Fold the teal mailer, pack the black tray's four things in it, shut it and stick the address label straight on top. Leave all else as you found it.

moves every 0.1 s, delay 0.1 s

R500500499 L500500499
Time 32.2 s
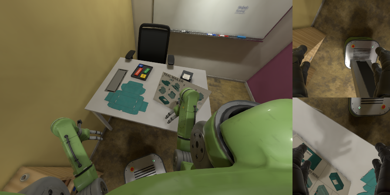C555 R555670327500600500405500469126t518426647i518574647m482574647r482426647e542633256 L407675289500600500595500531126t518574647i518426647m482426647r482574647e450632228

hold
Re500503502
hold
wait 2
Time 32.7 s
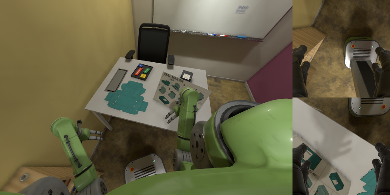C555 R555669327500600500405500469126t518426647i518574647m482574647r482426647e542633256 L407675289500600500595500531126t518574647i518426647m482426647r482574647e450632228

hold
B501502497
B503508488
B507518475
L498500500 B512529460
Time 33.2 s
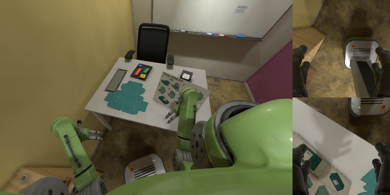C555 R554669327500600500405500469126t518426647i518574647m482574647r482426647e540633256 L406674289500600500595500531126t518574647i518426647m482426647r482574647e447632228

B517538447
R495498500 B521545436
B523550429
B525553423
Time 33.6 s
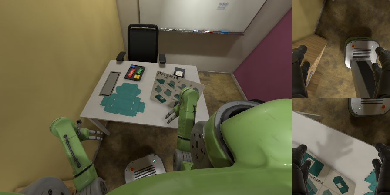C555 R554669327500600500405500469126t518426647i518574647m482574647r482426647e541633256 L406674289500600500595500531126t518574647i518426647m482426647r482574647e449632229

B526554421
B526554422
B524551427
B522547433
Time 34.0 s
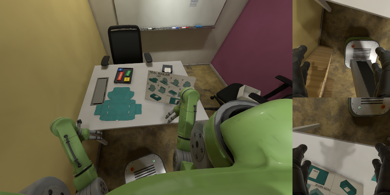C555 R555669327500600500405500469126t518426647i518574647m482574647r482426647e542633257 L407674289500600500595500531126t518574647i518426647m482426647r482574647e450632228

B518540442
B514532454
B509522468
B505512483
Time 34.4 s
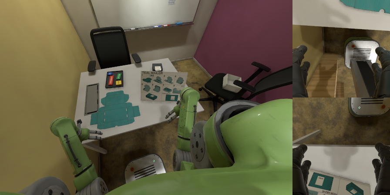C555 R556669327500600500405500469126t518426647i518574647m482574647r482426647e544633256 L408675289500600500595500531126t518574647i518426647m482426647r482574647e451632228

hold
hold
hold
hold
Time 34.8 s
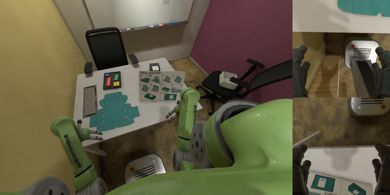C555 R555669327500600500405500469126t518426647i518574647m482574647r482426647e542633256 L407674289500600500595500531126t518574647i518426647m482426647r482574647e450632228

hold
R497499501500499500500 L502500505502501498500t500499500i500501500m500501500r500499500
R491500506500495500500t500502501i500499501m500499501r500501501 L519498535514507492500t500498501i500502501m500502501r500498501
R484502512500491500500t500509503i500487504m500487504r500513504e502497508 L539495567526513485500t500491503i500513504m500513504r500487504
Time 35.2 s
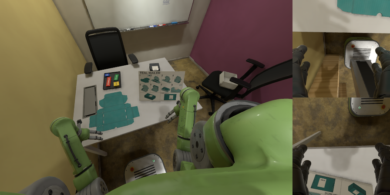C555 R555669327500600500405500469126t518426647i518574647m482574647r482426647e542633256 L408674289501600501595499531126t518574647i518426647m482426647r482574647e450632228

R479503516500489500500t500502500i500498500m500498500r500502500e502496510 L549486583534515482500t500498500i500502500m500502500r500498500e495508508
R478502516500488500500t500505501i500492502m500492502r500508502e501495511 L549476584536514482500t500495502i500509503m500509503r500491503
R477501515501488500500t500515503i500477504m500477504r500523504 L545465579538512483500t500486503i500522504m500522504r500478504
R477502513501488501500t500499499i500501499m500501499r500499499e500496511 L540457575538509484500t500501500i500500499m500500499r500500499
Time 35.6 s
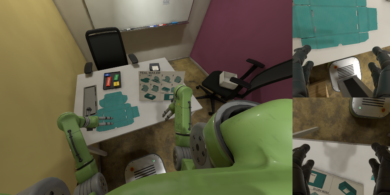C555 R547670333501600499411500455121t518431648i518568648m482568648r482432648e543631260 L425669320525589537595471506120t518569648i518433648m482433648r482567648e446634233

R476502513501489501500t500507501i500489501m500489501r500511501 L533449568538505486500t500494500i500510501m500510501r500490501
R477501512500489501500t500490496i500515495m500515495r500485495 L525444562538502487500t500509496i500485495m500485495r500515495
R477501511500488500500 L516440556537498488500
R477502510501488500500 L507439551535495488500
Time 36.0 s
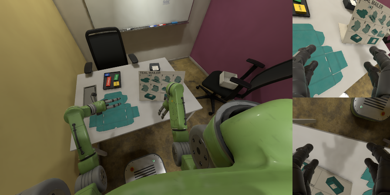C555 R537670339500600499419500441105t518437649i518558650m482558650r482442650e542630265 L440649350545554571587457478105t518563649i518442650m482442650r482558650e444637239

R476502510501488501500 L496439545533490489500t500503499
R476501509501488501500 L486441540531487490500
R477502508500488500500 L474445534528483490500
R478502506500489500500 L465449529525480490500
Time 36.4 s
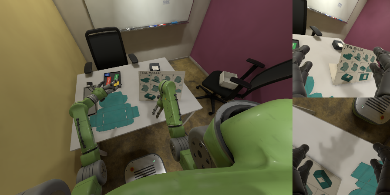C555 R528671343500600500430500428124t518430646i518570647m482570647r482430647e541630270 L439624370541511591584457468123t518570647i518431647m482431647r482569647e442639245

R479502501500489501500 L456457523522476490500
R481501497501488501500 L448465518518474490500
R481502497501488501500 L440477513513472490500
R481502499500489500500 L437485508509471489500
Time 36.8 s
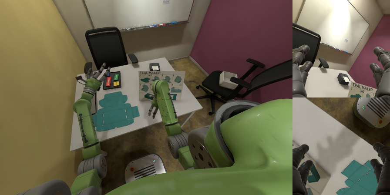C555 R519673344500600500443500418124t518430646i518570647m482570647r482430647e539630273 L421605381511479597586453480124t518570647i518430647m482430647r482570647e441639250

R482501503500490500500 L440496503504472489500
R483500505500491500500 L445502500501474490500
R484501506500491501500 L449508496499476491500
R484502506500491501500 L448515492497476490500
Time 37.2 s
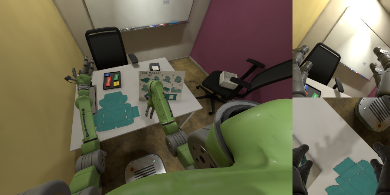C555 R510673345501600500457500410124t518430646i518570647m482570647r482430647e536630276 L393603384468474591580441511124t518570647i518430647m482430647r482570647e440629255

R483501507501491501500e496501506 L446523488494475488500e496457510
R481501508501490500500 L444533484489473486500
R479502509500489500500 L443543479485472483500
R478503509500488500500 L448552473482474481500e492473516
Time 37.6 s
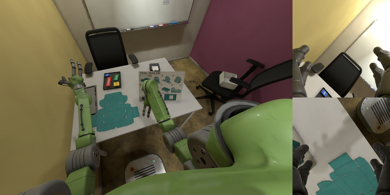C555 R503676349501600500470500404124t518430646i518570647m482570647r482430647e533630282 L370615379436491576560432542124t518570647i518430647m482430647r482570647e437613259

R478501509500488501500 L456556469480476479500e491488515
R478501508501488501500e494498509 L467562466478478476500e491498514
R478500508501488501500 L477562464476481474500e489498515
R478501508500488500500 L490562463476485472500
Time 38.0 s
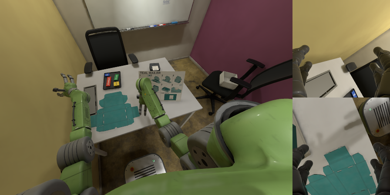C555 R494676353500600500487500401124t518430646i518570647m482570647r482430647e528628286 L353639365419530550521436574124t518570647i518430647m482430647r482570647e434610264

R479501509500489500500 L500560463477488470500
R479502509501489500500 L512555464478491468500
R479502509501488501500 L521550465479494465500
R478501508500488501500 L532541469481497463500
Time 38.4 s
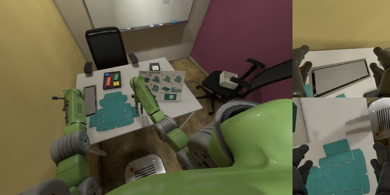C555 R486676356501600500501500400124t518430646i518570647m482570647r482430647e524626291 L353661352431568525490457590124t518570647i518430647m482430647r482570647e430605268

R479501509500489501500 L540533472484499462500
R479502508501488500500 L547522477487501461500
R480502508501488500500 L550512481490502461500
R486500505501492501500 L536503489494502472500
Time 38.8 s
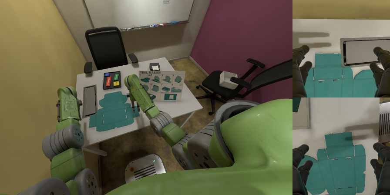C555 R476677360501600500521500402124t518430646i518570647m482570647r482430647e517623297 L373677339482598503474492596124t518570647i518430647m482430647r482570647e423601272

R494499502 L517500495498501486500
hold
hold
R502499499500500500500
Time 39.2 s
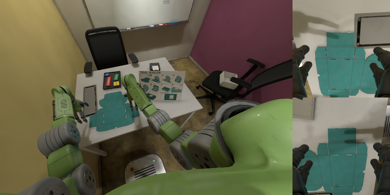C555 R473677361500600500525500403124t518430646i518570647m482570647r482430647e517622298 L380678337500600500475500597124t518570647i518430647m482430647r482570647e421600273

hold
L501499499
L502499498
hold
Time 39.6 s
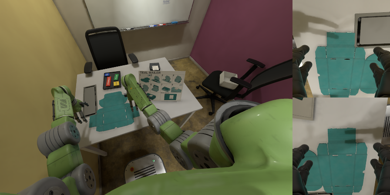C555 R473677362500600500525500403124t518430646i518570647m482570647r482430647e516622298 L380677337500600500475500597124t518570647i518430647m482430647r482570647e421600273

hold
L501499499
hold
R501501499 L501501499
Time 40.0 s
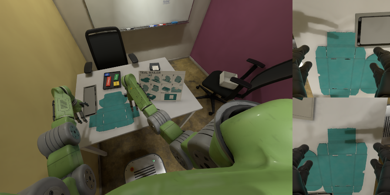C555 R473677362500600500525500403124t518430646i518570647m482570647r482430647e516622298 L380678337500600500475500597124t518570647i518430647m482430647r482570647e421600273

R501507499e499507502 L501506499e499509502
R501515499e499516502 L501515499e499518502
R501522499e499522502 L501521499e499524502
R501522500e499522502 L501522500e499523502
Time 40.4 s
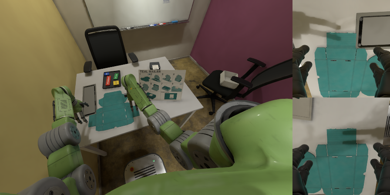C555 R473678362500600500525500403124t518430646i518570647m482570647r482430647e516622298 L380678337500600500475500597124t518570647i518430647m482430647r482570647e421601273

R501519500e499520502 L501518500e499520502
R501511500e500513502 L501511499e499513502
R501503499
hold
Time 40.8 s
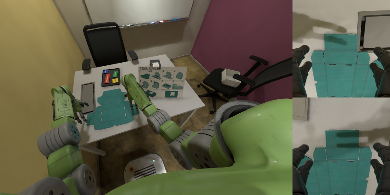C555 R473677362500600500525500403124t518430646i518570647m482570647r482430647e516622298 L380677337500600500475500597124t518570647i518430647m482430647r482570647e421600272

hold
hold
hold
R502513499e499499502 L502513499e499512502
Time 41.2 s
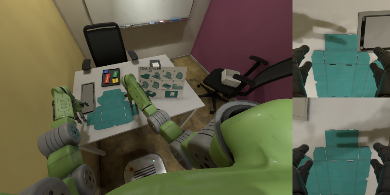C555 R473677362500600500525500403124t518430646i518570647m482570647r482430647e516622298 L380677337500600500475500597124t518570647i518430647m482430647r482570647e421601273

R503527499e500498500 L502526499e500524502
R503535498e501498500 L503534498e500531502
R502533499 L502532500
R503533498 L503533499500500501500
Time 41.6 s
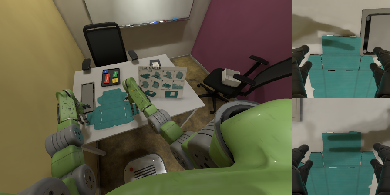C555 R473687362501600500525499403124t518430646i518570647m482570647r482430647e517621298 L381687337501600500475500597124t518570647i518430647m482430647r482570647e421607273

R503531499 L502531499
R502524499 L502524498
R502516499 L501515499
R501512499 L501511499
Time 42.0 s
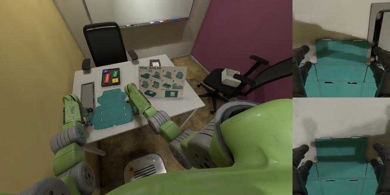C555 R474698361501600500525499403124t518430646i518570647m482570647r482430647e517624298 L381698337500600499475501597124t518570647i518430647m482430647r482570647e421613274

R501510499 L501510499
R501506499500500501500 L501506499
hold
hold
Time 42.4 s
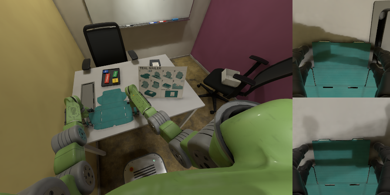C555 R474701362500600500525500403124t518430646i518570646m482570647r482430647e516625299 L381701338499600501475499597124t518570646i518430646m482430646r482570646e420614275

hold
R501501499t500507500i500494500m500495500r500505500 L501502498t500498500i500505500m500506500r500495500
R503501498 L503502497e502505499
R513501491m500494500r500505500 L514502488499499500500i500506500r500494500e512516486
R526501484500499500500i500495500m500495500r500505500 L528501478499498500500t500498501i500503501m500503501r500497501
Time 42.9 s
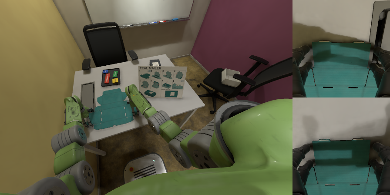C555 R474701362500600500525500403117t518434646i518568646m482567646r482433646e517625299 L381701338500600500475500597121t518570646i518432646m482432646r482568646e420615275

R534501479500498500500t500499501i500496501m500497501r500503501 L536501470499498500500t500493502i500507502m500508502r500490503
R535501478500497500500t500503502i500490502m500491502r500509502 L538502469499498499500t500491502i500510502m500510502r500487503
R534502478500497500500t500505502i500490502m500491502r500510502 L537502471500497499500i500509502
R533502480500497499500t500506501i500491502m500491502r500510502 L536503472t500496500i500506501m500508501
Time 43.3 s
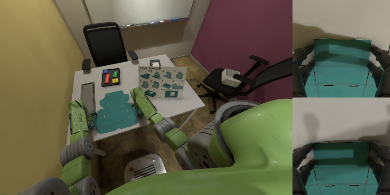C555 R485701355499600500527500404110t518436647i518562647m482563647r482437647e525629289 L392701328499600500472500596109t518564648i518439648m482438647r482564647e430622262

R533503479t500505500i500494501m500492501r500509501 L536504472499498499500t500496500i500505501m500507501r500492501
R533504479500498499500t500505500i500494500r500508500 L536504472499498499500i500505500r500492501
R534504478499498500500t500504500i500495500m500493500r500508500 L537504471499497499500t500496500i500506500m500507501r500490501
R534504478499497500500t500502500i500497500m500496500r500506500 L537504471
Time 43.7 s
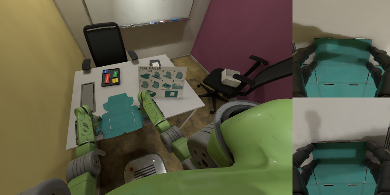C555 R497701348500600501530501405098t518441648i518555648m482557648r482441647e533632279 L406701318499600500469499595103t519561648i518442648m482441647r482562647e439625249

R533504479t500501500i500500501m500498500r500505501 L535504471499498499500t500499500i500502500m500504500r500493501
R530504480500498499500t500499500i500502500m500501500r500503501e508503485 L533504473499498499500t500501500i500500501m500502500r500495501e514497470
R525504483500498499500t500499500i500502500r500502501 L528503478t500502500i500498500m500500501r500496501
R519504486t500499500i500502500m500502500 L521503483499499499500t500502500i500497500m500499500r500497501
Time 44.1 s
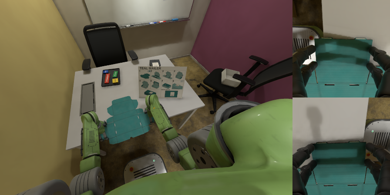C555 R511702340499600500534501406099t518440647i518555648m482557648r482440647e540634267 L421701307499600501466499594102t519561647i518443648m482442647r482563647e447626234

R511503491t500499500i500502500r500501500 L512503489t500502500m500498500r500498501
R505503496t500499500i500502499m500502499 Lt500502500i500497500
Ri500502499 L502503498m500497500
Ri500503500m500502500r500501501 Lr500498501
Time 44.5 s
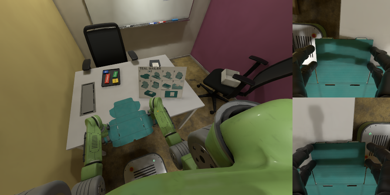C555 R515702337499600502535502406103t518439647i518557648m482558647r482438647e541634264 L425702304499600501465499594106t519563647i518440648m482441647r482564647e448626231

Ri500503500m500502500 Li500499499r500499500
Lt500502500
Rr500501500 Lt500498500i500503500m500503500r500494500
Li500504501r500493501
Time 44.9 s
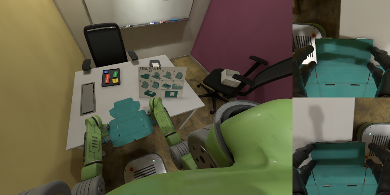C555 R515702337499600502535502406106t518438647i518560647m482561647r482438647e541634264 L425702304500600501465499594108t519563647i518439647m482440647r482564647e448626231

R501503498i500501500
R502502496 L501503499499501500500i500502500r500495501
R503501494498501499500m500501500 L501502499t500499500i500500499m500502500
R502498495t500499500i500502500m500502500r500500501 L501498498498501499500t500501500i500498500m500500501r500498501
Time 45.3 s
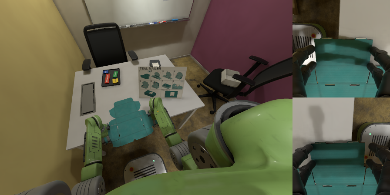C555 R515702337499600502535502406108t518437647i518561647m482561647r482437646e541634264 L425702304499600501465499594104t519562647i518441647m482440647r482563646e448626231

R499492497t500505500i500498500m500498500 L503492498499501499500t500497500i500497499m500503500r500499500
R489484500t500510500i500492499m500492499r500501500 L507483497501500500500t500491500m500508500
R478479501t500512500i500490500m500489500r500499500 L514478496504500502500t500488500m500510500
R466486501t500505500i500499500m500500499r500500499 L526483492508500503500t500498500i500505501m500501500r500495501e507500470
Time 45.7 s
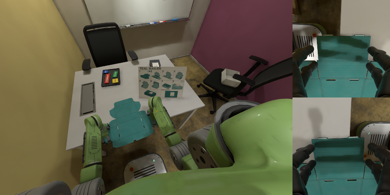C555 R512698336500600500534500406097t518444647i518557647m482557647r482438647e541633263 L427697303499600502466498594101t519556647i518439647m482444647r482562647e449625229

R457495501i500497501m500496501r500508501e487497518 L536492489511500504500t500498501i500512502m500505501r500488502e505508459
R453502502t500495500i500498500m500497500r500502500 L540498487512500504500t500502500i500506500m500502500r500495500
R452501503500500501500t500499500r500506500 L540498488513500504500m500503499r500493499
R452502503t500502499i500497499r500508499 L540499488513500503500t500499499i500501499r500499499
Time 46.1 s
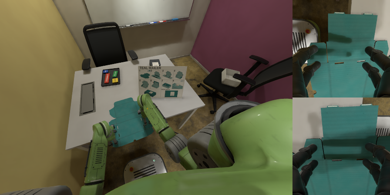C555 R492695337501600500534500406092t518445647i518553647m482551647r482441647e534630273 L442692299492598519467479592091t519554647i518446647m482450647r482554647e449624210

R452502503t500504500i500497500 L541498488513500503500t500498499i500503499r500497499
R452502503t500504500i500498500m500499500r500504500 L541499488513500504500t500497500i500504500r500498500
R456502502t500500501i500497500m500497500r500502500 L537499489512500503500i500504500m500504500r500496500
R473501501500499501500t500504500i500492500m500491500r500507501 L523499493t500494500i500509500m500510500r500490500
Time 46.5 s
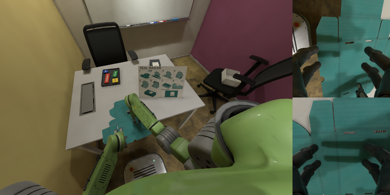C555 R473696338501600500534499406085t518449647i518550647m482550647r482449647e524629281 L458691295486592536468461587086t519551647i518449647m482450646r482550647e438624202

Rt500499500i500499500m500499500r500502500 L509500497503500500500t500499500i500502500m500502500r500498500
R501500500t500504500i500495500m500495500r500507500 Li500499500m500497500r500502500e499525499
Rt500499500i500504500m500505500r500498500
R501501499m500504500 L503501500
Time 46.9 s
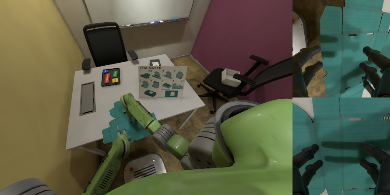C555 R471696338500600500535500406079t518450647i518546647m482546647r482453647e523629282 L461691294486591539468459585082t519550647i518452647m482452647r482548647e436624202

R501506499t500499500 L510509501502500501500
R501511499e500501500 L517516503505500502500e492516512
R501513500501499501500 L520520503507500503500
R501512500 L518517506506500502500
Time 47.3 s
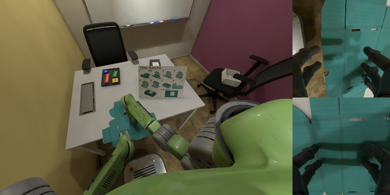C555 R471698338500600500535500406084t518450647i518549647m482550647r482451647e523629282 L465695296484589542469455584083t519550647i518451647m482450646r482550647e434626205

R501507499 L508508513504500501500
Rm500498500 L498497519
L495485516500500500500
L497476511
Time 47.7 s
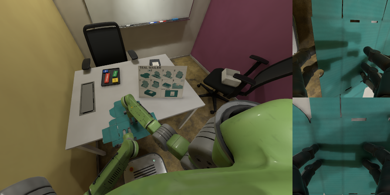C555 R470699339500600500535500407085t518450647i518551646m482551646r482450647e522629283 L467696302482587546469451581086t519550647i518448646m482447646r482550647e436630210

L497473511
Ri500499501 L495474515m500505501
Ri500499501m500499501 L494477521i500506501m500506501
L493482525m500507501
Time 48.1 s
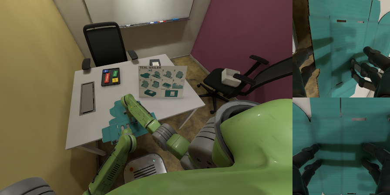C555 R471699339500600500536500407083t518450647i518549646m482549646r482450647e522629283 L465687307483587546470451582089t519550647i518445646m482445646r482550647e439629211

L492490528i500508501m500509501
Ri500501501m500502501 L492495528i500509500m500510501
Ri500502501m500504501r500501500 L494500523i500510500m500511501
L496503516m500511500
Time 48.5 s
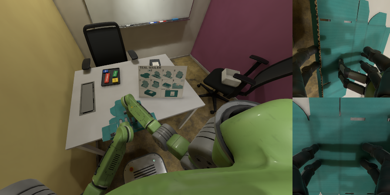C555 R470699339499600500535500407082t518450647i518547646m482546647r482450647e522629283 L461685315483587546470451582086t519550647i518448646m482446646r482550647e443630215

Ri500503501m500506501 L497505512i500508500m500511500
Ri500504501 L497506511
Rm500507500 L497506511
Ri500505501m500508500 L497507510m500509501
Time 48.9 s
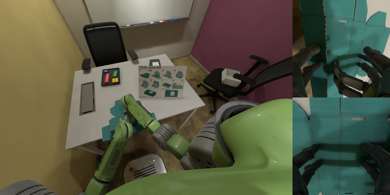C555 R470699339499600500536500407082t518450647i518548647m482546647r482450647e522629283 L460687320483587545470451582082t519550647i518452646m482449646r482550647e445631219

Li500504501m500510501
Rm500506500 L500502502t500498500i500506501m500509501r500497500
Ri500508500 L503494494t500492500i500506501m500511501r500491500
Ri500509500m500498500 L506485485500499500500t500488500i500505500m500512500r500488500
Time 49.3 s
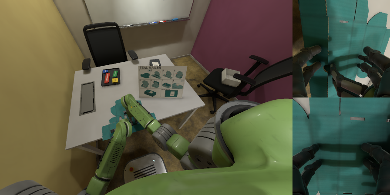C555 R470699339500600500536500407080t518450647i518546647m482554647r482450647e522629283 L460688320483588545470452582079t519549647i518454647m482451646r482549647e446631220

Ri500509500m500496500 L508478481497499499500i500505500m500511500r500495500
R504505497i500509500m500494500e504503496 L506473484494499498500t500493500i500499500m500499500r500494500e499495499
R508494498i500509500e507503494 L501464498490500497500t500492500m500495500r500491500
R515485500i500510500m500495500 L495457513487500495500t500490500r500488500
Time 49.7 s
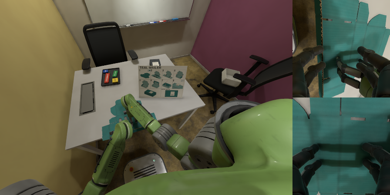C555 R471699339500600500536500407083t518450647i518549647m482551647r482450647e522629282 L462678313485590540468457585064t519537647i518457647m482458647r482540647e444629216

R523485503i500501500m500499500 L493454524486500495500t500499500i500505500m500506500r500498500
R531494503501500499500i500496500 L494457529486500495500t500496499i500513499m500516499r500494499
R535499503501500498500i500494500m500501500 L497461535487500496500t500497500i500505500m500505500r500496500
R535500504501500498500 L498466540488500496500i500506500m500505500e509477566
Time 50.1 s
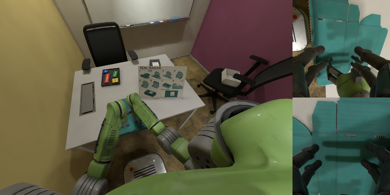C555 R481695340500600501536501407087t518450647i518553647m482549647r482450647e527630279 L460662323492597522466476591052t519531646i518463647m482463646r482531646e450623233

R534500503501500498500e508501495 L499470543489500496500i500505500m500505500e507476566
R534500503500500497500 L499472545490500496500i500505500m500505500
R535500503 L499473545491500497500i500505500m500505500
R535500503501500498500 L499474544491500497500i500505500m500505500
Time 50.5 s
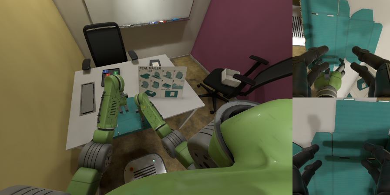C555 R495696341503600502536501407085t518450647i518551647m482549647r482450647e533631275 L459651340497600506465493593044t519528647i518468647m482468646r482528647e453613260

R534500503501500498500 L500473544491500496500
R533501500501500497500 L500473544492500496500i500502500
R528503492501501496500 L499475543493500496500
R522504485502501496500 L499477540493500497500e498463552
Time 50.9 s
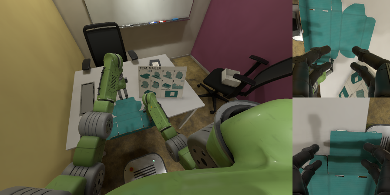C555 R509696342505600503536501407085t518450647i518551647m482549647r482450647e537631270 L459641358502600492465508593040t519528647i518472647m482472646r482528647e453596284

R513504486501500497500e506501487 L499484525496500498500e499479536
R506502493e502499495 L500492510e499494515
Re499498501
hold
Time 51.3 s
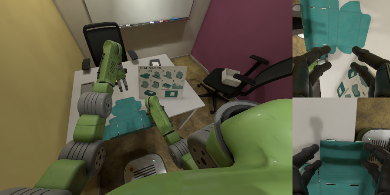C555 R514697338508600504535501406085t518450647i518551647m482549647r482450647e540631265 L459635367505599486465515593040t519528647i518472647m482472646r482528647e452584299

hold
hold
hold
L499500499
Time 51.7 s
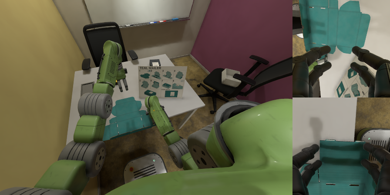C555 R514697338509600504535501406085t518450647i518551647m482549647r482450647e540631265 L459635367505599487465514593040t519528647i518472647m482472646r482528647e452585299

hold
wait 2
R500503498500502499500
R500507497500504499500
R499509496500505499500
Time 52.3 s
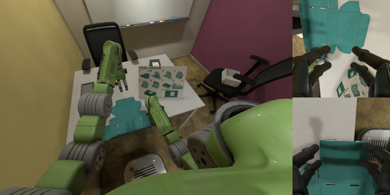C555 R514698338509600504535500406085t518450647i518551647m482549647r482450647e540632265 L459635367505599487465514593040t519528647i518472647m482472646r482528647e452585299

R499509496502504500500
R500507494507503501500
R501506493512501504500r500499500
R501505492516501505500 L499500499
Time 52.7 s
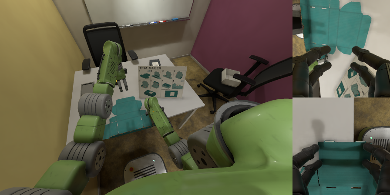C555 R514699338509599507530504405084t518450647i518550647m482551646r482451646e540633264 L459635367505599487465514593040t519528647i518472647m482472646r482528647e452585299

R501505493518501505500
R501505493518500505500
R501505494518500505500m500499502r500499501
R501505494518501505500
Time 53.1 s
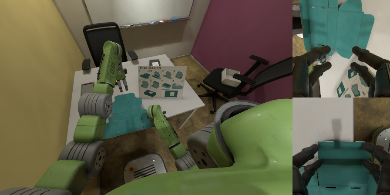C555 R514698337501596528528527408085t518450647i518550647m482550645r482450646e547634250 L459635368505599487465514593040t519528647i518472647m482472646r482528647e452585300

R501506495518501505500
R500506495518501505500
R500506496519500505500m500500502
R500506497519500505500
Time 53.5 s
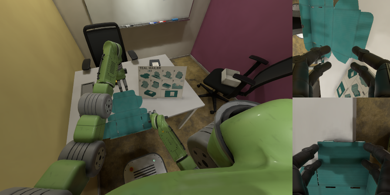C555 R514697335494585552525551418085t518450647i518550647m482549646r482449647e557633235 L459635368505599487465514593040t519528647i518472647m482472646r482528647e452585300

R501506497519501506500
R501506498519501506500m500501502r500501500
R500506499518501505500 L500503501
R499505501512501503500m500502502r500502500 L505512502500502500500
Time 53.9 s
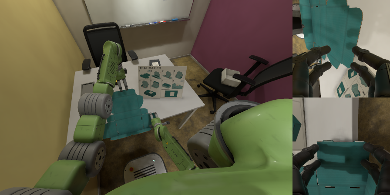C555 R515697334488572568521569431085t518450647i518550647m482548646r482448647e563632229 L459635368505599487465514593040t519528647i518472647m482472646r482528647e452585301

Rm500503502 L511523502500504500500
Rr500503501 L512527496499505500500
Rr500504501 L510526488
R498504506502501500500m500504501 L508523481
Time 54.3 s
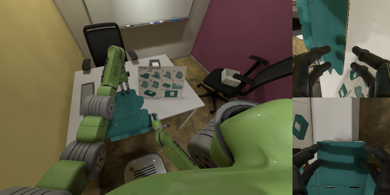C555 R515697332486565574518576437085t518450647i518550647m482548647r482448646e566631227 L462642367504599486469514594040t519528647i518472647m482472646r482528647e454590300

R498504506501501500500m500505501 L507519478
R498505508495501498500r500505501 L505509482501501500500
R497505510489501495500m500505501 L503501488
R497505510485501494500m500505501e481509519 L501499494501500500500
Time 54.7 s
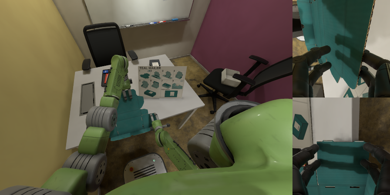C555 R515696333486569571520572434085t518450647i518550647m482549647r482449647e563632229 L466649359503599488471513595040t519528647i518472647m482472646r482528647e455599291

R497507510484501494500m500505501e480511522 L499503498
R497508510483501494500 L499505500501500500500
R497509508483502494500 L499507500
R498510507483502493500 L499508500501500500500
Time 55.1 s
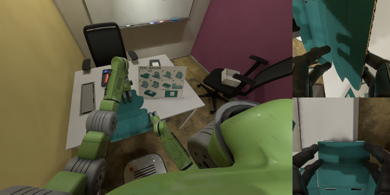C555 R514696335491582556525557421085t518450647i518550647m482551647r482451647e558634234 L466649357503599489471512595040t519528647i518472647m482472646r482529647e455601289

R498510506484502494500m500503500r500503500 L499509500t500500499
R499509504489501496500 L500506500
R500509502m500502500 Lr500498499
Rm500500501r500501501
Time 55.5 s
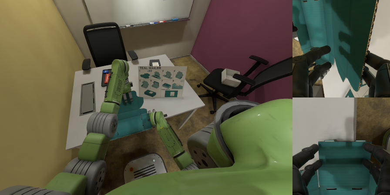C555 R514697336497592538528538412085t518450647i518550647m482553647r482452646e551635244 L466652357503599490471511595041t519529646i518472647m482472646r482529647e456603288

Rm500499501
R501509499499502498500r500500502 L500500499t500498500i500505499m500504499r500495499
R500509501493502496500m500498501 L499504499501500501500t500495499i500510498m500509498r500490498
R500510503487501494500 L499508498t500492499i500513497m500512497r500486497
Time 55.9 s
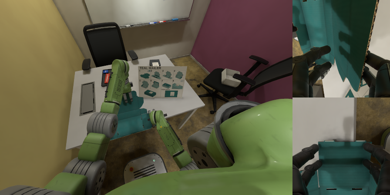C555 R514697336497593538528537411084t518450647i518550647m482552647r482451646e550635245 L466652357503599490471511595040t519528646i518472647m482473646r482529647e455603288

R499511505484501493500r500501501 L500511497501500500500t500495499i500508498m500507499r500490498
R499511504483501493500 L501511496502500500500t500496500m500504500
R500512503482502493500m500498501 L501511495i500500501m500500501r500497500
R500512502484502494500m500497501r500500501 L502510493t500506501i500489502m500490502r500508501
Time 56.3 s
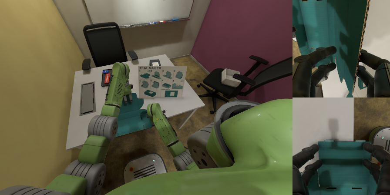C555 R514698337504598519530517406084t518450647i518550647m482552646r482451647e544635256 L466656356503600492471508595022t519522645i518483644m482482644r482521645e456607286

R501510500490501495500 L505505483501500501500t500507501r500510502
Rm500496501r500499501 L509500472502500501500t500507501r500510501
R502508496499501498500m500495501 L511500465t500504501r500506501
Rm500494501r500497501 L511503464502500500500r500501500
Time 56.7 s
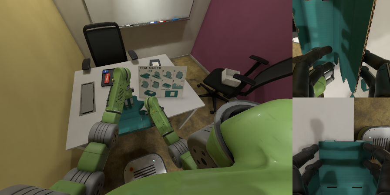C555 R513699338509600504530501405084t518450647i518550647m482553646r482452647e540634265 L469658347502600495470505595041t519530647i518473646m482473646r482531647e456613274

Rr500498500 L510508466502500501500t500499500r500497500
Rm500495501 L510513467502500501500
Rr500499500 L510517469503500501500t500497499
L510519470505500502500t500496499r500497499
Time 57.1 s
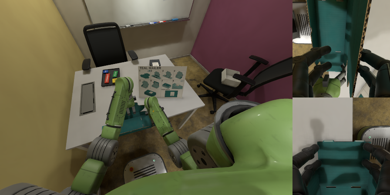C555 R513699338509600503530501404084t518450647i518550647m482551646r482450647e540634266 L472661336501600499470501596043t519531647i518473646m482473646r482531647e456618264

L509520471509500503500
Rm500495502 L509521471512500504500t499497500r500497500
Rm500494502 L508520473515500505500t499497500
L507519475516500505500
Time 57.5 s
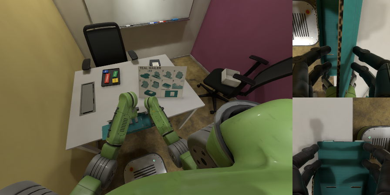C555 R513699338509600503530500404084t518450647i518550647m482551646r482450646e540634267 L476669323496599514471485594040t518528647i518473646m482473646r482528646e454631242

L507518478517500505500
L507517480516500505500
L506516484513500504500t501499500
Rr500500501 L504514488509500503500t501500500
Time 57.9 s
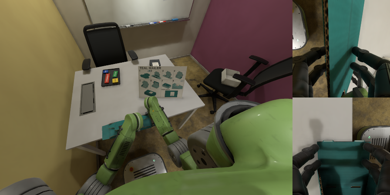C555 R513699338509600503530500404084t518450647i518550647m482550647r482449646e540634267 L479675315489593534472464589039t518527647i518472646m482473646r482527647e449636229

L503513491507500502500
L503514491507500502500r500500499
Rm500494501 L503514490507501502500
L503514490507501502500
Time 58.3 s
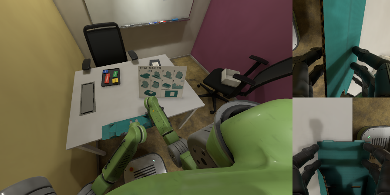C555 R513699338509600503530500404084t518450647i518550647m482550647r482450647e540634267 L480681310485587546474451583039t519528647i518472646m482473646r482527646e442638221

L503513491507500502500
Rr500501501 L503513491506500501500
L502509494504500501500r500499500
hold
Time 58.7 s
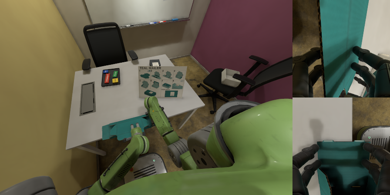C555 R513699338509600503530500404084t518450647i518550647m482550647r482449647e540634267 L481686307483582554476443579041t519529647i518472646m482473646r482529646e437639218

Rr500501500
Lt500497499r500498500
hold
Lt499497499
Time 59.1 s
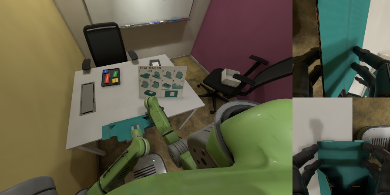C555 R513699338509600503530500404084t518450647i518550647m482550647r482449646e540634267 L481686306483582555476442578040t519529647i518472646m482473646r482529646e437639218

L500498502498500499500t499501499i500496500m500496500r500501500
L498487510492500498500t499504499i500494500m500493500r500505500
Rr500502501 L495475519485500496500t500505499m500494500r500506500
L493469524481500494500t500505500r500506500
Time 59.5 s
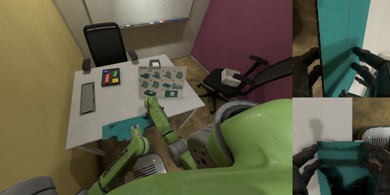C555 R514699338510600503530500404084t518450647i518550647m482550647r482449646e540634267 L481684308484584551475446581044t518530646i518470646m482470646r482530646e439639219

Rm500494501 L493469525480500494500t501504500i500497500m500497500r500505500
L493472527480500494500t501509500i500493500m500493500r500507500
L492475530480500494500t501506500i500496500m500496500r500503500
L491479532482500495500t500509500i500491500m500492500r500507500
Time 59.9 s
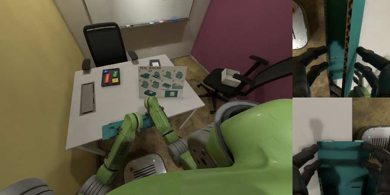C555 R513699338509600503529500404084t518450647i518550647m482550647r482449647e540634267 L478671318493597523472476593059t519539646i518464646m482463646r482538646e453632239

Rr500503501 L490482533484500496500i500491500m500492500r500507500
Re501503498 L489486535487500496500e507471550
R501507498 L488488535491500497500t500500501i500497500m500497500r500502500
R502501498500500502500 L488482523t500504501i500494500m500494500r500506500
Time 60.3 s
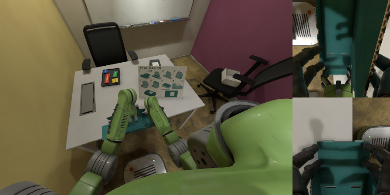C555 R513700338509600503529500404084t518450647i518550647m482551647r482450647e540635266 L474665331500600502471498596075t519546646i518455646m482455646r482545647e456621260

R502493498499500505500t500502500i500498500m500494500r500504500 L487475508499500500500t500510500i500489500m500489500r500511500
R502485498499500506500t500508500i500492500m500492500r500509500 L483473498t500515500i500484500m500484500r500516500
R500478496499500506500t500511500i500488500m500490500r500511500 L477478493t500518500i500482500m500482500r500518500
R500477493t500510500i500488500m500488500r500512500 L472489489t500519500i500482500m500481500r500518500
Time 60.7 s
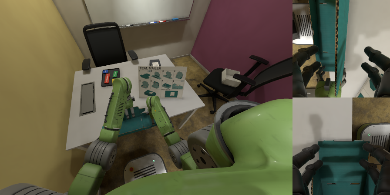C555 R514697337503600501530500404080t518452647i518548647m482545647r482454647e540634264 L469657334500600500471500596093t519555647i518446646m482446647r482554647e455616261

R499476493t500506500i500488500m500488500r500512500 L469496488t500512500i500486500m500486500r500514500
R498477492t500507500i500488500m500488500r500512500 L467500488t500507500
R496478491t500511500i500488500m500488500r500512500 L467500489
R491482490t500512500i500488500m500487500r500513500 L468501488
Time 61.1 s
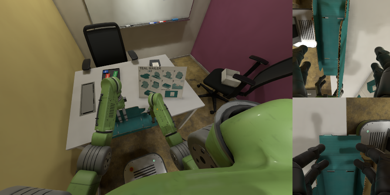C555 R514688335500600501529501404055t518463647i518534647m482532647r482467647e541632263 L457654331501600500471500596126t519573647i518426646m482427647r482574647e451615257

R486487490t500513500i500487500m500487500r500513500 L468500488
R481493489500500501500t500513500i500488500m500494500r500506500 L468500488
R479496490501500501500t500506500i500494500m500494500r500506500 L468500488
R478499490t500506500i500495500r500504500 L469502487e493503492
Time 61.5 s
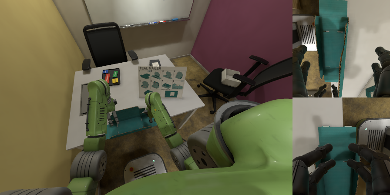C555 R508682331500600501529501404025t518478647i518520647m482518647r482481647e542630262 L443654326501600500471500596126t519574647i518426646m482426647r482574647e447614252

R478499491501500500500t500503498i500495498m500493498r500507498e498500501 L469504486e494506492
R478499490t500507497i500490496m500490496r500511496e498499501 L472509485e495508490
R478498490501500501500t500502500i500499500m500500499r500501500e498498502 L475513483e497507488
R478499490i500502501m500503501 L480520481
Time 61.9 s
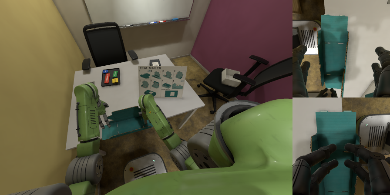C555 R499681327500600503529503404012t518485645i518513645m482512646r482488646e541630262 L431655321501600500471500596126t519574647i518426647m482426647r482574647e445616248

R478499490501500501500r500495502 L484522481
R478499491501500501500 L487526482
R478499491501500501500 L489527484
R478501492501500501500 L491529486500500500500
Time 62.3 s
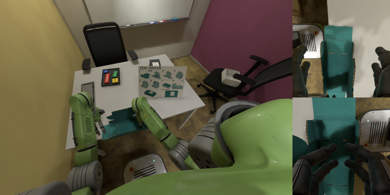C555 R489680323500600504529504404013t518485647i518514646m482514646r482485647e539630264 L423666313500600500471500596126t519574647i518426647m482426647r482574647e445622241

R478503494 L493531488500500499500e502511488
R478506497 L495532491501500497500
R480509500 L496533494502500496500
R485514503 L498533496502500496500
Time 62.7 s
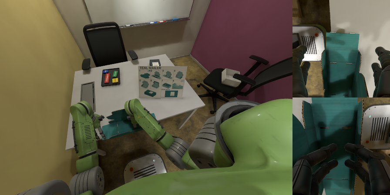C555 R481682321499600505529505405013t518485647i518514646m482514646r482485647e536631266 L420677309503600500471501596126t519574647i518426647m482426647r482574647e446626238

R491519506 L499533497502499495500
R495521507 L499533497502500495500
R498520507 L499531497502500496500
R500513504 L500520497
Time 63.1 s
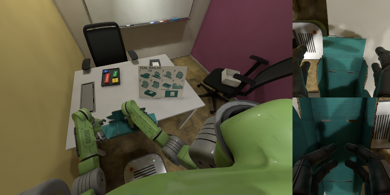C555 R476689324499600505529505405013t518485647i518514646m482514646r482485647e533633269 L420690308510599502471501596126t519574647i518426647m482426647r482574647e446631236

hold
R500499500
L501499499
hold
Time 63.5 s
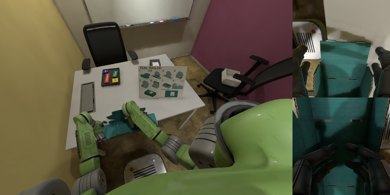C555 R476692325499600505529505405013t518485647i518514646m482514646r482485647e533634269 L419696307511599503471500596126t519574647i518426647m482426647r482574647e446633236

hold
R501499499
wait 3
R500504500 L501499504500501499500
R500508501500501500500 L502500507500502499500
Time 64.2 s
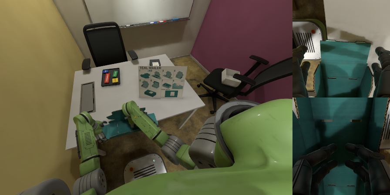C555 R476692325499600505529505405013t518485647i518514646m482514646r482485647e533634269 L419696308511599503471500596126t519574647i518426647m482426647r482574647e445633236

R500510502 L505500507
R499510502501501500500 L509499504
R499510501 L511499503
R500510501 L512499502
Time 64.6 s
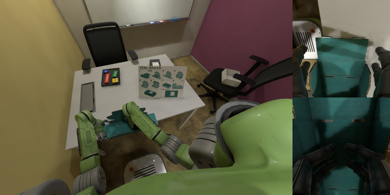C555 R475696326499600505528505404013t518485647i518514646m482514646r482485647e532635269 L421696310512599503472501596126t519574647i518426647m482426647r482574647e445633238

R500510501500501501500 L511499502
R500510501 L510499502
L507500502
R500505500i500501501m500501501 L503500501
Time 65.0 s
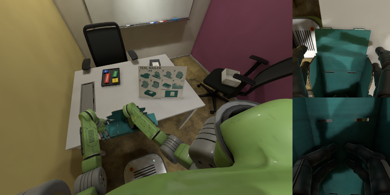C555 R475700327498600505527505404013t518485647i518514646m482514646r482485647e531636270 L426696311512599503472500596126t519574647i518426647m482426647r482574647e446633238

hold
Lt500497500i500503500m500503500r500497500
Ri500502502m500502502 Lt500492500i500509500m500508500r500492500
Lt500488500i500512500m500511500r500489500
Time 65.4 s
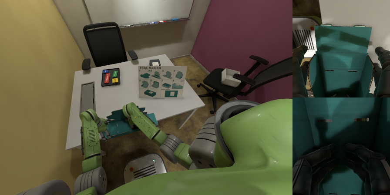C555 R474700327498600505527505404013t518485647i518514646m482514646r482485647e531636271 L426696312512599503472500596126t519572647i518428647m482428647r482572647e445633238

Rm500502502 Lt500489500i500511500m500511500r500489500
Lt500492500i500511500r500501500
Lt500495500i500510500m500496500r500505500
R501506499i500502502m500502502 Lt500496500i500504500
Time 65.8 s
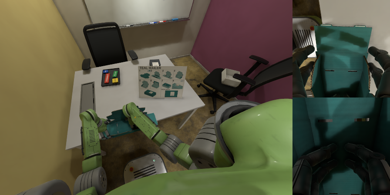C555 R474699327498600505527505404013t518485647i518515646m482514646r482485647e531636271 L426696312512599503472500596098t519558647i518444647m482438647r482567647e445633238

Lt500495500i500504500
Rm500503502 Lt500501500i500503500m500505501r500496501
Lt500496501i500516500m500520502r500482503
Ri500503502 Lt500487501i500528498m500534502r500468503
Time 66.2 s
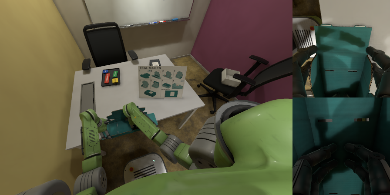C555 R474699327498600505527505404013t518485647i518514646m482514647r482485647e531636271 L426696312512599503472500596090t519556647i518450647m482438648r482565648e445633238

Lt500478500i500535495m500540499r500460501
hold
Lt500482496i500521494m500526493r500473494
Rm500504502 Lt500515499i500469503m500476498r500520496
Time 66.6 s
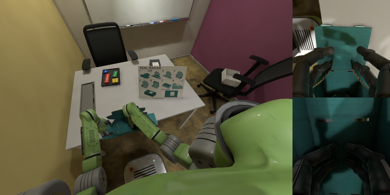C555 R475699327499600505527505404013t518485647i518514647m482514647r482485647e531636271 L426696312512599503472500596033t519533647i518484642m482475647r482528649e445633238

Ri500504502 Lm500465498r500530496
Lm500459498r500536497
Lm500479497
Lm500499500r500502500
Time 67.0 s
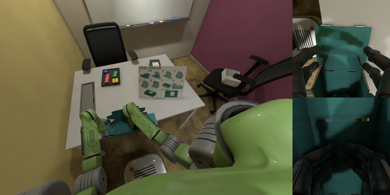C555 R474699327498600505527505404013t518485647i518515647m482514647r482485647e531636271 L426696312512599503472500596084t519551647i518451647m482441645r482557645e445633238

Li500498500m500508502r500493502
Lt500497500i500502500m500508502r500492502
Rm500504502 L501501500m500508501r500492501
L502501501i500505500m500506500r500494500
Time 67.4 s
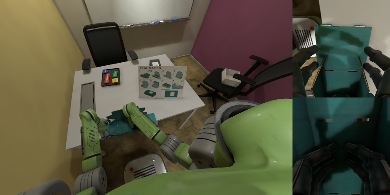C555 R474699327498600505527505404013t518485647i518515647m482515647r482485647e531636271 L426696312512599503472500596085t519550647i518449647m482445646r482554646e445633238

Rm500505501 L503502501t499500500m500505500r500494500
L502502501501500500500t500498500i500505500m500505500r500494500
L502502500t500499500i500505500m500506500r500499500
L501501500501500501500t500495500i500505500
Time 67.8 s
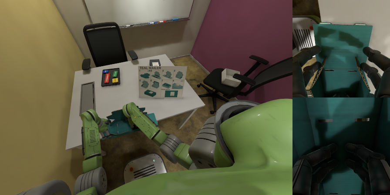C555 R475699327499600505527506404014t518485647i518515646m482515646r482485647e531636271 L427696312512599504472500596078t518548647i518454646m482451646r482548646e446633238

L502502500i500501500m500501500r500499500
L502502500501500500500t500497500i500507500m500508500r500490500
Ri500504502m500504502 L502502500501500500500t500491500i500518498m500519499r500479499
L502501501t500490499i500520497m500521498r500477498
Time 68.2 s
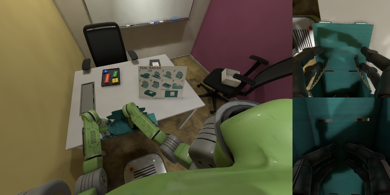C555 R475699327499600505527506404014t518485647i518515646m482515646r482485647e531636271 L428697312512599505472498596064t518543647i518463646m482458646r482542646e446634237

L503501501501500500500t500484498i500524495m500526496r500473496
L503500501t500489498i500515496m500518496r500482496
L503500500501500500500i500509498
L503499501501500501500t500503501i500496502m500498501r500502501
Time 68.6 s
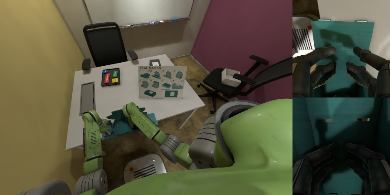C555 R475699327499600505527506404014t518485647i518515646m482515646r482485647e531636271 L429697313512599506472497596028t518528645i518484642m482481643r482519643e447634236

L503500501t500500502i500488505m500491504r500510504
L504500501501500500500i500491504m500493504r500507504
L504500501t500496501m500497503
L505500501t500495500i500502501m500503501r500497501
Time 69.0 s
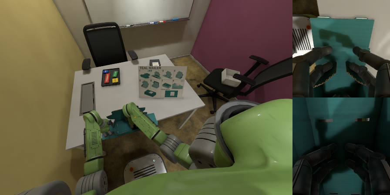C555 R475699327499600505527506404014t518485647i518515646m482515646r482485647e531636271 L430697313511599507472496596037t518529647i518475646m482474646r482526646e447634235

L505500501t500495500m500504500r500496500
L507500502t500498499i500502500m500504499r500497499
L512500503t500491497i500513496m500514496r500487496
L518499505t500485495i500522492m500522492r500478492
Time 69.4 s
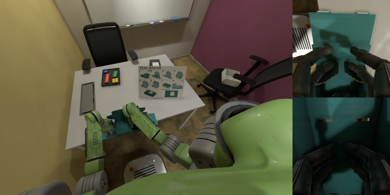C555 R475699327499600505527506404014t518485647i518515646m482515646r482485647e531636271 L433697314511599507472496596028t518523646i518479646m482479646r482521646e447635235

L521499506t500485495i500521492m500521492r500479492
L521499506t500505503i500491503m500491503r500508503
L514500504t500511504m500481506r500518506
L503499501500500501500t500510504i500484506m500479506r500519506
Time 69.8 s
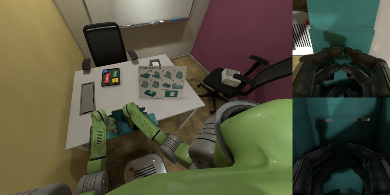C555 R475699327499600505527506404014t518485647i518515646m482515646r482485647e531636271 L440697316511599507472496596009t518515644i518490643m482489643r482511643e448635236

L483497495497500503500t500509501i500488502m500479503r500519503
L467495489495500506500t500511500i500487500m500478500r500522500
Rm500504502 L466493484500500509500t500511500m500479499r500520500
Ri500503502 L474491480507501512500i500492500m500495499r500505499
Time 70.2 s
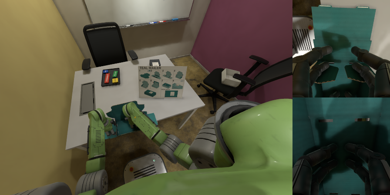C555 R474699327499600505527506404014t518485647i518515646m482515646r482485647e531636271 L432696313506600504472498596040t518528647i518472646m482463648r482535647e447634236

Ri500503502 L480490478511501513500m500505499r500496499
L483490477512501513500m500509499r500492499
L483491477513501513500m500507500
R501506499 L484492478513501513500r500497500
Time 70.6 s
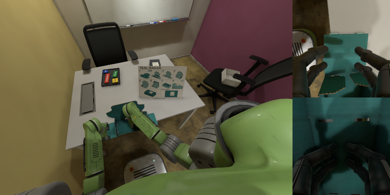C555 R474699327499600505527506404014t518485647i518515646m482515646r482485647e531636271 L423691305489598519476479595050t518533646i518467647m482464646r482535646e451634222

L485499480512500512500
Rm500504503e501501499 L486508483510500510500e514501466
L489525489506500506500
L492536495
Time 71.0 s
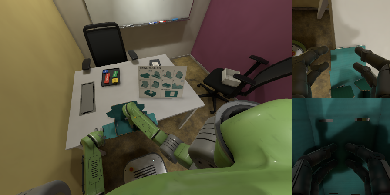C555 R474699327498600505527506404013t518485647i518515647m482515647r482485647e531635271 L417693297475590535481460590050t518533646i518467647m482467647r482533646e458633203

Rm500504502 L496528499
L499512500
hold
Rm500504502
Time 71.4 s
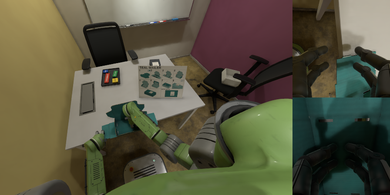C555 R474699327498600505527506404014t518485647i518515647m482515647r482485647e531635271 L416701297474590535481460590050t518533646i518467647m482467647r482533646e458635203

L499500503
L496500513
L494498522
Rm500505501 L495485519498500500500
Ri500504501 L499471510497500499500
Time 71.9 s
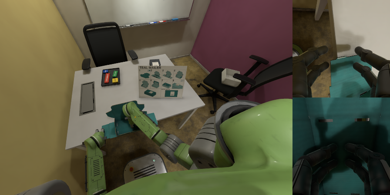C555 R474699327498600505527506404014t518485647i518515647m482515647r482485647e531635271 L414700302474590535481460590050t518533646i518467647m482467647r482533646e456636209

L505463505498499497500
L510464504500499494500
L511468504502494491500
L511473505503488488500m500502499
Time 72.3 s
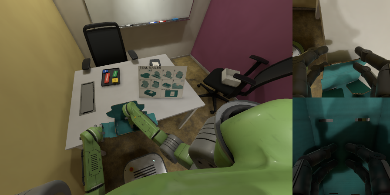C555 R474699327498600505527506404014t518485647i518515646m482515646r482485647e531635271 L416688304477592533479463590050t518533646i518467647m482465647r482533646e455634211

L509480505503482486500m500504499
L508486505502478485500m500507498
Ri500504502 L508491505502475485500m500508499
L509493505502474485500
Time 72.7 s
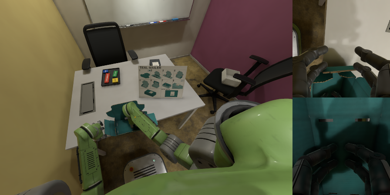C555 R474699327498600505527506404014t518485647i518515646m482515646r482485647e531635271 L420679306486593533454464581050t518533646i518467647m482464647r482534646e455633214

L509496506502473487500m500505500
Ri500504503m500506503 L509498508501473489500
L509500508501472490500
L510501508500472490500m500502500
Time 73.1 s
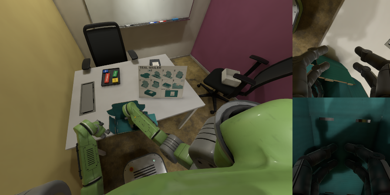C555 R474699327498600506527506404012t518485647i518514646m482513646r482485647e531635271 L424677308491594532422473557050t518533646i518467647m482469646r482533646e453634217

Ri500507503 L511502508500472491500m500501500
Ri500508503m500508503 L512503508499473491500
Ri500509503m500509503 L513504507498473491500m500499500
Ri500510503m500510503 L513505507497472491500
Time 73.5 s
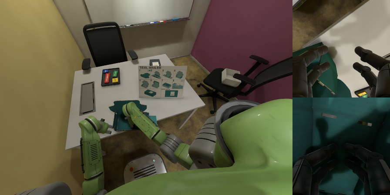C555 R474699328498600506527506404010t518485647i518512646m482512646r482485647e531635271 L428679311492596527403487518050t518533646i518467647m482470646r482533646e451636222

L514505507496472491500
Ri500511503m500511503 L514506506496474492500m500497500
Ri500511503 L515508506494480493500m500496501
Ri500511503m500511503 L515511506491488495500m500494501
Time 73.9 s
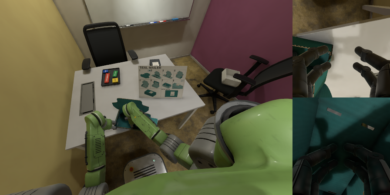C555 R474699328498600506527506404011t518485647i518513646m482513646r482485647e531635271 L433681313494598521401497485050t518533646i518467647m482472646r482533646e449637226

Ri500511503 L513514506491494496500
Rm500510503 L511517504494497498500m500499500
Rm500510503 L509518502499499499500
Ri500510503 L508518501503500500500
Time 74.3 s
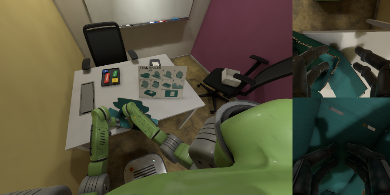C555 R474699327498600506527506404013t518485647i518515646m482515646r482485647e531635270 L438686315497600510404500473050t518533646i518467647m482466647r482533646e448637234

L505518499505500501500
L501518498506500502500t500497500i500502500m500503500r500498500
L501517500i500503500m500505499r500496500
R502504496 L503509501503500501500t500491498i500513497m500514497r500487497
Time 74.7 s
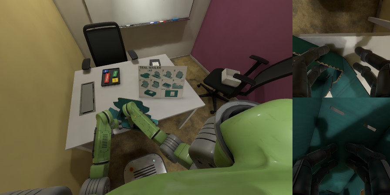C555 R474699328498600506527506404014t518485647i518516647m482515647r482485647e531635271 L440695316496599515404500473047t518532646i518469646m482468647r482532646e449640230

R504494492 L503503500t500484495i500523493m500523493r500477493
R505481487t500497500i500511503m500512503r500497500 L502501499t500477492i500532488m500532488r500468488
R506470487499500500500t500492500i500511500m500514500r500492500 L501500499t500480493i500527489m500527489r500473489
R508467488498500499500t500486500i500507498m500510498r500486500 Lt500485496i500519493m500519493r500481493
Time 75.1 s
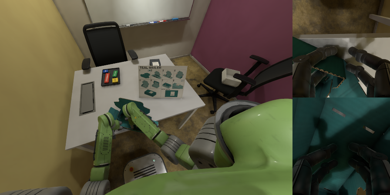C555 R475695325498600505527505404023t518485647i518524649m482523649r482485647e533634269 L441696315496598517404500473011t518516642i518489641m482488641r482513641e449641228

R512469491497500499500t500483500i500509498m500509498r500483500 Lt500490498i500511497m500516494r500483494
R517473494496500498500t500482500i500512498m500510498r500481500 Lt500495500i500503501m500509498r500490498
R524481499t500482500i500515499m500513499r500481500 L500501500t500503502i500494504m500500502r500499502
R530490503t500482500i500517499m500516499r500481500 Lt500510503i500486506m500491504r500508504
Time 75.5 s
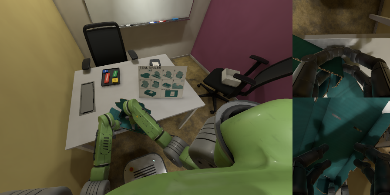C555 R480683321499600502527502404051t518467647i518534647m482535647r482468647e535631267 L441696316496598517404500473000t518509642i518498640m482493641r482508641e449641228

R534496506t500482500i500518500m500518500r500481500 Lt500509503
R534498508t500482500i500519500m500519500r500481500 Lt500503501i500495502m500498501r500502501
R534499508t500484500i500519500m500519500r500481500 Lt500487495i500515493m500516493r500484493
R533499508t500482499i500519499m500519499r500481499 Lt500478491i500528485m500528486r500473486
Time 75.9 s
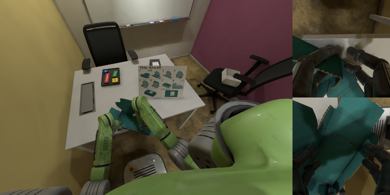C555 R493680324500600501527501404094t518444647i518554647m482555647r482445647e540629263 L441697316496598517404500473015t518518645i518486645m482486645r482514645e449641228

R533500510t500488500 L500500499i500524487
R531502512t500493500 Lt500490496i500514493m500518491r500482491
R529504516t500496500 L501501499t500498499i500504499m500509497r500491497
R527508518500500500500t500499499 Lt500505502i500495503m500500501r500501501
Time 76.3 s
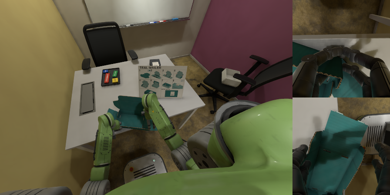C555 R507681329500600500527501404126t518427647i518573646m482574646r482426646e542629261 L441697316496598517404500473000t518508642i518497641m482493642r482507642e449641228

R521515517499500502500 Lt500508503i500491504m500496502r500505502
R514523514499500505500t500501500r500499500
R507529509499500507500 Lt500496498i500505497m500508497r500493497
R503530506498500508500 Lt500484493i500520489m500520490r500480490
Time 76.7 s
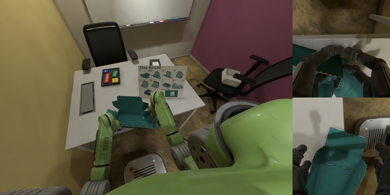C555 R515688335495600498527500404126t518426646i518574646m482574646r482426646e542631263 L441697316495598517404500473009t518515645i518489645m482490644r482510644e449641228

R500520502499500506500 L500500499t500481491i500525486m500524487r500476487
Li500518489m500522487r500477487
Lt500493497i500510496m500514493r500485493
Lt501500500i500500501m500505498r500495498
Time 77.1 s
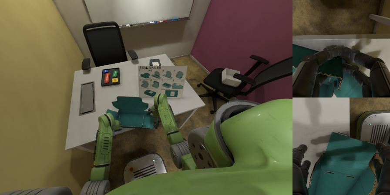C555 R515695336488599497527500404126t518426647i518574646m482574646r482426646e542633264 L441697315495598517404500473000t518508643i518497641m482494643r482507643e449641228

Lt500507503i500491504m500496502r500504502
hold
hold
Lt500493497i500509496m500511495r500489496
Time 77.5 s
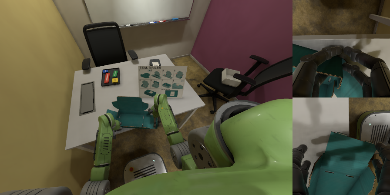C555 R515695337488599497527500404126t518426647i518574646m482574646r482426646e542633264 L441697316495598517404500473005t518513645i518492644m482491644r482509644e449641228

Lt500483492i500522488m500522488r500478488
Lt500485492i500520489m500520489r500480489
Lt500500499i500501498m500505496r500495496
Lt500514503i500483505m500488502r500511502
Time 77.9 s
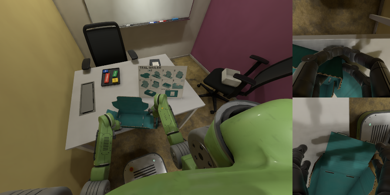C555 R515695336488599497527500404126t518426647i518574646m482574646r482426646e542633264 L441697316495598517404500473000t518508643i518497641m482493643r482507643e449641228

Lt500520504i500475506m500481503r500518503
Lm500479504r500520504
Lt500508501i500487502m500488502
Li500496500r500510501
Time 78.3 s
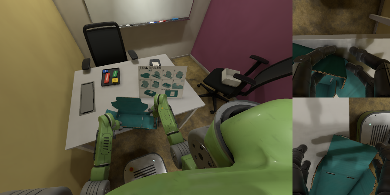C555 R515695337488599497527500404126t518426647i518574646m482574646r482426646e542633264 L441697316495598517404500473032t518525646i518477646m482478646r482520646e449641228

Lr500507501
L500494499499500500500m500501500
L500483499497500499500r500503500
L499472500496500499500t500499500i500501500r500498499
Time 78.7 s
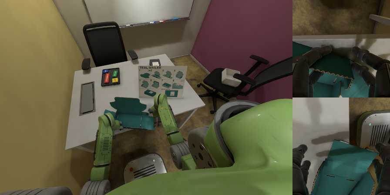C555 R515695337488599497527500404126t518426647i518574646m482574646r482426646e542633264 L441697316495599517404500473037t518527646i518473646m482474647r482530647e449641228

L499468501496500499500r500496499
L495472499495500497500r500495500
L485480496493500494500
L480489495493500493500
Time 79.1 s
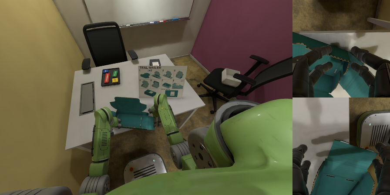C555 R515695336488599497527500404126t518426647i518574646m482574646r482426646e542633264 L440685315499600510404502473036t518526646i518474646m482474647r482527647e448637235

L487495497
hold
hold
L501499499500500500500
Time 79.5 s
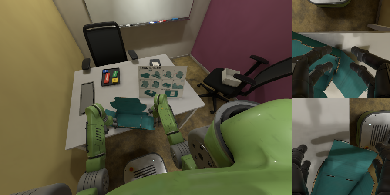C555 R515695336488599497527500404126t518426647i518574646m482574646r482426646e542633264 L435683314504600505404505473036t518526646i518474646m482474647r482526647e447636237

R501498498500502499500t500505500i500494501m500494501r500506501 L499498499t500506500i500494500m500494500r500506500
R501495497500505498500t500510500i500488501m500488501r500511501 L495494499501502501500t500507500i500493500m500492500r500507500
R501492495500507498500t500511500i500487500m500487500r500512500 L492490500502504502500m500493500r500507500
R501490493501508498500t500510500i500489500m500489500r500510500 L491488500503504502500
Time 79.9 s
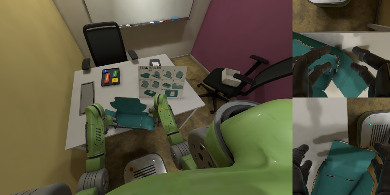C555 R515694336490599498523500403116t518434647i518565647m482565647r482434648e542633263 L434681314504600506403505475046t518531646i518469647m482469647r482531647e447635237

R501490493501508497500t500507499i500490499m500490499r500510499 L492489500503504502500
R501490494500508497500t500506500i500489500m500489500r500510500 L492489500503504502500
R501490493500508497500t500505500i500488500m500489500r500510500 L492489501503504502500
R501491494500508497500t500507500i500488500m500488500r500511500 L491490501503504502500
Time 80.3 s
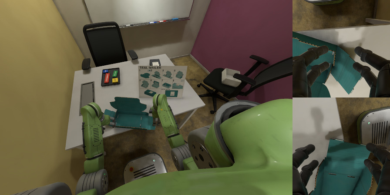C555 R516690334493600499513500401096t518442647i518554646m482554647r482444647e542632261 L431677315502600509402503480049t518533646i518467646m482467647r482533647e447634237

R501491493500508498500t500508500i500488500m500488500r500511500 L490491502502504503500
R501491494500508498500t500508500i500488500m500488500r500511500 L489492503502504503500
R500491493500508497500t500508500i500488500m500488500r500511500 L489493504502504501500
R498492494500507497500t500508500i500488500m500488500r500512500 L489495504503503499500
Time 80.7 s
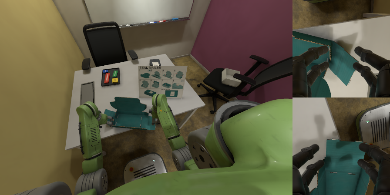C555 R516687331496600500502500400073t518451647i518540647m482540647r482457647e543631259 L427674316499599512401501486049t518533646i518467646m482467647r482533647e447633237

R495492493500506498500t500509500i500488500m500488500r500512500e501494498 L488497505503503497500
R492491492500505498500t500510500i500488500m500488500r500512500 L488499506503503497500
R490491491t500512500i500488500m500488500r500513500 L488500507502503497500
R486492490t500512500i500489500m500488500r500513500 L489501506502502498500
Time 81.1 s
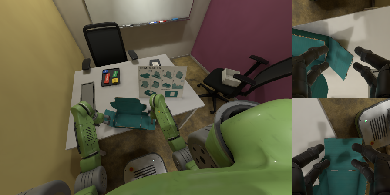C555 R514684329500600501493501400049t518462647i518526647m482527647r482470647e544630258 L422673319503599516401504490049t518533646i518467646m482467647r482533647e445634239

R484493491t500512500i500495500m500495500r500511500 L489500506502502498500
R482495492t500513500i500495500m500495500r500506500 L489501506502502498500
R482495493t500512500r500504500 L488500507502503498500
R482496494t500505498i500490497m500490497r500510497 L488501507502503498500
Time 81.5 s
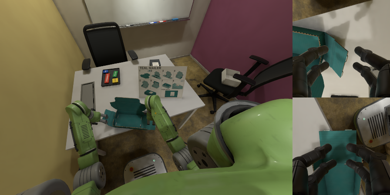C555 R507681325500600501492501400022t518479647i518517647m482517647r482483647e543630258 L417674322507598519401508494049t518533646i518467646m482467647r482533647e442633243

R481496495t500502500i500499500m500499500r500501500 L488500507502502497500
R481498496t500502500 L489501506502502497500
R481498498501500501500 L489501506503502498500
R481499499r500498500 L489501506503503498500
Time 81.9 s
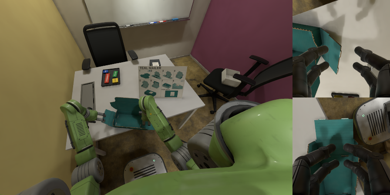C555 R500680324501600501492501400014t518483646i518513646m482513646r482487646e542630260 L413674325511597520401512498049t518533646i518467646m482467647r482533647e440633246

R480499500502500500500 L488500507502502498500
R480500500 L489500507502502497500
R480500501 L489500507502502498500
R481500501501500501500 L489501506502503498500
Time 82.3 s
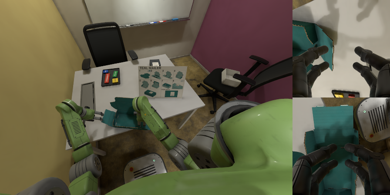C555 R492680324501600503492503400013t518485647i518515647m482515647r482485647e540631263 L408675328516596523401516501049t518533646i518467646m482467647r482533647e437633249

R481499501 L489501507502503497500
R481499501502500501500 L489502507503503497500
R481500501 L491504507503502497500
R481501501501500500500 L492507507502501498500
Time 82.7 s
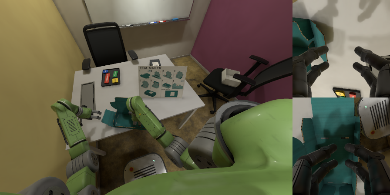C555 R484680325500600504492504400013t518485647i518515647m482515647r482485646e536631267 L403676331520595525402520506049t518533646i518467646m482467647r482533647e433632253

R482502503501500500500 L494507507502501498500
R483504505 L497509507502500498500
R485506506 L499510506503499499500
R487509507 L501512505502499499500
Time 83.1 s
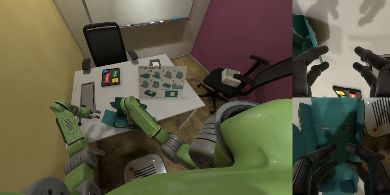C555 R475682326501600505492506400013t518485647i518515647m482515647r482485646e530631271 L401680335524593527403523508049t518533646i518467646m482467647r482533647e430632255

R491512507 L501512504502499499500
R496515507e496501504 L501512504502500498500e498508502
R500518507 L501513504502500498500
R501518507 L501512505502499499500
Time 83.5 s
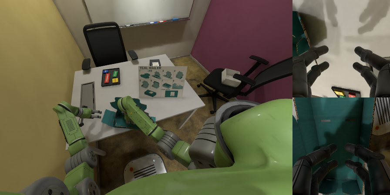C555 R472687329501600505492505400013t518485647i518515647m482515647r482485646e528632274 L401685337527592530404525508049t518533646i518467646m482467647r482533647e429634256

R501514506 L502508504502499499500
Le500518500
Le500514500
R501499499
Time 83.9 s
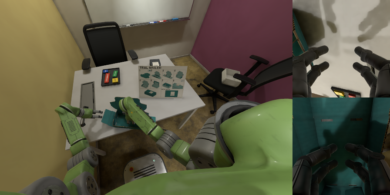C555 R472692331501600505492505400013t518485647i518515647m482515647r482485646e527632274 L401688338528591532404526508049t518533646i518467646m482467647r482533647e429638256

hold
L501500499
R501501500
R501508501
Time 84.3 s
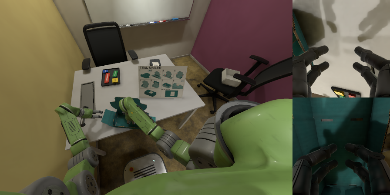C555 R472692332500600506492506400013t518485647i518515647m482515647r482485646e527633275 L401687338527591532404526508049t518533646i518467646m482467647r482533647e429638256

R502515502
R502520502
R502520502 L502499499
R501513501 L511496498
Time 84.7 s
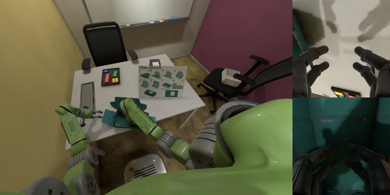C555 R472698332501600505492505400013t518485647i518515647m482515647r482485646e527634275 L401688338527591532404526508049t518533646i518467646m482467647r482533647e429638256

L521492497
L526488497500500502500
Ri500502501m500502501 L526485498500500504500
L526484498500500505500
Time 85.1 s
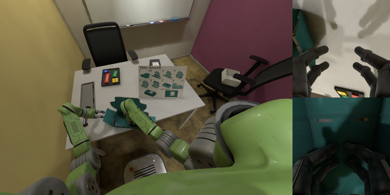C555 R472699333500600506492506400012t518485647i518513646m482513646r482485646e527635276 L408685338526591532404525508049t518533646i518467646m482467647r482533647e433640254

Ri500503502m500503502 L527485498500500506500
Ri500503502 L528486498501500507500i500499500
Rm500503502 L528488498501500508500
Ri500504502 L529490498501500508500
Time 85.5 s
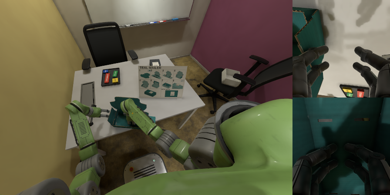C555 R472699333500600505492505400013t518485647i518514646m482514646r482485646e526634276 L418679337518593533402517507049t518533646i518467646m482467647r482533647e439641250

Rm500503502 L530492498500501508500
Rm500504502 L530493498500501508500
Ri500504503 L529495498501500508500
L525503497502500505500
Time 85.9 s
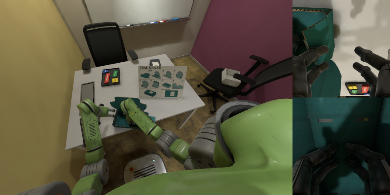C555 R472699333500600505492505400013t518485647i518514646m482514646r482485646e526634276 L431675336506594534400503508049t518533646i518468646m482467647r482533647e446642244

Ri500504503 L520511497502500501500
Rm500504502 L515516498502500499500i500496501
Ri500505502 L511519499502500499500i500495501
L507521499500500500500i500494502
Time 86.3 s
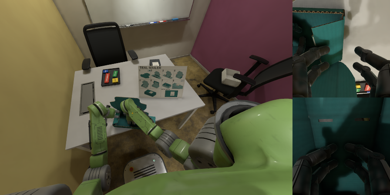C555 R472699334500600505492505401013t518485647i518514646m482514646r482485646e526634276 L438679336503593536400500508046t518533646i518470646m482467647r482533647e447644240

L503521499498500500500i500493502
L499521499496500500500
L495521499493500501500i500495501
Ri500506503m500505502 L492520499490500501500i500497500
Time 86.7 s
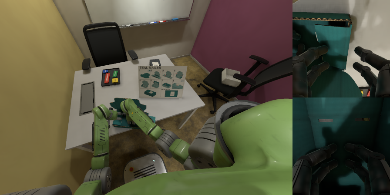C555 R472699334500600506492506400013t518485647i518514646m482515646r482485646e526634276 L439687335503594534400501508051t518533646i518466647m482467647r482533647e447644240

L490518499489500501500t500499501m500502500r500497500
L494516499491500501500t500498500i500506499m500504500r500496499
L500514500493500501500t500494499i500512498m500509498r500490498
L503510500496500501500i500512498r500492498
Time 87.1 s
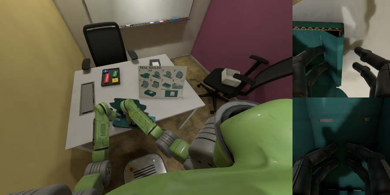C555 R472699334500600506492506401014t518485647i518515647m482515647r482485646e526634276 L436694334502598521400501508054t518532647i518462647m482468647r482531647e446643246

Lt500494499i500510498m500509498r500492498
Lt500502501i500500501m500497501r500504501
Lm500495502
Lm500493503
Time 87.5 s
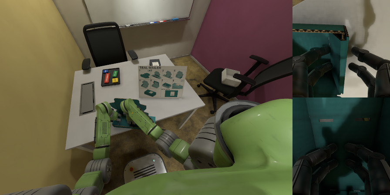C555 R471699334500600506492506401014t518485647i518515647m482515647r482485646e526634276 L436697334502599517400501508038t518526646i518472645m482475645r482523645e446643248

Li500499501m500497501r500503501
hold
R502500496i500506502 Lt500495500m500506499r500496500
R502488491 Li500501500r500495500
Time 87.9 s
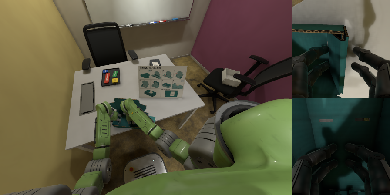C555 R472699334500600506492506401014t518485647i518515647m482515647r482485646e526634276 L436697334502599517400500508045t518530647i518469647m482469647r482529647e446643248

R502474487499500500500t500495500i500511501m500509501r500495500 L500500500t500495500r500495500
R503465486498500500500t500489500i500510499m500510499r500490500 Lt500495500m500499500r500495500
R507466485497500500500t500484500i500512498m500512498r500485500 L501500499t500499500m500499500r500495500
R513470486496500500500t500483500i500513499m500514499r500482500 Lt500497499i500506499m500505499r500496499
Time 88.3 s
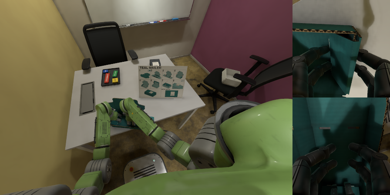C555 R473690329500600504492504400027t518481647i518524648m482523648r482481646e528633273 L436697334502599517400500508040t518525647i518469647m482473646r482525647e446643247

R521477489t500482500i500516499m500516499r500481500 Lt500489496i500520494m500520494r500484494
R530486492498500500500t500482500i500517500m500518500r500480500 Lt500483494i500526492m500525492r500477491
R535494494t500482500i500519500m500519500r500480500 L501500500i500521493m500520493
R537497495t500482500i500519500m500519500r500481500 L501500499t500488496i500513496m500515495r500483494
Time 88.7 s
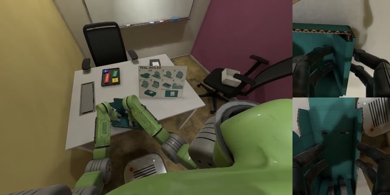C555 R482681324499600501492501400071t518456647i518543647m482543647r482457647e536630267 L437697334502599517400501508015t518515644i518484643m482485643r482514643e446643248

R537498496t500482500i500519500m500519500r500481500 Lm500514495r500484494
R538498498t500482500i500519500m500519500r500481500 L500500499i500510497m500514495
R535498502500498499500t500485499i500516499m500517499r500483499 Lt500492498i500511497m500516494r500486495
R532499505500493499500t500491500i500510499 Lt500492497i500512496m500517493r500485494
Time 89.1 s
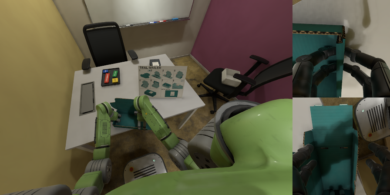C555 R495680324499600500492500400112t518436647i518564647m482563647r482436647e541630262 L437697334502599517400500508005t518509642i518488642m482488643r482508642e446643248

R528500509500488499500t500495500 Lt500491497m500517493
R526500511500486499500m500501500r500499500 L500500499t500491496i500513495m500518492r500484492
R525500513500486499500 Lt500490495r500483491
R525500514500487499500 L500500499i500514494m500519491
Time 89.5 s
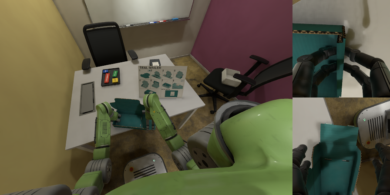C555 R507680327499600500506500400126t518426647i518574646m482574646r482426646e543628259 L436698334502599517400500508004t518509643i518488643m482488644r482508643e446643248

R525500515500487499500 Lt500490495m500520491r500482491
R525500515501487500500 Lt500489495i500515493m500520490
R520500512501489500500 Lm500521490r500481490
R511500506 L500500499t500488494i500516492m500521489
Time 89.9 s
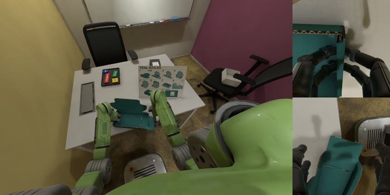C555 R518680333500600500525500403126t518426647i518574646m482574646r482426646e542627261 L436698334502599517400500508004t518509643i518489643m482489644r482508643e446643248

Lm500522489r500480489
Li500517492m500522488r500479489
Lm500523488
hold
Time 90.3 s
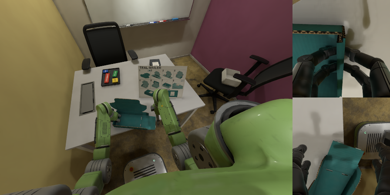C555 R520680335500600500529500404126t518426647i518574646m482574646r482426646e542627262 L436698334502599517400500508004t518509643i518489643m482489644r482508643e446643247

L501499499
L503499491500495500500
L506499480500490500500
L507500474500487500500
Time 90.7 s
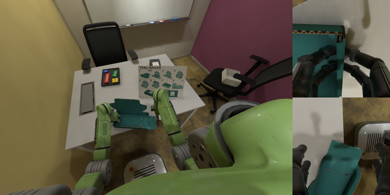C555 R520680335500600500529500404126t518426647i518574646m482574646r482426646e542627261 L438698330501599517400500501004t518509643i518489643m482489644r482508643e447644244

L507500473500487500500
L507500473500487500500
L508500474500486500500
L508500474500486500500
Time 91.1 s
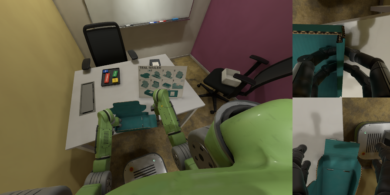C555 R520680335500600500529500404126t518426647i518574646m482574646r482426646e542627262 L440698320497598517402500482004t518509643i518489643m482489644r482508643e449645233

L507500475500487500500
L505501483500492500500
L502502493t500490495i500514494m500519491r500483492
L500502499t500496498i500505498m500507497r500493497
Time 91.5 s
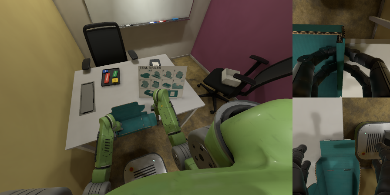C555 R520680335500600500529500404126t518426647i518574646m482574646r482426646e542627262 L442698314495598517405500470004t518509643i518489643m482489644r482509643e449645227

L500501500499500500500t500501500i500499500m500499500r500501500
Lt500501500i500499500m500499500
Lt500502500i500499500m500499500r500502500
Lt500502500i500498500m500498500r500502500
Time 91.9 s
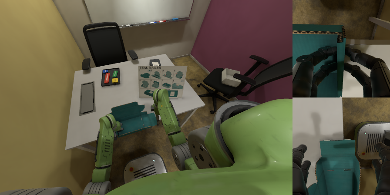C555 R520680335500600500529500404126t518426647i518574646m482574646r482426646e542627262 L442698314495599516405500470007t518510644i518487644m482487644r482510644e449645227

Lt500506501i500494501m500495501r500506501
Lt500513502i500486502m500486502r500515502
Lt500513502i500486502
Lt500510502i500485503r500511502
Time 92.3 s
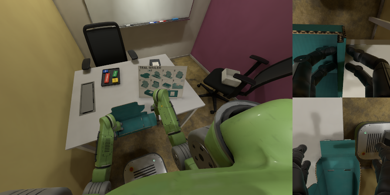C555 R520680335500600500529500404126t518426647i518574646m482574646r482426646e542627262 L442698314495599516405500470022t518519645i518481644m482479645r482519645e449645227

Lt500505501i500486502m500496501
Li500488503
R499500499 L500500499i500489502
R495507500 L501489500499500500500t500501500i500491502r500501500
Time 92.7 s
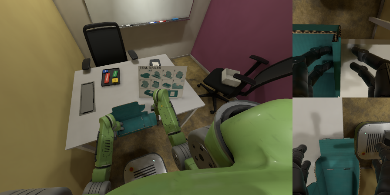C555 R520680335500600500529500404126t518426647i518574646m482574646r482426646e542627262 L442698314495599516405500470041t518527646i518470646m482473647r482527646e449645227

R490516501 L501477500497500499500
R489522501499499502500 L500468502496500499500i500502500
R492524502499499505500 L498468501495500498500i500507499
R496525503498500508500 L489475498494500496500i500508499
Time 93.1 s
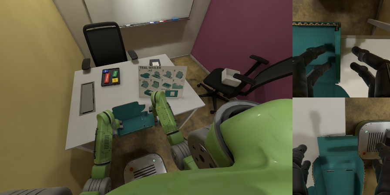C555 R516687336498600499530500405126t518426647i518574646m482574646r482426646e542629263 L442689314496599512405500470046t518527646i518465647m482473647r482527646e449644230

R499524503498500509500 L479484495493500493500
R500515502499500507500 L482492495495500494500i500503500
R500506500
L499499498
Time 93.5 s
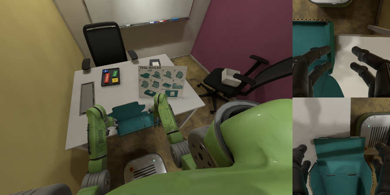C555 R515695337488599496530500405126t518426647i518574646m482574646r482426646e542632264 L437683312504600505405506470039t518527646i518472646m482473647r482527646e448641236

L500499499
hold
hold
L503503501
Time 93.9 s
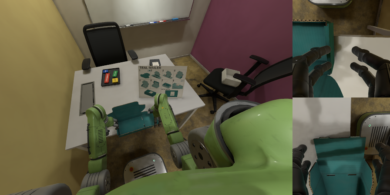C555 R515695337488599497530500405126t518426647i518574646m482574646r482426646e541632264 L436683312504600505405505470039t518527646i518472647m482473647r482527646e447641236

L506506501
L505508500
L503509500
L501511499
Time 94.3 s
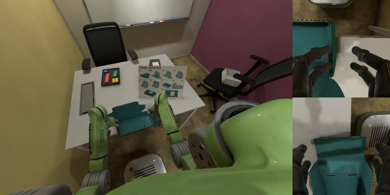C555 R515695337488599497530500405126t518426647i518574646m482574646r482426646e542632264 L438685313504600505405505470038t518527646i518473646m482473647r482527646e448642236

L500513499
L498513499
L498509498i500497504
L497497498i500496505
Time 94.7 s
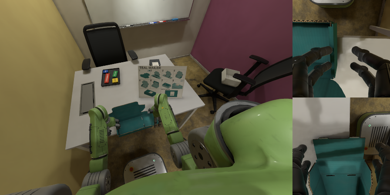C555 R515695337488599497530501405126t518426647i518574646m482574646r482426646e541633265 L438687314505600505405507470036t518527646i518475643m482473647r482527646e447643237

L498486498i500495505
L499486499
Li500501500
Li500502499
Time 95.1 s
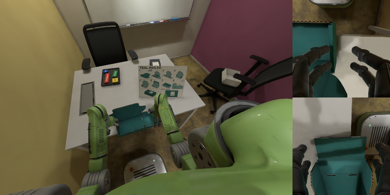C555 R516695337488599497530500405126t518426647i518574646m482574646r482426646e542632264 L438683313504600505405505470041t518527646i518470648m482472647r482527646e448641237

hold
L502499499500501500500t500498500i500506499m500503500r500498500
L509495498501508501500t500492500i500511499m500509500r500492500
L517492496502516501500t500489500i500512499m500512500r500488500
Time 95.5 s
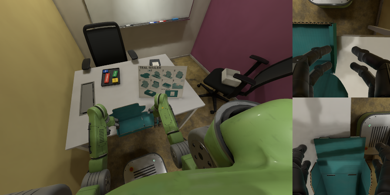C555 R515695337488599497530500405126t518426647i518574646m482574646r482426646e542632264 L440682313504600505404505474033t518525646i518476647m482475647r482525646e448641236

L516493496501527502500t500490500i500506500m500507500
L511497497500535503500t500496500i500505500m500506500r500495500
L507499499500539503500t500498500i500504499m500504499r500497499
L505499500500539502500t500493498i500513496m500513496r500489496
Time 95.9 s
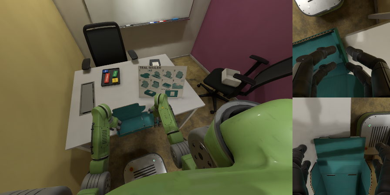C555 R515695337488599497530500405126t518426647i518574646m482574646r482426646e541632264 L444680312502600505402501518016t518516646i518484647m482484647r482516646e448639235

L505499500500539502500t500498500i500504499m500504499r500496499
L505499500500539503500t500494498i500508497m500509497r500491497
L506499500500539503500t500503501i500494502m500494502r500505502
L507499500500539503500r500505502
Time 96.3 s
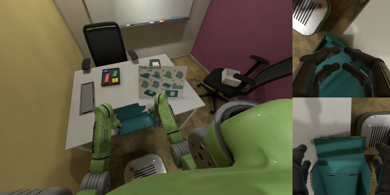C555 R515695337488599497530500405126t518426647i518574646m482574646r482426646e542632264 L446680312501600503422499562003t518511645i518492644m482492644r482509644e449638236

L508499500500540502500
L511500502500539502500m500497501
L524503508501526502500
L536508514
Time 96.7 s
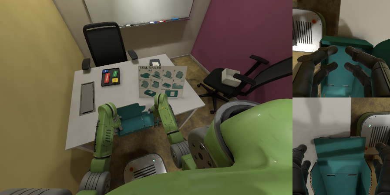C555 R515695337488599497530500405126t518426647i518574646m482574646r482426646e542632265 L452681314499600503468497595013t518515646i518485646m482485646r482515646e449636237

L531523516502501501500
L518536515
L506529508
hold
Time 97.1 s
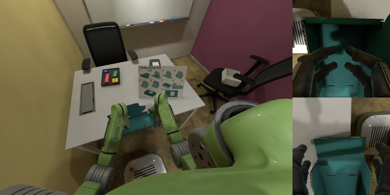C555 R515695337488599497530500405126t518426647i518574646m482574646r482426646e541632264 L461692320498600504469496595013t518515646i518485646m482485647r482515646e451639241

L499501499501500499500
hold
hold
R498500500 L500503500
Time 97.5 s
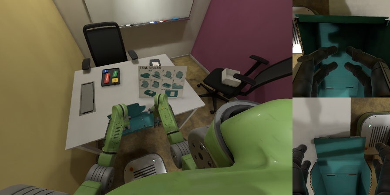C555 R515695337488599497530500405126t518426647i518574646m482574646r482426646e542632264 L461692320498600505469495595013t518515646i518485646m482485647r482515646e451639241

R496500500 L500508501
R493500499499499499500 L499510501
R492499497e499497502 L499510501
R491499497500500500500e499497500 L499509500
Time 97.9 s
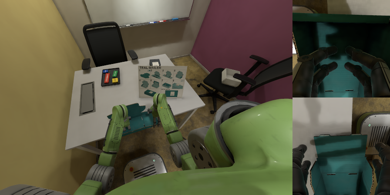C555 R513696337489599496531499405126t518426647i518574646m482574646r482426646e541632265 L461695320498600504469495595013t518515646i518485646m482485647r482515646e451640241

R491499496 L499509500501500500500
R492500496 L499510500
R492499496 L499509501
L499506500
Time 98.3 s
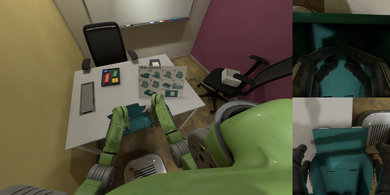C555 R510696336489599496530500405126t518426647i518574646m482574646r482426646e541632265 L460699321498600505469495595013t518515646i518485646m482485646r482515646e451641242

R498500499
Li500499501m500499501
Rt500503500i500496500m500497500r500504500
Rt500509500i500491500m500491500r500509500
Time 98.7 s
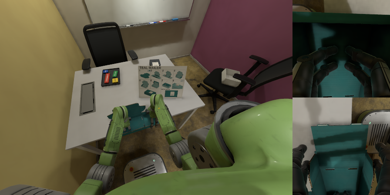C555 R509696336489599496530500405126t518426647i518573646m482573647r482427646e541632266 L460699322499600505469495595013t518515646i518486646m482486646r482515646e450641242

Rt500512500i500488500m500488500r500513500 Li500499502
Rt500511500i500488500m500488500r500512500 Lm500498502
Rt500508499i500488500m500497500r500498500
Rt500506499i500495500m500504500 Li500498502
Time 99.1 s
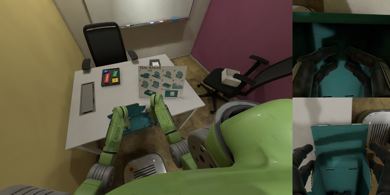C555 R509696336489599496530500405105t518439647i518560647m482562647r482438646e541632266 L460699322499600505469495595013t518515646i518486646m482486646r482515646e450641243

Rt500505500i500495500m500505500 Lm500498502
Rt500506500i500496500 Li500498502
Rt500497501i500494501m500492502r500508502
Rt500504502i500484501m500479503r500520504
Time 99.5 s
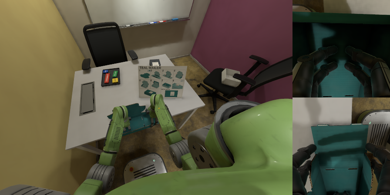C555 R509695336489599496530500405092t518446647i518553647m482567646r482431646e541632266 L460699322499600505469495595013t518515646i518485646m482485646r482515646e450641243

Rt500513502i500472499m500466502r500534503 Li500498502
Rt500521500i500467495m500462498r500538500
Ri500476496m500471498r500530499
Rt500492498i500523500m500513497r500489496
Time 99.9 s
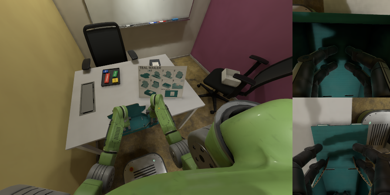C555 R509696336489599496530500405043t518462648i518521644m482530648r482467649e541632266 L460699322499600505469495595013t518515646i518485647m482485647r482515646e450641243

Rm500526498r500477497 Lm500498501
Rt500487499i500529502m500531497r500472496
Rm500521496r500481495 Lm500497501
R499500500m500503500r500497499
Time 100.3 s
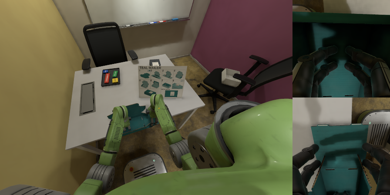C555 R509695336488599496530500405086t518449647i518551647m482558645r482443645e541632266 L460699322499600505469495595013t518515646i518485647m482485647r482515646e450641243

Rt500502500i500498500m500494501r500506501
R498501500m500490502r500510502
R497501500t500505500i500496500m500492501r500509502
R498502499t500502500i500496500m500494501r500507501
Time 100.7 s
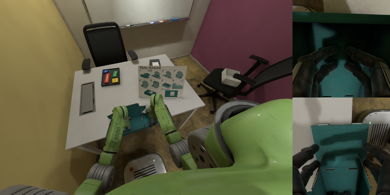C555 R509696336489599496530500405083t518450647i518550647m482553646r482447646e541632266 L460699322498600505469495595014t518515646i518485647m482485647r482515646e450641243

R498502499t500503500i500496500m500494500r500501500 Li500497501
R498502499501500500500t500505500i500496500m500500501
R498501500t500503500i500495500m500501500r500499500
R498501499501500500500t500506500
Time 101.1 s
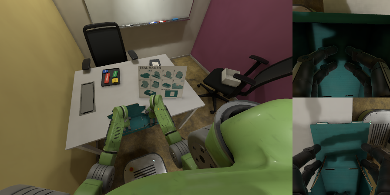C555 R508696335489599497530500405073t518456647i518545647m482550647r482449646e541633265 L460699322499600505469495595014t518515646i518485646m482485646r482515646e450641243

R498501499501500501500t500503500i500495500 Li500498502
R498502499t500504500i500495500
R498502500501500500500t500504500i500495500
R497501500501500500500t500504500i500495500
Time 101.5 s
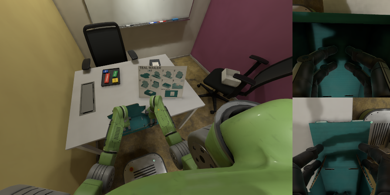C555 R507697335488599498530502405065t518459647i518540647m482551647r482449646e541633264 L460699322499600505469495595014t518515646i518485646m482485646r482515646e450641243

R497500499t500504500i500495500
R497500499501500500500t500505500i500495500
R497500499t500505500i500495500
R496500499501500500500t500505500i500495500
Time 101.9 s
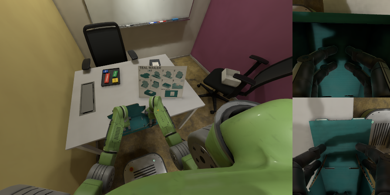C555 R506697335488599499530503405052t518466647i518534647m482551647r482449646e541633264 L460699322498600505469495595014t518515646i518485646m482485646r482515646e450641243

R496500498t500505500i500495500
R496500498501500501500t500505500i500494500 Lm500498502
R495500499t500505500i500494500
R494500499t500505500i500494500
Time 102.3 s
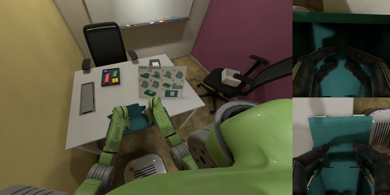C555 R505697334487599500530504405042t518471647i518529647m482551647r482449646e541633263 L460699322498600505469495595014t518515646i518485647m482485647r482515646e450641243

R493500498t500505500i500494500 Lm500497502
R488500496t500501499i500498499m500498500r500502500
R482499495t500505498i500491497m500489500r500511500 Li500497502
R478499494t500512496i500481493m500476499r500524499
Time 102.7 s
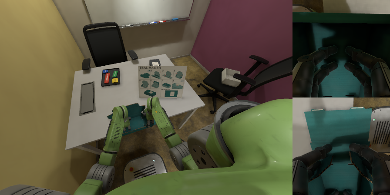C555 R502697333487599501530504405032t518475646i518523646m482552647r482450646e541634263 L460699322498600505469495595013t518515646i518486647m482486647r482515646e450641243

R479499493t500522492i500470487m500463494r500536494
R485499495t500521492i500473487m500464492r500534492
R495499499499501499500i500484492m500471493r500524493 Lm500494502
R514496505499501496500t500502499i500498499m500489497r500506498 Li500494502m500493502
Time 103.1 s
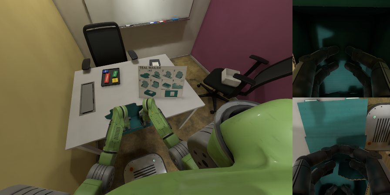C555 R496697331487599500531504405000t518491641i518502638m482519642r482485641e540634263 L460699322498600505469494595011t518515646i518488646m482488646r482515646e450641242

R531494508499501492500t500486504i500517506m500509504r500489505 Li500493502m500492502
R536492504505501492500t500476505i500530508m500521507r500479507
R532491496512500494500t500477505i500530507m500519506r500480506 Li500492503m500492503
R528490491517499495500t500486502 Lm500492503
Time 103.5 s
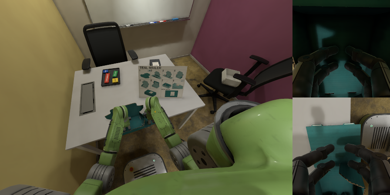C555 R507695333496600504531505405029t518475646i518520645m482525645r482476645e541633262 L460699322498600505469494595012t518515646i518487646m482487646r482515646e451641242

R527489490518499496500i500508501 Li500492503m500492503
R526490490518499496500t500499500i500502500m500502500r500498500 Lm500491503
R525492490518499497500
R523499491516499497500t500501500 Li500491503
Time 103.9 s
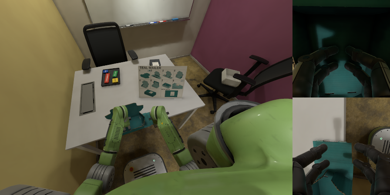C555 R519690330501595532533530410051t518466647i518533647m482533647r482467647e552631241 L460699322498600506469494595012t518515646i518487646m482487646r482515646e451641242

R521508493514500497500e515504467 Lm500490503e500500498
R516525497e508511480 Le500499498
R509536500503500499500 Li500490503m500490503
R504528501 Li500490503m500490503
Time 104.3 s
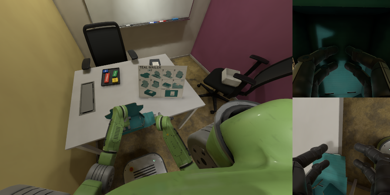C555 R526697329503590543534539415050t518467647i518533647m482533647r482467647e555633232 L460698322498600506469494595013t518515646i518486646m482486646r482515646e450639243

Li500490503m500489503
Li500490503
L501506496i500490503
R499497499t500503500i500497500m500497500r500503500 Li500490504m500490503
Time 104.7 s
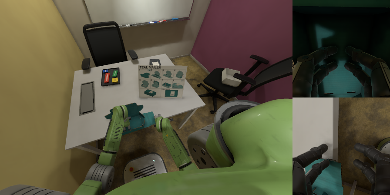C555 R526700329503590543534539415050t518467647i518533647m482533647r482467647e555633232 L460698322498600506469494595014t518515646i518485646m482485646r482515646e451639242

R494485501501499500500t500509500i500492500m500491500r500509500 Lm500490504
R488473503500499500500t500502499i500497499m500497499r500504499
R483470505498499501500t500510498i500486497m500486497r500515497
R480476507494499502500t500503500i500497500m500497500r500503500
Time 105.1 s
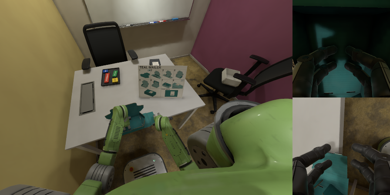C555 R523693330502590543535540415039t518472646i518528646m482527646r482473646e555633233 L460698322498600506469494595015t518515646i518484647m482484647r482515646e450639243

R479489510488499504500i500497501m500496501r500504501 Li500492503
R480500512483500505500t500500501i500500501m500499501r500501501 Lm500493502
R480507513481500506500t500510497i500485496m500485495r500515495
R479509513481500507500t500502500i500499500m500499500r500501500 Li500493502m500494502
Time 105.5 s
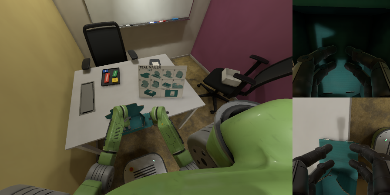C555 R515690333497596527534526410031t518476646i518523646m482522646r482478646e550634245 L460698322499600506469494595015t518515646i518484647m482483648r482515646e450639243

R479510513481501507500t500505498i500493498m500493498r500506498
R479510512482501507500t500496502i500506503m500507503r500492503 Li500494502m500495501
R481508505488500504500i500504501 Lm500496501
R482506498i500505502
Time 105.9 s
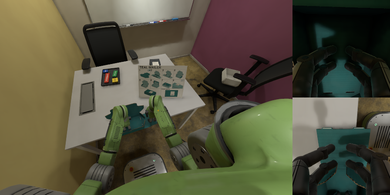C555 R506694337488599502532505405022t518480646i518518646m482518646r482482646e541635263 L460698322499600505469494595015t518515646i518483647m482483647r482515646e451639243

R482504493 Li500495502
R481503493 Lm500497501
R481502493 Lm500498501
R481501493 Li500495502m500498502
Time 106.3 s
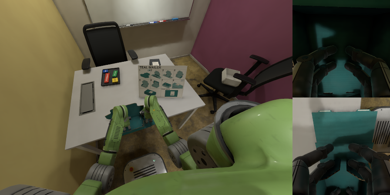C555 R498696335488599500532504405027t518478647i518522647m482521647r482478647e540635266 L460698322498600505469495595015t518515646i518484647m482483647r482515646e450639243

R481500493
R482500494 Li500496502m500498502
R487500496500500501500 Lm500498502
R496500499500500500500t500498500i500502500m500503500r500498500
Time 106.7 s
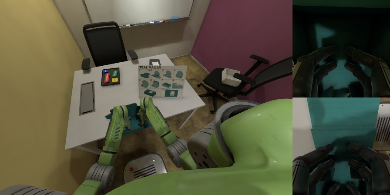C555 R491696333487599500532504405027t518478647i518522647m482521647r482479647e538636267 L460698322499600505469495595014t518515646i518485647m482484647r482515646e450639243

R515497504499500496500t500492500i500508500m500510500r500490500
R532494509499500492500t500489500i500511500m500516499r500485499 Lm500498501
R536492505505499492500m500516499r500484499 Lm500498501
R532491498513499494500m500507500r500493500
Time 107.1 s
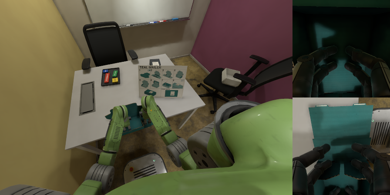C555 R500694335494600500532502405044t518470647i518530647m482531647r482469646e539635267 L460698322499600505469495595014t518515646i518485646m482485647r482515646e451639242

R529490492517499496500m500500501r500499500
R527490491518499496500m500497501r500503501
R526490491518499496500m500497500 Lm500498502
R525492492517499496500r500502500 Li500495503m500498502
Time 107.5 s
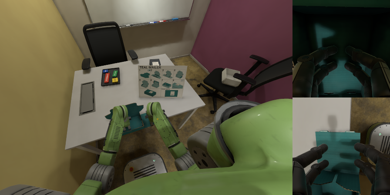C555 R512690332499597526534524409050t518467647i518533647m482534647r482466647e548634249 L460698322499600505469495595014t518515646i518485646m482485646r482515646e450639243

R524499493516499497500
R522509494514499498500
R515525497509500499500
R509536500
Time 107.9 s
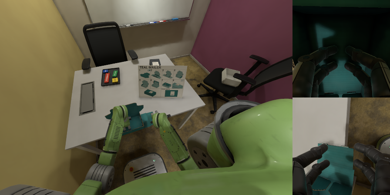C555 R520691331501591542536539415050t518467647i518533647m482533647r482467647e554633238 L460698322499600505469495595013t518515646i518486647m482485647r482515646e450639243

R504528502
R501512501 Li500494502
hold
Li500494502
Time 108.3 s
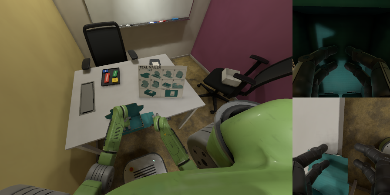C555 R522700331502590544536540416050t518467647i518533647m482533647r482467647e555635235 L460698322499600505469495595013t518515646i518485647m482485647r482515646e450639243

hold
Lm500497501
R499500501
hold
R499500501 Li500494502
hold
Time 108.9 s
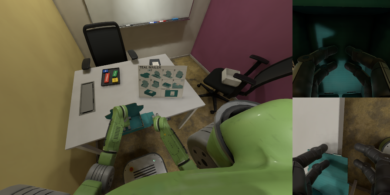C555 R522700331502590544536540416050t518467647i518533647m482533647r482467647e555635235 L460698322499600505469495595014t518515646i518485646m482485646r482515646e450639243

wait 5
Li500494502
Lm500498501
hold
hold
R499500504
R497500509
R496500513
R496500514
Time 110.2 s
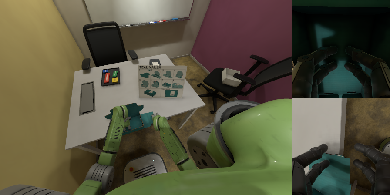C555 R521700333502590544536540416050t518467647i518533647m482533647r482467647e554635237 L460698322499600505469495595014t518515646i518485646m482485646r482515646e450639243

R496491511499500499500
R496476506497501499500 Li500493503
R494465501496501500500
R491462499497500503500 Lm500498502
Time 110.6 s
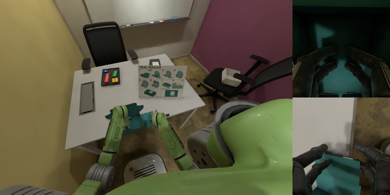C555 R520696336503591542536538415050t518467647i518533647m482534647r482467647e552636241 L460698322499600505469495595014t518515646i518485646m482485646r482515646e450639243

R487464496497503507500
R484467495495507510500
R480471493493512512500m500496499
R477475491492516514500m500493499
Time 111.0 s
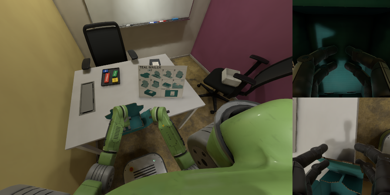C555 R514680335495593537527537411050t518467647i518533647m482539648r482466646e551633244 L460698322499600505469494595014t518515646i518485646m482485647r482515646e450639243

R472480488492519512500m500490498
R469484487494519509500m500493499
R474489489496513505500m500495499
R487495494498506502500
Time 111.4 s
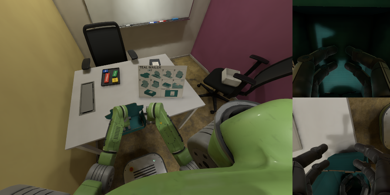C555 R504673331490594532502532405050t518467647i518533647m482532646r482467646e550633248 L460698322499600505469494595014t518515646i518485647m482485647r482515646e450639243

R510499502497507502500
R533499509496514504500m500501500
R542499514496523507500
R536501515497530509500
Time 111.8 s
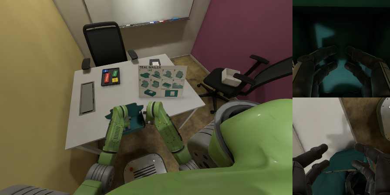C555 R507672331490595530487528405050t518467647i518533647m482529646r482467646e549633248 L460698322499600505469495595014t518515646i518485647m482485647r482515646e451639243

R528503516497535511500m500503501
R525504517497536511500
R522505518496536512500 Lm500497501
R518508516494534515500
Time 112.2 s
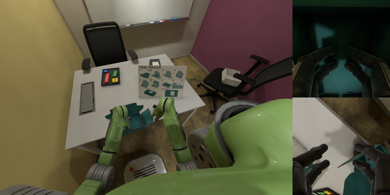C555 R521673338489595530438517424050t518467647i518533647m482532647r482467646e545635248 L460698322499600505469494595014t518515646i518485647m482485647r482515646e450639243

R512512514493532518500
R508516512491530521500
R503524509492524520500
R500533506493516517500
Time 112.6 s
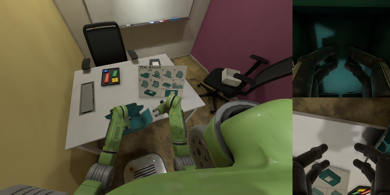C555 R525677343479594527411493454050t518467647i518533647m482532647r482467646e543638252 L460698322499600505469494595014t518515646i518485646m482485646r482515646e450639243

R498530503496508512500
R499516501498503506500 Li500493503
hold
hold
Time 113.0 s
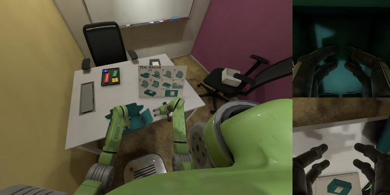C555 R525688345466591524408474470050t518467647i518533647m482532647r482467646e542641253 L460698322498600505469495595014t518515646i518485647m482485646r482515646e450639242

hold
hold
R489494498e501504499 Le500501498
R479489495500499500500
R473486493500499499500
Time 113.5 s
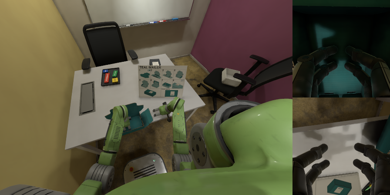C555 R522686344466591524408474469050t518467647i518533647m482532647r482467646e542641253 L460697322498600505469494595014t518515646i518485647m482485647r482515646e450639243

R473485492501499498500
R473484492502499496500
R474484491502500495500
R473486491502500493500
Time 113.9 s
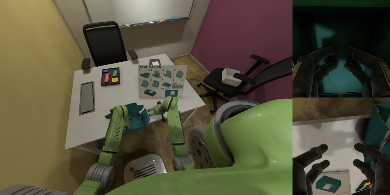C555 R512680341470592526408479468050t518467647i518533647m482532647r482467646e544640252 L460697322498600505469494595014t518515646i518485647m482485647r482515646e450638243

R472488491503500492500
R471489490503500492500
R471491490503500492500i500501499
R470493490502499492500 Lm500497502
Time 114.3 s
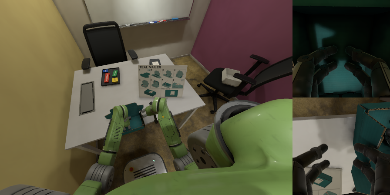C555 R501675337481594530406491468049t518467647i518532647m482532647r482467646e546640254 L460697322498600505469494595014t518515646i518485647m482485647r482515646e450638243

R471495490503499492500
R476503491503500496500
R482512493503500499500i500503501
R487517495502500501500i500504501
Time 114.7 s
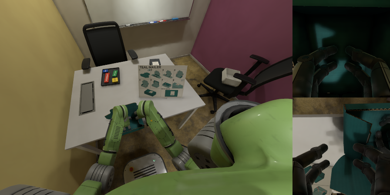C555 R492674334489594533406500467047t518467647i518530645m482532647r482467646e545640257 L460697322498600505469494595014t518515646i518485647m482485647r482515646e451638243

R490519496i500505501
R494521498
R498522499498500500500i500506501
R502521500495500499500i500506502
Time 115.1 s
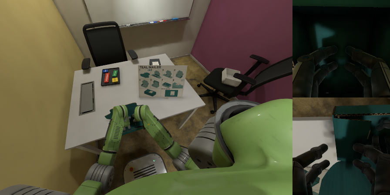C555 R487681333488593535406500467048t518467647i518531646m482532647r482467646e546641257 L460697322499600505469494595014t518515646i518485647m482485647r482515646e450638243

R505521500493500497500 Lm500497501
R509520501490500496500
R510518501489500496500t500503500i500498500m500498500r500502500
R505516501491500497500t500504499i500493498m500494499r500505499
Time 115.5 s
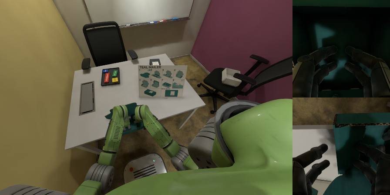C555 R490690332492597524406500467055t518467647i518539648m482532647r482467646e543642260 L460697322499600505469494595014t518515646i518485647m482485647r482515646e451638243

R499515500494499498500t500507499i500488498m500490498r500509499 L498504497i500494503
R497510500t500506498i500488498m500490498r500509498 L494494495500499500500m500498501
R499505500499500499500t500505499i500491499m500492499r500507499 L490481493500498500500
R500502500t500505499i500493499m500493499r500506499 L492469494499498500500i500498500m500500499
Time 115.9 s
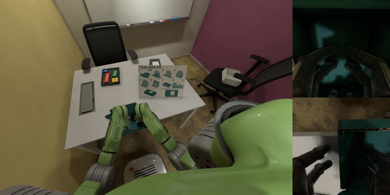C555 R490695332494598516406499467040t518473646i518529646m482526645r482474645e541642262 L460697321498600505469495595016t518515646i518482648m482483647r482515646e450638242

Rt500505499i500494499m500494499r500506499 L496465494498499499500i500504498m500502499
R500501499t500505500i500493499m500493499r500508499 L499464495497499499500i500505497
Rt500506499i500491498m500492498r500509498 L500467496496500499500i500504498
R500501499t500507499i500491498m500490498r500510498 L500478498
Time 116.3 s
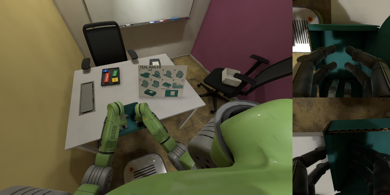C555 R490696332494599516406500467030t518478645i518524645m482520645r482478645e541642262 L457684319500600503467497594016t518515646i518483648m482484647r482515646e450635241

Rt500508498i500490498m500489497r500511497
Rt500508498i500490498m500488497r500511497
Rt500508498i500490498m500487496r500512497
Rt500509497i500489496m500486495r500513496
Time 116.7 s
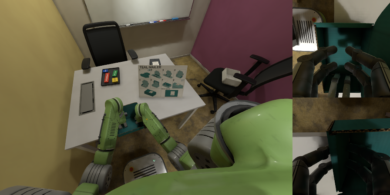C555 R490696332494599516406500467021t518482645i518519645m482516645r482482644e541642262 L457678318500600501467499594014t518515646i518484647m482485647r482515646e450632243

Ri500488496m500485494r500515495
Rt500510496i500487495m500484493r500516494
Rt500511496i500485495m500483493r500517494
Rt500512496i500484494m500482492r500518493
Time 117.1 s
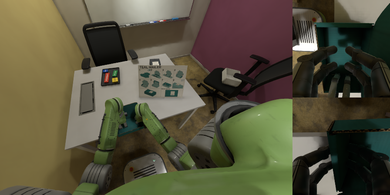C555 R490696332494599516406500467020t518483645i518518645m482516645r482483645e541642262 L457678318500600500467500594014t518515646i518484647m482485647r482515646e450632243

Rt500512495i500483493m500481491r500519492
Rt500513495i500482493m500480491r500520492
Rt500513495i500483493m500480491r500520492
Rt500511495i500484493m500480491r500519491
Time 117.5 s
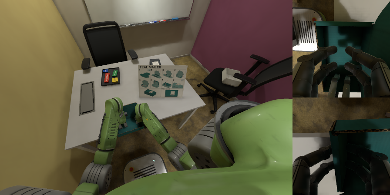C555 R490696332494599516406500467012t518486644i518514644m482513643r482486644e541642262 L457678318500600500467500594014t518515646i518484647m482485647r482515646e450632243

Rt500512495i500484493m500479490r500519491
Rt500513495i500483493m500477489r500521491
Ri500482492m500476488r500522490
Rt500513494r500522489
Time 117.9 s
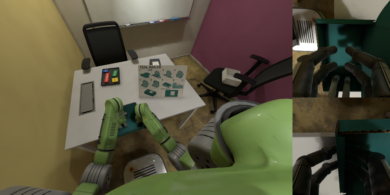C555 R490696332494599516406500467004t518490643i518510643m482510643r482490643e541642262 L457678318500600500467500594014t518515646i518484647m482485647r482515646e450632243

R500499499
Rt500513493r500522488
hold
R501499499
hold
Rt500507497i500490496m500487494r500512495
Rt500499500i500499500m500499500r500501500
Ri500501500m500501500r500499500
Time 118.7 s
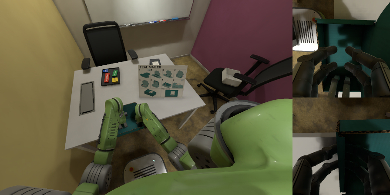C555 R490696332494599516406500467004t518490643i518511643m482510644r482490644e541642261 L457678318500600500467500594014t518515646i518484647m482485647r482515646e450632243

Rt500499500i500501500m500501500r500499500
Rt500498500i500502500m500502500r500499500
Rt500498500i500502500m500502500r500498500
Rt500488501i500511501m500511501r500488501
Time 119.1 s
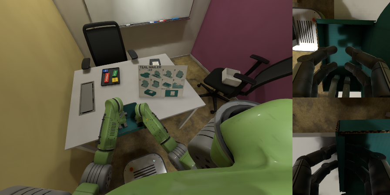C555 R490696332494599516406500467010t518487644i518513644m482513645r482488644e541642261 L457678318500600500467500594014t518515646i518484647m482485647r482515646e450632243

Rt500487502i500513502m500513501r500485502
Rt500489502m500512502r500488502
Rt500494501
Rt500497501i500503501r500497501
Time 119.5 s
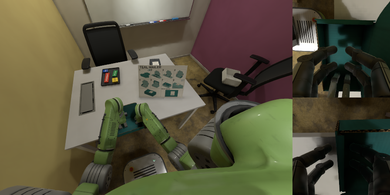C555 R490696332494599516406500467034t518475646i518525646m482525646r482475646e541642261 L457678318500600500467500594014t518515646i518484647m482485647r482515646e450632243

hold
R500493499499500500500m500501500
R500481499498500499500i500501500
R500471500496500499500
R500467501495500498500
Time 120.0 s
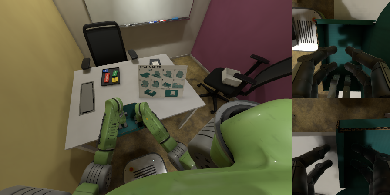C555 R490691332495599514406500467038t518473646i518527646m482527647r482473647e540641263 L457678318500600500467500594014t518515646i518484647m482485647r482515646e450632243

R507472503493500499500
R517482507491500501500
R520491507491500502500
R512496504 L501499499
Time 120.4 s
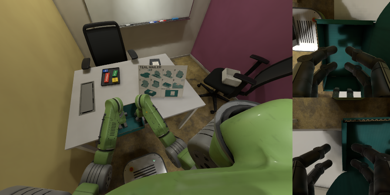C555 R494682333495600506406497467039t518473646i518527646m482527647r482473647e538638267 L457678318500600500467500594014t518515646i518484647m482485647r482515646e450632243

hold
hold
hold
L500500499
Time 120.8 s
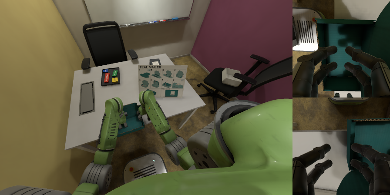C555 R496682334494600501406495467039t518473646i518527646m482527647r482473647e537637268 L457678318500600500467500594014t518515646i518484647m482485647r482515646e450632243

R500500499
R499506499
R497511498
R498514498
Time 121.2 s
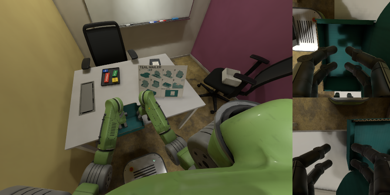C555 R496682334494600501406495467039t518473646i518527646m482527647r482473647e538637268 L457678318500600500467500594014t518515646i518484647m482485647r482515646e450632243

R499514499
R501511499i500501501
R502507499
R502495499i500502503m500501501
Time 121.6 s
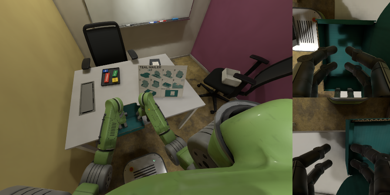C555 R495686335493600501406494467037t518473646i518526645m482527646r482473647e538639269 L457678318500600501467499594014t518515646i518484647m482485647r482515646e450632244

R502484499
R501484499i500501502
Ri500499500
hold
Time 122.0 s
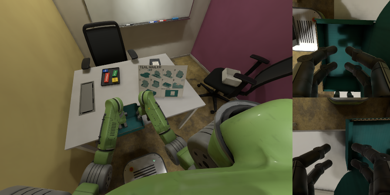C555 R496681334494600501406494467040t518473646i518528648m482528647r482473647e537637268 L457678318500600500467500594014t518515646i518484647m482485647r482515646e450632243

Ri500499499
R498500499t500502500i500495499m500496500r500503500 L497499497t500503500i500497500m500497500r500503500
R490505496502500498500m500496499r500503499 L480496486t500509500i500492500m500491500r500509500
R482512492504500496500t500507498i500488497m500488497r500511497 L462492473500499500500t500514500i500486500m500486500r500514500
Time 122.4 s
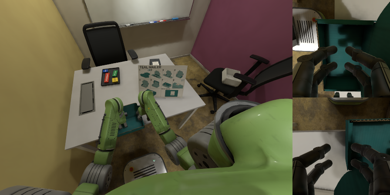C555 R495681334494600501406495467038t518473646i518527647m482527647r482473647e537637269 L457678318500600500467500594015t518515646i518484647m482485647r482515646e450632243

R485521492503500496500t500503500i500498500m500498500r500503500 L449492468500495499500t500517500i500483500m500483500r500518500
R493526495t500505499i500494498m500493498r500507499 L444494471500491498500t500518500i500481500m500482500r500519500
R499519499t500499501i500501501m500501501r500498501 L442498476501487497500
R502509500t500503501i500497501m500497501r500503501 L442500482501484497500i500492500m500492500
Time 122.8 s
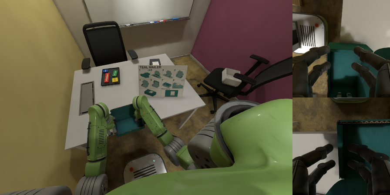C555 R490690332499600505406501467025t518478646i518519645m482520645r482480646e537640268 L436675306503600501459500591056t518536647i518465647m482465647r482535647e449631232

Rt500503501m500498501r500502501 L445500496503481496500
R501500499i500497501m500496501r500503501 L449500512504478496500
Rt500505500i500495500m500495500r500505500 L456500531506475495500
Rt500505500i500495500m500495500r500505500 L463500544507473495500
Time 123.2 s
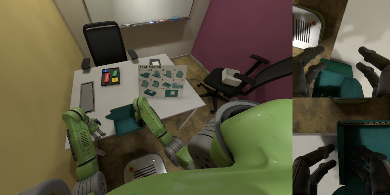C555 R490691332498600505406500467020t518481647i518517647m482518646r482482647e537640268 L417675305508599507439500579065t518540646i518460647m482460647r482540646e446632235

Rt500505500i500495500m500495500r500505500 L469499552508473495500
Rt500505500i500495500m500495500r500505500 L472499554508474495500
Rt500505500i500495500m500495500r500505500 L478498555509475495500
Rt500505500i500494500m500495500r500503500 L484497556509475496500
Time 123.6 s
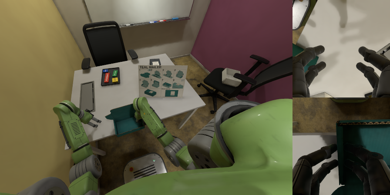C555 R491691332498600505406500467008t518487647i518512647m482512647r482487647e537640267 L402676328512597521412500548065t518541646i518460647m482460647r482540646e434633253

Rt500504498i500494497m500494497r500506497 L493497558510477498500
Rt500510495i500485493m500485493r500516493 L501496560510479500500
R501496499501500499500t500516491i500477486m500477487r500524487 L507496560510481500500
R500491499501500497500t500517491i500476486m500477487r500525487 L509496561510481500500
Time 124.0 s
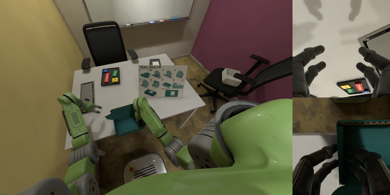C555 R491691331499600505406500467005t518489646i518510647m482510646r482489646e537640267 L399675352506594535402499519065t518541646i518460647m482460647r482540646e431632265

R500488499501500497500t500516492i500476487 L509497561509481500500
R497489498501500497500r500523488 L509496561509481500500
R484493490501500498500 L509495561510482500500
R469497480 L509496556509483500500
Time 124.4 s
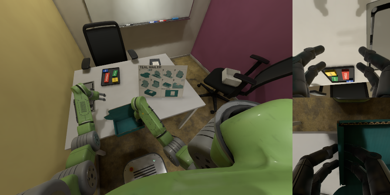C555 R490687331502600506406504467004t518490646i518509646m482509646r482490646e536639268 L401674374497590544400499495065t518541646i518460647m482460647r482540646e431628275

R461499475 L507497536507489500500
R459499474500501500500 L504497514
R459499474
R459499474
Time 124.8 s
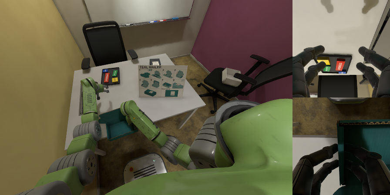C555 R476687322504600507406506468004t518490646i518509646m482509646r482490646e531639268 L403673390490586550402500480065t518541646i518460647m482460647r482540646e432622284

R460500474499501501500
R462500476 L501500500500500500500
R476499485
R491499494500500501500
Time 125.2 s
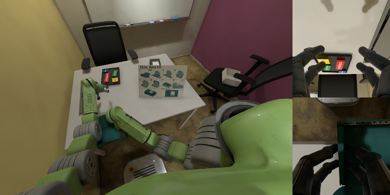C555 R458687311504600507405506469004t518490646i518509646m482509646r482490646e521638271 L403673390490586550402500479065t518541646i518460647m482460647r482540646e432622284

hold
L502498499
hold
hold
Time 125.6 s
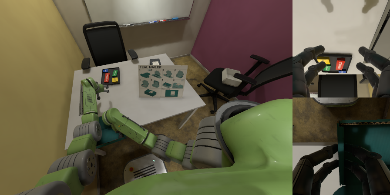C555 R457687311504600507405506469004t518490646i518509646m482509646r482490646e521638271 L403673390490586550402500480065t518541646i518460647m482460647r482540646e432622284

hold
R501499500
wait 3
B501500500
B506499500
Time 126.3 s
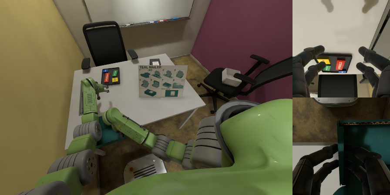C555 R457687311504600507405506469004t518490646i518509646m482509646r482490646e522638271 L403673390490586551402500480065t518541646i518460647m482460647r482540646e432622285

B513499500
B520498500
B527498500
B533497500
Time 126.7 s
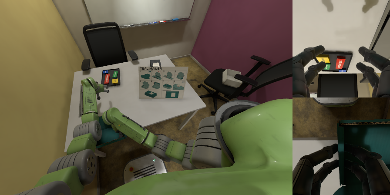C555 R457687312504600507405506469004t518490646i518509646m482509646r482490646e521638272 L403673391490586551402500480065t518541646i518460647m482460647r482540646e432622286

B539497500
B544497500
B548497500
B552496500
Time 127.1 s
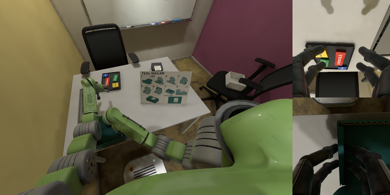C555 R457687311504600507405506469004t518490646i518509646m482509646r482490646e522638269 L403673390490586551402500480065t518541646i518460647m482460647r482540646e433622283

B556496500
B558496501
B559496501
B560495500
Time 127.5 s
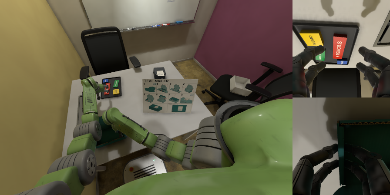C555 R457687311504600507405506469004t518490646i518509646m482509646r482490646e522638268 L403673390490586550402500480065t518541646i518460647m482460647r482540646e433622282

B560495500
B559496500
B557496500
B554496500
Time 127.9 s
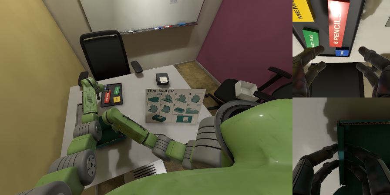C555 R457687311504600507405506469004t518490646i518509646m482509646r482490646e522638270 L403673390490586550402500480065t518541646i518460647m482460647r482540646e432622284

B550496501
B546497500
B541497500
B536497500
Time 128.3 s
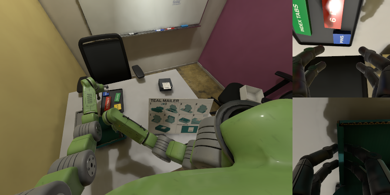C555 R457687311504600507405506469004t518490646i518509646m482509646r482490646e522638270 L403673390490586550402500480065t518541646i518460647m482460647r482540646e432623284

B529498500
B523499500
B516499500
B510499500
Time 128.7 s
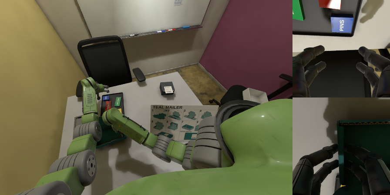C555 R457687310504600506405506469004t518490646i518509646m482509646r482490646e522638269 L403673389490586550402500480065t518541646i518460647m482460647r482540646e433623282

hold
hold
hold
hold
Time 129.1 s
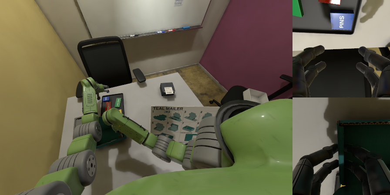C555 R457687311504600507405506469004t518490646i518509646m482509646r482490646e522638271 L403673390490586551402500480065t518541646i518460647m482460647r482540646e432623284

hold
hold
hold
hold
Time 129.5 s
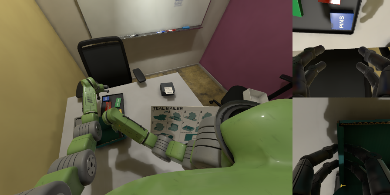C555 R457687311504600507405506469004t518490646i518509646m482509646r482490646e522638270 L403673390490586550402500480065t518541646i518460647m482460647r482540646e432622284

hold
R501504499t500515493i500477488m500478488r500522489 L501507498499500500500
R502509498t500514493i500478489m500479489r500521490 L502517497497500500500
R502512498i500479489r500520490 L502522497496500499500
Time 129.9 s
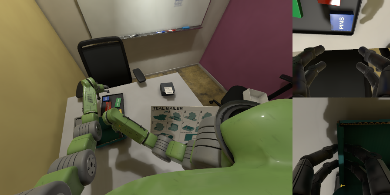C555 R457688311504600507405506469004t518490646i518509646m482509646r482490646e522638271 L403675390490586549402500480065t518541646i518460647m482460647r482540646e432622285

R501510498t500513494i500480490m500480490 L502521497497500499500
R501506499m500481491r500519491 L502520496497500500500
R501502499t500510495i500485493m500486493r500515493 L502520496497501500500
Rt500503499i500495498m500495498r500505498 L502517497
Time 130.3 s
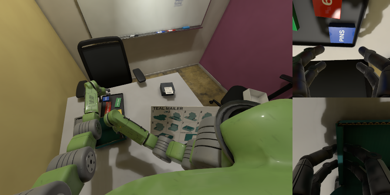C555 R457692310504600507405505469004t518490646i518509646m482509646r482489646e522639270 L404684389491589545402500480065t518541646i518460647m482460647r482540646e432622286

Rt500499500i500501500m500501500r500499500 L501515498499500500500
Rt500499500i500501500m500501500r500499500 L501512499
Rt500499500i500502500m500502500r500499500 L502510500
Rt500498500i500502500m500502500r500498500 L506507500
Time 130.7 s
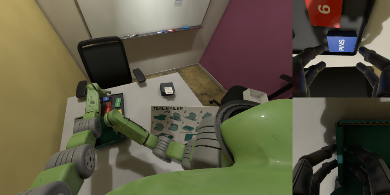C555 R457692311504600507405505469008t518487646i518511646m482511646r482487647e523639270 L404691388491590544402500480065t518541646i518460647m482460647r482540646e432621288

Rt500494500i500507500m500507500r500495500 L511502501
Rt500488500i500513500m500512500r500489500 L514499501
Rt500490500m500512500 L513499501t500499500
Rr500492500 L509499501
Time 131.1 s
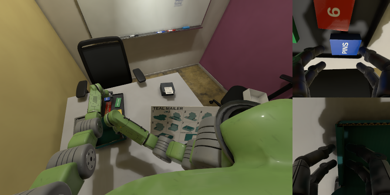C555 R458692310504600507405506469028t518477647i518522646m482521646r482479647e523639270 L409692389491589544402500480065t518541646i518460647m482460647r482540646e434621288

R501496499
R502482500t500499500
R504467500t500497500i500503500m500503500r500497500
R514463502499500501500t500492500i500508500m500508500r500492500
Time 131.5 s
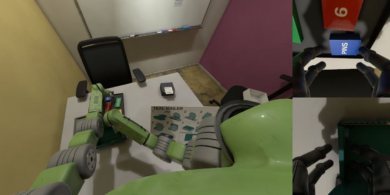C555 R458685311503600507405505469034t518475647i518525646m482525646r482475647e523638270 L409692389491589544402500480065t518541647i518460647m482460647r482540646e434621288

R527469504498500501500t500490500i500510500m500510500r500490500
R535475505497500501500
R538477506496500501500
R539479506496500501500e521485493 Le500500502
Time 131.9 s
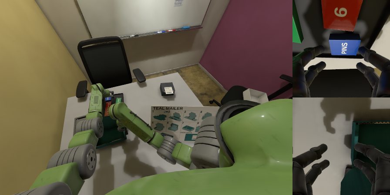C555 R468675312501600504405502469052t518466647i518534646m482534646r482466647e528636269 L409692389491589544402500480065t518540647i518460647m482460647r482540646e434621288

R537481506497500501500e520481492 Le500501501
R524487503
hold
hold
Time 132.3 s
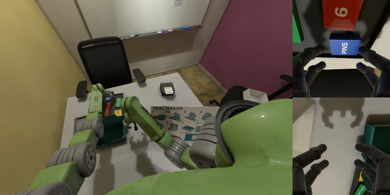C555 R480669314499600500405499469054t518465647i518535646m482535646r482465647e535630266 L409692389491589544402500480065t518540647i518460647m482460647r482540646e434622288

hold
L500499499
hold
L500498498
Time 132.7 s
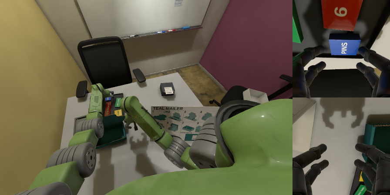C555 R480669314500600500405500469054t518465647i518535646m482535646r482465647e535630266 L409692389491589544402500480065t518540647i518460647m482460647r482540646e434622288

hold
hold
hold
L498500499500499500500
L497501498
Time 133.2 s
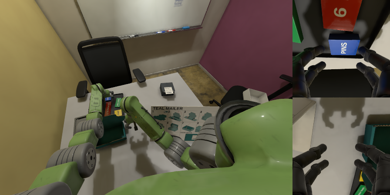C555 R480669314500600500405500469054t518465647i518535646m482535646r482465647e535630266 L409692389491589544402500480065t518540647i518460647m482460647r482540646e434622288

L497503498500499500500
L499505498t500497500i500503500m500503500r500497500
L500503499t500492500i500508500m500508500r500492500
R501500499 Lt500499500i500502500m500502500r500498500
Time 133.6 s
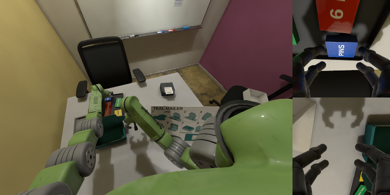C555 R480669314500600500405500469054t518465647i518535646m482535646r482465647e535630266 L408694389490590543402500479060t518538647i518462647m482462647r482538646e433622288

Lt500494499i500509499m500509499r500491499
Lt500497500i500504500m500503500r500497500
Lt500495500i500505500m500505500r500495500
Lt500499500m500502500
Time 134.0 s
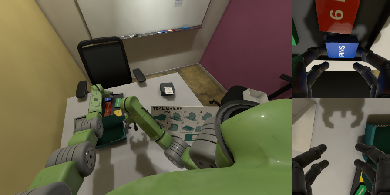C555 R480669314500600500405500469054t518465647i518535646m482535646r482465647e535630266 L408694389490590544402500479052t518534647i518466647m482469647r482532646e433622288

Lt500493499i500512498m500510498r500490499
Lt500488497i500520495m500517495r500484496
Lt500485497i500522494m500518495r500482495
L500495499t500483496i500523494m500515496r500485496
L500474499i500522495m500507499r500493499
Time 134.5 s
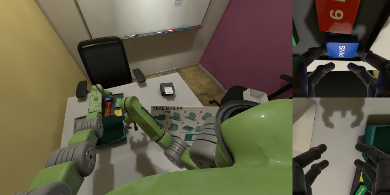C555 R480669314500600500405500469054t518465647i518535646m482535646r482465647e535630266 L408694389490590543402500479049t518534646i518468646m482485642r482516643e433622288

L498452497t500486497i500519496m500499501r500501501
L488446489500499500500t500490498i500514497m500493502r500507502
L475456478500498500500t500492499i500512498m500490503r500510503
L461475468500497500500t500494500i500509499m500490503r500510503
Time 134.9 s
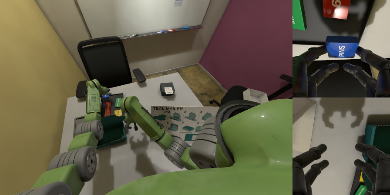C555 R480669314500600500405500469054t518465647i518535646m482535646r482465647e535630265 L405677386490589544402500478050t518533646i518468647m482485643r482515643e432624283

L453491463500496500500t500494499i500508499m500492502r500508502
L449499460499496500500m500496501r500504501
L449500459499495500500i500509498
L451500457499495500500t500491498i500513497m500503499r500497499
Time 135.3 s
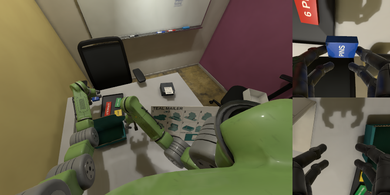C555 R480669314500600500405500469054t518465647i518535646m482535646r482465647e536630266 L386673372488589543404500473051t518534647i518467647m482477645r482524646e426628274

L455500455500496500500t500489498i500516496m500506498r500494498
L464499450500497500500m500507498r500493498
L473499444500497501500m500504499r500496499
L482499439499497501500t500490498i500515497m500501500r500499500
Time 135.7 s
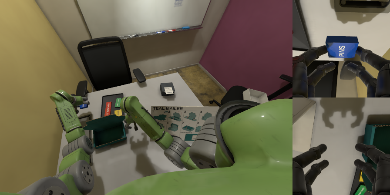C555 R480669314500600500405500469054t518465647i518535646m482535646r482465647e536630266 L369673353486589543405501468050t518533647i518468647m482482644r482519644e423633263

L489499437499497500500t500491499i500513498m500498501r500502501
L492499436499497500500t500492498i500511498m500496501r500504501
L494500436t500493499i500510499m500495502r500505502
L499501436499498500500t500494499i500509498m500495501r500505501
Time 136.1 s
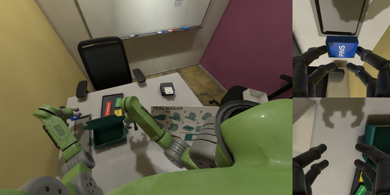C555 R480669315500600500405500469054t518465647i518535646m482535646r482465647e536630266 L364673330484589542407500464050t518534647i518467647m482481644r482519644e427638251

L506501436
L513500437t500493499i500510498m500499500r500501500
L520499440t500491498i500513497m500503499r500497499
L531500449t500489498i500516497m500506499r500494499
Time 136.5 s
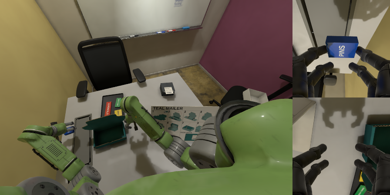C555 R480669315500600500405500469054t518465647i518535646m482535646r482465647e536630266 L366673302483589542407500463050t518534647i518467647m482477645r482524646e440643234

L542500462
L553501486499502500500r500496499
L559501507500503500500t500491498i500514497m500499500r500500499
L562501518500503500500t500492499i500511498m500496501r500504501
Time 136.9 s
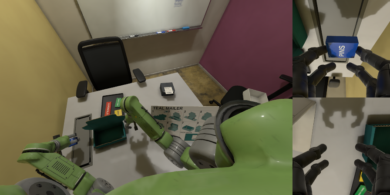C555 R480669315500600500405500469054t518465647i518535646m482535646r482465647e535630267 L381673290483589542407500463050t518533647i518467647m482482644r482519645e454643226

L562502520500503499500t500494499i500509498m500494501r500506501
L562504520500503499500i500508499m500495501r500506502
L561506519
L561506519t500491499i500512498m500502500r500498500
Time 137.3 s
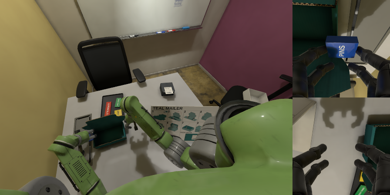C555 R480669315500600500405500469054t518465647i518535646m482535646r482465647e535630266 L409675298485590542406499467051t518534647i518467647m482477645r482524646e460641211

L562507519501502499500t500489498i500516497m500506499r500494498
L563507519r500493498
L559507517t500491498i500514497m500503499r500497499
L538504511t500493499i500512498m500498501r500502501
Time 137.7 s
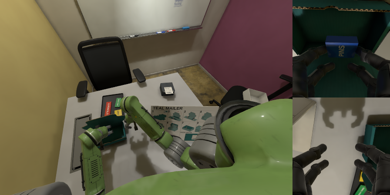C555 R480669315500600500405500469054t518465647i518535646m482535646r482465647e535630267 L430677305485589542405499468050t518533647i518467647m482481645r482520644e453641206

L516501505t500494499i500509498m500495501r500505501
Lt500495499i500508499m500494501r500506501
Lt500496499i500507499m500494501r500506501
Lm500497501r500504501
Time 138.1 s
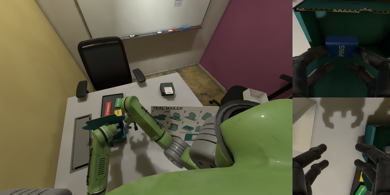C555 R480669315500600500405500469054t518465647i518535646m482535646r482465647e535630266 L440678308486589543405500468051t518533647i518467647m482478645r482522645e449642207

Lt500492499i500512498m500502500r500498500
L501501500t500488498i500517497m500509498r500491498
Lt500487497i500519496m500511497r500489497
Lt500488497i500517496m500507498r500493498
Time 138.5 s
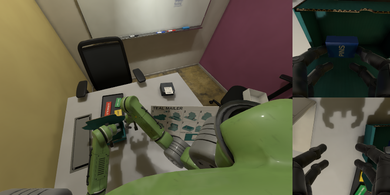C555 R480669315500600500405500469054t518465647i518535646m482535646r482465647e535630266 L440678308486589543405500469050t518533647i518467647m482480645r482521645e449642207

Lt500491498i500513497m500499500r500501500
Lt500493499i500511498m500494502r500506502
Lt500494499i500509498m500492502r500508502
L500506500t500496500i500507499m500492502r500508502
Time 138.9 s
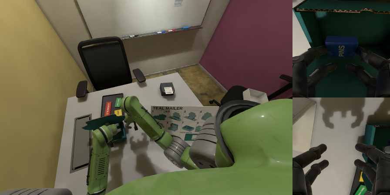C555 R480669315500600500405500469054t518465647i518535646m482535646r482465647e535630266 L440678308486589543405500469050t518533647i518467647m482482644r482519644e449642207

L500518500t500496499i500506499m500494501r500506501
L500528499t500495499i500508499m500498500r500502500
L501531499t500491498i500512498m500504499r500496499
L501528499t500488497i500517496m500509497r500491497
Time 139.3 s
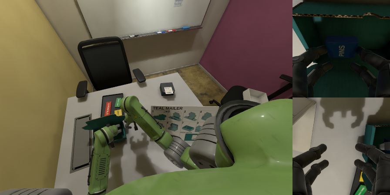C555 R480669315500600500405500469054t518465647i518535646m482535646r482465647e535630266 L440685309486589542405500469051t518534647i518467647m482475646r482526646e449642206

L500522499t500487497i500519495m500511497r500489497
L500514500t500494499i500510498m500503499r500497499
Lt500501500i500500501m500494502r500506502
L501501499t500502500i500499500m500491502r500509502
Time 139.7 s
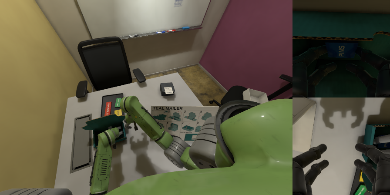C555 R480669315500600500405500469054t518465647i518535646m482535646r482465647e535630266 L440695309486589543405500469050t518533647i518467647m482484643r482517643e449643205

Lt500502500i500498500m500491502r500509502
Lt500502500i500498500m500494501r500506501
Lt500503500i500497500m500495500r500505500
Lt500505500i500495500m500489500r500510500
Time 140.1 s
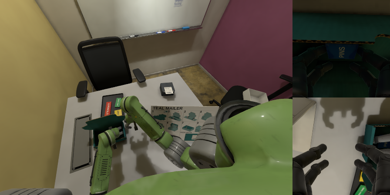C555 R480669315500600500405500469054t518465647i518535646m482535646r482465647e535630266 L440695308486589543405500469055t518536647i518465647m482474646r482527646e449643205

Lt500502500i500497499m500490500r500510500
Lm500491501r500508501
Lt500499500
L500486500t500499500
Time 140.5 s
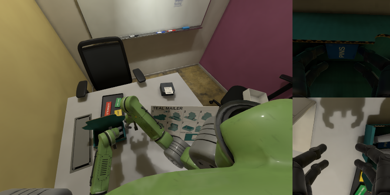C555 R480669315500600500405500469054t518465647i518535646m482535646r482465647e535630266 L440695308486589543405500469061t518539647i518462647m482464646r482536646e449643205

L499461499
L487450495t500503500i500496500m500496500r500504500
L468459488
L451475482r500504500
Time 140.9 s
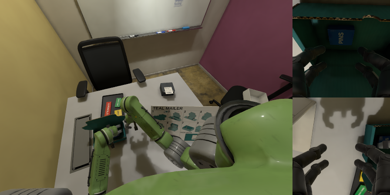C555 R480669315500600500405500469054t518465647i518535646m482535646r482465647e535630266 L438683308486589543405500469062t518539647i518461646m482462647r482538647e450642205

L443486479499499501500m500498500
L439492478499498501500
L438494478
L438495478500498501500
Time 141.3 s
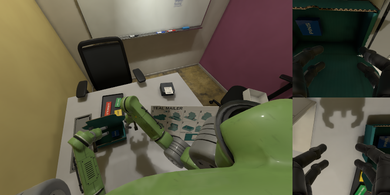C555 R480669315500600500405500469054t518465647i518535646m482535646r482465647e535630267 L417675300486589543405501468067t518541647i518458646m482458647r482542647e460641209

L438496479500498501500
L437498479499497501500
L437499480499496501500
L441500489498500501500
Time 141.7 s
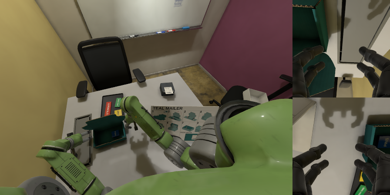C555 R480669315500600500405500469054t518465647i518535646m482535646r482465647e535630266 L388674291485589543406501466067t518542647i518458646m482458647r482542647e456643224

L448499506496509500500
L459499525493519500500
L470499541491526500500
L480498550490530501500
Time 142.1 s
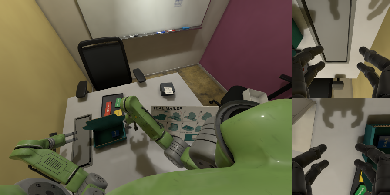C555 R480669315500600501405500469054t518465647i518535646m482535646r482465647e535630267 L370674294491591540403500477067t518542647i518458646m482458647r482542647e440642234

L486497552490532501500
L497497549491533501500
L510497544492533502500
L524498538492532504500
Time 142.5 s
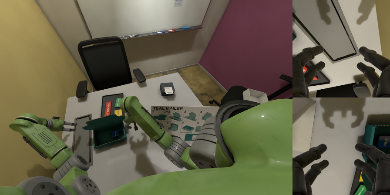C555 R480669315500600500405500469054t518465647i518535646m482535646r482465647e536630266 L365674314506596527402500522067t518542647i518458646m482458647r482542647e420633251

L534499534493532505500
L543500531494531505500
L552502528495528505500
L559503524496523505500
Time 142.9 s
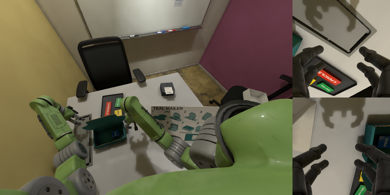C555 R480669314500600501405500469054t518465647i518535646m482535646r482465647e536630266 L377674328510599513422499563067t518542647i518458646m482458647r482542647e420628262

L562505519497519504500
L563505517498517503500
L564506517498517503500
L563505517498517503500
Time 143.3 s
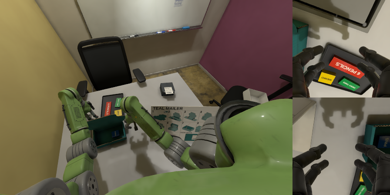C555 R480669314500600500405500469054t518465647i518535646m482535646r482465647e535630266 L404676338506600505447499585067t518542647i518458646m482458647r482542647e433629266

L563506516498517503500
L563506517499516503500
L563505517499516503500
L550504513499513502500
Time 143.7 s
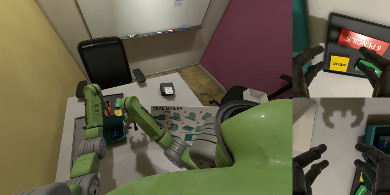C555 R480669314500600500405500469054t518465647i518535646m482535646r482465647e535630266 L430679345501600501468499595067t518542647i518458646m482458647r482542647e443629270

L526501506
hold
L499499499500500499500
hold
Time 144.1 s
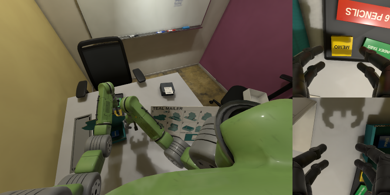C555 R480669314500600500405500469054t518465647i518535646m482535646r482465647e535630266 L439680347499600500477500597067t518542647i518458646m482458647r482542647e445629271

hold
R500497499 L500497499
R500491499e499490501 L500491499e500493501
R500482499e499482501 L500482499e500485501
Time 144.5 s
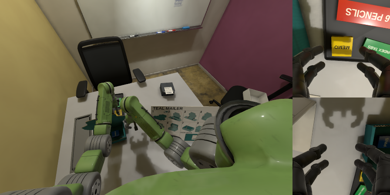C555 R480669314500600500405500469054t518465647i518535646m482535646r482465647e535630266 L439680347500600500477500597067t518542647i518458646m482458647r482542647e446629271

R500475499e499477501 L500474499e500478501
R501473499e499476501 L501472499e500476501
R501474499e499475501 L500474499e500476501
R500479499e499478501 L500479500e500477501
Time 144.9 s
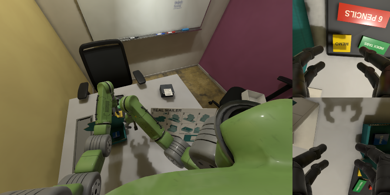C555 R480667314500600500405500469054t518465647i518535646m482535646r482465647e535628266 L439678348500600500477500597067t518542647i518458646m482458647r482542647e446627272

R500488499e500485500 L500488499e500483500
hold
hold
hold
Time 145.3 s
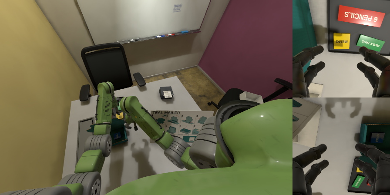C555 R480669314500600500405500469054t518465647i518535646m482535646r482465647e535630266 L439680347500600500477500597067t518542647i518458646m482458647r482542647e446629271

hold
hold
L501515500t500499500i500501500m500501500r500499500
L502532500
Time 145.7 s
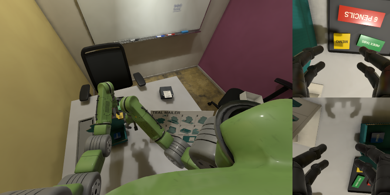C555 R480669314500600500405500469054t518465647i518535646m482535646r482465647e535629266 L439680348500600500477500597067t518542647i518458646m482458647r482542647e446629271

L503542500
R500499500 L503541500501499500500
L503541500
L502539500
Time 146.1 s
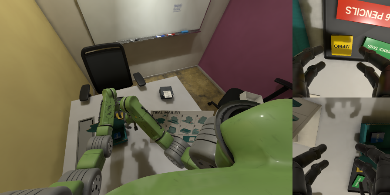C555 R480669314500600500405500469054t518465647i518535646m482535646r482465647e535629266 L440696348500600499476501597066t518541647i518459646m482459647r482541647e446632271

L502530500
L501520499
L501513499
L500512499t500497500i500503500m500503500r500497500
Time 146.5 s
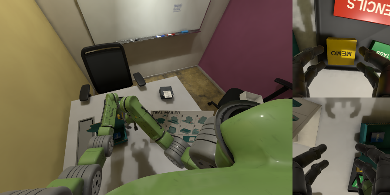C555 R480669314500600500405500469054t518465647i518535646m482535646r482465647e535629266 L441708348500600500476500597066t518541647i518459646m482459647r482541647e446634272

L500507499t500495500i500505500m500505500r500495500
L500502499t500495500r500495500
Lt500495500i500505500m500505500r500495500
Lt500499500i500505500m500505500r500495500
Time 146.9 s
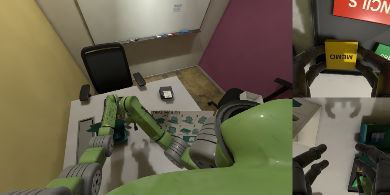C555 R480669314500600500405500469054t518465647i518535646m482535646r482465647e535629266 L441711348500600500476500597057t518536647i518463646m482463647r482537647e446634272

Lt500498500i500503500m500503500r500497500
Lt500492498i500511498m500511498r500489498
Lt500486497i500518496m500519496r500481496
L500495500t500485497i500521496m500522495r500478495
L500474500
L498451499
L486445494500496500500
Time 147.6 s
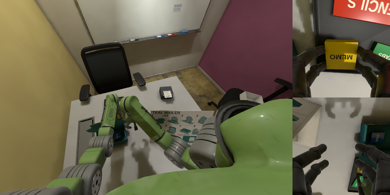C555 R480669314500600500405500469054t518465647i518535646m482535646r482465647e535629265 L440704348500600501476499597054t518535646i518464646m482465647r482535646e446634270

L471453490500492500500
L454472486499488500500
L443488484499485500500
L438498481499484500500
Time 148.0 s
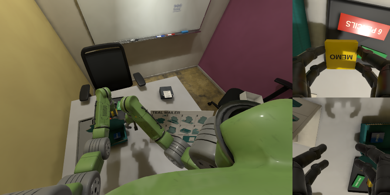C555 R480669314500600500405500469054t518465647i518535646m482535646r482465647e535629266 L430689345500600502467498594054t518535646i518464646m482465647r482535646e442633269

L437498482499483500500
L438498481499483500500
L438498481500484501500
L439499481500484501500
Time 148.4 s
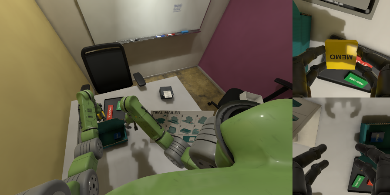C555 R480669314500600500405500469054t518465647i518535646m482535646r482465647e536629266 L405688338501600500446500584054t518535646i518464646m482465647r482535646e434632266

L439498481500482501500
L443498476500477501500
L448498471500472501500
L457498467500468501500
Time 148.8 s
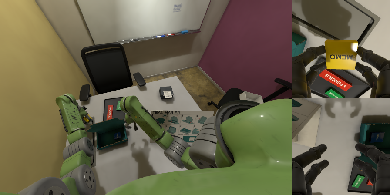C555 R480669314500600500405500469054t518465647i518535646m482535646r482465647e536629266 L380688330500600501426500567054t518535646i518464646m482465647r482535646e424630266

L466498465500467500500
L480499458500467500500
L492499452499467500500
L507500445499467501500
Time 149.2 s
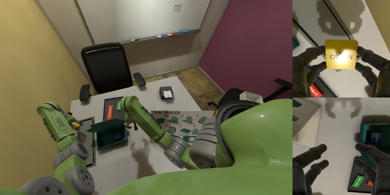C555 R480669314500600500405500469054t518465647i518535646m482535646r482465647e536629266 L365688315501600501404500527054t518535646i518464646m482465647r482535646e419632260

L516499442499468501500
L524500442499468500500
L530499449500470499500
L543500470500481499500
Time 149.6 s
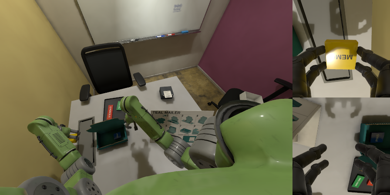C555 R480669315500600500405500469054t518465647i518535646m482535646r482465647e535629266 L371688290499600501403500475054t518535646i518464646m482465647r482535646e433640241

L554500491
L561501509498501500500
L563502518499503499500
L563505522500504499500
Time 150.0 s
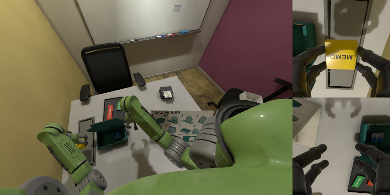C555 R480669315500600500405500469054t518465647i518535646m482535646r482465647e535629267 L389688286499600501407499464054t518535646i518464646m482465647r482535646e444642234

L561509524500503499500
L560513525500503499500
L555514525
L537510517501502499500
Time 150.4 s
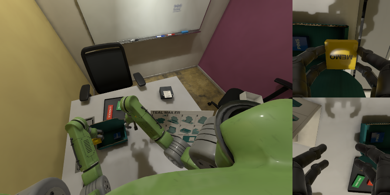C555 R480669315500600500405500469054t518465647i518535646m482535646r482465647e535629266 L416692297499600500405499468054t518535646i518464646m482465647r482535646e449644229

hold
hold
hold
L502512498
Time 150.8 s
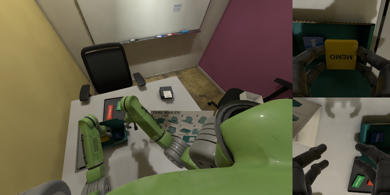C555 R480669315500600500405500469054t518465647i518535646m482535646r482465647e535629266 L422694300499600500405500469054t518535646i518464646m482465647r482535646e449644229

L502525497
L502533497
L502531498
L502526498
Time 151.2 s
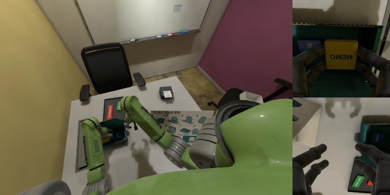C555 R480669315500600500405500469054t518465647i518535646m482535646r482465647e535629266 L422702300500600500405500469054t518535646i518464646m482465647r482535646e449646228

L501518499t500489498i500516497m500516497r500485497
L501510498t500496499i500505499m500505499r500495499
Lt500501500i500499500m500499500r500501500
Lt500501500i500499500m500499500r500501500
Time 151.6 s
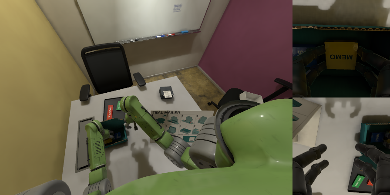C555 R480669315500600500405500469054t518465647i518535646m482535646r482465647e535629266 L423711299500600500405500469055t518535646i518464646m482464647r482535646e450647227

Lt500502500i500498500m500498500r500502500
Lt500502500i500498500m500498500r500502500
Lt500503500i500496500m500497500r500504500
Lm500497500r500504500
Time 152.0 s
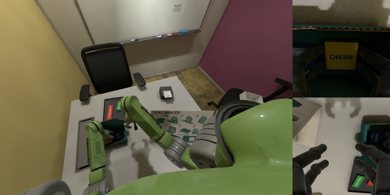C555 R480669315500600500405500469054t518465647i518535646m482535646r482465647e535629266 L423711299500600500405500469060t518538646i518462646m482462647r482537646e450647227

Li500498500r500504500
Lm500499500
L500495500r500503500
L500474499i500501500r500502500
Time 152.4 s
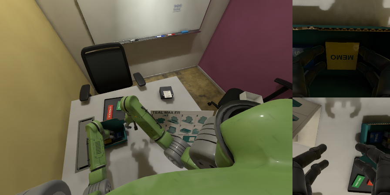C555 R480669315500600500405500469054t518465647i518535646m482535646r482465647e535629266 L423711299500600500405500469064t518540646i518459646m482460647r482540646e450647227

L496453497t500497500i500503500m500503500r500498500
L482450490500501500500i500504500m500504500r500496500
L466460484499502500500t500493499i500511499m500511499r500488499
L452473478499503500500t500499500i500502500m500502500r500497500
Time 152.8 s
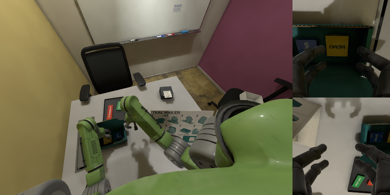C555 R480669315500600500405500469054t518465647i518535646m482535646r482465647e535629266 L416693296500600501405500470057t518536646i518463646m482464646r482537646e450644227

L445482477499503500500t500495500i500506500m500506500r500494500
L441490476499505500500t500502501i500497501m500497501r500503501
L440495478499507501500m500497500r500502500
L439497481499508501500
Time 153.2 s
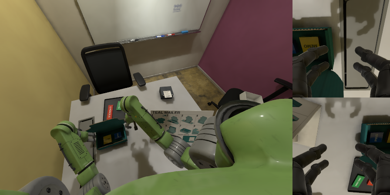C555 R480669315500600500405500469054t518465647i518535646m482535646r482465647e535629266 L393688287501600501403501477054t518535647i518465647m482465647r482535647e445642233

L440498488499508501500m500498500
L448499510499507501500
L459499533
L469498550500503502500
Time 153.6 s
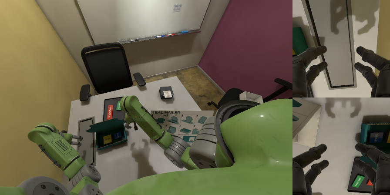C555 R480669315500600501405500469054t518465647i518535646m482535646r482465647e535629267 L374688288501600500401501485056t518536647i518464647m482463647r482536646e435640240

L477498558
L487498561
L496497561501501501500
L512498558
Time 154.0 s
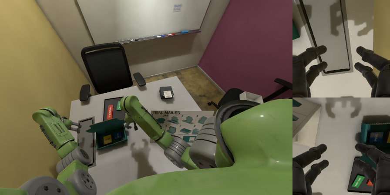C555 R480669315500600500405500469054t518465647i518535646m482535646r482465647e536629266 L365688311500600499401500487056t518536647i518464647m482463647r482536646e421634255

L527498554
L541499548501501501500
L548499543
L553501536
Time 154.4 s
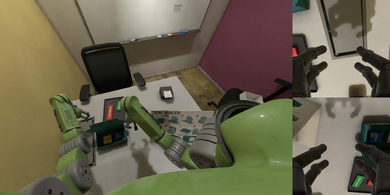C555 R480669314500600501405500469054t518465647i518535646m482535646r482465647e536629266 L377688332500600499401500489056t518536647i518464647m482463647r482536646e420630268

L555501532
L557502529
L557501528
L557501528
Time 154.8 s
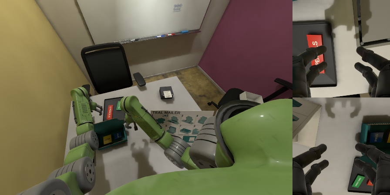C555 R480669314500600500405500469054t518465647i518535646m482535646r482465647e535629266 L401689347499600500401499489056t518536647i518464647m482463647r482536646e431629275

L553501526
L535501517
hold
hold
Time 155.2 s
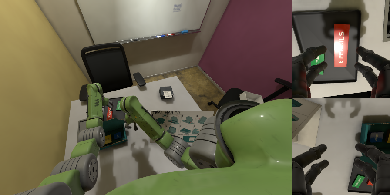C555 R480669314500600500405500469054t518465647i518535646m482535646r482465647e535629265 L416690355499600500401499489056t518536647i518464647m482463647r482536646e435628280

L499498498
L500501499
L500515500
L500529500
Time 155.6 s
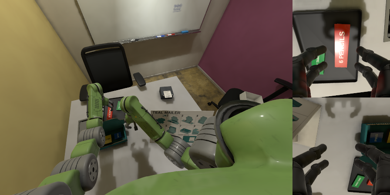C555 R480669314500600500405500469054t518465647i518535646m482535646r482465647e536629266 L416692355500600500401500489056t518536647i518464647m482463647r482536646e436628280

L499537500
L499537500
L500528499
L500518499
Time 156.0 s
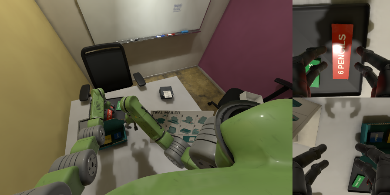C555 R480669314500600500405500469054t518465647i518535646m482535646r482465647e535629266 L416705355500600499401500489056t518536647i518464647m482463647r482536646e435628281

L500513499
L501512499t500497500i500503500m500503500r500497500
L501507499t500491500i500509500m500508500r500492500
Lt500494500i500504500m500505500r500495500
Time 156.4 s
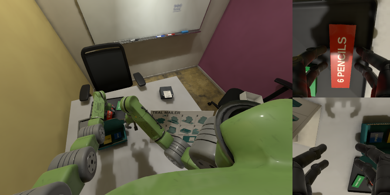C555 R480669314500600500405500469054t518465647i518535646m482535646r482465647e535629266 L416711355500600500401500489054t518535647i518465647m482464647r482536646e435628283

Lt500495499i500508499m500508499r500493499
Lt500498500i500502500m500502500r500499500
L500499499t500495500i500505500m500505500r500496500
Lt500497500m500503500
Lt500492498i500512497m500512497r500489498
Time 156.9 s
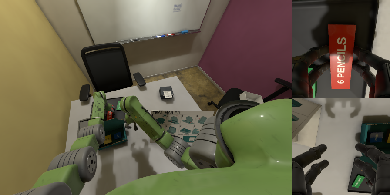C555 R480669314500600500405500469054t518465647i518535646m482535646r482465647e535629266 L416711355500600500401500489042t518529647i518471647m482471647r482530646e435628283

Lt500487496i500520494m500519494r500482495
Lt500486495i500521493m500521493r500480494
L501495499
L500473499
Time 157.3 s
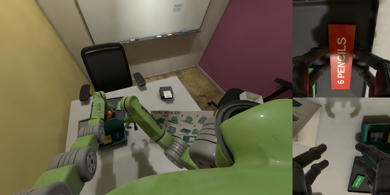C555 R480669314500600500405500469054t518465647i518535646m482535646r482465647e535629266 L416711355500600500401500489039t518527646i518472646m482473646r482528646e435628283

L498450498m500519495r500482495
L486443493
L473453485500499500500
L457472478499497499500
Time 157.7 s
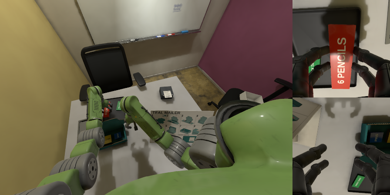C555 R480669314500600500405500469054t518465647i518535646m482535646r482465647e535629266 L410691352499600501401499488039t518527646i518473646m482473646r482528646e433629278

L446488473499497499500
L441496470499497500500
L442497468499497501500
L446497462499496501500
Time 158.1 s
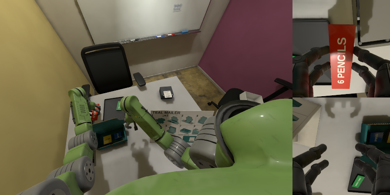C555 R480669314500600500405500469054t518465647i518535646m482535646r482465647e536629266 L391688343500600501401500484039t518527646i518473646m482473646r482528646e427629274

L452497456500496500500
L460499450500495500500
L466499445500496501500
L479500440499499501500
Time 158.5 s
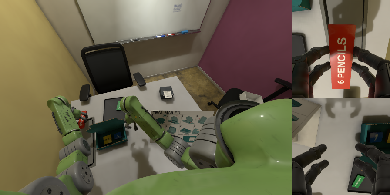C555 R480669314500600500405500469054t518465647i518535646m482535646r482465647e536629266 L372688324500600501402501478039t518527646i518473646m482473646r482528646e420631266

L492499438499504501500
L506500436499508500500
L516500437499510500500
L523500438499512500500
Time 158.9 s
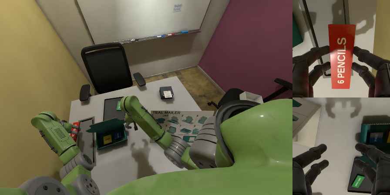C555 R480669315500600500405500469054t518465647i518535646m482535646r482465647e536629266 L370688296500600501401500487039t518527646i518473646m482473646r482528646e429638246

L526499442499514500500
L531500457499522500500
L536500474499530500500
L539500489499535500500
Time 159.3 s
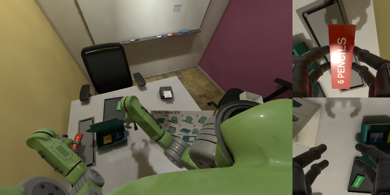C555 R480669315500600500405500469054t518465647i518535646m482535646r482465647e535629267 L380688279499600502401499510039t518527646i518473646m482473646r482528646e440641236

L539500497499536500500
L539501502499536500500
L539501506499535500500
L543502514500535500500
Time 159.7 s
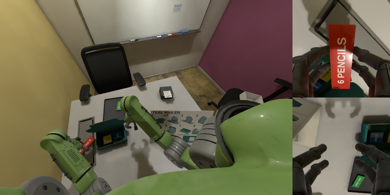C555 R480669315500600500405500469054t518465647i518535646m482535646r482465647e535629266 L397688279499600500422499562039t518527646i518473646m482473646r482528646e452639226

L547504523500535499500
L550506529500533499500
L550507532500529499500
L552512532501521499500
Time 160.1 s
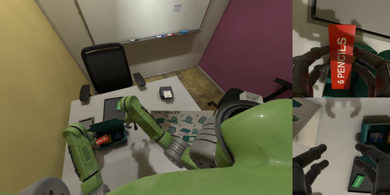C555 R480669315500600500405500469054t518465647i518535646m482535646r482465647e535629266 L414690288499600500454500589039t518527646i518473646m482473646r482528646e453639223

L551515530501513499500
L534510518
L514503507
hold
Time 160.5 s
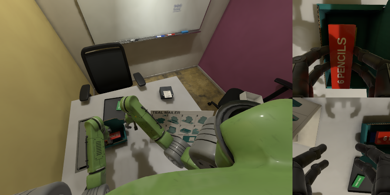C555 R480669315500600500405500469054t518465647i518535646m482535646r482465647e535629266 L431695297499600500469500595039t518527646i518473646m482473646r482528646e450641223

hold
hold
hold
L500508502
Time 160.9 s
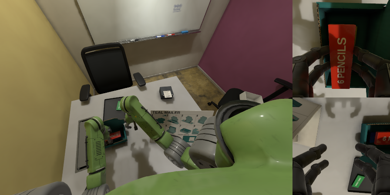C555 R480669315500600500405500469054t518465647i518535646m482535646r482465647e535629266 L430695298500600500469500595039t518527646i518473646m482473646r482528646e450641224

L500517504
L499522504
L499520504
L499519502
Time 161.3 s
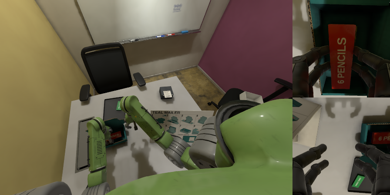C555 R480669315500600500405500469054t518465647i518535646m482535646r482465647e535629266 L430701299500600500469500595039t518527646i518473646m482473646r482528646e450642225

L500516500t500490497i500515496m500514496r500486496
L500510499t500497499i500505499m500505499r500495499
Lt500501500i500499500m500499500r500501500
L501500498t500501500m500499500r500501500
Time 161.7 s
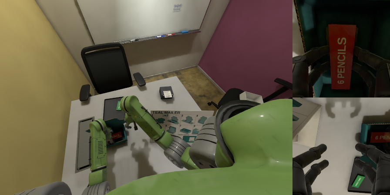C555 R480669315500600500405500469054t518465647i518535646m482535646r482465647e535629266 L430707300500600500469500595041t518529646i518472646m482472646r482529646e450643225

Lt500501500i500498500m500498500r500502500
Lt500502500i500498500m500498500r500502500
Lt500503500i500497500m500497500r500503500
Li500497500m500497500r500502500
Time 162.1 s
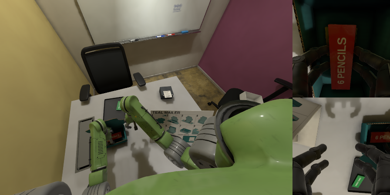C555 R480669315500600500405500469054t518465647i518535646m482535646r482465647e535629266 L430707300500600500469500595044t518531646i518470646m482470646r482531646e450643225

L501495498i500497500r500501500
L501475492i500497500m500497500
L497455485500499500500t500503500i500495500m500495500r500502500
L476458479500493499500t500504500i500494500m500495500r500504500
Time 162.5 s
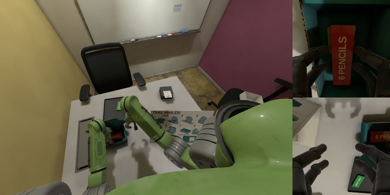C555 R480669315500600500405500469054t518465647i518535646m482535646r482465647e535629266 L430701298500600501469499595049t518533646i518468646m482468646r482532646e450643224

L453474477501487498500i500496500
L440485478501483498500i500498500
L437489479500481498500
L435492481501476498500
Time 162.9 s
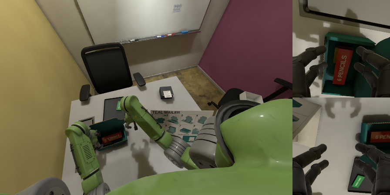C555 R480669315500600500405500469054t518465647i518535646m482535646r482465647e535629267 L408690288503600503449499586057t518536646i518463646m482464646r482536646e452640226

L435494483502470497500
L437495488503466497500
L439495496504464497500
L448497515505465498500
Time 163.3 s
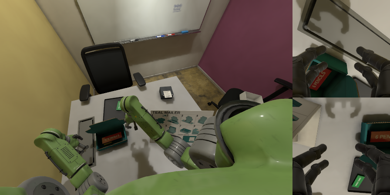C555 R480669315500600500405500469054t518465647i518535646m482535646r482465647e535629266 L383688284506599509416500555057t518536646i518463646m482464646r482536646e441640234

L459498535506466499500
L469498551506468500500
L475497559506469500500
L481497563506470500500
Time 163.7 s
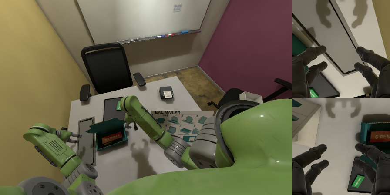C555 R480669315500600501405500469054t518465647i518535646m482535646r482465647e536629266 L369688302502598519401500513057t518536646i518463646m482463646r482536646e428639245

L488498564507472500500
L503498563507480501500
L518498562507490502500
L531498560507496502500
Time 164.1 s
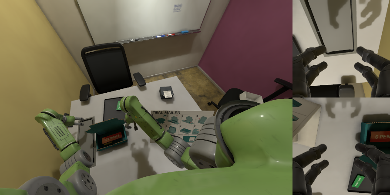C555 R480669315500600500405500469054t518465647i518535646m482535646r482465647e536629266 L367688325497597525401500485057t518536646i518463646m482463646r482536646e423637253

L537498557507497501500
L544500551506500501500
L549501546504503501500
L555502540503505501500
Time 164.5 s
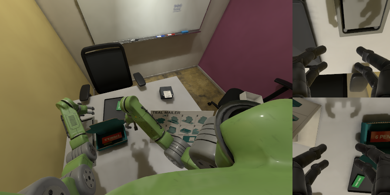C555 R480669314500600500405500469054t518465647i518535646m482535646r482465647e536629266 L382688347494595532401500483057t518536646i518463646m482463646r482536646e426636262

L558502536503505500500
L559503534503506500500
L559503534503507500500
L558503533502507500500
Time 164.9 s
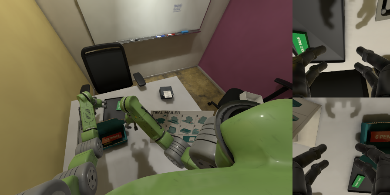C555 R480669314500600500405500469054t518465647i518535646m482535646r482465647e535629266 L408690364497594535400499492057t518536646i518463646m482463646r482536646e435635269

L558503533502506500500
L558503533502506500500
L555503531502506499500
L536501520502504499500
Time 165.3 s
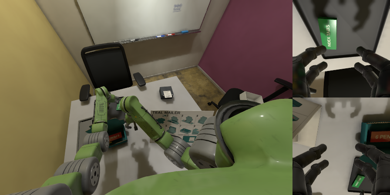C555 R480669314500600500405500469054t518465647i518535646m482535646r482465647e535629266 L431692378500593537400499500057t518536646i518463646m482463646r482536646e442631278

L515499507
hold
hold
hold
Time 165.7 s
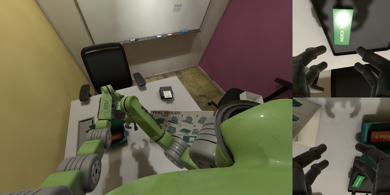C555 R480669314500600500405500469054t518465647i518535646m482535646r482465647e535629266 L435692380501593538400500502057t518536646i518463646m482463646r482536646e443630279

hold
hold
L499499499
L499499499
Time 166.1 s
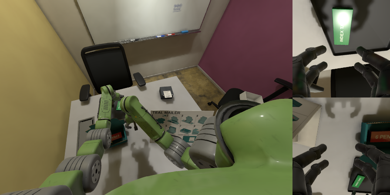C555 R480669314500600500405500469054t518465647i518535646m482535646r482465647e535629266 L434692380501593538400500502057t518536646i518463646m482463646r482536646e443630279

hold
hold
L501511499499500500500t500498500i500503500m500503500r500497500
L501523499498500500500t500494499i500509499m500509499r500491499
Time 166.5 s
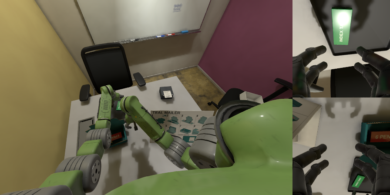C555 R480669314500600500405500469054t518465647i518535646m482535646r482465647e535629266 L434693380501593537400500502056t518536646i518464646m482464646r482536646e443630280

L501530498498500500500t500498500i500503500m500503500r500497500
L500527499498500501500t500501500i500499500m500499500r500501500
L500522498t500503501m500496501r500504501
L500515499
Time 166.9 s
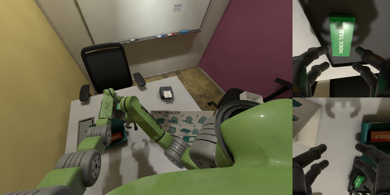C555 R480669314500600500405500469054t518465647i518535646m482535646r482465647e535629266 L434704380500594534400500502051t518534646i518467646m482467646r482533646e443629282

L500513499
L500512499t500497500i500503500m500503500r500497500
Lt500492500i500508500m500509500r500495500
L500502499t500490500i500510500m500510500
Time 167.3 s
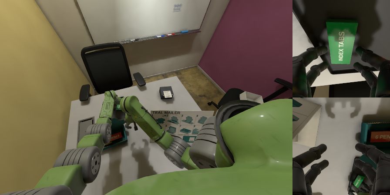C555 R480669314500600500405500469054t518465647i518535646m482535646r482465647e535629266 L434710380500594534400499502051t518534647i518466646m482466647r482533647e443628285

Lt500495500i500505500m500505500r500495500
Lt500500499i500499500m500504500r500495500
Lt500501500r500495500
Lt500493498i500508498m500507498r500494498
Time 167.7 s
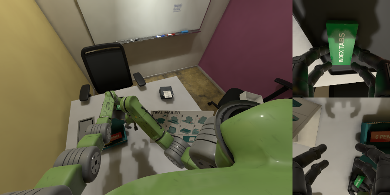C555 R480669314500600500405500469054t518465647i518535646m482535646r482465647e535629266 L434710380500594535400499502044t518530646i518470647m482474647r482527647e443627285

Lt500487497i500516496m500514495r500488496
L501495499t500483496i500522494m500519493r500483494
L501473499t500485496i500522494
L498451497t500485495i500523493m500510497r500491497
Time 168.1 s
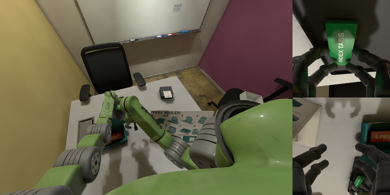C555 R480669314500600500405500469054t518465647i518535646m482535646r482465647e535629265 L434708379500594534400499502039t518526646i518471646m482489642r482514642e443628284

L487445490500499500500t500487497i500520495m500501501r500499501
L474454481500498499500t500489497i500516496m500496502r500504502
L459473473499497499500t500492498i500513497m500492503r500508503
L449489467499496500500t500493498i500510498m500491503r500509503
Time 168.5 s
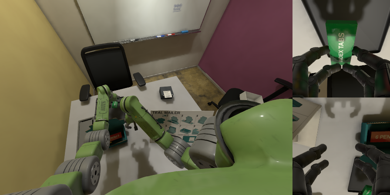C555 R480669314500600500405500469054t518465647i518535646m482535646r482465647e535629266 L427688375500594535400500500039t518527647i518471646m482492642r482511642e441631278

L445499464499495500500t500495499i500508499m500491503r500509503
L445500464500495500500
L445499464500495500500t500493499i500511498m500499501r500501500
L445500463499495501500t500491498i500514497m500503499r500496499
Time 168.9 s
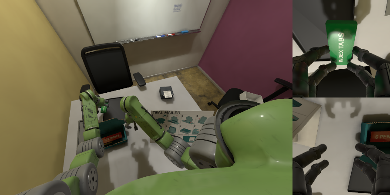C555 R480669314500600500405500469054t518465647i518535646m482535646r482465647e536629266 L405688361498594535400500493040t518527647i518471647m482483645r482520645e435635268

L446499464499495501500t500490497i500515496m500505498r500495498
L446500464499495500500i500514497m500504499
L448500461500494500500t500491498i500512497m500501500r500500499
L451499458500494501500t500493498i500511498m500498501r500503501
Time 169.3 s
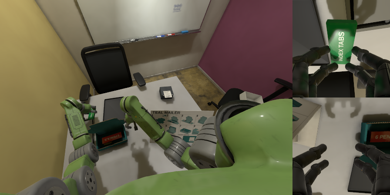C555 R480669314500600500405500469054t518465647i518535646m482535646r482465647e535629266 L380688344495594534401501485023t518520645i518480645m482487644r482516643e427637260

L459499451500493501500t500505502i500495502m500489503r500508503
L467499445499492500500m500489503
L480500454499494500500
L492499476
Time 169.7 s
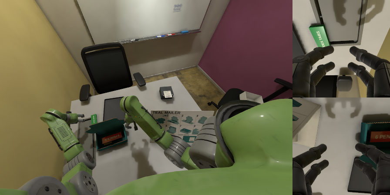C555 R480669314500600500405500469054t518465647i518535646m482535646r482465647e536629266 L367688326493594534403501477031t518524647i518477646m482478646r482523646e426639252

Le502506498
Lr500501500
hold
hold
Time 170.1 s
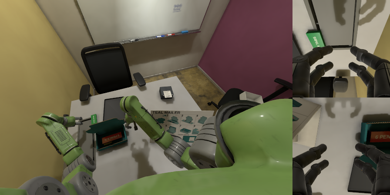C555 R480669315500600500405500469054t518465647i518535646m482535646r482465647e535629266 L366688323492594533403500476033t518525647i518476647m482476647r482524646e427640250

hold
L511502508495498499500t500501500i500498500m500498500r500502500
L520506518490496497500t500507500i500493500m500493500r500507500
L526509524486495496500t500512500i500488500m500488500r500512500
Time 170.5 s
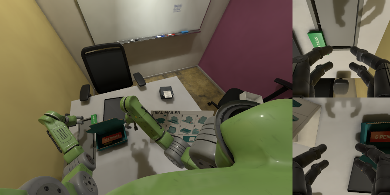C555 R480669315500600501405500469054t518465647i518535646m482535646r482465647e536629267 L369689327493596527404500473036t518526647i518474647m482474647r482526646e426639254

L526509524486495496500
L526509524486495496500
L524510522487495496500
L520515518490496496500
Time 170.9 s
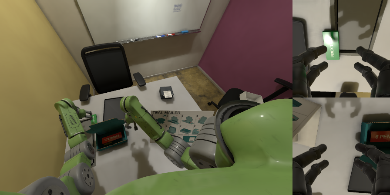C555 R480669314500600500405500469054t518465647i518535646m482535646r482465647e535629266 L378693334497600509406500467056t518536647i518464647m482464647r482536646e425635263

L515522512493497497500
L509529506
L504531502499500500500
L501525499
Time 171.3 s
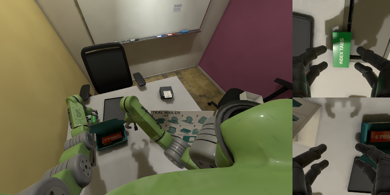C555 R480669314500600500405500469054t518465647i518535646m482535646r482465647e536629266 L383703339500600500407500464057t518537647i518464647m482464647r482536646e423630273

L500516499
L500512499
L501511499t500497500i500503500m500503500r500497500
L501507499t500491500i500508500m500508500r500492500
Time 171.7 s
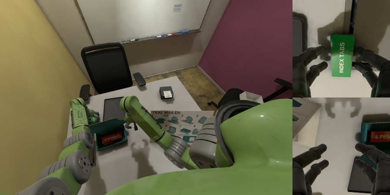C555 R480669314500600500405500469054t518465647i518535646m482535646r482465647e536629266 L383711339500600500407500464057t518537647i518464647m482464647r482536646e422630274

Lt500494500i500505500m500505500r500495500
Lt500495499i500508499m500508499r500492499
Lt500489497i500517496m500517496r500483496
Lt500483495i500525493m500525493r500475493
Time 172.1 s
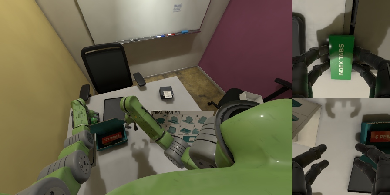C555 R480669314500600500405500469054t518465647i518535646m482535646r482465647e536629266 L383712339500600500407500464043t518530646i518471646m482471646r482530646e422630275

L501495499i500523493m500523493
L500476498
L498457496
L488454484500499500500
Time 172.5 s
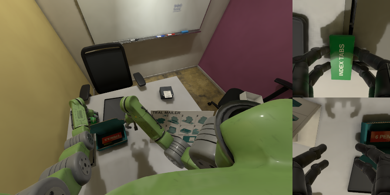C555 R480669314500600500405500469054t518465647i518535646m482535646r482465647e536629266 L383706338500600500407500464039t518528646i518473646m482473646r482528646e423630273

L478464469500497500500
L470476458499496499500
L468483455499496499500
L472487451499497500500
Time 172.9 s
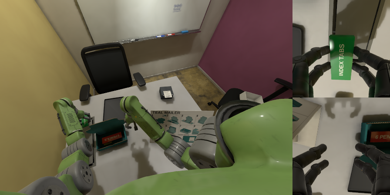C555 R480669314500600500405500469054t518465647i518535646m482535646r482465647e535629266 L374693326500600501408500461039t518528646i518473646m482473646r482528646e422633266

L480489447499498500500
L494492444
L507495443
L515498442499501500500
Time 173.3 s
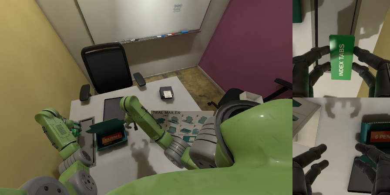C555 R480669314500600500405500469054t518465647i518535646m482535646r482465647e536629266 L368690305500600501409501458039t518528646i518473646m482473646r482528646e423636254

L518498443499502500500
L523499446499502500500
L529499452499502500500
L540500472499502500500
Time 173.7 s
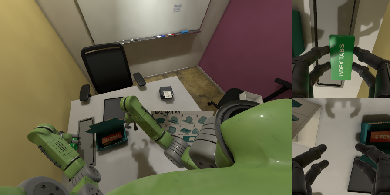C555 R480669315500600500405500469054t518465647i518535646m482535646r482465647e535629266 L377689281499600501408500461039t518528646i518473646m482473646r482528646e439642236

L550500494499503500500
L557500511499503499500
L557500517499503499500
L556502520
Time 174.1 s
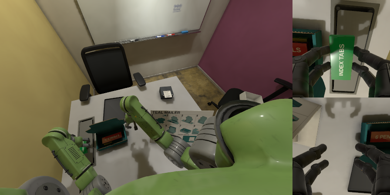C555 R480669315500600500405500469054t518465647i518535646m482535646r482465647e535629266 L398689283499600500407499464039t518528646i518473646m482473646r482528646e450642228

L554505522500502499500
L554508523500502499500
L553509524
L553510524501501499500
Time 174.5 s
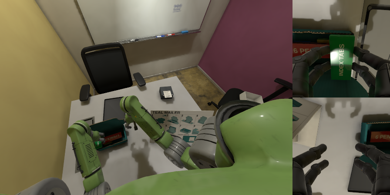C555 R480669315500600500405500469054t518465647i518535646m482535646r482465647e535629266 L417691291499600499406499466039t518528646i518473646m482473646r482528646e452643224

L549509523501501499500
L533506515
hold
hold
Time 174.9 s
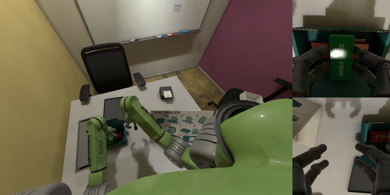C555 R480669315500600500405500469054t518465647i518535646m482535646r482465647e535629266 L433694299499600500406499467039t518528646i518473646m482473646r482528646e450645225

hold
L499511502
L498522505
L499523505
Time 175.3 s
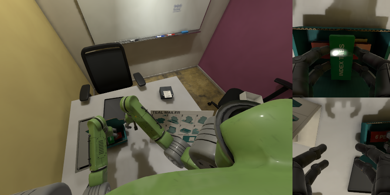C555 R480669315500600500405500469054t518465647i518535646m482535646r482465647e535629266 L433699300500600500406500467039t518528646i518473646m482473646r482528646e450645226

L500516502t500488496i500516495m500516495r500483495
L501508500t500496499i500506499m500506499r500494499
Lt500501500i500499500m500499500r500501500
Lt500501500i500499500m500499500r500501500
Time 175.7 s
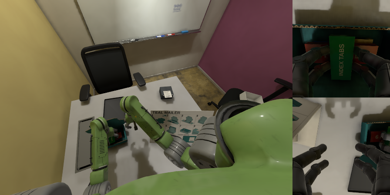C555 R480669315500600500405500469054t518465647i518535646m482535646r482465647e535629266 L433703301500600500406500467040t518528646i518472646m482473646r482529646e450646226

Lt500502500i500498500m500498500r500501500
Lt500502500i500498500m500498500r500502500
Lt500504500i500497500m500497500r500503500
Lt500503500r500503500
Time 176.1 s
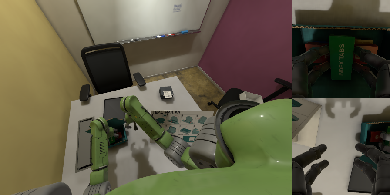C555 R480669315500600500405500469054t518465647i518535646m482535646r482465647e535629266 L433703301500600500406500467045t518531646i518470646m482470646r482531646e450646226

Li500497500m500497500r500502500
hold
R499499500 L500496498t500501500i500497500m500497500r500502500
R491498506 L499480495
R483496513500499500500t500503500i500497500m500498500r500503500e484492514 L496462490e500497499
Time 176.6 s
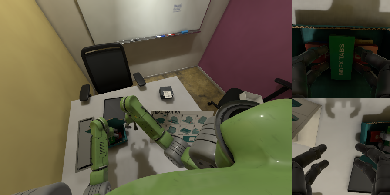C555 R480669315500600500405500469054t518465647i518535646m482535646r482465647e535629266 L433703300500600500406500467051t518534646i518467646m482467646r482533646e450646225

R479496514500497500500t500505500i500495500m500496500r500505500 L485455488
R479497511500495501500 L474459486
R482498506499491502500t500504500i500496500m500495500r500504500 L467462485
R485498502499486502500t500504499i500495499m500495499r500505499 L465462485
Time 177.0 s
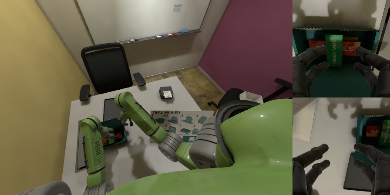C555 R472668320500600500406500465046t518469647i518531646m482532646r482469647e528627272 L427687296500600501406500467053t518534646i518465646m482465646r482534646e450644225

R487499499499483502500t500501500i500498500m500499500r500502500 L465462486
R487500499499483503500t500503499i500495499m500496499r500505499 L466464489499502500500t500498500i500502500m500502500r500498500
R487500499499484503500t500499501i500501501m500500501r500499501 L471473498499511499500t500496500i500505500m500505500r500496500
R487500499499484502500 L477484508499522498500t500496500
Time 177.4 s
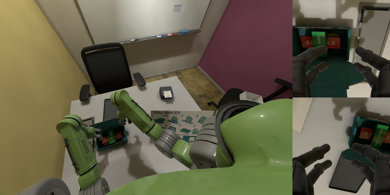C555 R466668321498600498416497446040t518472646i518528646m482529646r482472646e524626275 L413673291500600501405501468053t518534646i518465646m482466646r482534646e449637228

R487500499499484502500 L483493516500528497500t500496500i500504500m500504500r500496500
R486501499498484502500i500501500r500499500 L486496519500529496500t500496499i500506499m500506499r500494499
R487500499499484503500 L488498520500528496500t500499500i500502500m500501500r500499500
R488500498499485503500 L489498519501526497500t500497499i500505499m500505499r500495499
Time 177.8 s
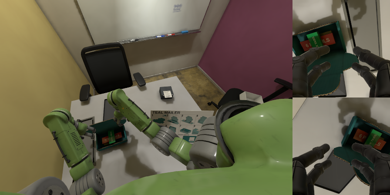C555 R460668320496600495430494428042t518471647i518529647m482529647r482471647e521624277 L405668296506600499400506502042t518529646i518471646m482471646r482530646e444630237

R493500498499491502500 L494498512501517499500t500501501i500499501m500499501r500501501
L499498504501507500500
hold
R502499499501500500500
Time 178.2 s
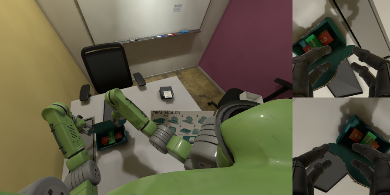C555 R456668320495600493441491420042t518471647i518529647m482529647r482471647e519624278 L402668301508600497404509528040t518529646i518472646m482472646r482528646e440627242

L501499499m500499500
hold
R501501500 L500501500
R500510500 L500510500
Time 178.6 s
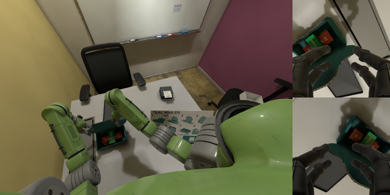C555 R456668320495600493441492419042t518471647i518529647m482529647r482471647e519624278 L402668301508600498404509527042t518529647i518472647m482471647r482529647e440627242

R500520501 L500520499e501508499
R500526501499499500500 L501526499
R500524501500500500500 L501525500500498500500
R499515499500507501500 L502515500500492500500
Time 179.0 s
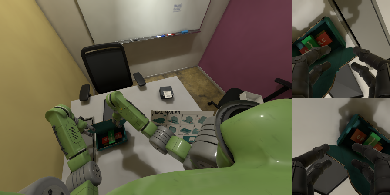C555 R456675321495600493442491419042t518471647i518529647m482529647r482471647e519627278 L402675301509600498404509527042t518529647i518472647m482471647r482529647e440630242

R498506497500515501500 L504505499500485500500
R498500496500519500500 L506499499500481501500
R498499496500519500500 L506499499500481501500
R498499495500519500500 L506500498500481500500
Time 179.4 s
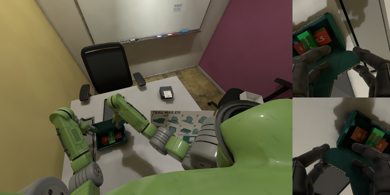C555 R455679320494600494427491433042t518471647i518529647m482529647r482471647e519630277 L403679302508600499401508507042t518529647i518472647m482471647r482529647e441634240

R498499495500519500500 L506499497500481500500
R499499494500519500500 L506499496500481500500
R499499493500519500500 L507500495500481500500
R498499492500520500500 L508500495500480499500r500499500
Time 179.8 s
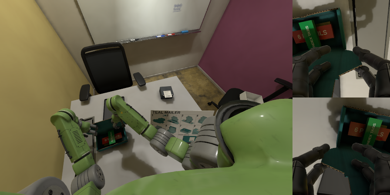C555 R454679318493600495413491452042t518471647i518529647m482529647r482470647e520631276 L405679301508600501402508483042t518529647i518472647m482471647r482530647e442635239

R498499492500520501500m500501500 L509499496500480499500
R497499492500519501500 L509499497500481499500
R495499491499518502500 L511499497501482498500r500499500
R493499490499512504500 L512499496502488496500
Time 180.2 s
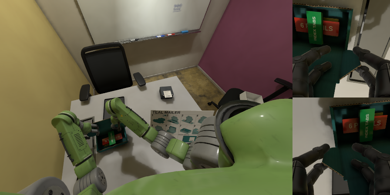C555 R453679316491600498403491477042t518471647i518529647m482527647r482471647e521633275 L408679300508600504410509457042t518529647i518472647m482473647r482529647e444638236

R492498489499504506500m500503500r500501499 L514498496503496494500m500497500
R491498490499497507500m500504500 L515498499503503494500r500498500
R489498492499493506500r500504499 L515499501502507495500m500497500
R492499496m500502500r500507499 L510499502501506497500m500499500r500493499
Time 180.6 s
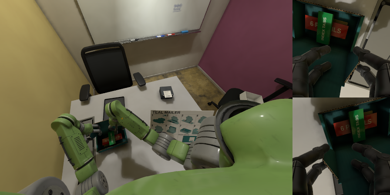C555 R449678312483599498403483484042t518471647i518529647m482529646r482466647e522635273 L413678299515599509414517451042t518529647i518472647m482471647r482534647e446639233

R498498499499496501500m500499500r500508499 L503499501501504499500r500492499
R509492501500493500500r500509499e500500501 L493492497500507501500m500501500r500491499e498489502
R518483503501487498500r500509499 L485483492499512502500
R518473503501485498500r500509499 L486473491499515502500r500492498
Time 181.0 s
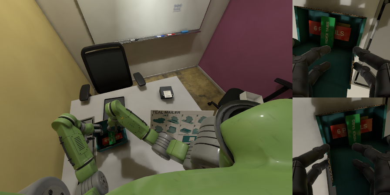C555 R450677311482598495405482476042t518471647i518529647m482529646r482469647e523636273 L413677298516598507411518459042t518529647i518472647m482471647r482530647e446636234

R514470502501484498500t500504500i500497500m500498500r500502500 L490470494500517502500t500497500i500503500m500503500r500497499
R510479505503477499500t500506499i500495500m500492500r500497500 L491478498502523503500t500491500i500505500m500508500r500501500
R510492509505469499500t500506500i500495500m500490500 L488491501503530504500t500495500i500505500m500505500r500504501
R510500511506466499500t500506500i500495500m500495500 L487500503504534504500t500495500i500505500m500505500
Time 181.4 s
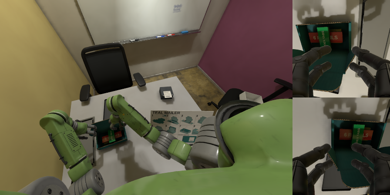C555 R454668313485599494412484455037t518474647i518527647m482527646r482473646e522632274 L408668297515599505403515480036t518526647i518474647m482473647r482526646e444629236

R509501511506465500500t500505500i500495500m500495500r500498500 L487501503505535503500t500496500i500505500m500505500
R509501510506465500500t500501500i500498500m500499500r500500501 L487500502505535503500t500496499i500505499m500505499r500494499
R510500510506465500500t500506498i500491497m500490497r500510498 L488499502505535504500t500489496i500515495m500515495r500482495
R510500509506465500500t500501500i500498500m500499500r500502500 L488499502505534504500t500499500i500502500m500501500r500495500
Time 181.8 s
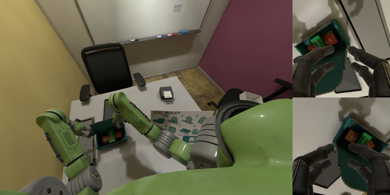C555 R458668317488599496444489418026t518480647i518521647m482520646r482470646e523630275 L403669298513599504405511529024t518520647i518479647m482480646r482528647e442626237

R510500509506465501500r500505500 L488500502505534504500r500497501
R510500510506466501500r500503501 L487501502505535504500r500501502
R510501510507466500500 L488501502505535504500i500497501r500499501
R509501510507465500500r500505500 L488500502506534504500
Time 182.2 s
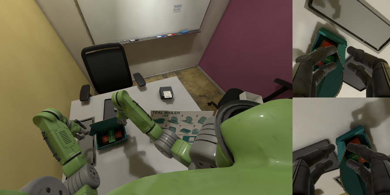C555 R461669322489599498490497401022t518481647i518519646m482518646r482475646e525628275 L397669299510599505430503571020t518518646i518482646m482482646r482520646e440624239

R509501509506467500500r500504500 L488499502505532504500
R506500506504479500500 L493500501503521503500
hold
L501499499501501500500
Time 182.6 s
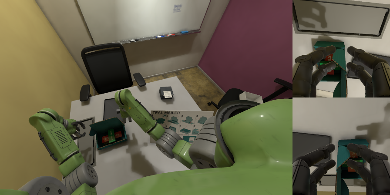C555 R464669326489599501533505406022t518481647i518519647m482519646r482481647e526627275 L392669300508599508466496594021t518519646i518482647m482481646r482519647e439623240

L501499499
hold
hold
Re502489498 Le500488500
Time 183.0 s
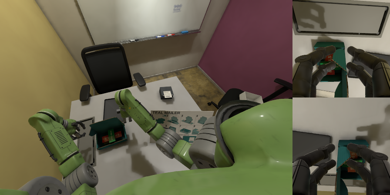C555 R464669326489599501533505406022t518481647i518519647m482519646r482481647e526627275 L392669300508599508466495594021t518519646i518482647m482481646r482519647e439623240

Le500488500
hold
R501505501 L500505501
R500516503500500501500 L499515503e499502501
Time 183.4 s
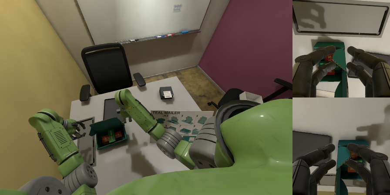C555 R464669326489599501533505406022t518481647i518519647m482519646r482481647e527624274 L392669300508599508466495594021t518519646i518482647m482481646r482519647e439622240

R499525504 L499524505
R499528505 L499527506
R496521502 L502521506
R491510497 L509510504
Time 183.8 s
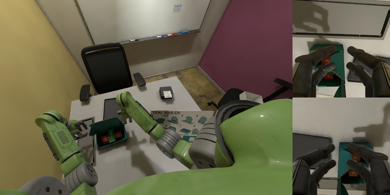C555 R464679327488599501533504406022t518481647i518519647m482519646r482481647e526628275 L392679302509599508466496594021t518519646i518481647m482481646r482519647e438625241

R486501494 L515501503
R485499493 L518499503
R485499493 L518499504
R486500493 L517500505
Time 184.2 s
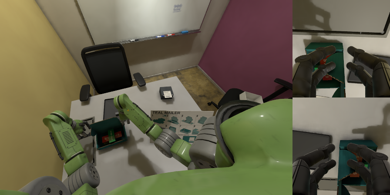C555 R459680326488599501533505406022t518481647i518519647m482519646r482481647e524628276 L396680304508599508466495594021t518519646i518481647m482481646r482519647e440625240

R485499494 L517500505
R485499493 L517500505500500500500
R487499494 L514500503
L508499501
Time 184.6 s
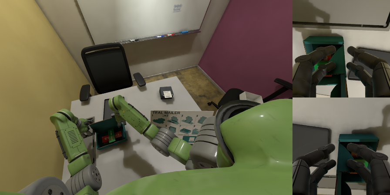C555 R453681323489599501533505406022t518481647i518519647m482519646r482481647e521627276 L403680306508599508466495594021t518519646i518481647m482481646r482519647e442626238

Lm500501500
hold
R508498502 L495498497
R520497506r500501500 L482497493m500502500
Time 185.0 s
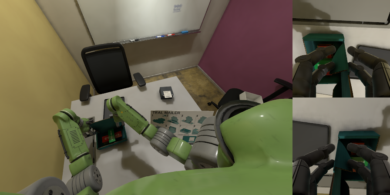C555 R451681323488599501533505406022t518481647i518519647m482520647r482480647e520627276 L404680307508599508466495594021t518519646i518481647m482480647r482519647e443626238

R527496515t500494500i500506500m500505500r500495500 L478488491
R526497525498500500500t500489500i500511500m500511500r500488499 L485474492r500498499
R516497535496500500500t500484500i500516500m500516500r500484500 L496463496t500499500i500501500r500498500
R504499542494499500500t500482500i500518500m500518500r500482500 L502459499499500502500
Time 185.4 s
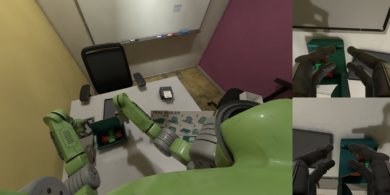C555 R459680329488599500533504406032t518476647i518524647m482524647r482476647e524627277 L398676304508599508466495594021t518519646i518481647m482482647r482519647e441624239

R492502544494499500500t500482500i500519500m500518500r500482500 L509461503498500503500
R484505541495499501500t500482500i500519500m500518500r500481500e484490525 L515463507497500505500e502490505
R475509531496500502500t500482500i500519500m500519500r500481500e475484534 L522468510497501506500e503493506
R467514516497500503500t500483500i500518500m500518500r500482500 L529473511498500505500
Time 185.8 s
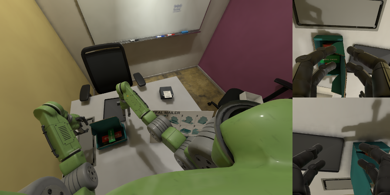C555 R456680347487599491534496406080t518451647i518548647m482548647r482452647e513620295 L401657305502600506467495594019t518518646i518482647m482482647r482518647e442617240

R462515502499500503500 L534481512499500504500
R462520490500500504500m500507499 L538491512
R463523484m500502499 L539498512
R468529482501501503500 L539500513
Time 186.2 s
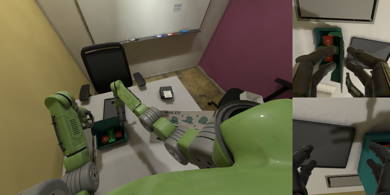C555 R443686348484598487534494406108t518438647i518562647m482562647r482438647e505617300 L413651310497600505467494594019t518518646i518482646m482482647r482518647e444615240

R476533481e492503497 L538501513e504508508
R484536480e495502496 L537501512e504506508
R490531482 L532501510500500499500
R496517488 L519500505
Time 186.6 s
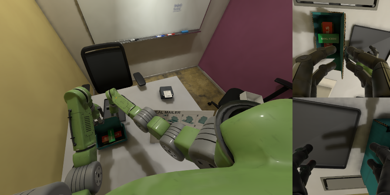C555 R432700340482598488534494406109t518437647i518563647m482563646r482437647e499618298 L430651316497600505467495594019t518518646i518482646m482482647r482518647e447617243

R499505495
hold
hold
Rm500501500 L500508500
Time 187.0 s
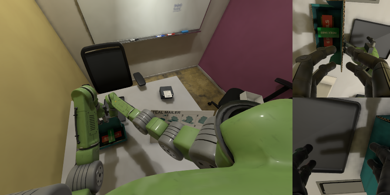C555 R431703339482598488534495406109t518437647i518563647m482562647r482437647e498620298 L432652317498600504467495594019t518518646i518482647m482482647r482518647e447617243

L499516501
L499521501
L500519501500500499500t500498500i500503500m500503500r500497500e500507499
L501513500t500495500i500505500m500505500r500494500
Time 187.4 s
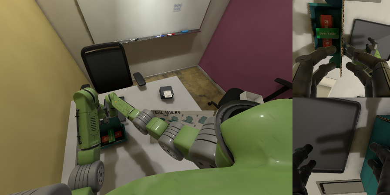C555 R431703339482598488534495406109t518437647i518563647m482563647r482437647e499620298 L432657317498600504467495594019t518518646i518482647m482482647r482518647e447621243

L501505499500500500500m500505500
Lt500495500i500505500m500505500r500494500
Lt500495500i500505500m500505500r500494500
Lt500495500i500505500m500505500r500494500
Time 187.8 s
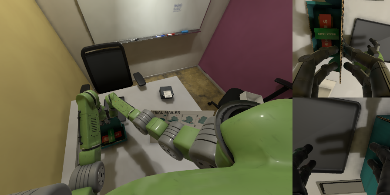C555 R431704339482598488534495406109t518437647i518563647m482563647r482437647e499621298 L432661318499600504467496594009t518513646i518487647m482487647r482512647e447622243

L501499499t500495500i500505500m500505500r500494500
Lt500495500i500505500m500505500r500495500
L501499498502500501500t500499500i500502499m500502499r500497499
L502501495510500504500t500496497i500508496m500508496r500491495
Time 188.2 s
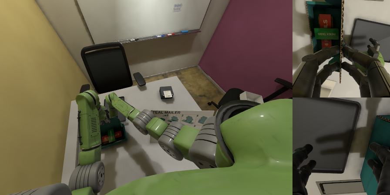C555 R431704339482598488534495406109t518437647i518563647m482563647r482437647e499621297 L432661318499600504467496594001t518508647i518491647m482491647r482507648e447622243

L503502492520500507500t500492495i500514493m500514493r500485492
L504502489526500509500t500489494i500517491m500517491r500483490
L504503488528500510500i500516492m500516492r500483491
L505504488528500510500i500515493m500515493
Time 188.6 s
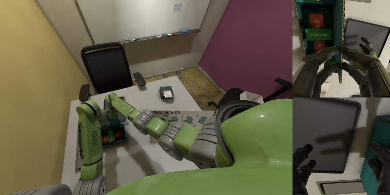C555 R431704339482598488534495406109t518437647i518562647m482563647r482437647e499621297 L432661315489594531469467589000t518507646i518493646m482493646r482507647e450633222

L505506489528500510500
L504508490528500509500i500514494m500514494
L504510490528500509500
Ri500501499 L503512491528500510500
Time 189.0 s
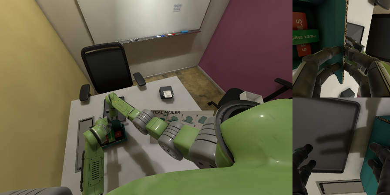C555 R431704339482598488534495406109t518437647i518562647m482563647r482437647e498621298 L433662313478577560475436572000t518508646i518494645m482493645r482508647e450635201

L502513491528500510500
L502514493526500509500i500511495m500512495
L503515494524501508500
Ri500503500 L503516496523501508500
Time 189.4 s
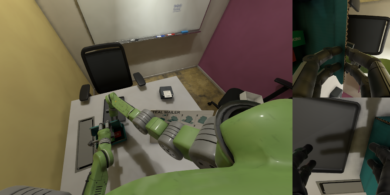C555 R431703340482598488534495406108t518437647i518561647m482563647r482437647e498620299 L433664310469545584485411543000t518509647i518494645m482494645r482509647e443631182

L502517497523500508500
Ri500504500 L502517499522500508500i500510496m500510496
Ri500503499 L501517500524500509500
L501517501526500509500
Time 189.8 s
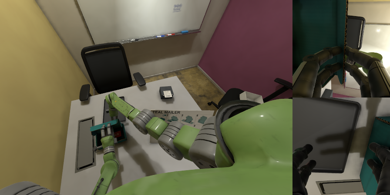C555 R431703340482598488534495406109t518437647i518562647m482562647r482437647e498620299 L434668309467514593495401513000t518509646i518495645m482494645r482508647e435633181

L501519502527500510500
Ri500503499 L501520504526501509500
L502515503517501506500
Ri500503499 L503506502506501502500t500491496i500509496m500509496r500486494
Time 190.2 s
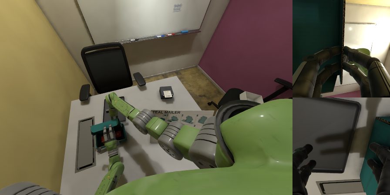C555 R431703340482598488534495406110t518437647i518563647m482562647r482437647e498620299 L434674309468475591508403476000t518508646i518494646m482494646r482508647e441642194

L502498499496500499500t500497499i500503499m500503499r500495499
L502493497490500497500t500501500i500500499m500500499r500501500
L503490496487500496500t500502500i500499500m500499500r500502500
Rm500502500 L503490496487500496500t500502500i500498500m500498500
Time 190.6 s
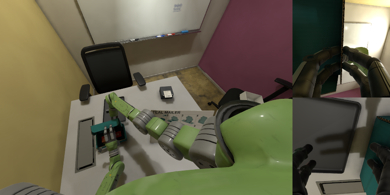C555 R431704339482598488534495406110t518437647i518563647m482562647r482437647e498620298 L434674309468476592508403477000t518509647i518493646m482493646r482508647e441641193

L502490497487500496500t500502500i500497500m500497500r500502500
Rm500502499 L502491497487500496500t500505499i500493500m500494500r500506499
L502490497487500496500t500512499i500488500m500488500r500512499
Rm500499500 L502491497488500496500t500513500i500487501m500488501r500513499
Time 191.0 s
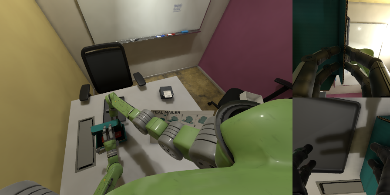C555 R431704339482598488534495406111t518437647i518564646m482564646r482437647e498620298 L435671308467498594501400498009t518514646i518489646m482489646r482513647e434635184

L502493498493500497500t500508501m500490501r500508500
Ri500500499
Ri500499500 Lt500499500i500498500
L501500499500500500500
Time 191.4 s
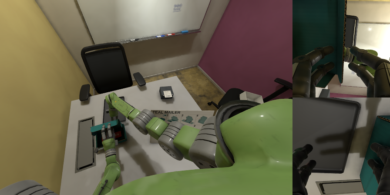C555 R431704339482598488534495406111t518437647i518564646m482563647r482437647e499620298 L435669307467507594498400506030t518524647i518478647m482478647r482523646e433633182

L501499497499500500500
L501494486493500498500
L501490477486500495500
L499488482481500494500
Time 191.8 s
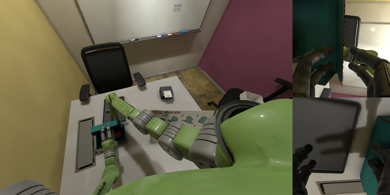C555 R431704339482598488534495406111t518437647i518564646m482563647r482437647e498621298 L435668304467514594495401513030t518523646i518477647m482477647r482523646e431631180

L497488493480500494500
L496487501480500493500
L496486504480500493500
L496486506479500492500e548510514
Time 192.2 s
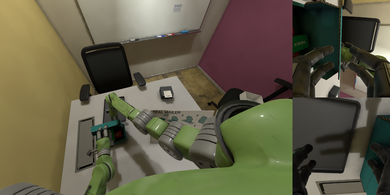C555 R431704339482598488534495406111t518437647i518564646m482563647r482437647e499621298 L433664301469542585486409539030t518523646i518477647m482477647r482523646e437625173

L496489506477501492500e540518529
L496491508474502491500
L494495510471502490500
L492497512468501489500
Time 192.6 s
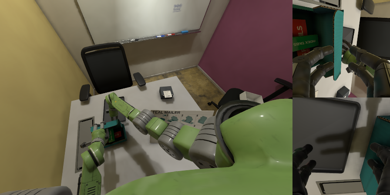C555 R431704339482598488534495406111t518437647i518564646m482563647r482437647e498621298 L430660304476570567477429566030t518523646i518477647m482477647r482523646e453632184

L491499515465501488500
L491500516465500488500
L492500515468500489500
L493501513470499490500
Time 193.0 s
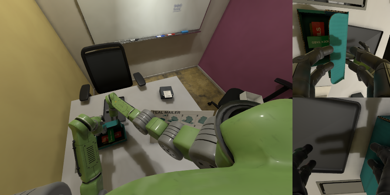C555 R431704339482598488534495406111t518437647i518564646m482563647r482437647e499621297 L426662309492597524469475592030t518523646i518477647m482477647r482523646e450634227

L494505511472499491500
L495513509473500491500
L497519507474500491500
L499520504481500494500e489475535
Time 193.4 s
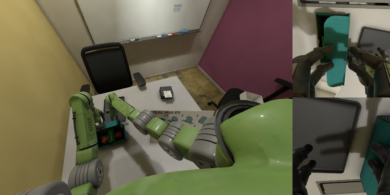C555 R431704339482598488534495406111t518437647i518564646m482563647r482437647e499621298 L424665312504599490468511594030t518523646i518477647m482477647r482523646e445623245

Re499500501 L501518499490500497500e495487516
L504514492499500500500e502502495
L505511486505500502500e506512481
Re499499502 L507512480509500503500
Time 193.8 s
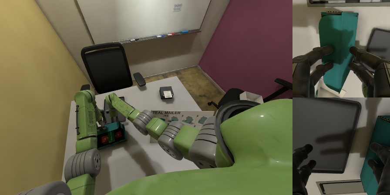C555 R431704339482598488534495406111t518437647i518564646m482563647r482437647e499621297 L425671311508597478468524592031t518523646i518476647m482476647r482523646e442616252

L509514476511500504500
L509514476513500505500i500502500
L508514478516500506500
L507513481517500506500m500502500
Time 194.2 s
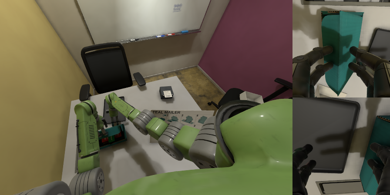C555 R431703339482598488534495406111t518437647i518564646m482563647r482437647e499621298 L427675304502600494468507594031t518523646i518476647m482476647r482523646e447624238

L507514482517500506500
L507514484517500506500i500502499
Re500499500 L506515484518500506500e514513446
L506516485518500506500m500503499
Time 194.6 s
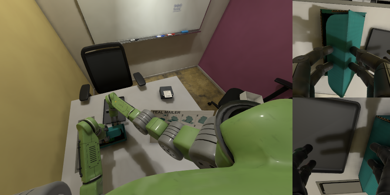C555 R431703339482598488534495406110t518437647i518563646m482563647r482437647e498621298 L429680298494598517468482593030t518523647i518477647m482476647r482523646e453631217

L505516486518500506500i500501500
L505516488518500506500i500500501
L505517489518499506500
Ri500500501 L504517491518499506500m500503500
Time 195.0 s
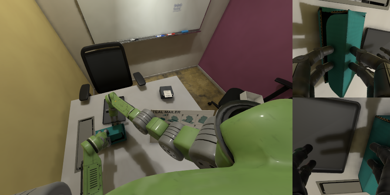C555 R431702339482598488534495406110t518437647i518563646m482562647r482437647e498620298 L430686294485589543471455584030t518523646i518477647m482476646r482523646e458631192

L504517493517500505500
L504516493517500505500m500504500r500499500
Ri500501500 L503514493516500505500
L503509495511500503500
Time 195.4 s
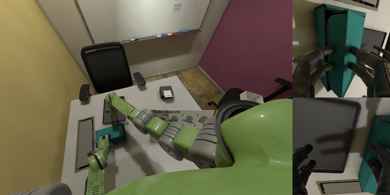C555 R431702339482598488534495406109t518437647i518562647m482562647r482437647e498620298 L431692292480578559475438574030t518523647i518477647m482477647r482523647e459628182

Rm500502499 L502503497504500501500t500501500i500497499m500501499r500501500
Ri500502499 L502499496493500497500t501502500m500500499r500502500
Rm500503499 L503497493481500494500t501502500i500497500m500499500r500503500
L504497492475500492500t500502500m500497500
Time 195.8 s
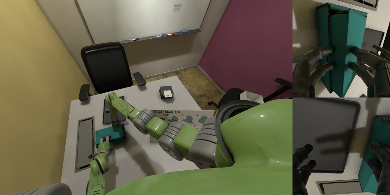C555 R431703339482598488534495406110t518437647i518563647m482563646r482437647e498620298 L432693290481582555474442577036t519527647i518475646m482477646r482526647e459628182

Ri500499500m500501500 L504499493473500491500
Ri500499500m500499501 L503503494475500491500t500499500m500498500
L503507495479500493500r500498500
Rm500499500 L503512495487500496500t500498500r500497500
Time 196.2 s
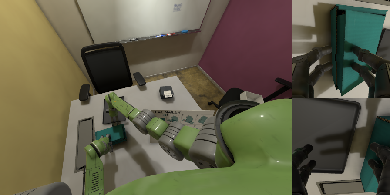C555 R431703339482598488534495406110t518437647i518563647m482564647r482437647e498620298 L433694287492596525469473591037t519528647i518474647m482474646r482529647e458633196

L503514495t500498499r500496499
L502511496r500495499
Lr500494499e500512498
L501501499501500500500
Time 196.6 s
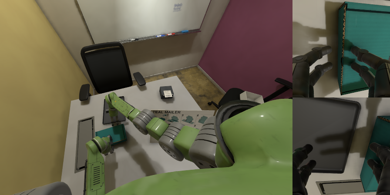C555 R431703339482598488534495406110t518437647i518563647m482563646r482437647e499620298 L433699286493598521469478592035t519525646i518474647m482474646r482528647e457634198

Lr500494500
Lt500501501e499509501
Le499509502
Lr500496499
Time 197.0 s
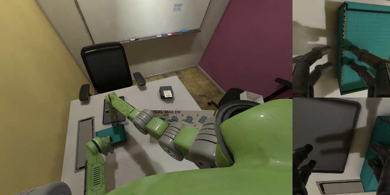C555 R431703339482598488534495406110t518437647i518563647m482563646r482437647e498620298 L433699286493597522469477592036t519526647i518474647m482474646r482526647e457636197

hold
R502496499t500502500i500498500m500497500r500501500 L501498500t500497499i500503499m500501500r500495499
R507476494501500498500t500508500i500492500m500491500r500507500 L498485506501502503500m500502500r500497499
R513452490502500495500t500511500i500488500m500487500r500511500 L495471515504505508500t500494498i500509497m500508498r500493498
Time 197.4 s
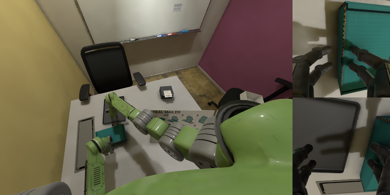C555 R431702339482598488534495406108t518438647i518562647m482562646r482438647e499620298 L433698286493597522469477592034t519525647i518475646m482475646r482523646e458636197

R523440496505499495500t500510500i500488500m500487500r500511500 L490472529506510514500t500491497i500514496m500513496r500488496
R531443507508497497500t500507500i500488500m500487500r500511500 L486484541507514519500t500499501i500501501m500501501r500501501
R539451521511496499500t500504500i500488500m500487500r500511500 L483491550508516522500t500499500i500501500m500502500r500498500
R542458532513494500500t500504500i500488500m500487500r500511500 L483493552509517523500t500504502i500493503m500494503r500507503
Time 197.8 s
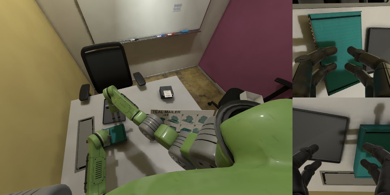C555 R441679340486599498536503407082t518450647i518548647m482546646r482451647e506620292 L428689300477592532489465593020t519519645i518483645m482482645r482517645e453637203

R544461537514494500500t500506500i500488500m500488500r500511500 L482493551509517523500
R545462537514494500500t500508500i500488500m500488500r500512500 L482493550509517523500m500497501
R545461536514494501500t500509500i500488500m500488500r500512500 L485491548509517523500
R546462536515494501500t500509500i500488500m500489500r500512500 L490488546509518523500
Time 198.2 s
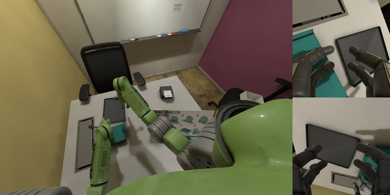C555 R458663355484597516543521412061t518457647i518534647m482532646r482464647e517619288 L419686321460577549523457587028t519522646i518478647m482478647r482521647e450641212

R549464534514496501500t500511500i500495500m500495500r500511500 L497482547509517522500
R553469530513499501500t500512500i500495500m500496500r500506500 L504476548509516521500
R559476523510506501500t500513500i500497500r500504500 L510471549509517521500
R564484517507512500500t500504499i500491499m500492499r500508498 L514469547508517521500
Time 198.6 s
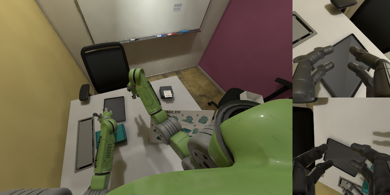C555 R482649370481592534543540419037t518472647i518525647m482524646r482475647e528620285 L419676344453555569559461571028t519522646i518478647m482478647r482522647e449644223

R567487513505515500500t500502500i500499500m500499500r500502500 L519468545508517521500
R568489511505516500500t500504499i500496499m500497499r500505499 L524467542509516520500
R568489510505516501500t500503500i500502500m500503500r500498500 L528467540509516520500
R567489510505516501500r500498500 L530467538508516520500
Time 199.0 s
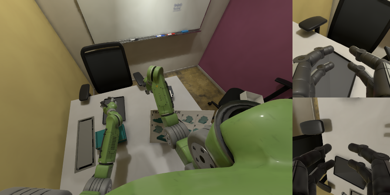C555 R505644375487589543527545415029t518476646i518521646m482520646r482480646e535621282 L426664360456536582580473554028t519522646i518478647m482478647r482522647e449644230

R567489510505517501500m500503501 L532467535508517520500
R567490510504517500500e512497496 L535467532508517521500
R568490506504517500500e512498497 L537467528509516522500e502496510
R568490500504517500500e511500496 L539467524510516523500
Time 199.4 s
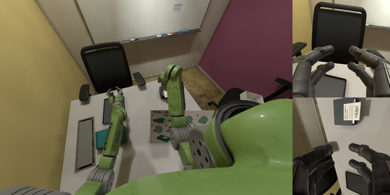C555 R533640379496586551507551414030t518477646i518522646m482523647r482478646e540622279 L440651375469515594594495532028t519522646i518478647m482478647r482522647e450645238

R567492490503517500500 L540469521510517523500
R566493483501517499500 L542469520509517523500
R565493479501517499500 L544471517509517523500
R564494478501517499500 L546475514509517523500
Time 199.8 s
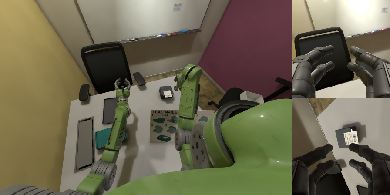C555 R561637375507584553487554417030t518477646i518522646m482523647r482477646e545622276 L457637384489496599597523512028t519522646i518478647m482478647r482522647e451643245

R564494478501517499500 L549478510509517523500
R564494478500517499500 L551480508509517523500
R565494478500517499500 L551483506509517523500
R565494477500518499500 L551487503508517523500
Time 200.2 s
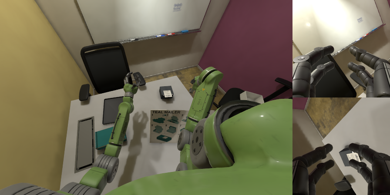C555 R587634367520583551469555423030t518477646i518522646m482523647r482477646e548622274 L478628389515484598585553496028t519522646i518478647m482478647r482522647e453642251

R562495472500518499500 L551491500508517524500
R558497466500518500500 L551494497508517524500e505490514
R552499457500518500500 L549497495508517524500e506490515
R546501450500518500500 L549499493508517523500e506489515
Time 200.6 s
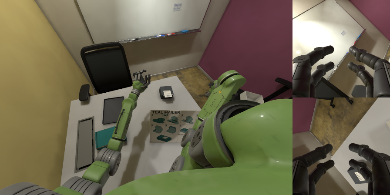C555 R613634355531583545451555433030t518477646i518522646m482523647r482477646e553622274 L500625389542483589560579487028t519522646i518478647m482478647r482522647e455640257

R542504446499517500500 L547504491508517523500e507490515
R541504445499517500500 L545506489507517523500
R541505444498518500500 L542510488507517524500
R541505445498518501500 L540513487507517524500
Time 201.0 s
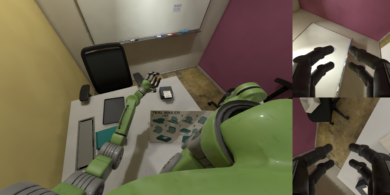C555 R631636333541584536436555446030t518477646i518522646m482523647r482477646e554623269 L520628386565491576529595486028t519522646i518478647m482478647r482522647e458637263

R541504445499517501500 L539514486507517524500
R540503447499517500500 L537514485506516523500
R526502464499512500500 L525508489504511515500
R510501484 L510502495502505507500
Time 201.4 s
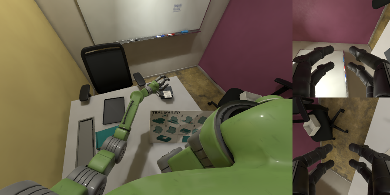C555 R647638312547585525424553462030t518477646i518522646m482523647r482477646e557623267 L536634380580508559494600493028t519522646i518478647m482478647r482522647e461633269

hold
R498499499 L497498499500500500500
hold
hold
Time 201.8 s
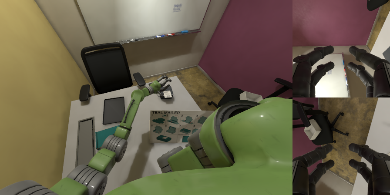C555 R648638310547585524424553463030t518477646i518522646m482523647r482477646e558623266 L537635379581510558491599494028t519522646i518478647m482478647r482522647e462632270

hold
L500499498
hold
hold
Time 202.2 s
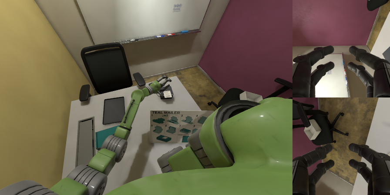C555 R648638310547585524424553463030t518477646i518522646m482523647r482477646e558623267 L537634379581511558491599494028t519522646i518478647m482478647r482522647e462632270

hold
L499500498
R499503498e501504501 L500503498e501504501
R499509498e500509501 L500509499e501509501
R499516499e499514500 L499515499e501513501
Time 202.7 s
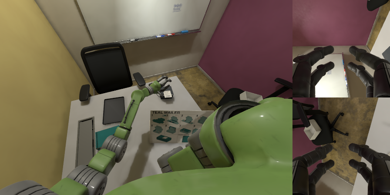C555 R648638310547585524424553463030t518477646i518522646m482523647r482477646e558623267 L538635379581510558491599494028t519522646i518478647m482478647r482522647e462632270

R499518499e499515500 L499518499e501514501
R499517499e500515500 L499516499e501514501
R499514498e501515501 L499514499e501514501
R499514499e500514500 L499513498e501515501
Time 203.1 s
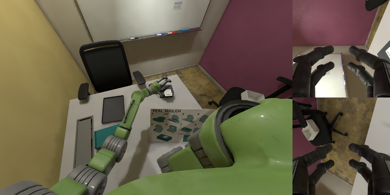C555 R648640310547585523424553463030t518477646i518522646m482523647r482477646e557623266 L538636379581510558491599494028t519522646i518478647m482478647r482522647e462632270

R500513499e501514501 L499514498e501515501
R499513499e501514501 L500513499e501514501
R499512498e501514500 L500512499e501514501
R499513498e501514501 L499513499e501514501
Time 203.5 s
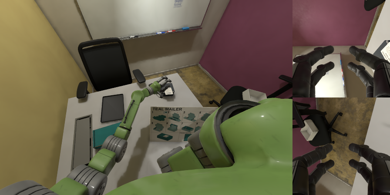C555 R648639310547585524424553463030t518477646i518522646m482523647r482477646e557623266 L538636379581510558491599494028t519522646i518478647m482478647r482522647e462632270

R500514499e501515501 L499514498e501514501
R500514499e501515501 L499514499e501514501
R499514499e500514500 L500514499e501515501
R499514499e500515501 L499514499e501515501
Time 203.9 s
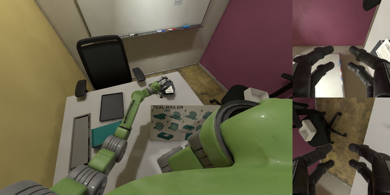C555 R648639310547585524424553463030t518477646i518522646m482523647r482477646e558623266 L538636379581510558491599494028t519522646i518478647m482478647r482522647e462632270

R499515499e501515501 L499514498e501515500
R499515499e500515500 L499514498e501515500
R499513498e501514501 L500513499e501514501
R499512498e501514500 L500513499e501514501
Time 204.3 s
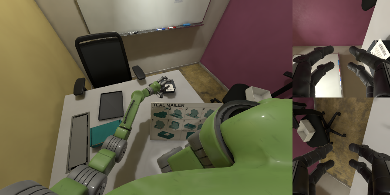C555 R648640310547585524424553463030t518477646i518522646m482523647r482477646e557623266 L537636379581511558491599494028t519522646i518478647m482478647r482522647e462632270

R500513499e501514501 L499513499e501514501
R500515499e501515501 L499514499e501514500
R499514499e501515501 L499514499e501514501
R499513498e501514501 L499514498e501514501
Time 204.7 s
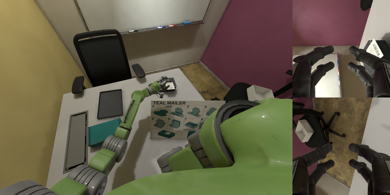C555 R648640310547585524424553463030t518477646i518522646m482523647r482477646e557624266 L538636379581510558491599494028t519522646i518478647m482478647r482522647e462632270

R499513499e501513501 L499513498e501514500
R500513499e501513501 L499512499e501513501
R499513499e501513501 L500512499e501513501
R499512499e501513501 L500512499e501513501
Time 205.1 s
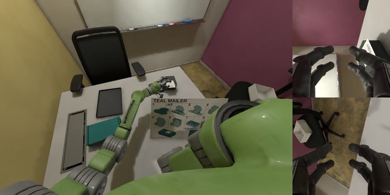C555 R648640310547585524424553463030t518477646i518522646m482523647r482477646e557624266 L538636379581510558491599494028t519522646i518478647m482478647r482522647e462632270

R499512499e500513500 L499512499e501514501
R500513499e501514501 L499513499e501514501
R499513498e501514501 L499512499e501514501
R499512498e501514501 L500512498e501514501
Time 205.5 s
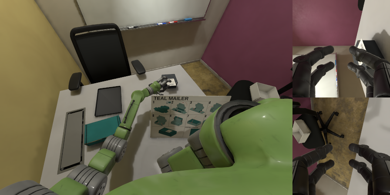C555 R648639310547585524424553463030t518477646i518522646m482523647r482477646e557624266 L537636379581510558491599494028t519522646i518478647m482478647r482522647e462632270

R499513499e501514501 L500513498e501514500
R500512499e501513501 L499512499e501513501
R500508499e502511501 L499508499e501512501
Re502506501 Le501508501
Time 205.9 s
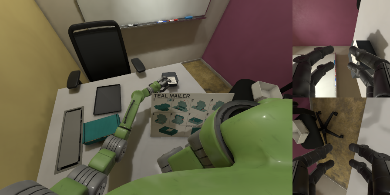C555 R648639310547585524424553463030t518477646i518522646m482523647r482477646e558623266 L537636379581510558491599494028t519522646i518478647m482478647r482522647e462632270

hold
hold
hold
hold
L502510499t500499500i500501500m500501500r500499500
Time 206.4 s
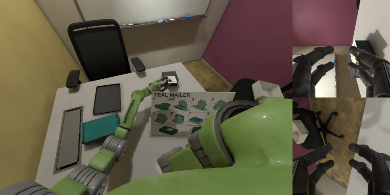C555 R648638310547585524424553463030t518477646i518522646m482523647r482477646e558623267 L538635379581510558491599494028t519522646i518478647m482478647r482522647e462632270

L505520499
L507525500
L509523501t500498500i500503500m500502500r500497500
L512519505t500495500i500505500m500505500r500495500
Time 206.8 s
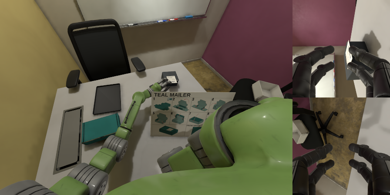C555 R648638310547585524424553463030t518477646i518522646m482523647r482477646e558623267 L540642380581510558492599494026t519521646i518479647m482479647r482521647e464633271

L516514509
L519507512t500498499i500504499m500504499r500496499
L520503513t500494498i500510497m500509497r500491497
L521501514t500499500i500503499m500502499r500497499
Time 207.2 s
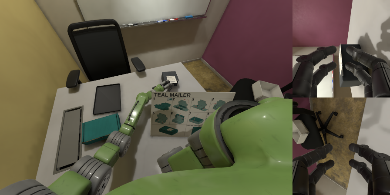C555 R648638310547585524424553463030t518477646i518522646m482523647r482477646e558623267 L546647383581510558492599494017t519517646i518483647m482483646r482516647e467630276

L519500514t500495499i500507498m500506498r500494498
L512499508t500502502i500496502m500496502r500504502
L504499502t500502501
L499500499
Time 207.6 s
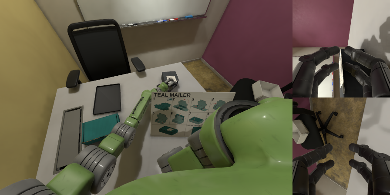C555 R648638310547585524424553463030t518477646i518522646m482523647r482477646e558623266 L553648388581510558492599494010t519514646i518488646m482487645r482512645e472624283

hold
Lt500497500i500503500m500502500r500497500
Lt500495500i500506500m500505500r500495500
Lr500495500
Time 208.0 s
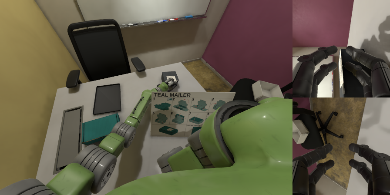C555 R648638310547585524424553463030t518477646i518522646m482523647r482477646e558623267 L553648389581510558492599494014t519516647i518485647m482484647r482515647e472624283

Lt500495500i500506500m500505500r500495500
Lt500495500i500506500m500505500r500495500
Lt500495500i500506500m500505500r500495500
Lt500495500m500505500r500495500
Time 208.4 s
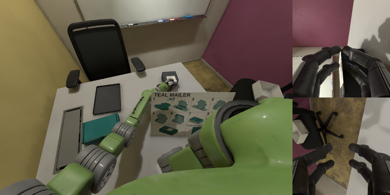C555 R648638310547585524424553463030t518477646i518522646m482523647r482477646e558623266 L553648389581510558491599494000t519508647i518493647m482491647r482508647e472624283

L500496498t500498499i500504498m500503499r500497499
L500492498t500497498i500506497m500504498r500495497
L500490497r500495497
L499491497
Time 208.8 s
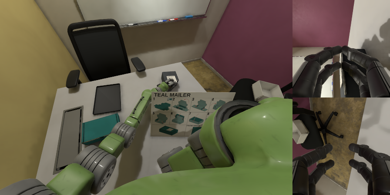C555 R648638310547585524424553463030t518477646i518522646m482523647r482477646e558623266 L553646388581510558491599494000t519507647i518495647m482493647r482506647e472624283

L499494498
hold
hold
hold
L495491496
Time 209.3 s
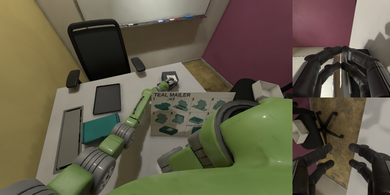C555 R648638310547585524424553463030t518477646i518522646m482523647r482477646e558623266 L553645388581510558491599494000t519507646i518495647m482493646r482506646e472624282

L489483493
L484481491
L482485491
L480488491
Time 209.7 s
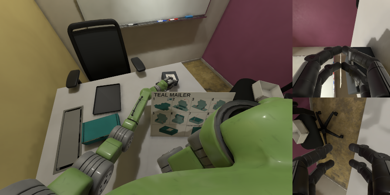C555 R648638310547585524424553463030t518477646i518522646m482523647r482477646e558623266 L550640386581511558491599494000t519507646i518495647m482493646r482506646e469627279

L479489491
L479490490
L481490491
L487494494
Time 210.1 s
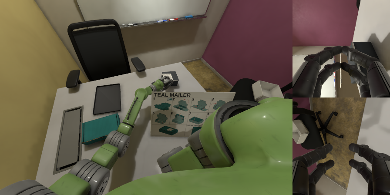C555 R648638310547585524424553463030t518477646i518522646m482523647r482477646e558623267 L542636383581511558491599494000t519507646i518495647m482493646r482506646e465630274

Li500504497
L499499499t500498498
Li500504498
hold
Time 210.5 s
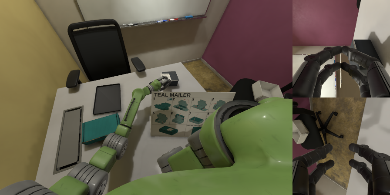C555 R648638310547585524424553463030t518477646i518522646m482523647r482477646e558623267 L538634382581511558491599494000t519507646i518494646m482493646r482506646e463631272

Lt500498499
R499496499 L499497499
R499490499e501491500 L499491499e500490500
R499482499e500482500 L500482499e500481500
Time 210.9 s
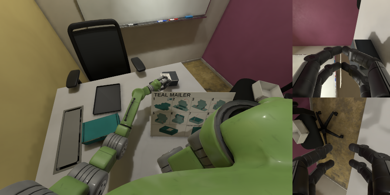C555 R648638310547585524424553463030t518477646i518522646m482523647r482477646e558623267 L538634382581511558491599494000t519508646i518495646m482493646r482506646e463631272

R500475498e501476500 L500474499e500475500
R500472498e502474501 L500471498e500475500
R500471499e502474501 L499470499e500475500
R499473499e501475501 L499473499e500475500
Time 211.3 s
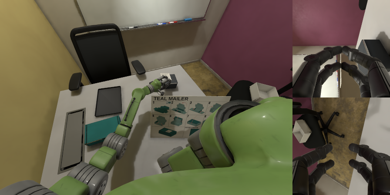C555 R648637310547585524424553463030t518477646i518522646m482523647r482477646e558624267 L538633382581510558491599494000t519508646i518495646m482493646r482506646e463632272

R499475499e501477501 L499475499e500476500
R499476499e501477500 L499476499e500477500
R499478499e500478500 L500478499e500478500
R499484499e499480499 L500483499e500479500
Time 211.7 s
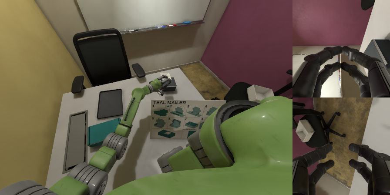C555 R648636310547585524424553463030t518477646i518522646m482523647r482477646e558624267 L538632382581510558491599494000t519508646i518495646m482493646r482506646e463632272

R500491499e499488500 Le500486500
hold
L499500499
L499498499
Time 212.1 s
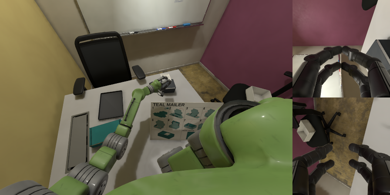C555 R648638310547585523424553463030t518477646i518522646m482523647r482477646e558623267 L538634382581510558491599494000t519508646i518495646m482493646r482506646e463631272

hold
R499499498
L497499498
L481502494499499499500
L461505489499498497500
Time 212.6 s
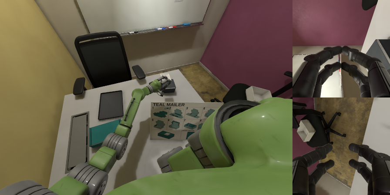C555 R648638310547585524424553463030t518477646i518522646m482523647r482477646e558623266 L536635381581510558492599493000t519508646i518495646m482493646r482506646e462631271

L449508485499498496500
L447507484499498496500
L448508484499498497500
L449508485499498497500
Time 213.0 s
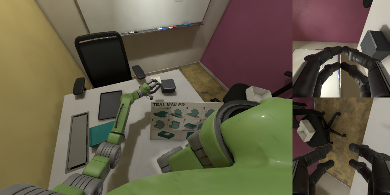C555 R648638310547585524424553463030t518477646i518522646m482523647r482477646e558623267 L515638375579508561497600491000t519508646i518495646m482493646r482506646e454637261

L449508484499498496500
L449508482499498496500
L451508477497498497500
L453507472496498498500
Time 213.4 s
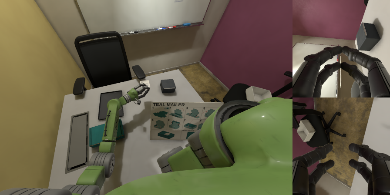C555 R648638310547585524424553463030t518477646i518522646m482523647r482477646e558623267 L497641370578506563501599489000t519508646i518495646m482493646r482506646e449640254

L456506467495497498500
L458506465494497498500
L460506463494497498500
L459506464494497498500
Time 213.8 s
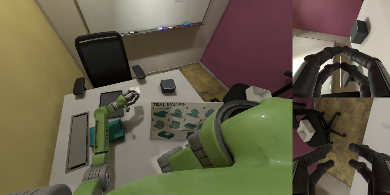C555 R648638310547585524424553463030t518477646i518522646m482523647r482477646e558623267 L479644357575510566504598481000t519508646i518495646m482493646r482506646e447643242

L459507463494497498500
L459507464494497498500
L461507462494498498500
L463507460493498498500
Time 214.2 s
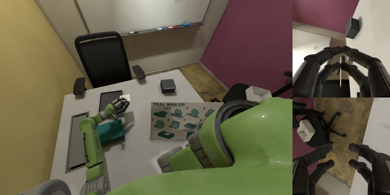C555 R648638310547585524424553463030t518477646i518522646m482523647r482477646e558623267 L463647342572514568507596473000t519508646i518495646m482493646r482506646e448643230

L467508458492498498500
L470509456491498498500
L472509454491498497500i500503498
L472509453490498497500
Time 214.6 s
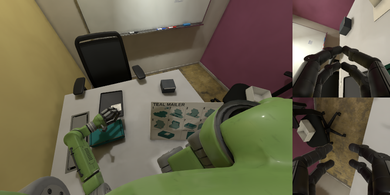C555 R648638310547585524424553463030t518477646i518522646m482523647r482477646e558623267 L449651325570519569511592463000t519508646i518495646m482493646r482506646e453642223

L473509454490498497500
L474510454490498497500
L476514454490498496500
L479519457490499497500
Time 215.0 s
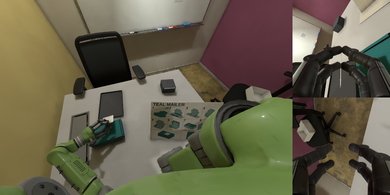C555 R648638310547585524424553463030t518477646i518522646m482523647r482477646e558623267 L437656304568526569518585450000t519508646i518495646m482493646r482506646e461639222

L487515471493500498500
hold
hold
hold
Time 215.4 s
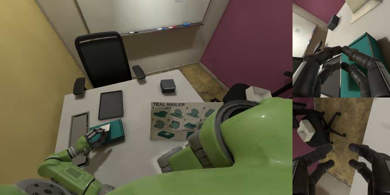C555 R648638310547585524424553463030t518477646i518522646m482523647r482477646e558623267 L434659296568529567520581445000t519508646i518495646m482493646r482506646e462638223

Li500504499
hold
L499501500
hold
hold
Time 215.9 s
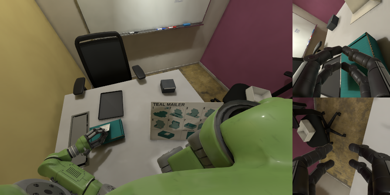C555 R648638310547585524424553463030t518477646i518522646m482523647r482477646e558623267 L434660297568529567519581445000t519508646i518495646m482493646r482506646e461639223

hold
L500504499
L500508499500501500500
L499510499
L499509499
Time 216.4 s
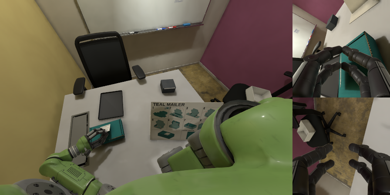C555 R648638310547585524424553463030t518477646i518522646m482523647r482477646e558623267 L434662297569529566519581444000t519508646i518495646m482493646r482506646e461639223

L499506499t500501500i500500499m500501499r500499499
L499501499t500505501i500494500m500496500r500504500
Lt500508500i500490500m500493500r500508500
L500498499t500507501i500490501m500492501r500508501
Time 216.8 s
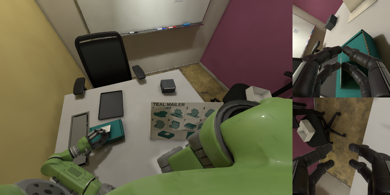C555 R648638310547585524424553463030t518477646i518522646m482523647r482477646e558623267 L434664296569529566519581444002t519510646i518492646m482491646r482508646e461639224

L500498499
Lm500497500r500503500
L501501495i500499500
L503503491t500499500i500501500
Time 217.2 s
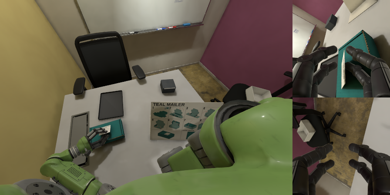C555 R648638310547585524424553463030t518477646i518522646m482523647r482477646e558623267 L434663296569529566519581444016t519516647i518484647m482485647r482515647e461639224

L504503488i500501500
L504503487
L504502487
L503502489
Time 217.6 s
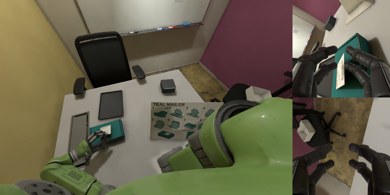C555 R648638310547585524424553463030t518477646i518522646m482523647r482477646e558623267 L436665291569529566519581445014t519515647i518485647m482485646r482515646e465638223

L502502493
hold
hold
hold
hold
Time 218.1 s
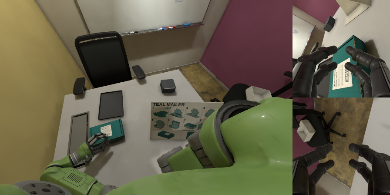C555 R648638310547585524424553463030t518477646i518522646m482523647r482477646e558623267 L437665289569529566519581444014t519515647i518485647m482485646r482515646e466637223

hold
hold
L496497506491502511500t500504500i500495500m500496500r500504500
L500500500500500500500t500505500m500495500r500505500
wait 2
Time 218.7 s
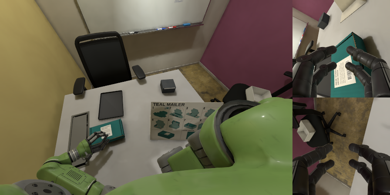C555 R648638310547585524424553463030t518477646i518522646m482523647r482477646e558623267 L436665290568536564514580441020t519518647i518482647m482482646r482518646e465637223

L499499499
hold
hold
hold
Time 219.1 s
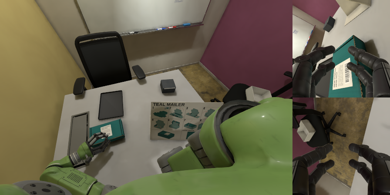C555 R648638310547585524424553463030t518477646i518522646m482523647r482477646e558623267 L437665289569529566519581444024t519520647i518480647m482480646r482520646e466637223

Re500499500 Le500505500
hold
L498500501498500502500
L497498505494501508500
L496498507491502512500
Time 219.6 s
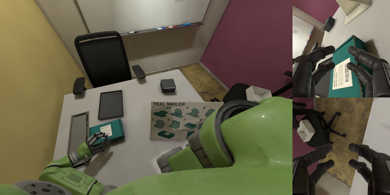C555 R648637310547585524424553463030t518477646i518522646m482523647r482477646e558622267 L437664289569531566518581444024t519520647i518480647m482480646r482520646e466637223

R500500500 L496498508490503514500
L500500500500500500500
R499499499 L501500496
R499499499
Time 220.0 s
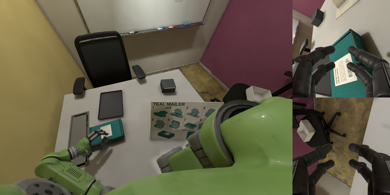C555 R648637310547585524424553463030t518477646i518522646m482523647r482477646e558622267 L435664291566545561507577436024t519520647i518480647m482480646r482520646e464638222

hold
hold
L499500502
L493497512498502502500
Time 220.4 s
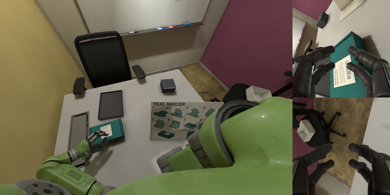C555 R648637310547585524424553463030t518477646i518522646m482523647r482477646e558622267 L436664291567541563510578438024t519520647i518480647m482480646r482520646e465637222

L487494523496503505500
L485493527494504507500
L487495525493505508500
L491496518492506510500
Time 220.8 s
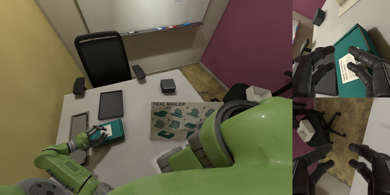C555 R648637310547585524424553463030t518477646i518522646m482523647r482477646e558622267 L431662299566549556502574433024t519520647i518480647m482480646r482520646e457639224

L495497511491507512500
L499498506490507513500
L500499504489507513500
L500501503489506514500
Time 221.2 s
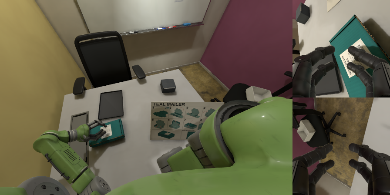C555 R648637310547585524424553463030t518477646i518522646m482523647r482477646e558622267 L430662304561569540481561423024t519520647i518480647m482480646r482520646e448637230

L500502502490504514500
L501502501491502515500e500493501
L502502500491501516500
L503503499491500516500
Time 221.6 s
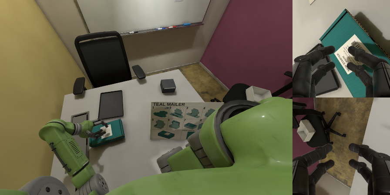C555 R648638310547585523424553463030t518477646i518522646m482523647r482477646e558623267 L430664304548583528468547418024t519520647i518480647m482480646r482520646e447636231

L503504499491500516500
L502504499491500516500
L502504499491500516500
L502504499490500515500
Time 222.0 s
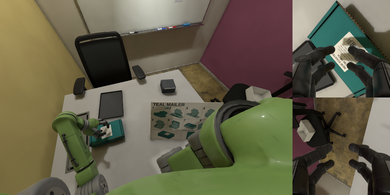C555 R648638310547585524424553463030t518477646i518522646m482523647r482477646e558622267 L430667304528595516459527413024t519520647i518480647m482480646r482520646e447635231

L502504499490500515500
L503504500491500516500
L503505499492500515500
L501505499495500509500
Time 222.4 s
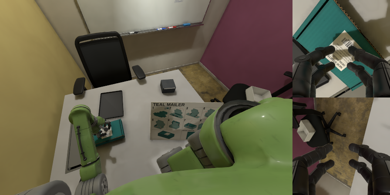C555 R648638310547585524424553463030t518477646i518522646m482523647r482477646e558622267 L431669303503600502456503410024t519520647i518480647m482480646r482520646e447634233

L500507499
L500508499
L500508499500500500500
L499508500
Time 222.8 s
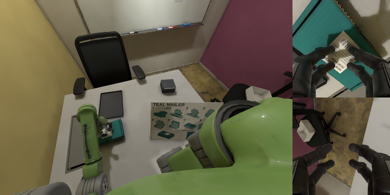C555 R648638310547585524424553463030t518477646i518522646m482523647r482477646e558622267 L431672303500600500456500410024t519520647i518480647m482480646r482520646e448636233

L499508500
L499505499
L499504498500500500500m500499501
hold
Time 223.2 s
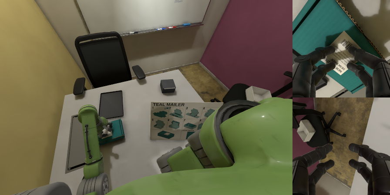C555 R648638310547585524424553463030t518477646i518522646m482523647r482477646e557623267 L430673304500600501455501410023t519520647i518480646m482481646r482520646e447637233

hold
L496487500501500499500t500503500i500496501m500496502r500503501
L490473502503499498500t500509500i500489501m500489502r500510501
L477471503505495497500t500513500i500486500m500486500r500513500
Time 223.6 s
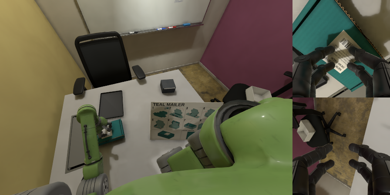C555 R648638310547585524424553463030t518477646i518522646m482523647r482477646e558622267 L429668304501600503456503410030t519523647i518477647m482477647r482523647e447634233

L465482501506492497500i500490500m500490500
L458488500507490498500m500495499
L456490501507490499500r500502500
L456491501506491499500
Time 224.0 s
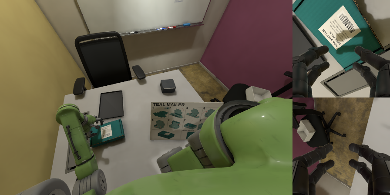C555 R648638310547585524424553463030t518477646i518522646m482523647r482477646e558622267 L414662305504599512468513406050t519533647i518467647m482468647r482533647e445633236

L456491500506491499500
L456490500507490499500
L456490500507490499500
L457490500506490499500
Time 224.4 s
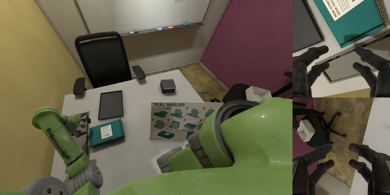C555 R648638310547585524424553463030t518477646i518522646m482523647r482477646e558622267 L398659305504598521479521404050t519533647i518467647m482467647r482533647e440632239

L460491500506491499500
L474494500
L489498500502498500500
L499499499
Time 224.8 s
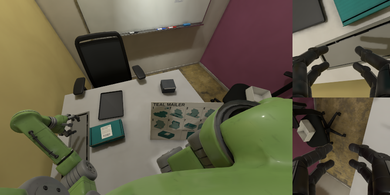C555 R648638310547585524424553463030t518477646i518522646m482523647r482477646e558622267 L385656306504596527489528405050t519533647i518467647m482467647r482533647e433631243

hold
hold
hold
hold
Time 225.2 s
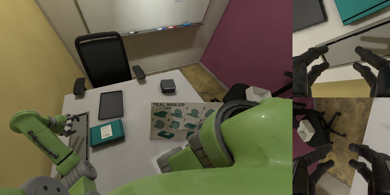C555 R648638310547585524424553463030t518477646i518522646m482523647r482477646e558622267 L385656306503596527489528405050t519533647i518467647m482467647r482533647e433631243

hold
hold
hold
hold
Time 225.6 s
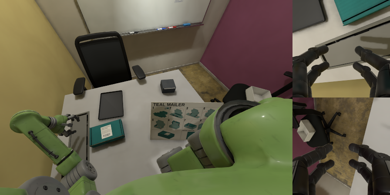C555 R648638310547585524424553463030t518477646i518522646m482523647r482477646e558622267 L385656306503596527489528405050t519533647i518467647m482467647r482533647e433631243

hold
hold
hold
hold
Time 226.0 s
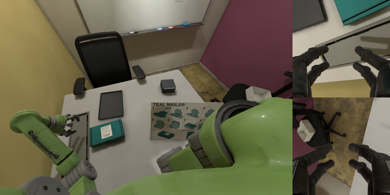C555 R648638310547585524424553463030t518477646i518522646m482523647r482477646e558622267 L385656306503596527489528405050t519533647i518467647m482467647r482533647e433631243

done
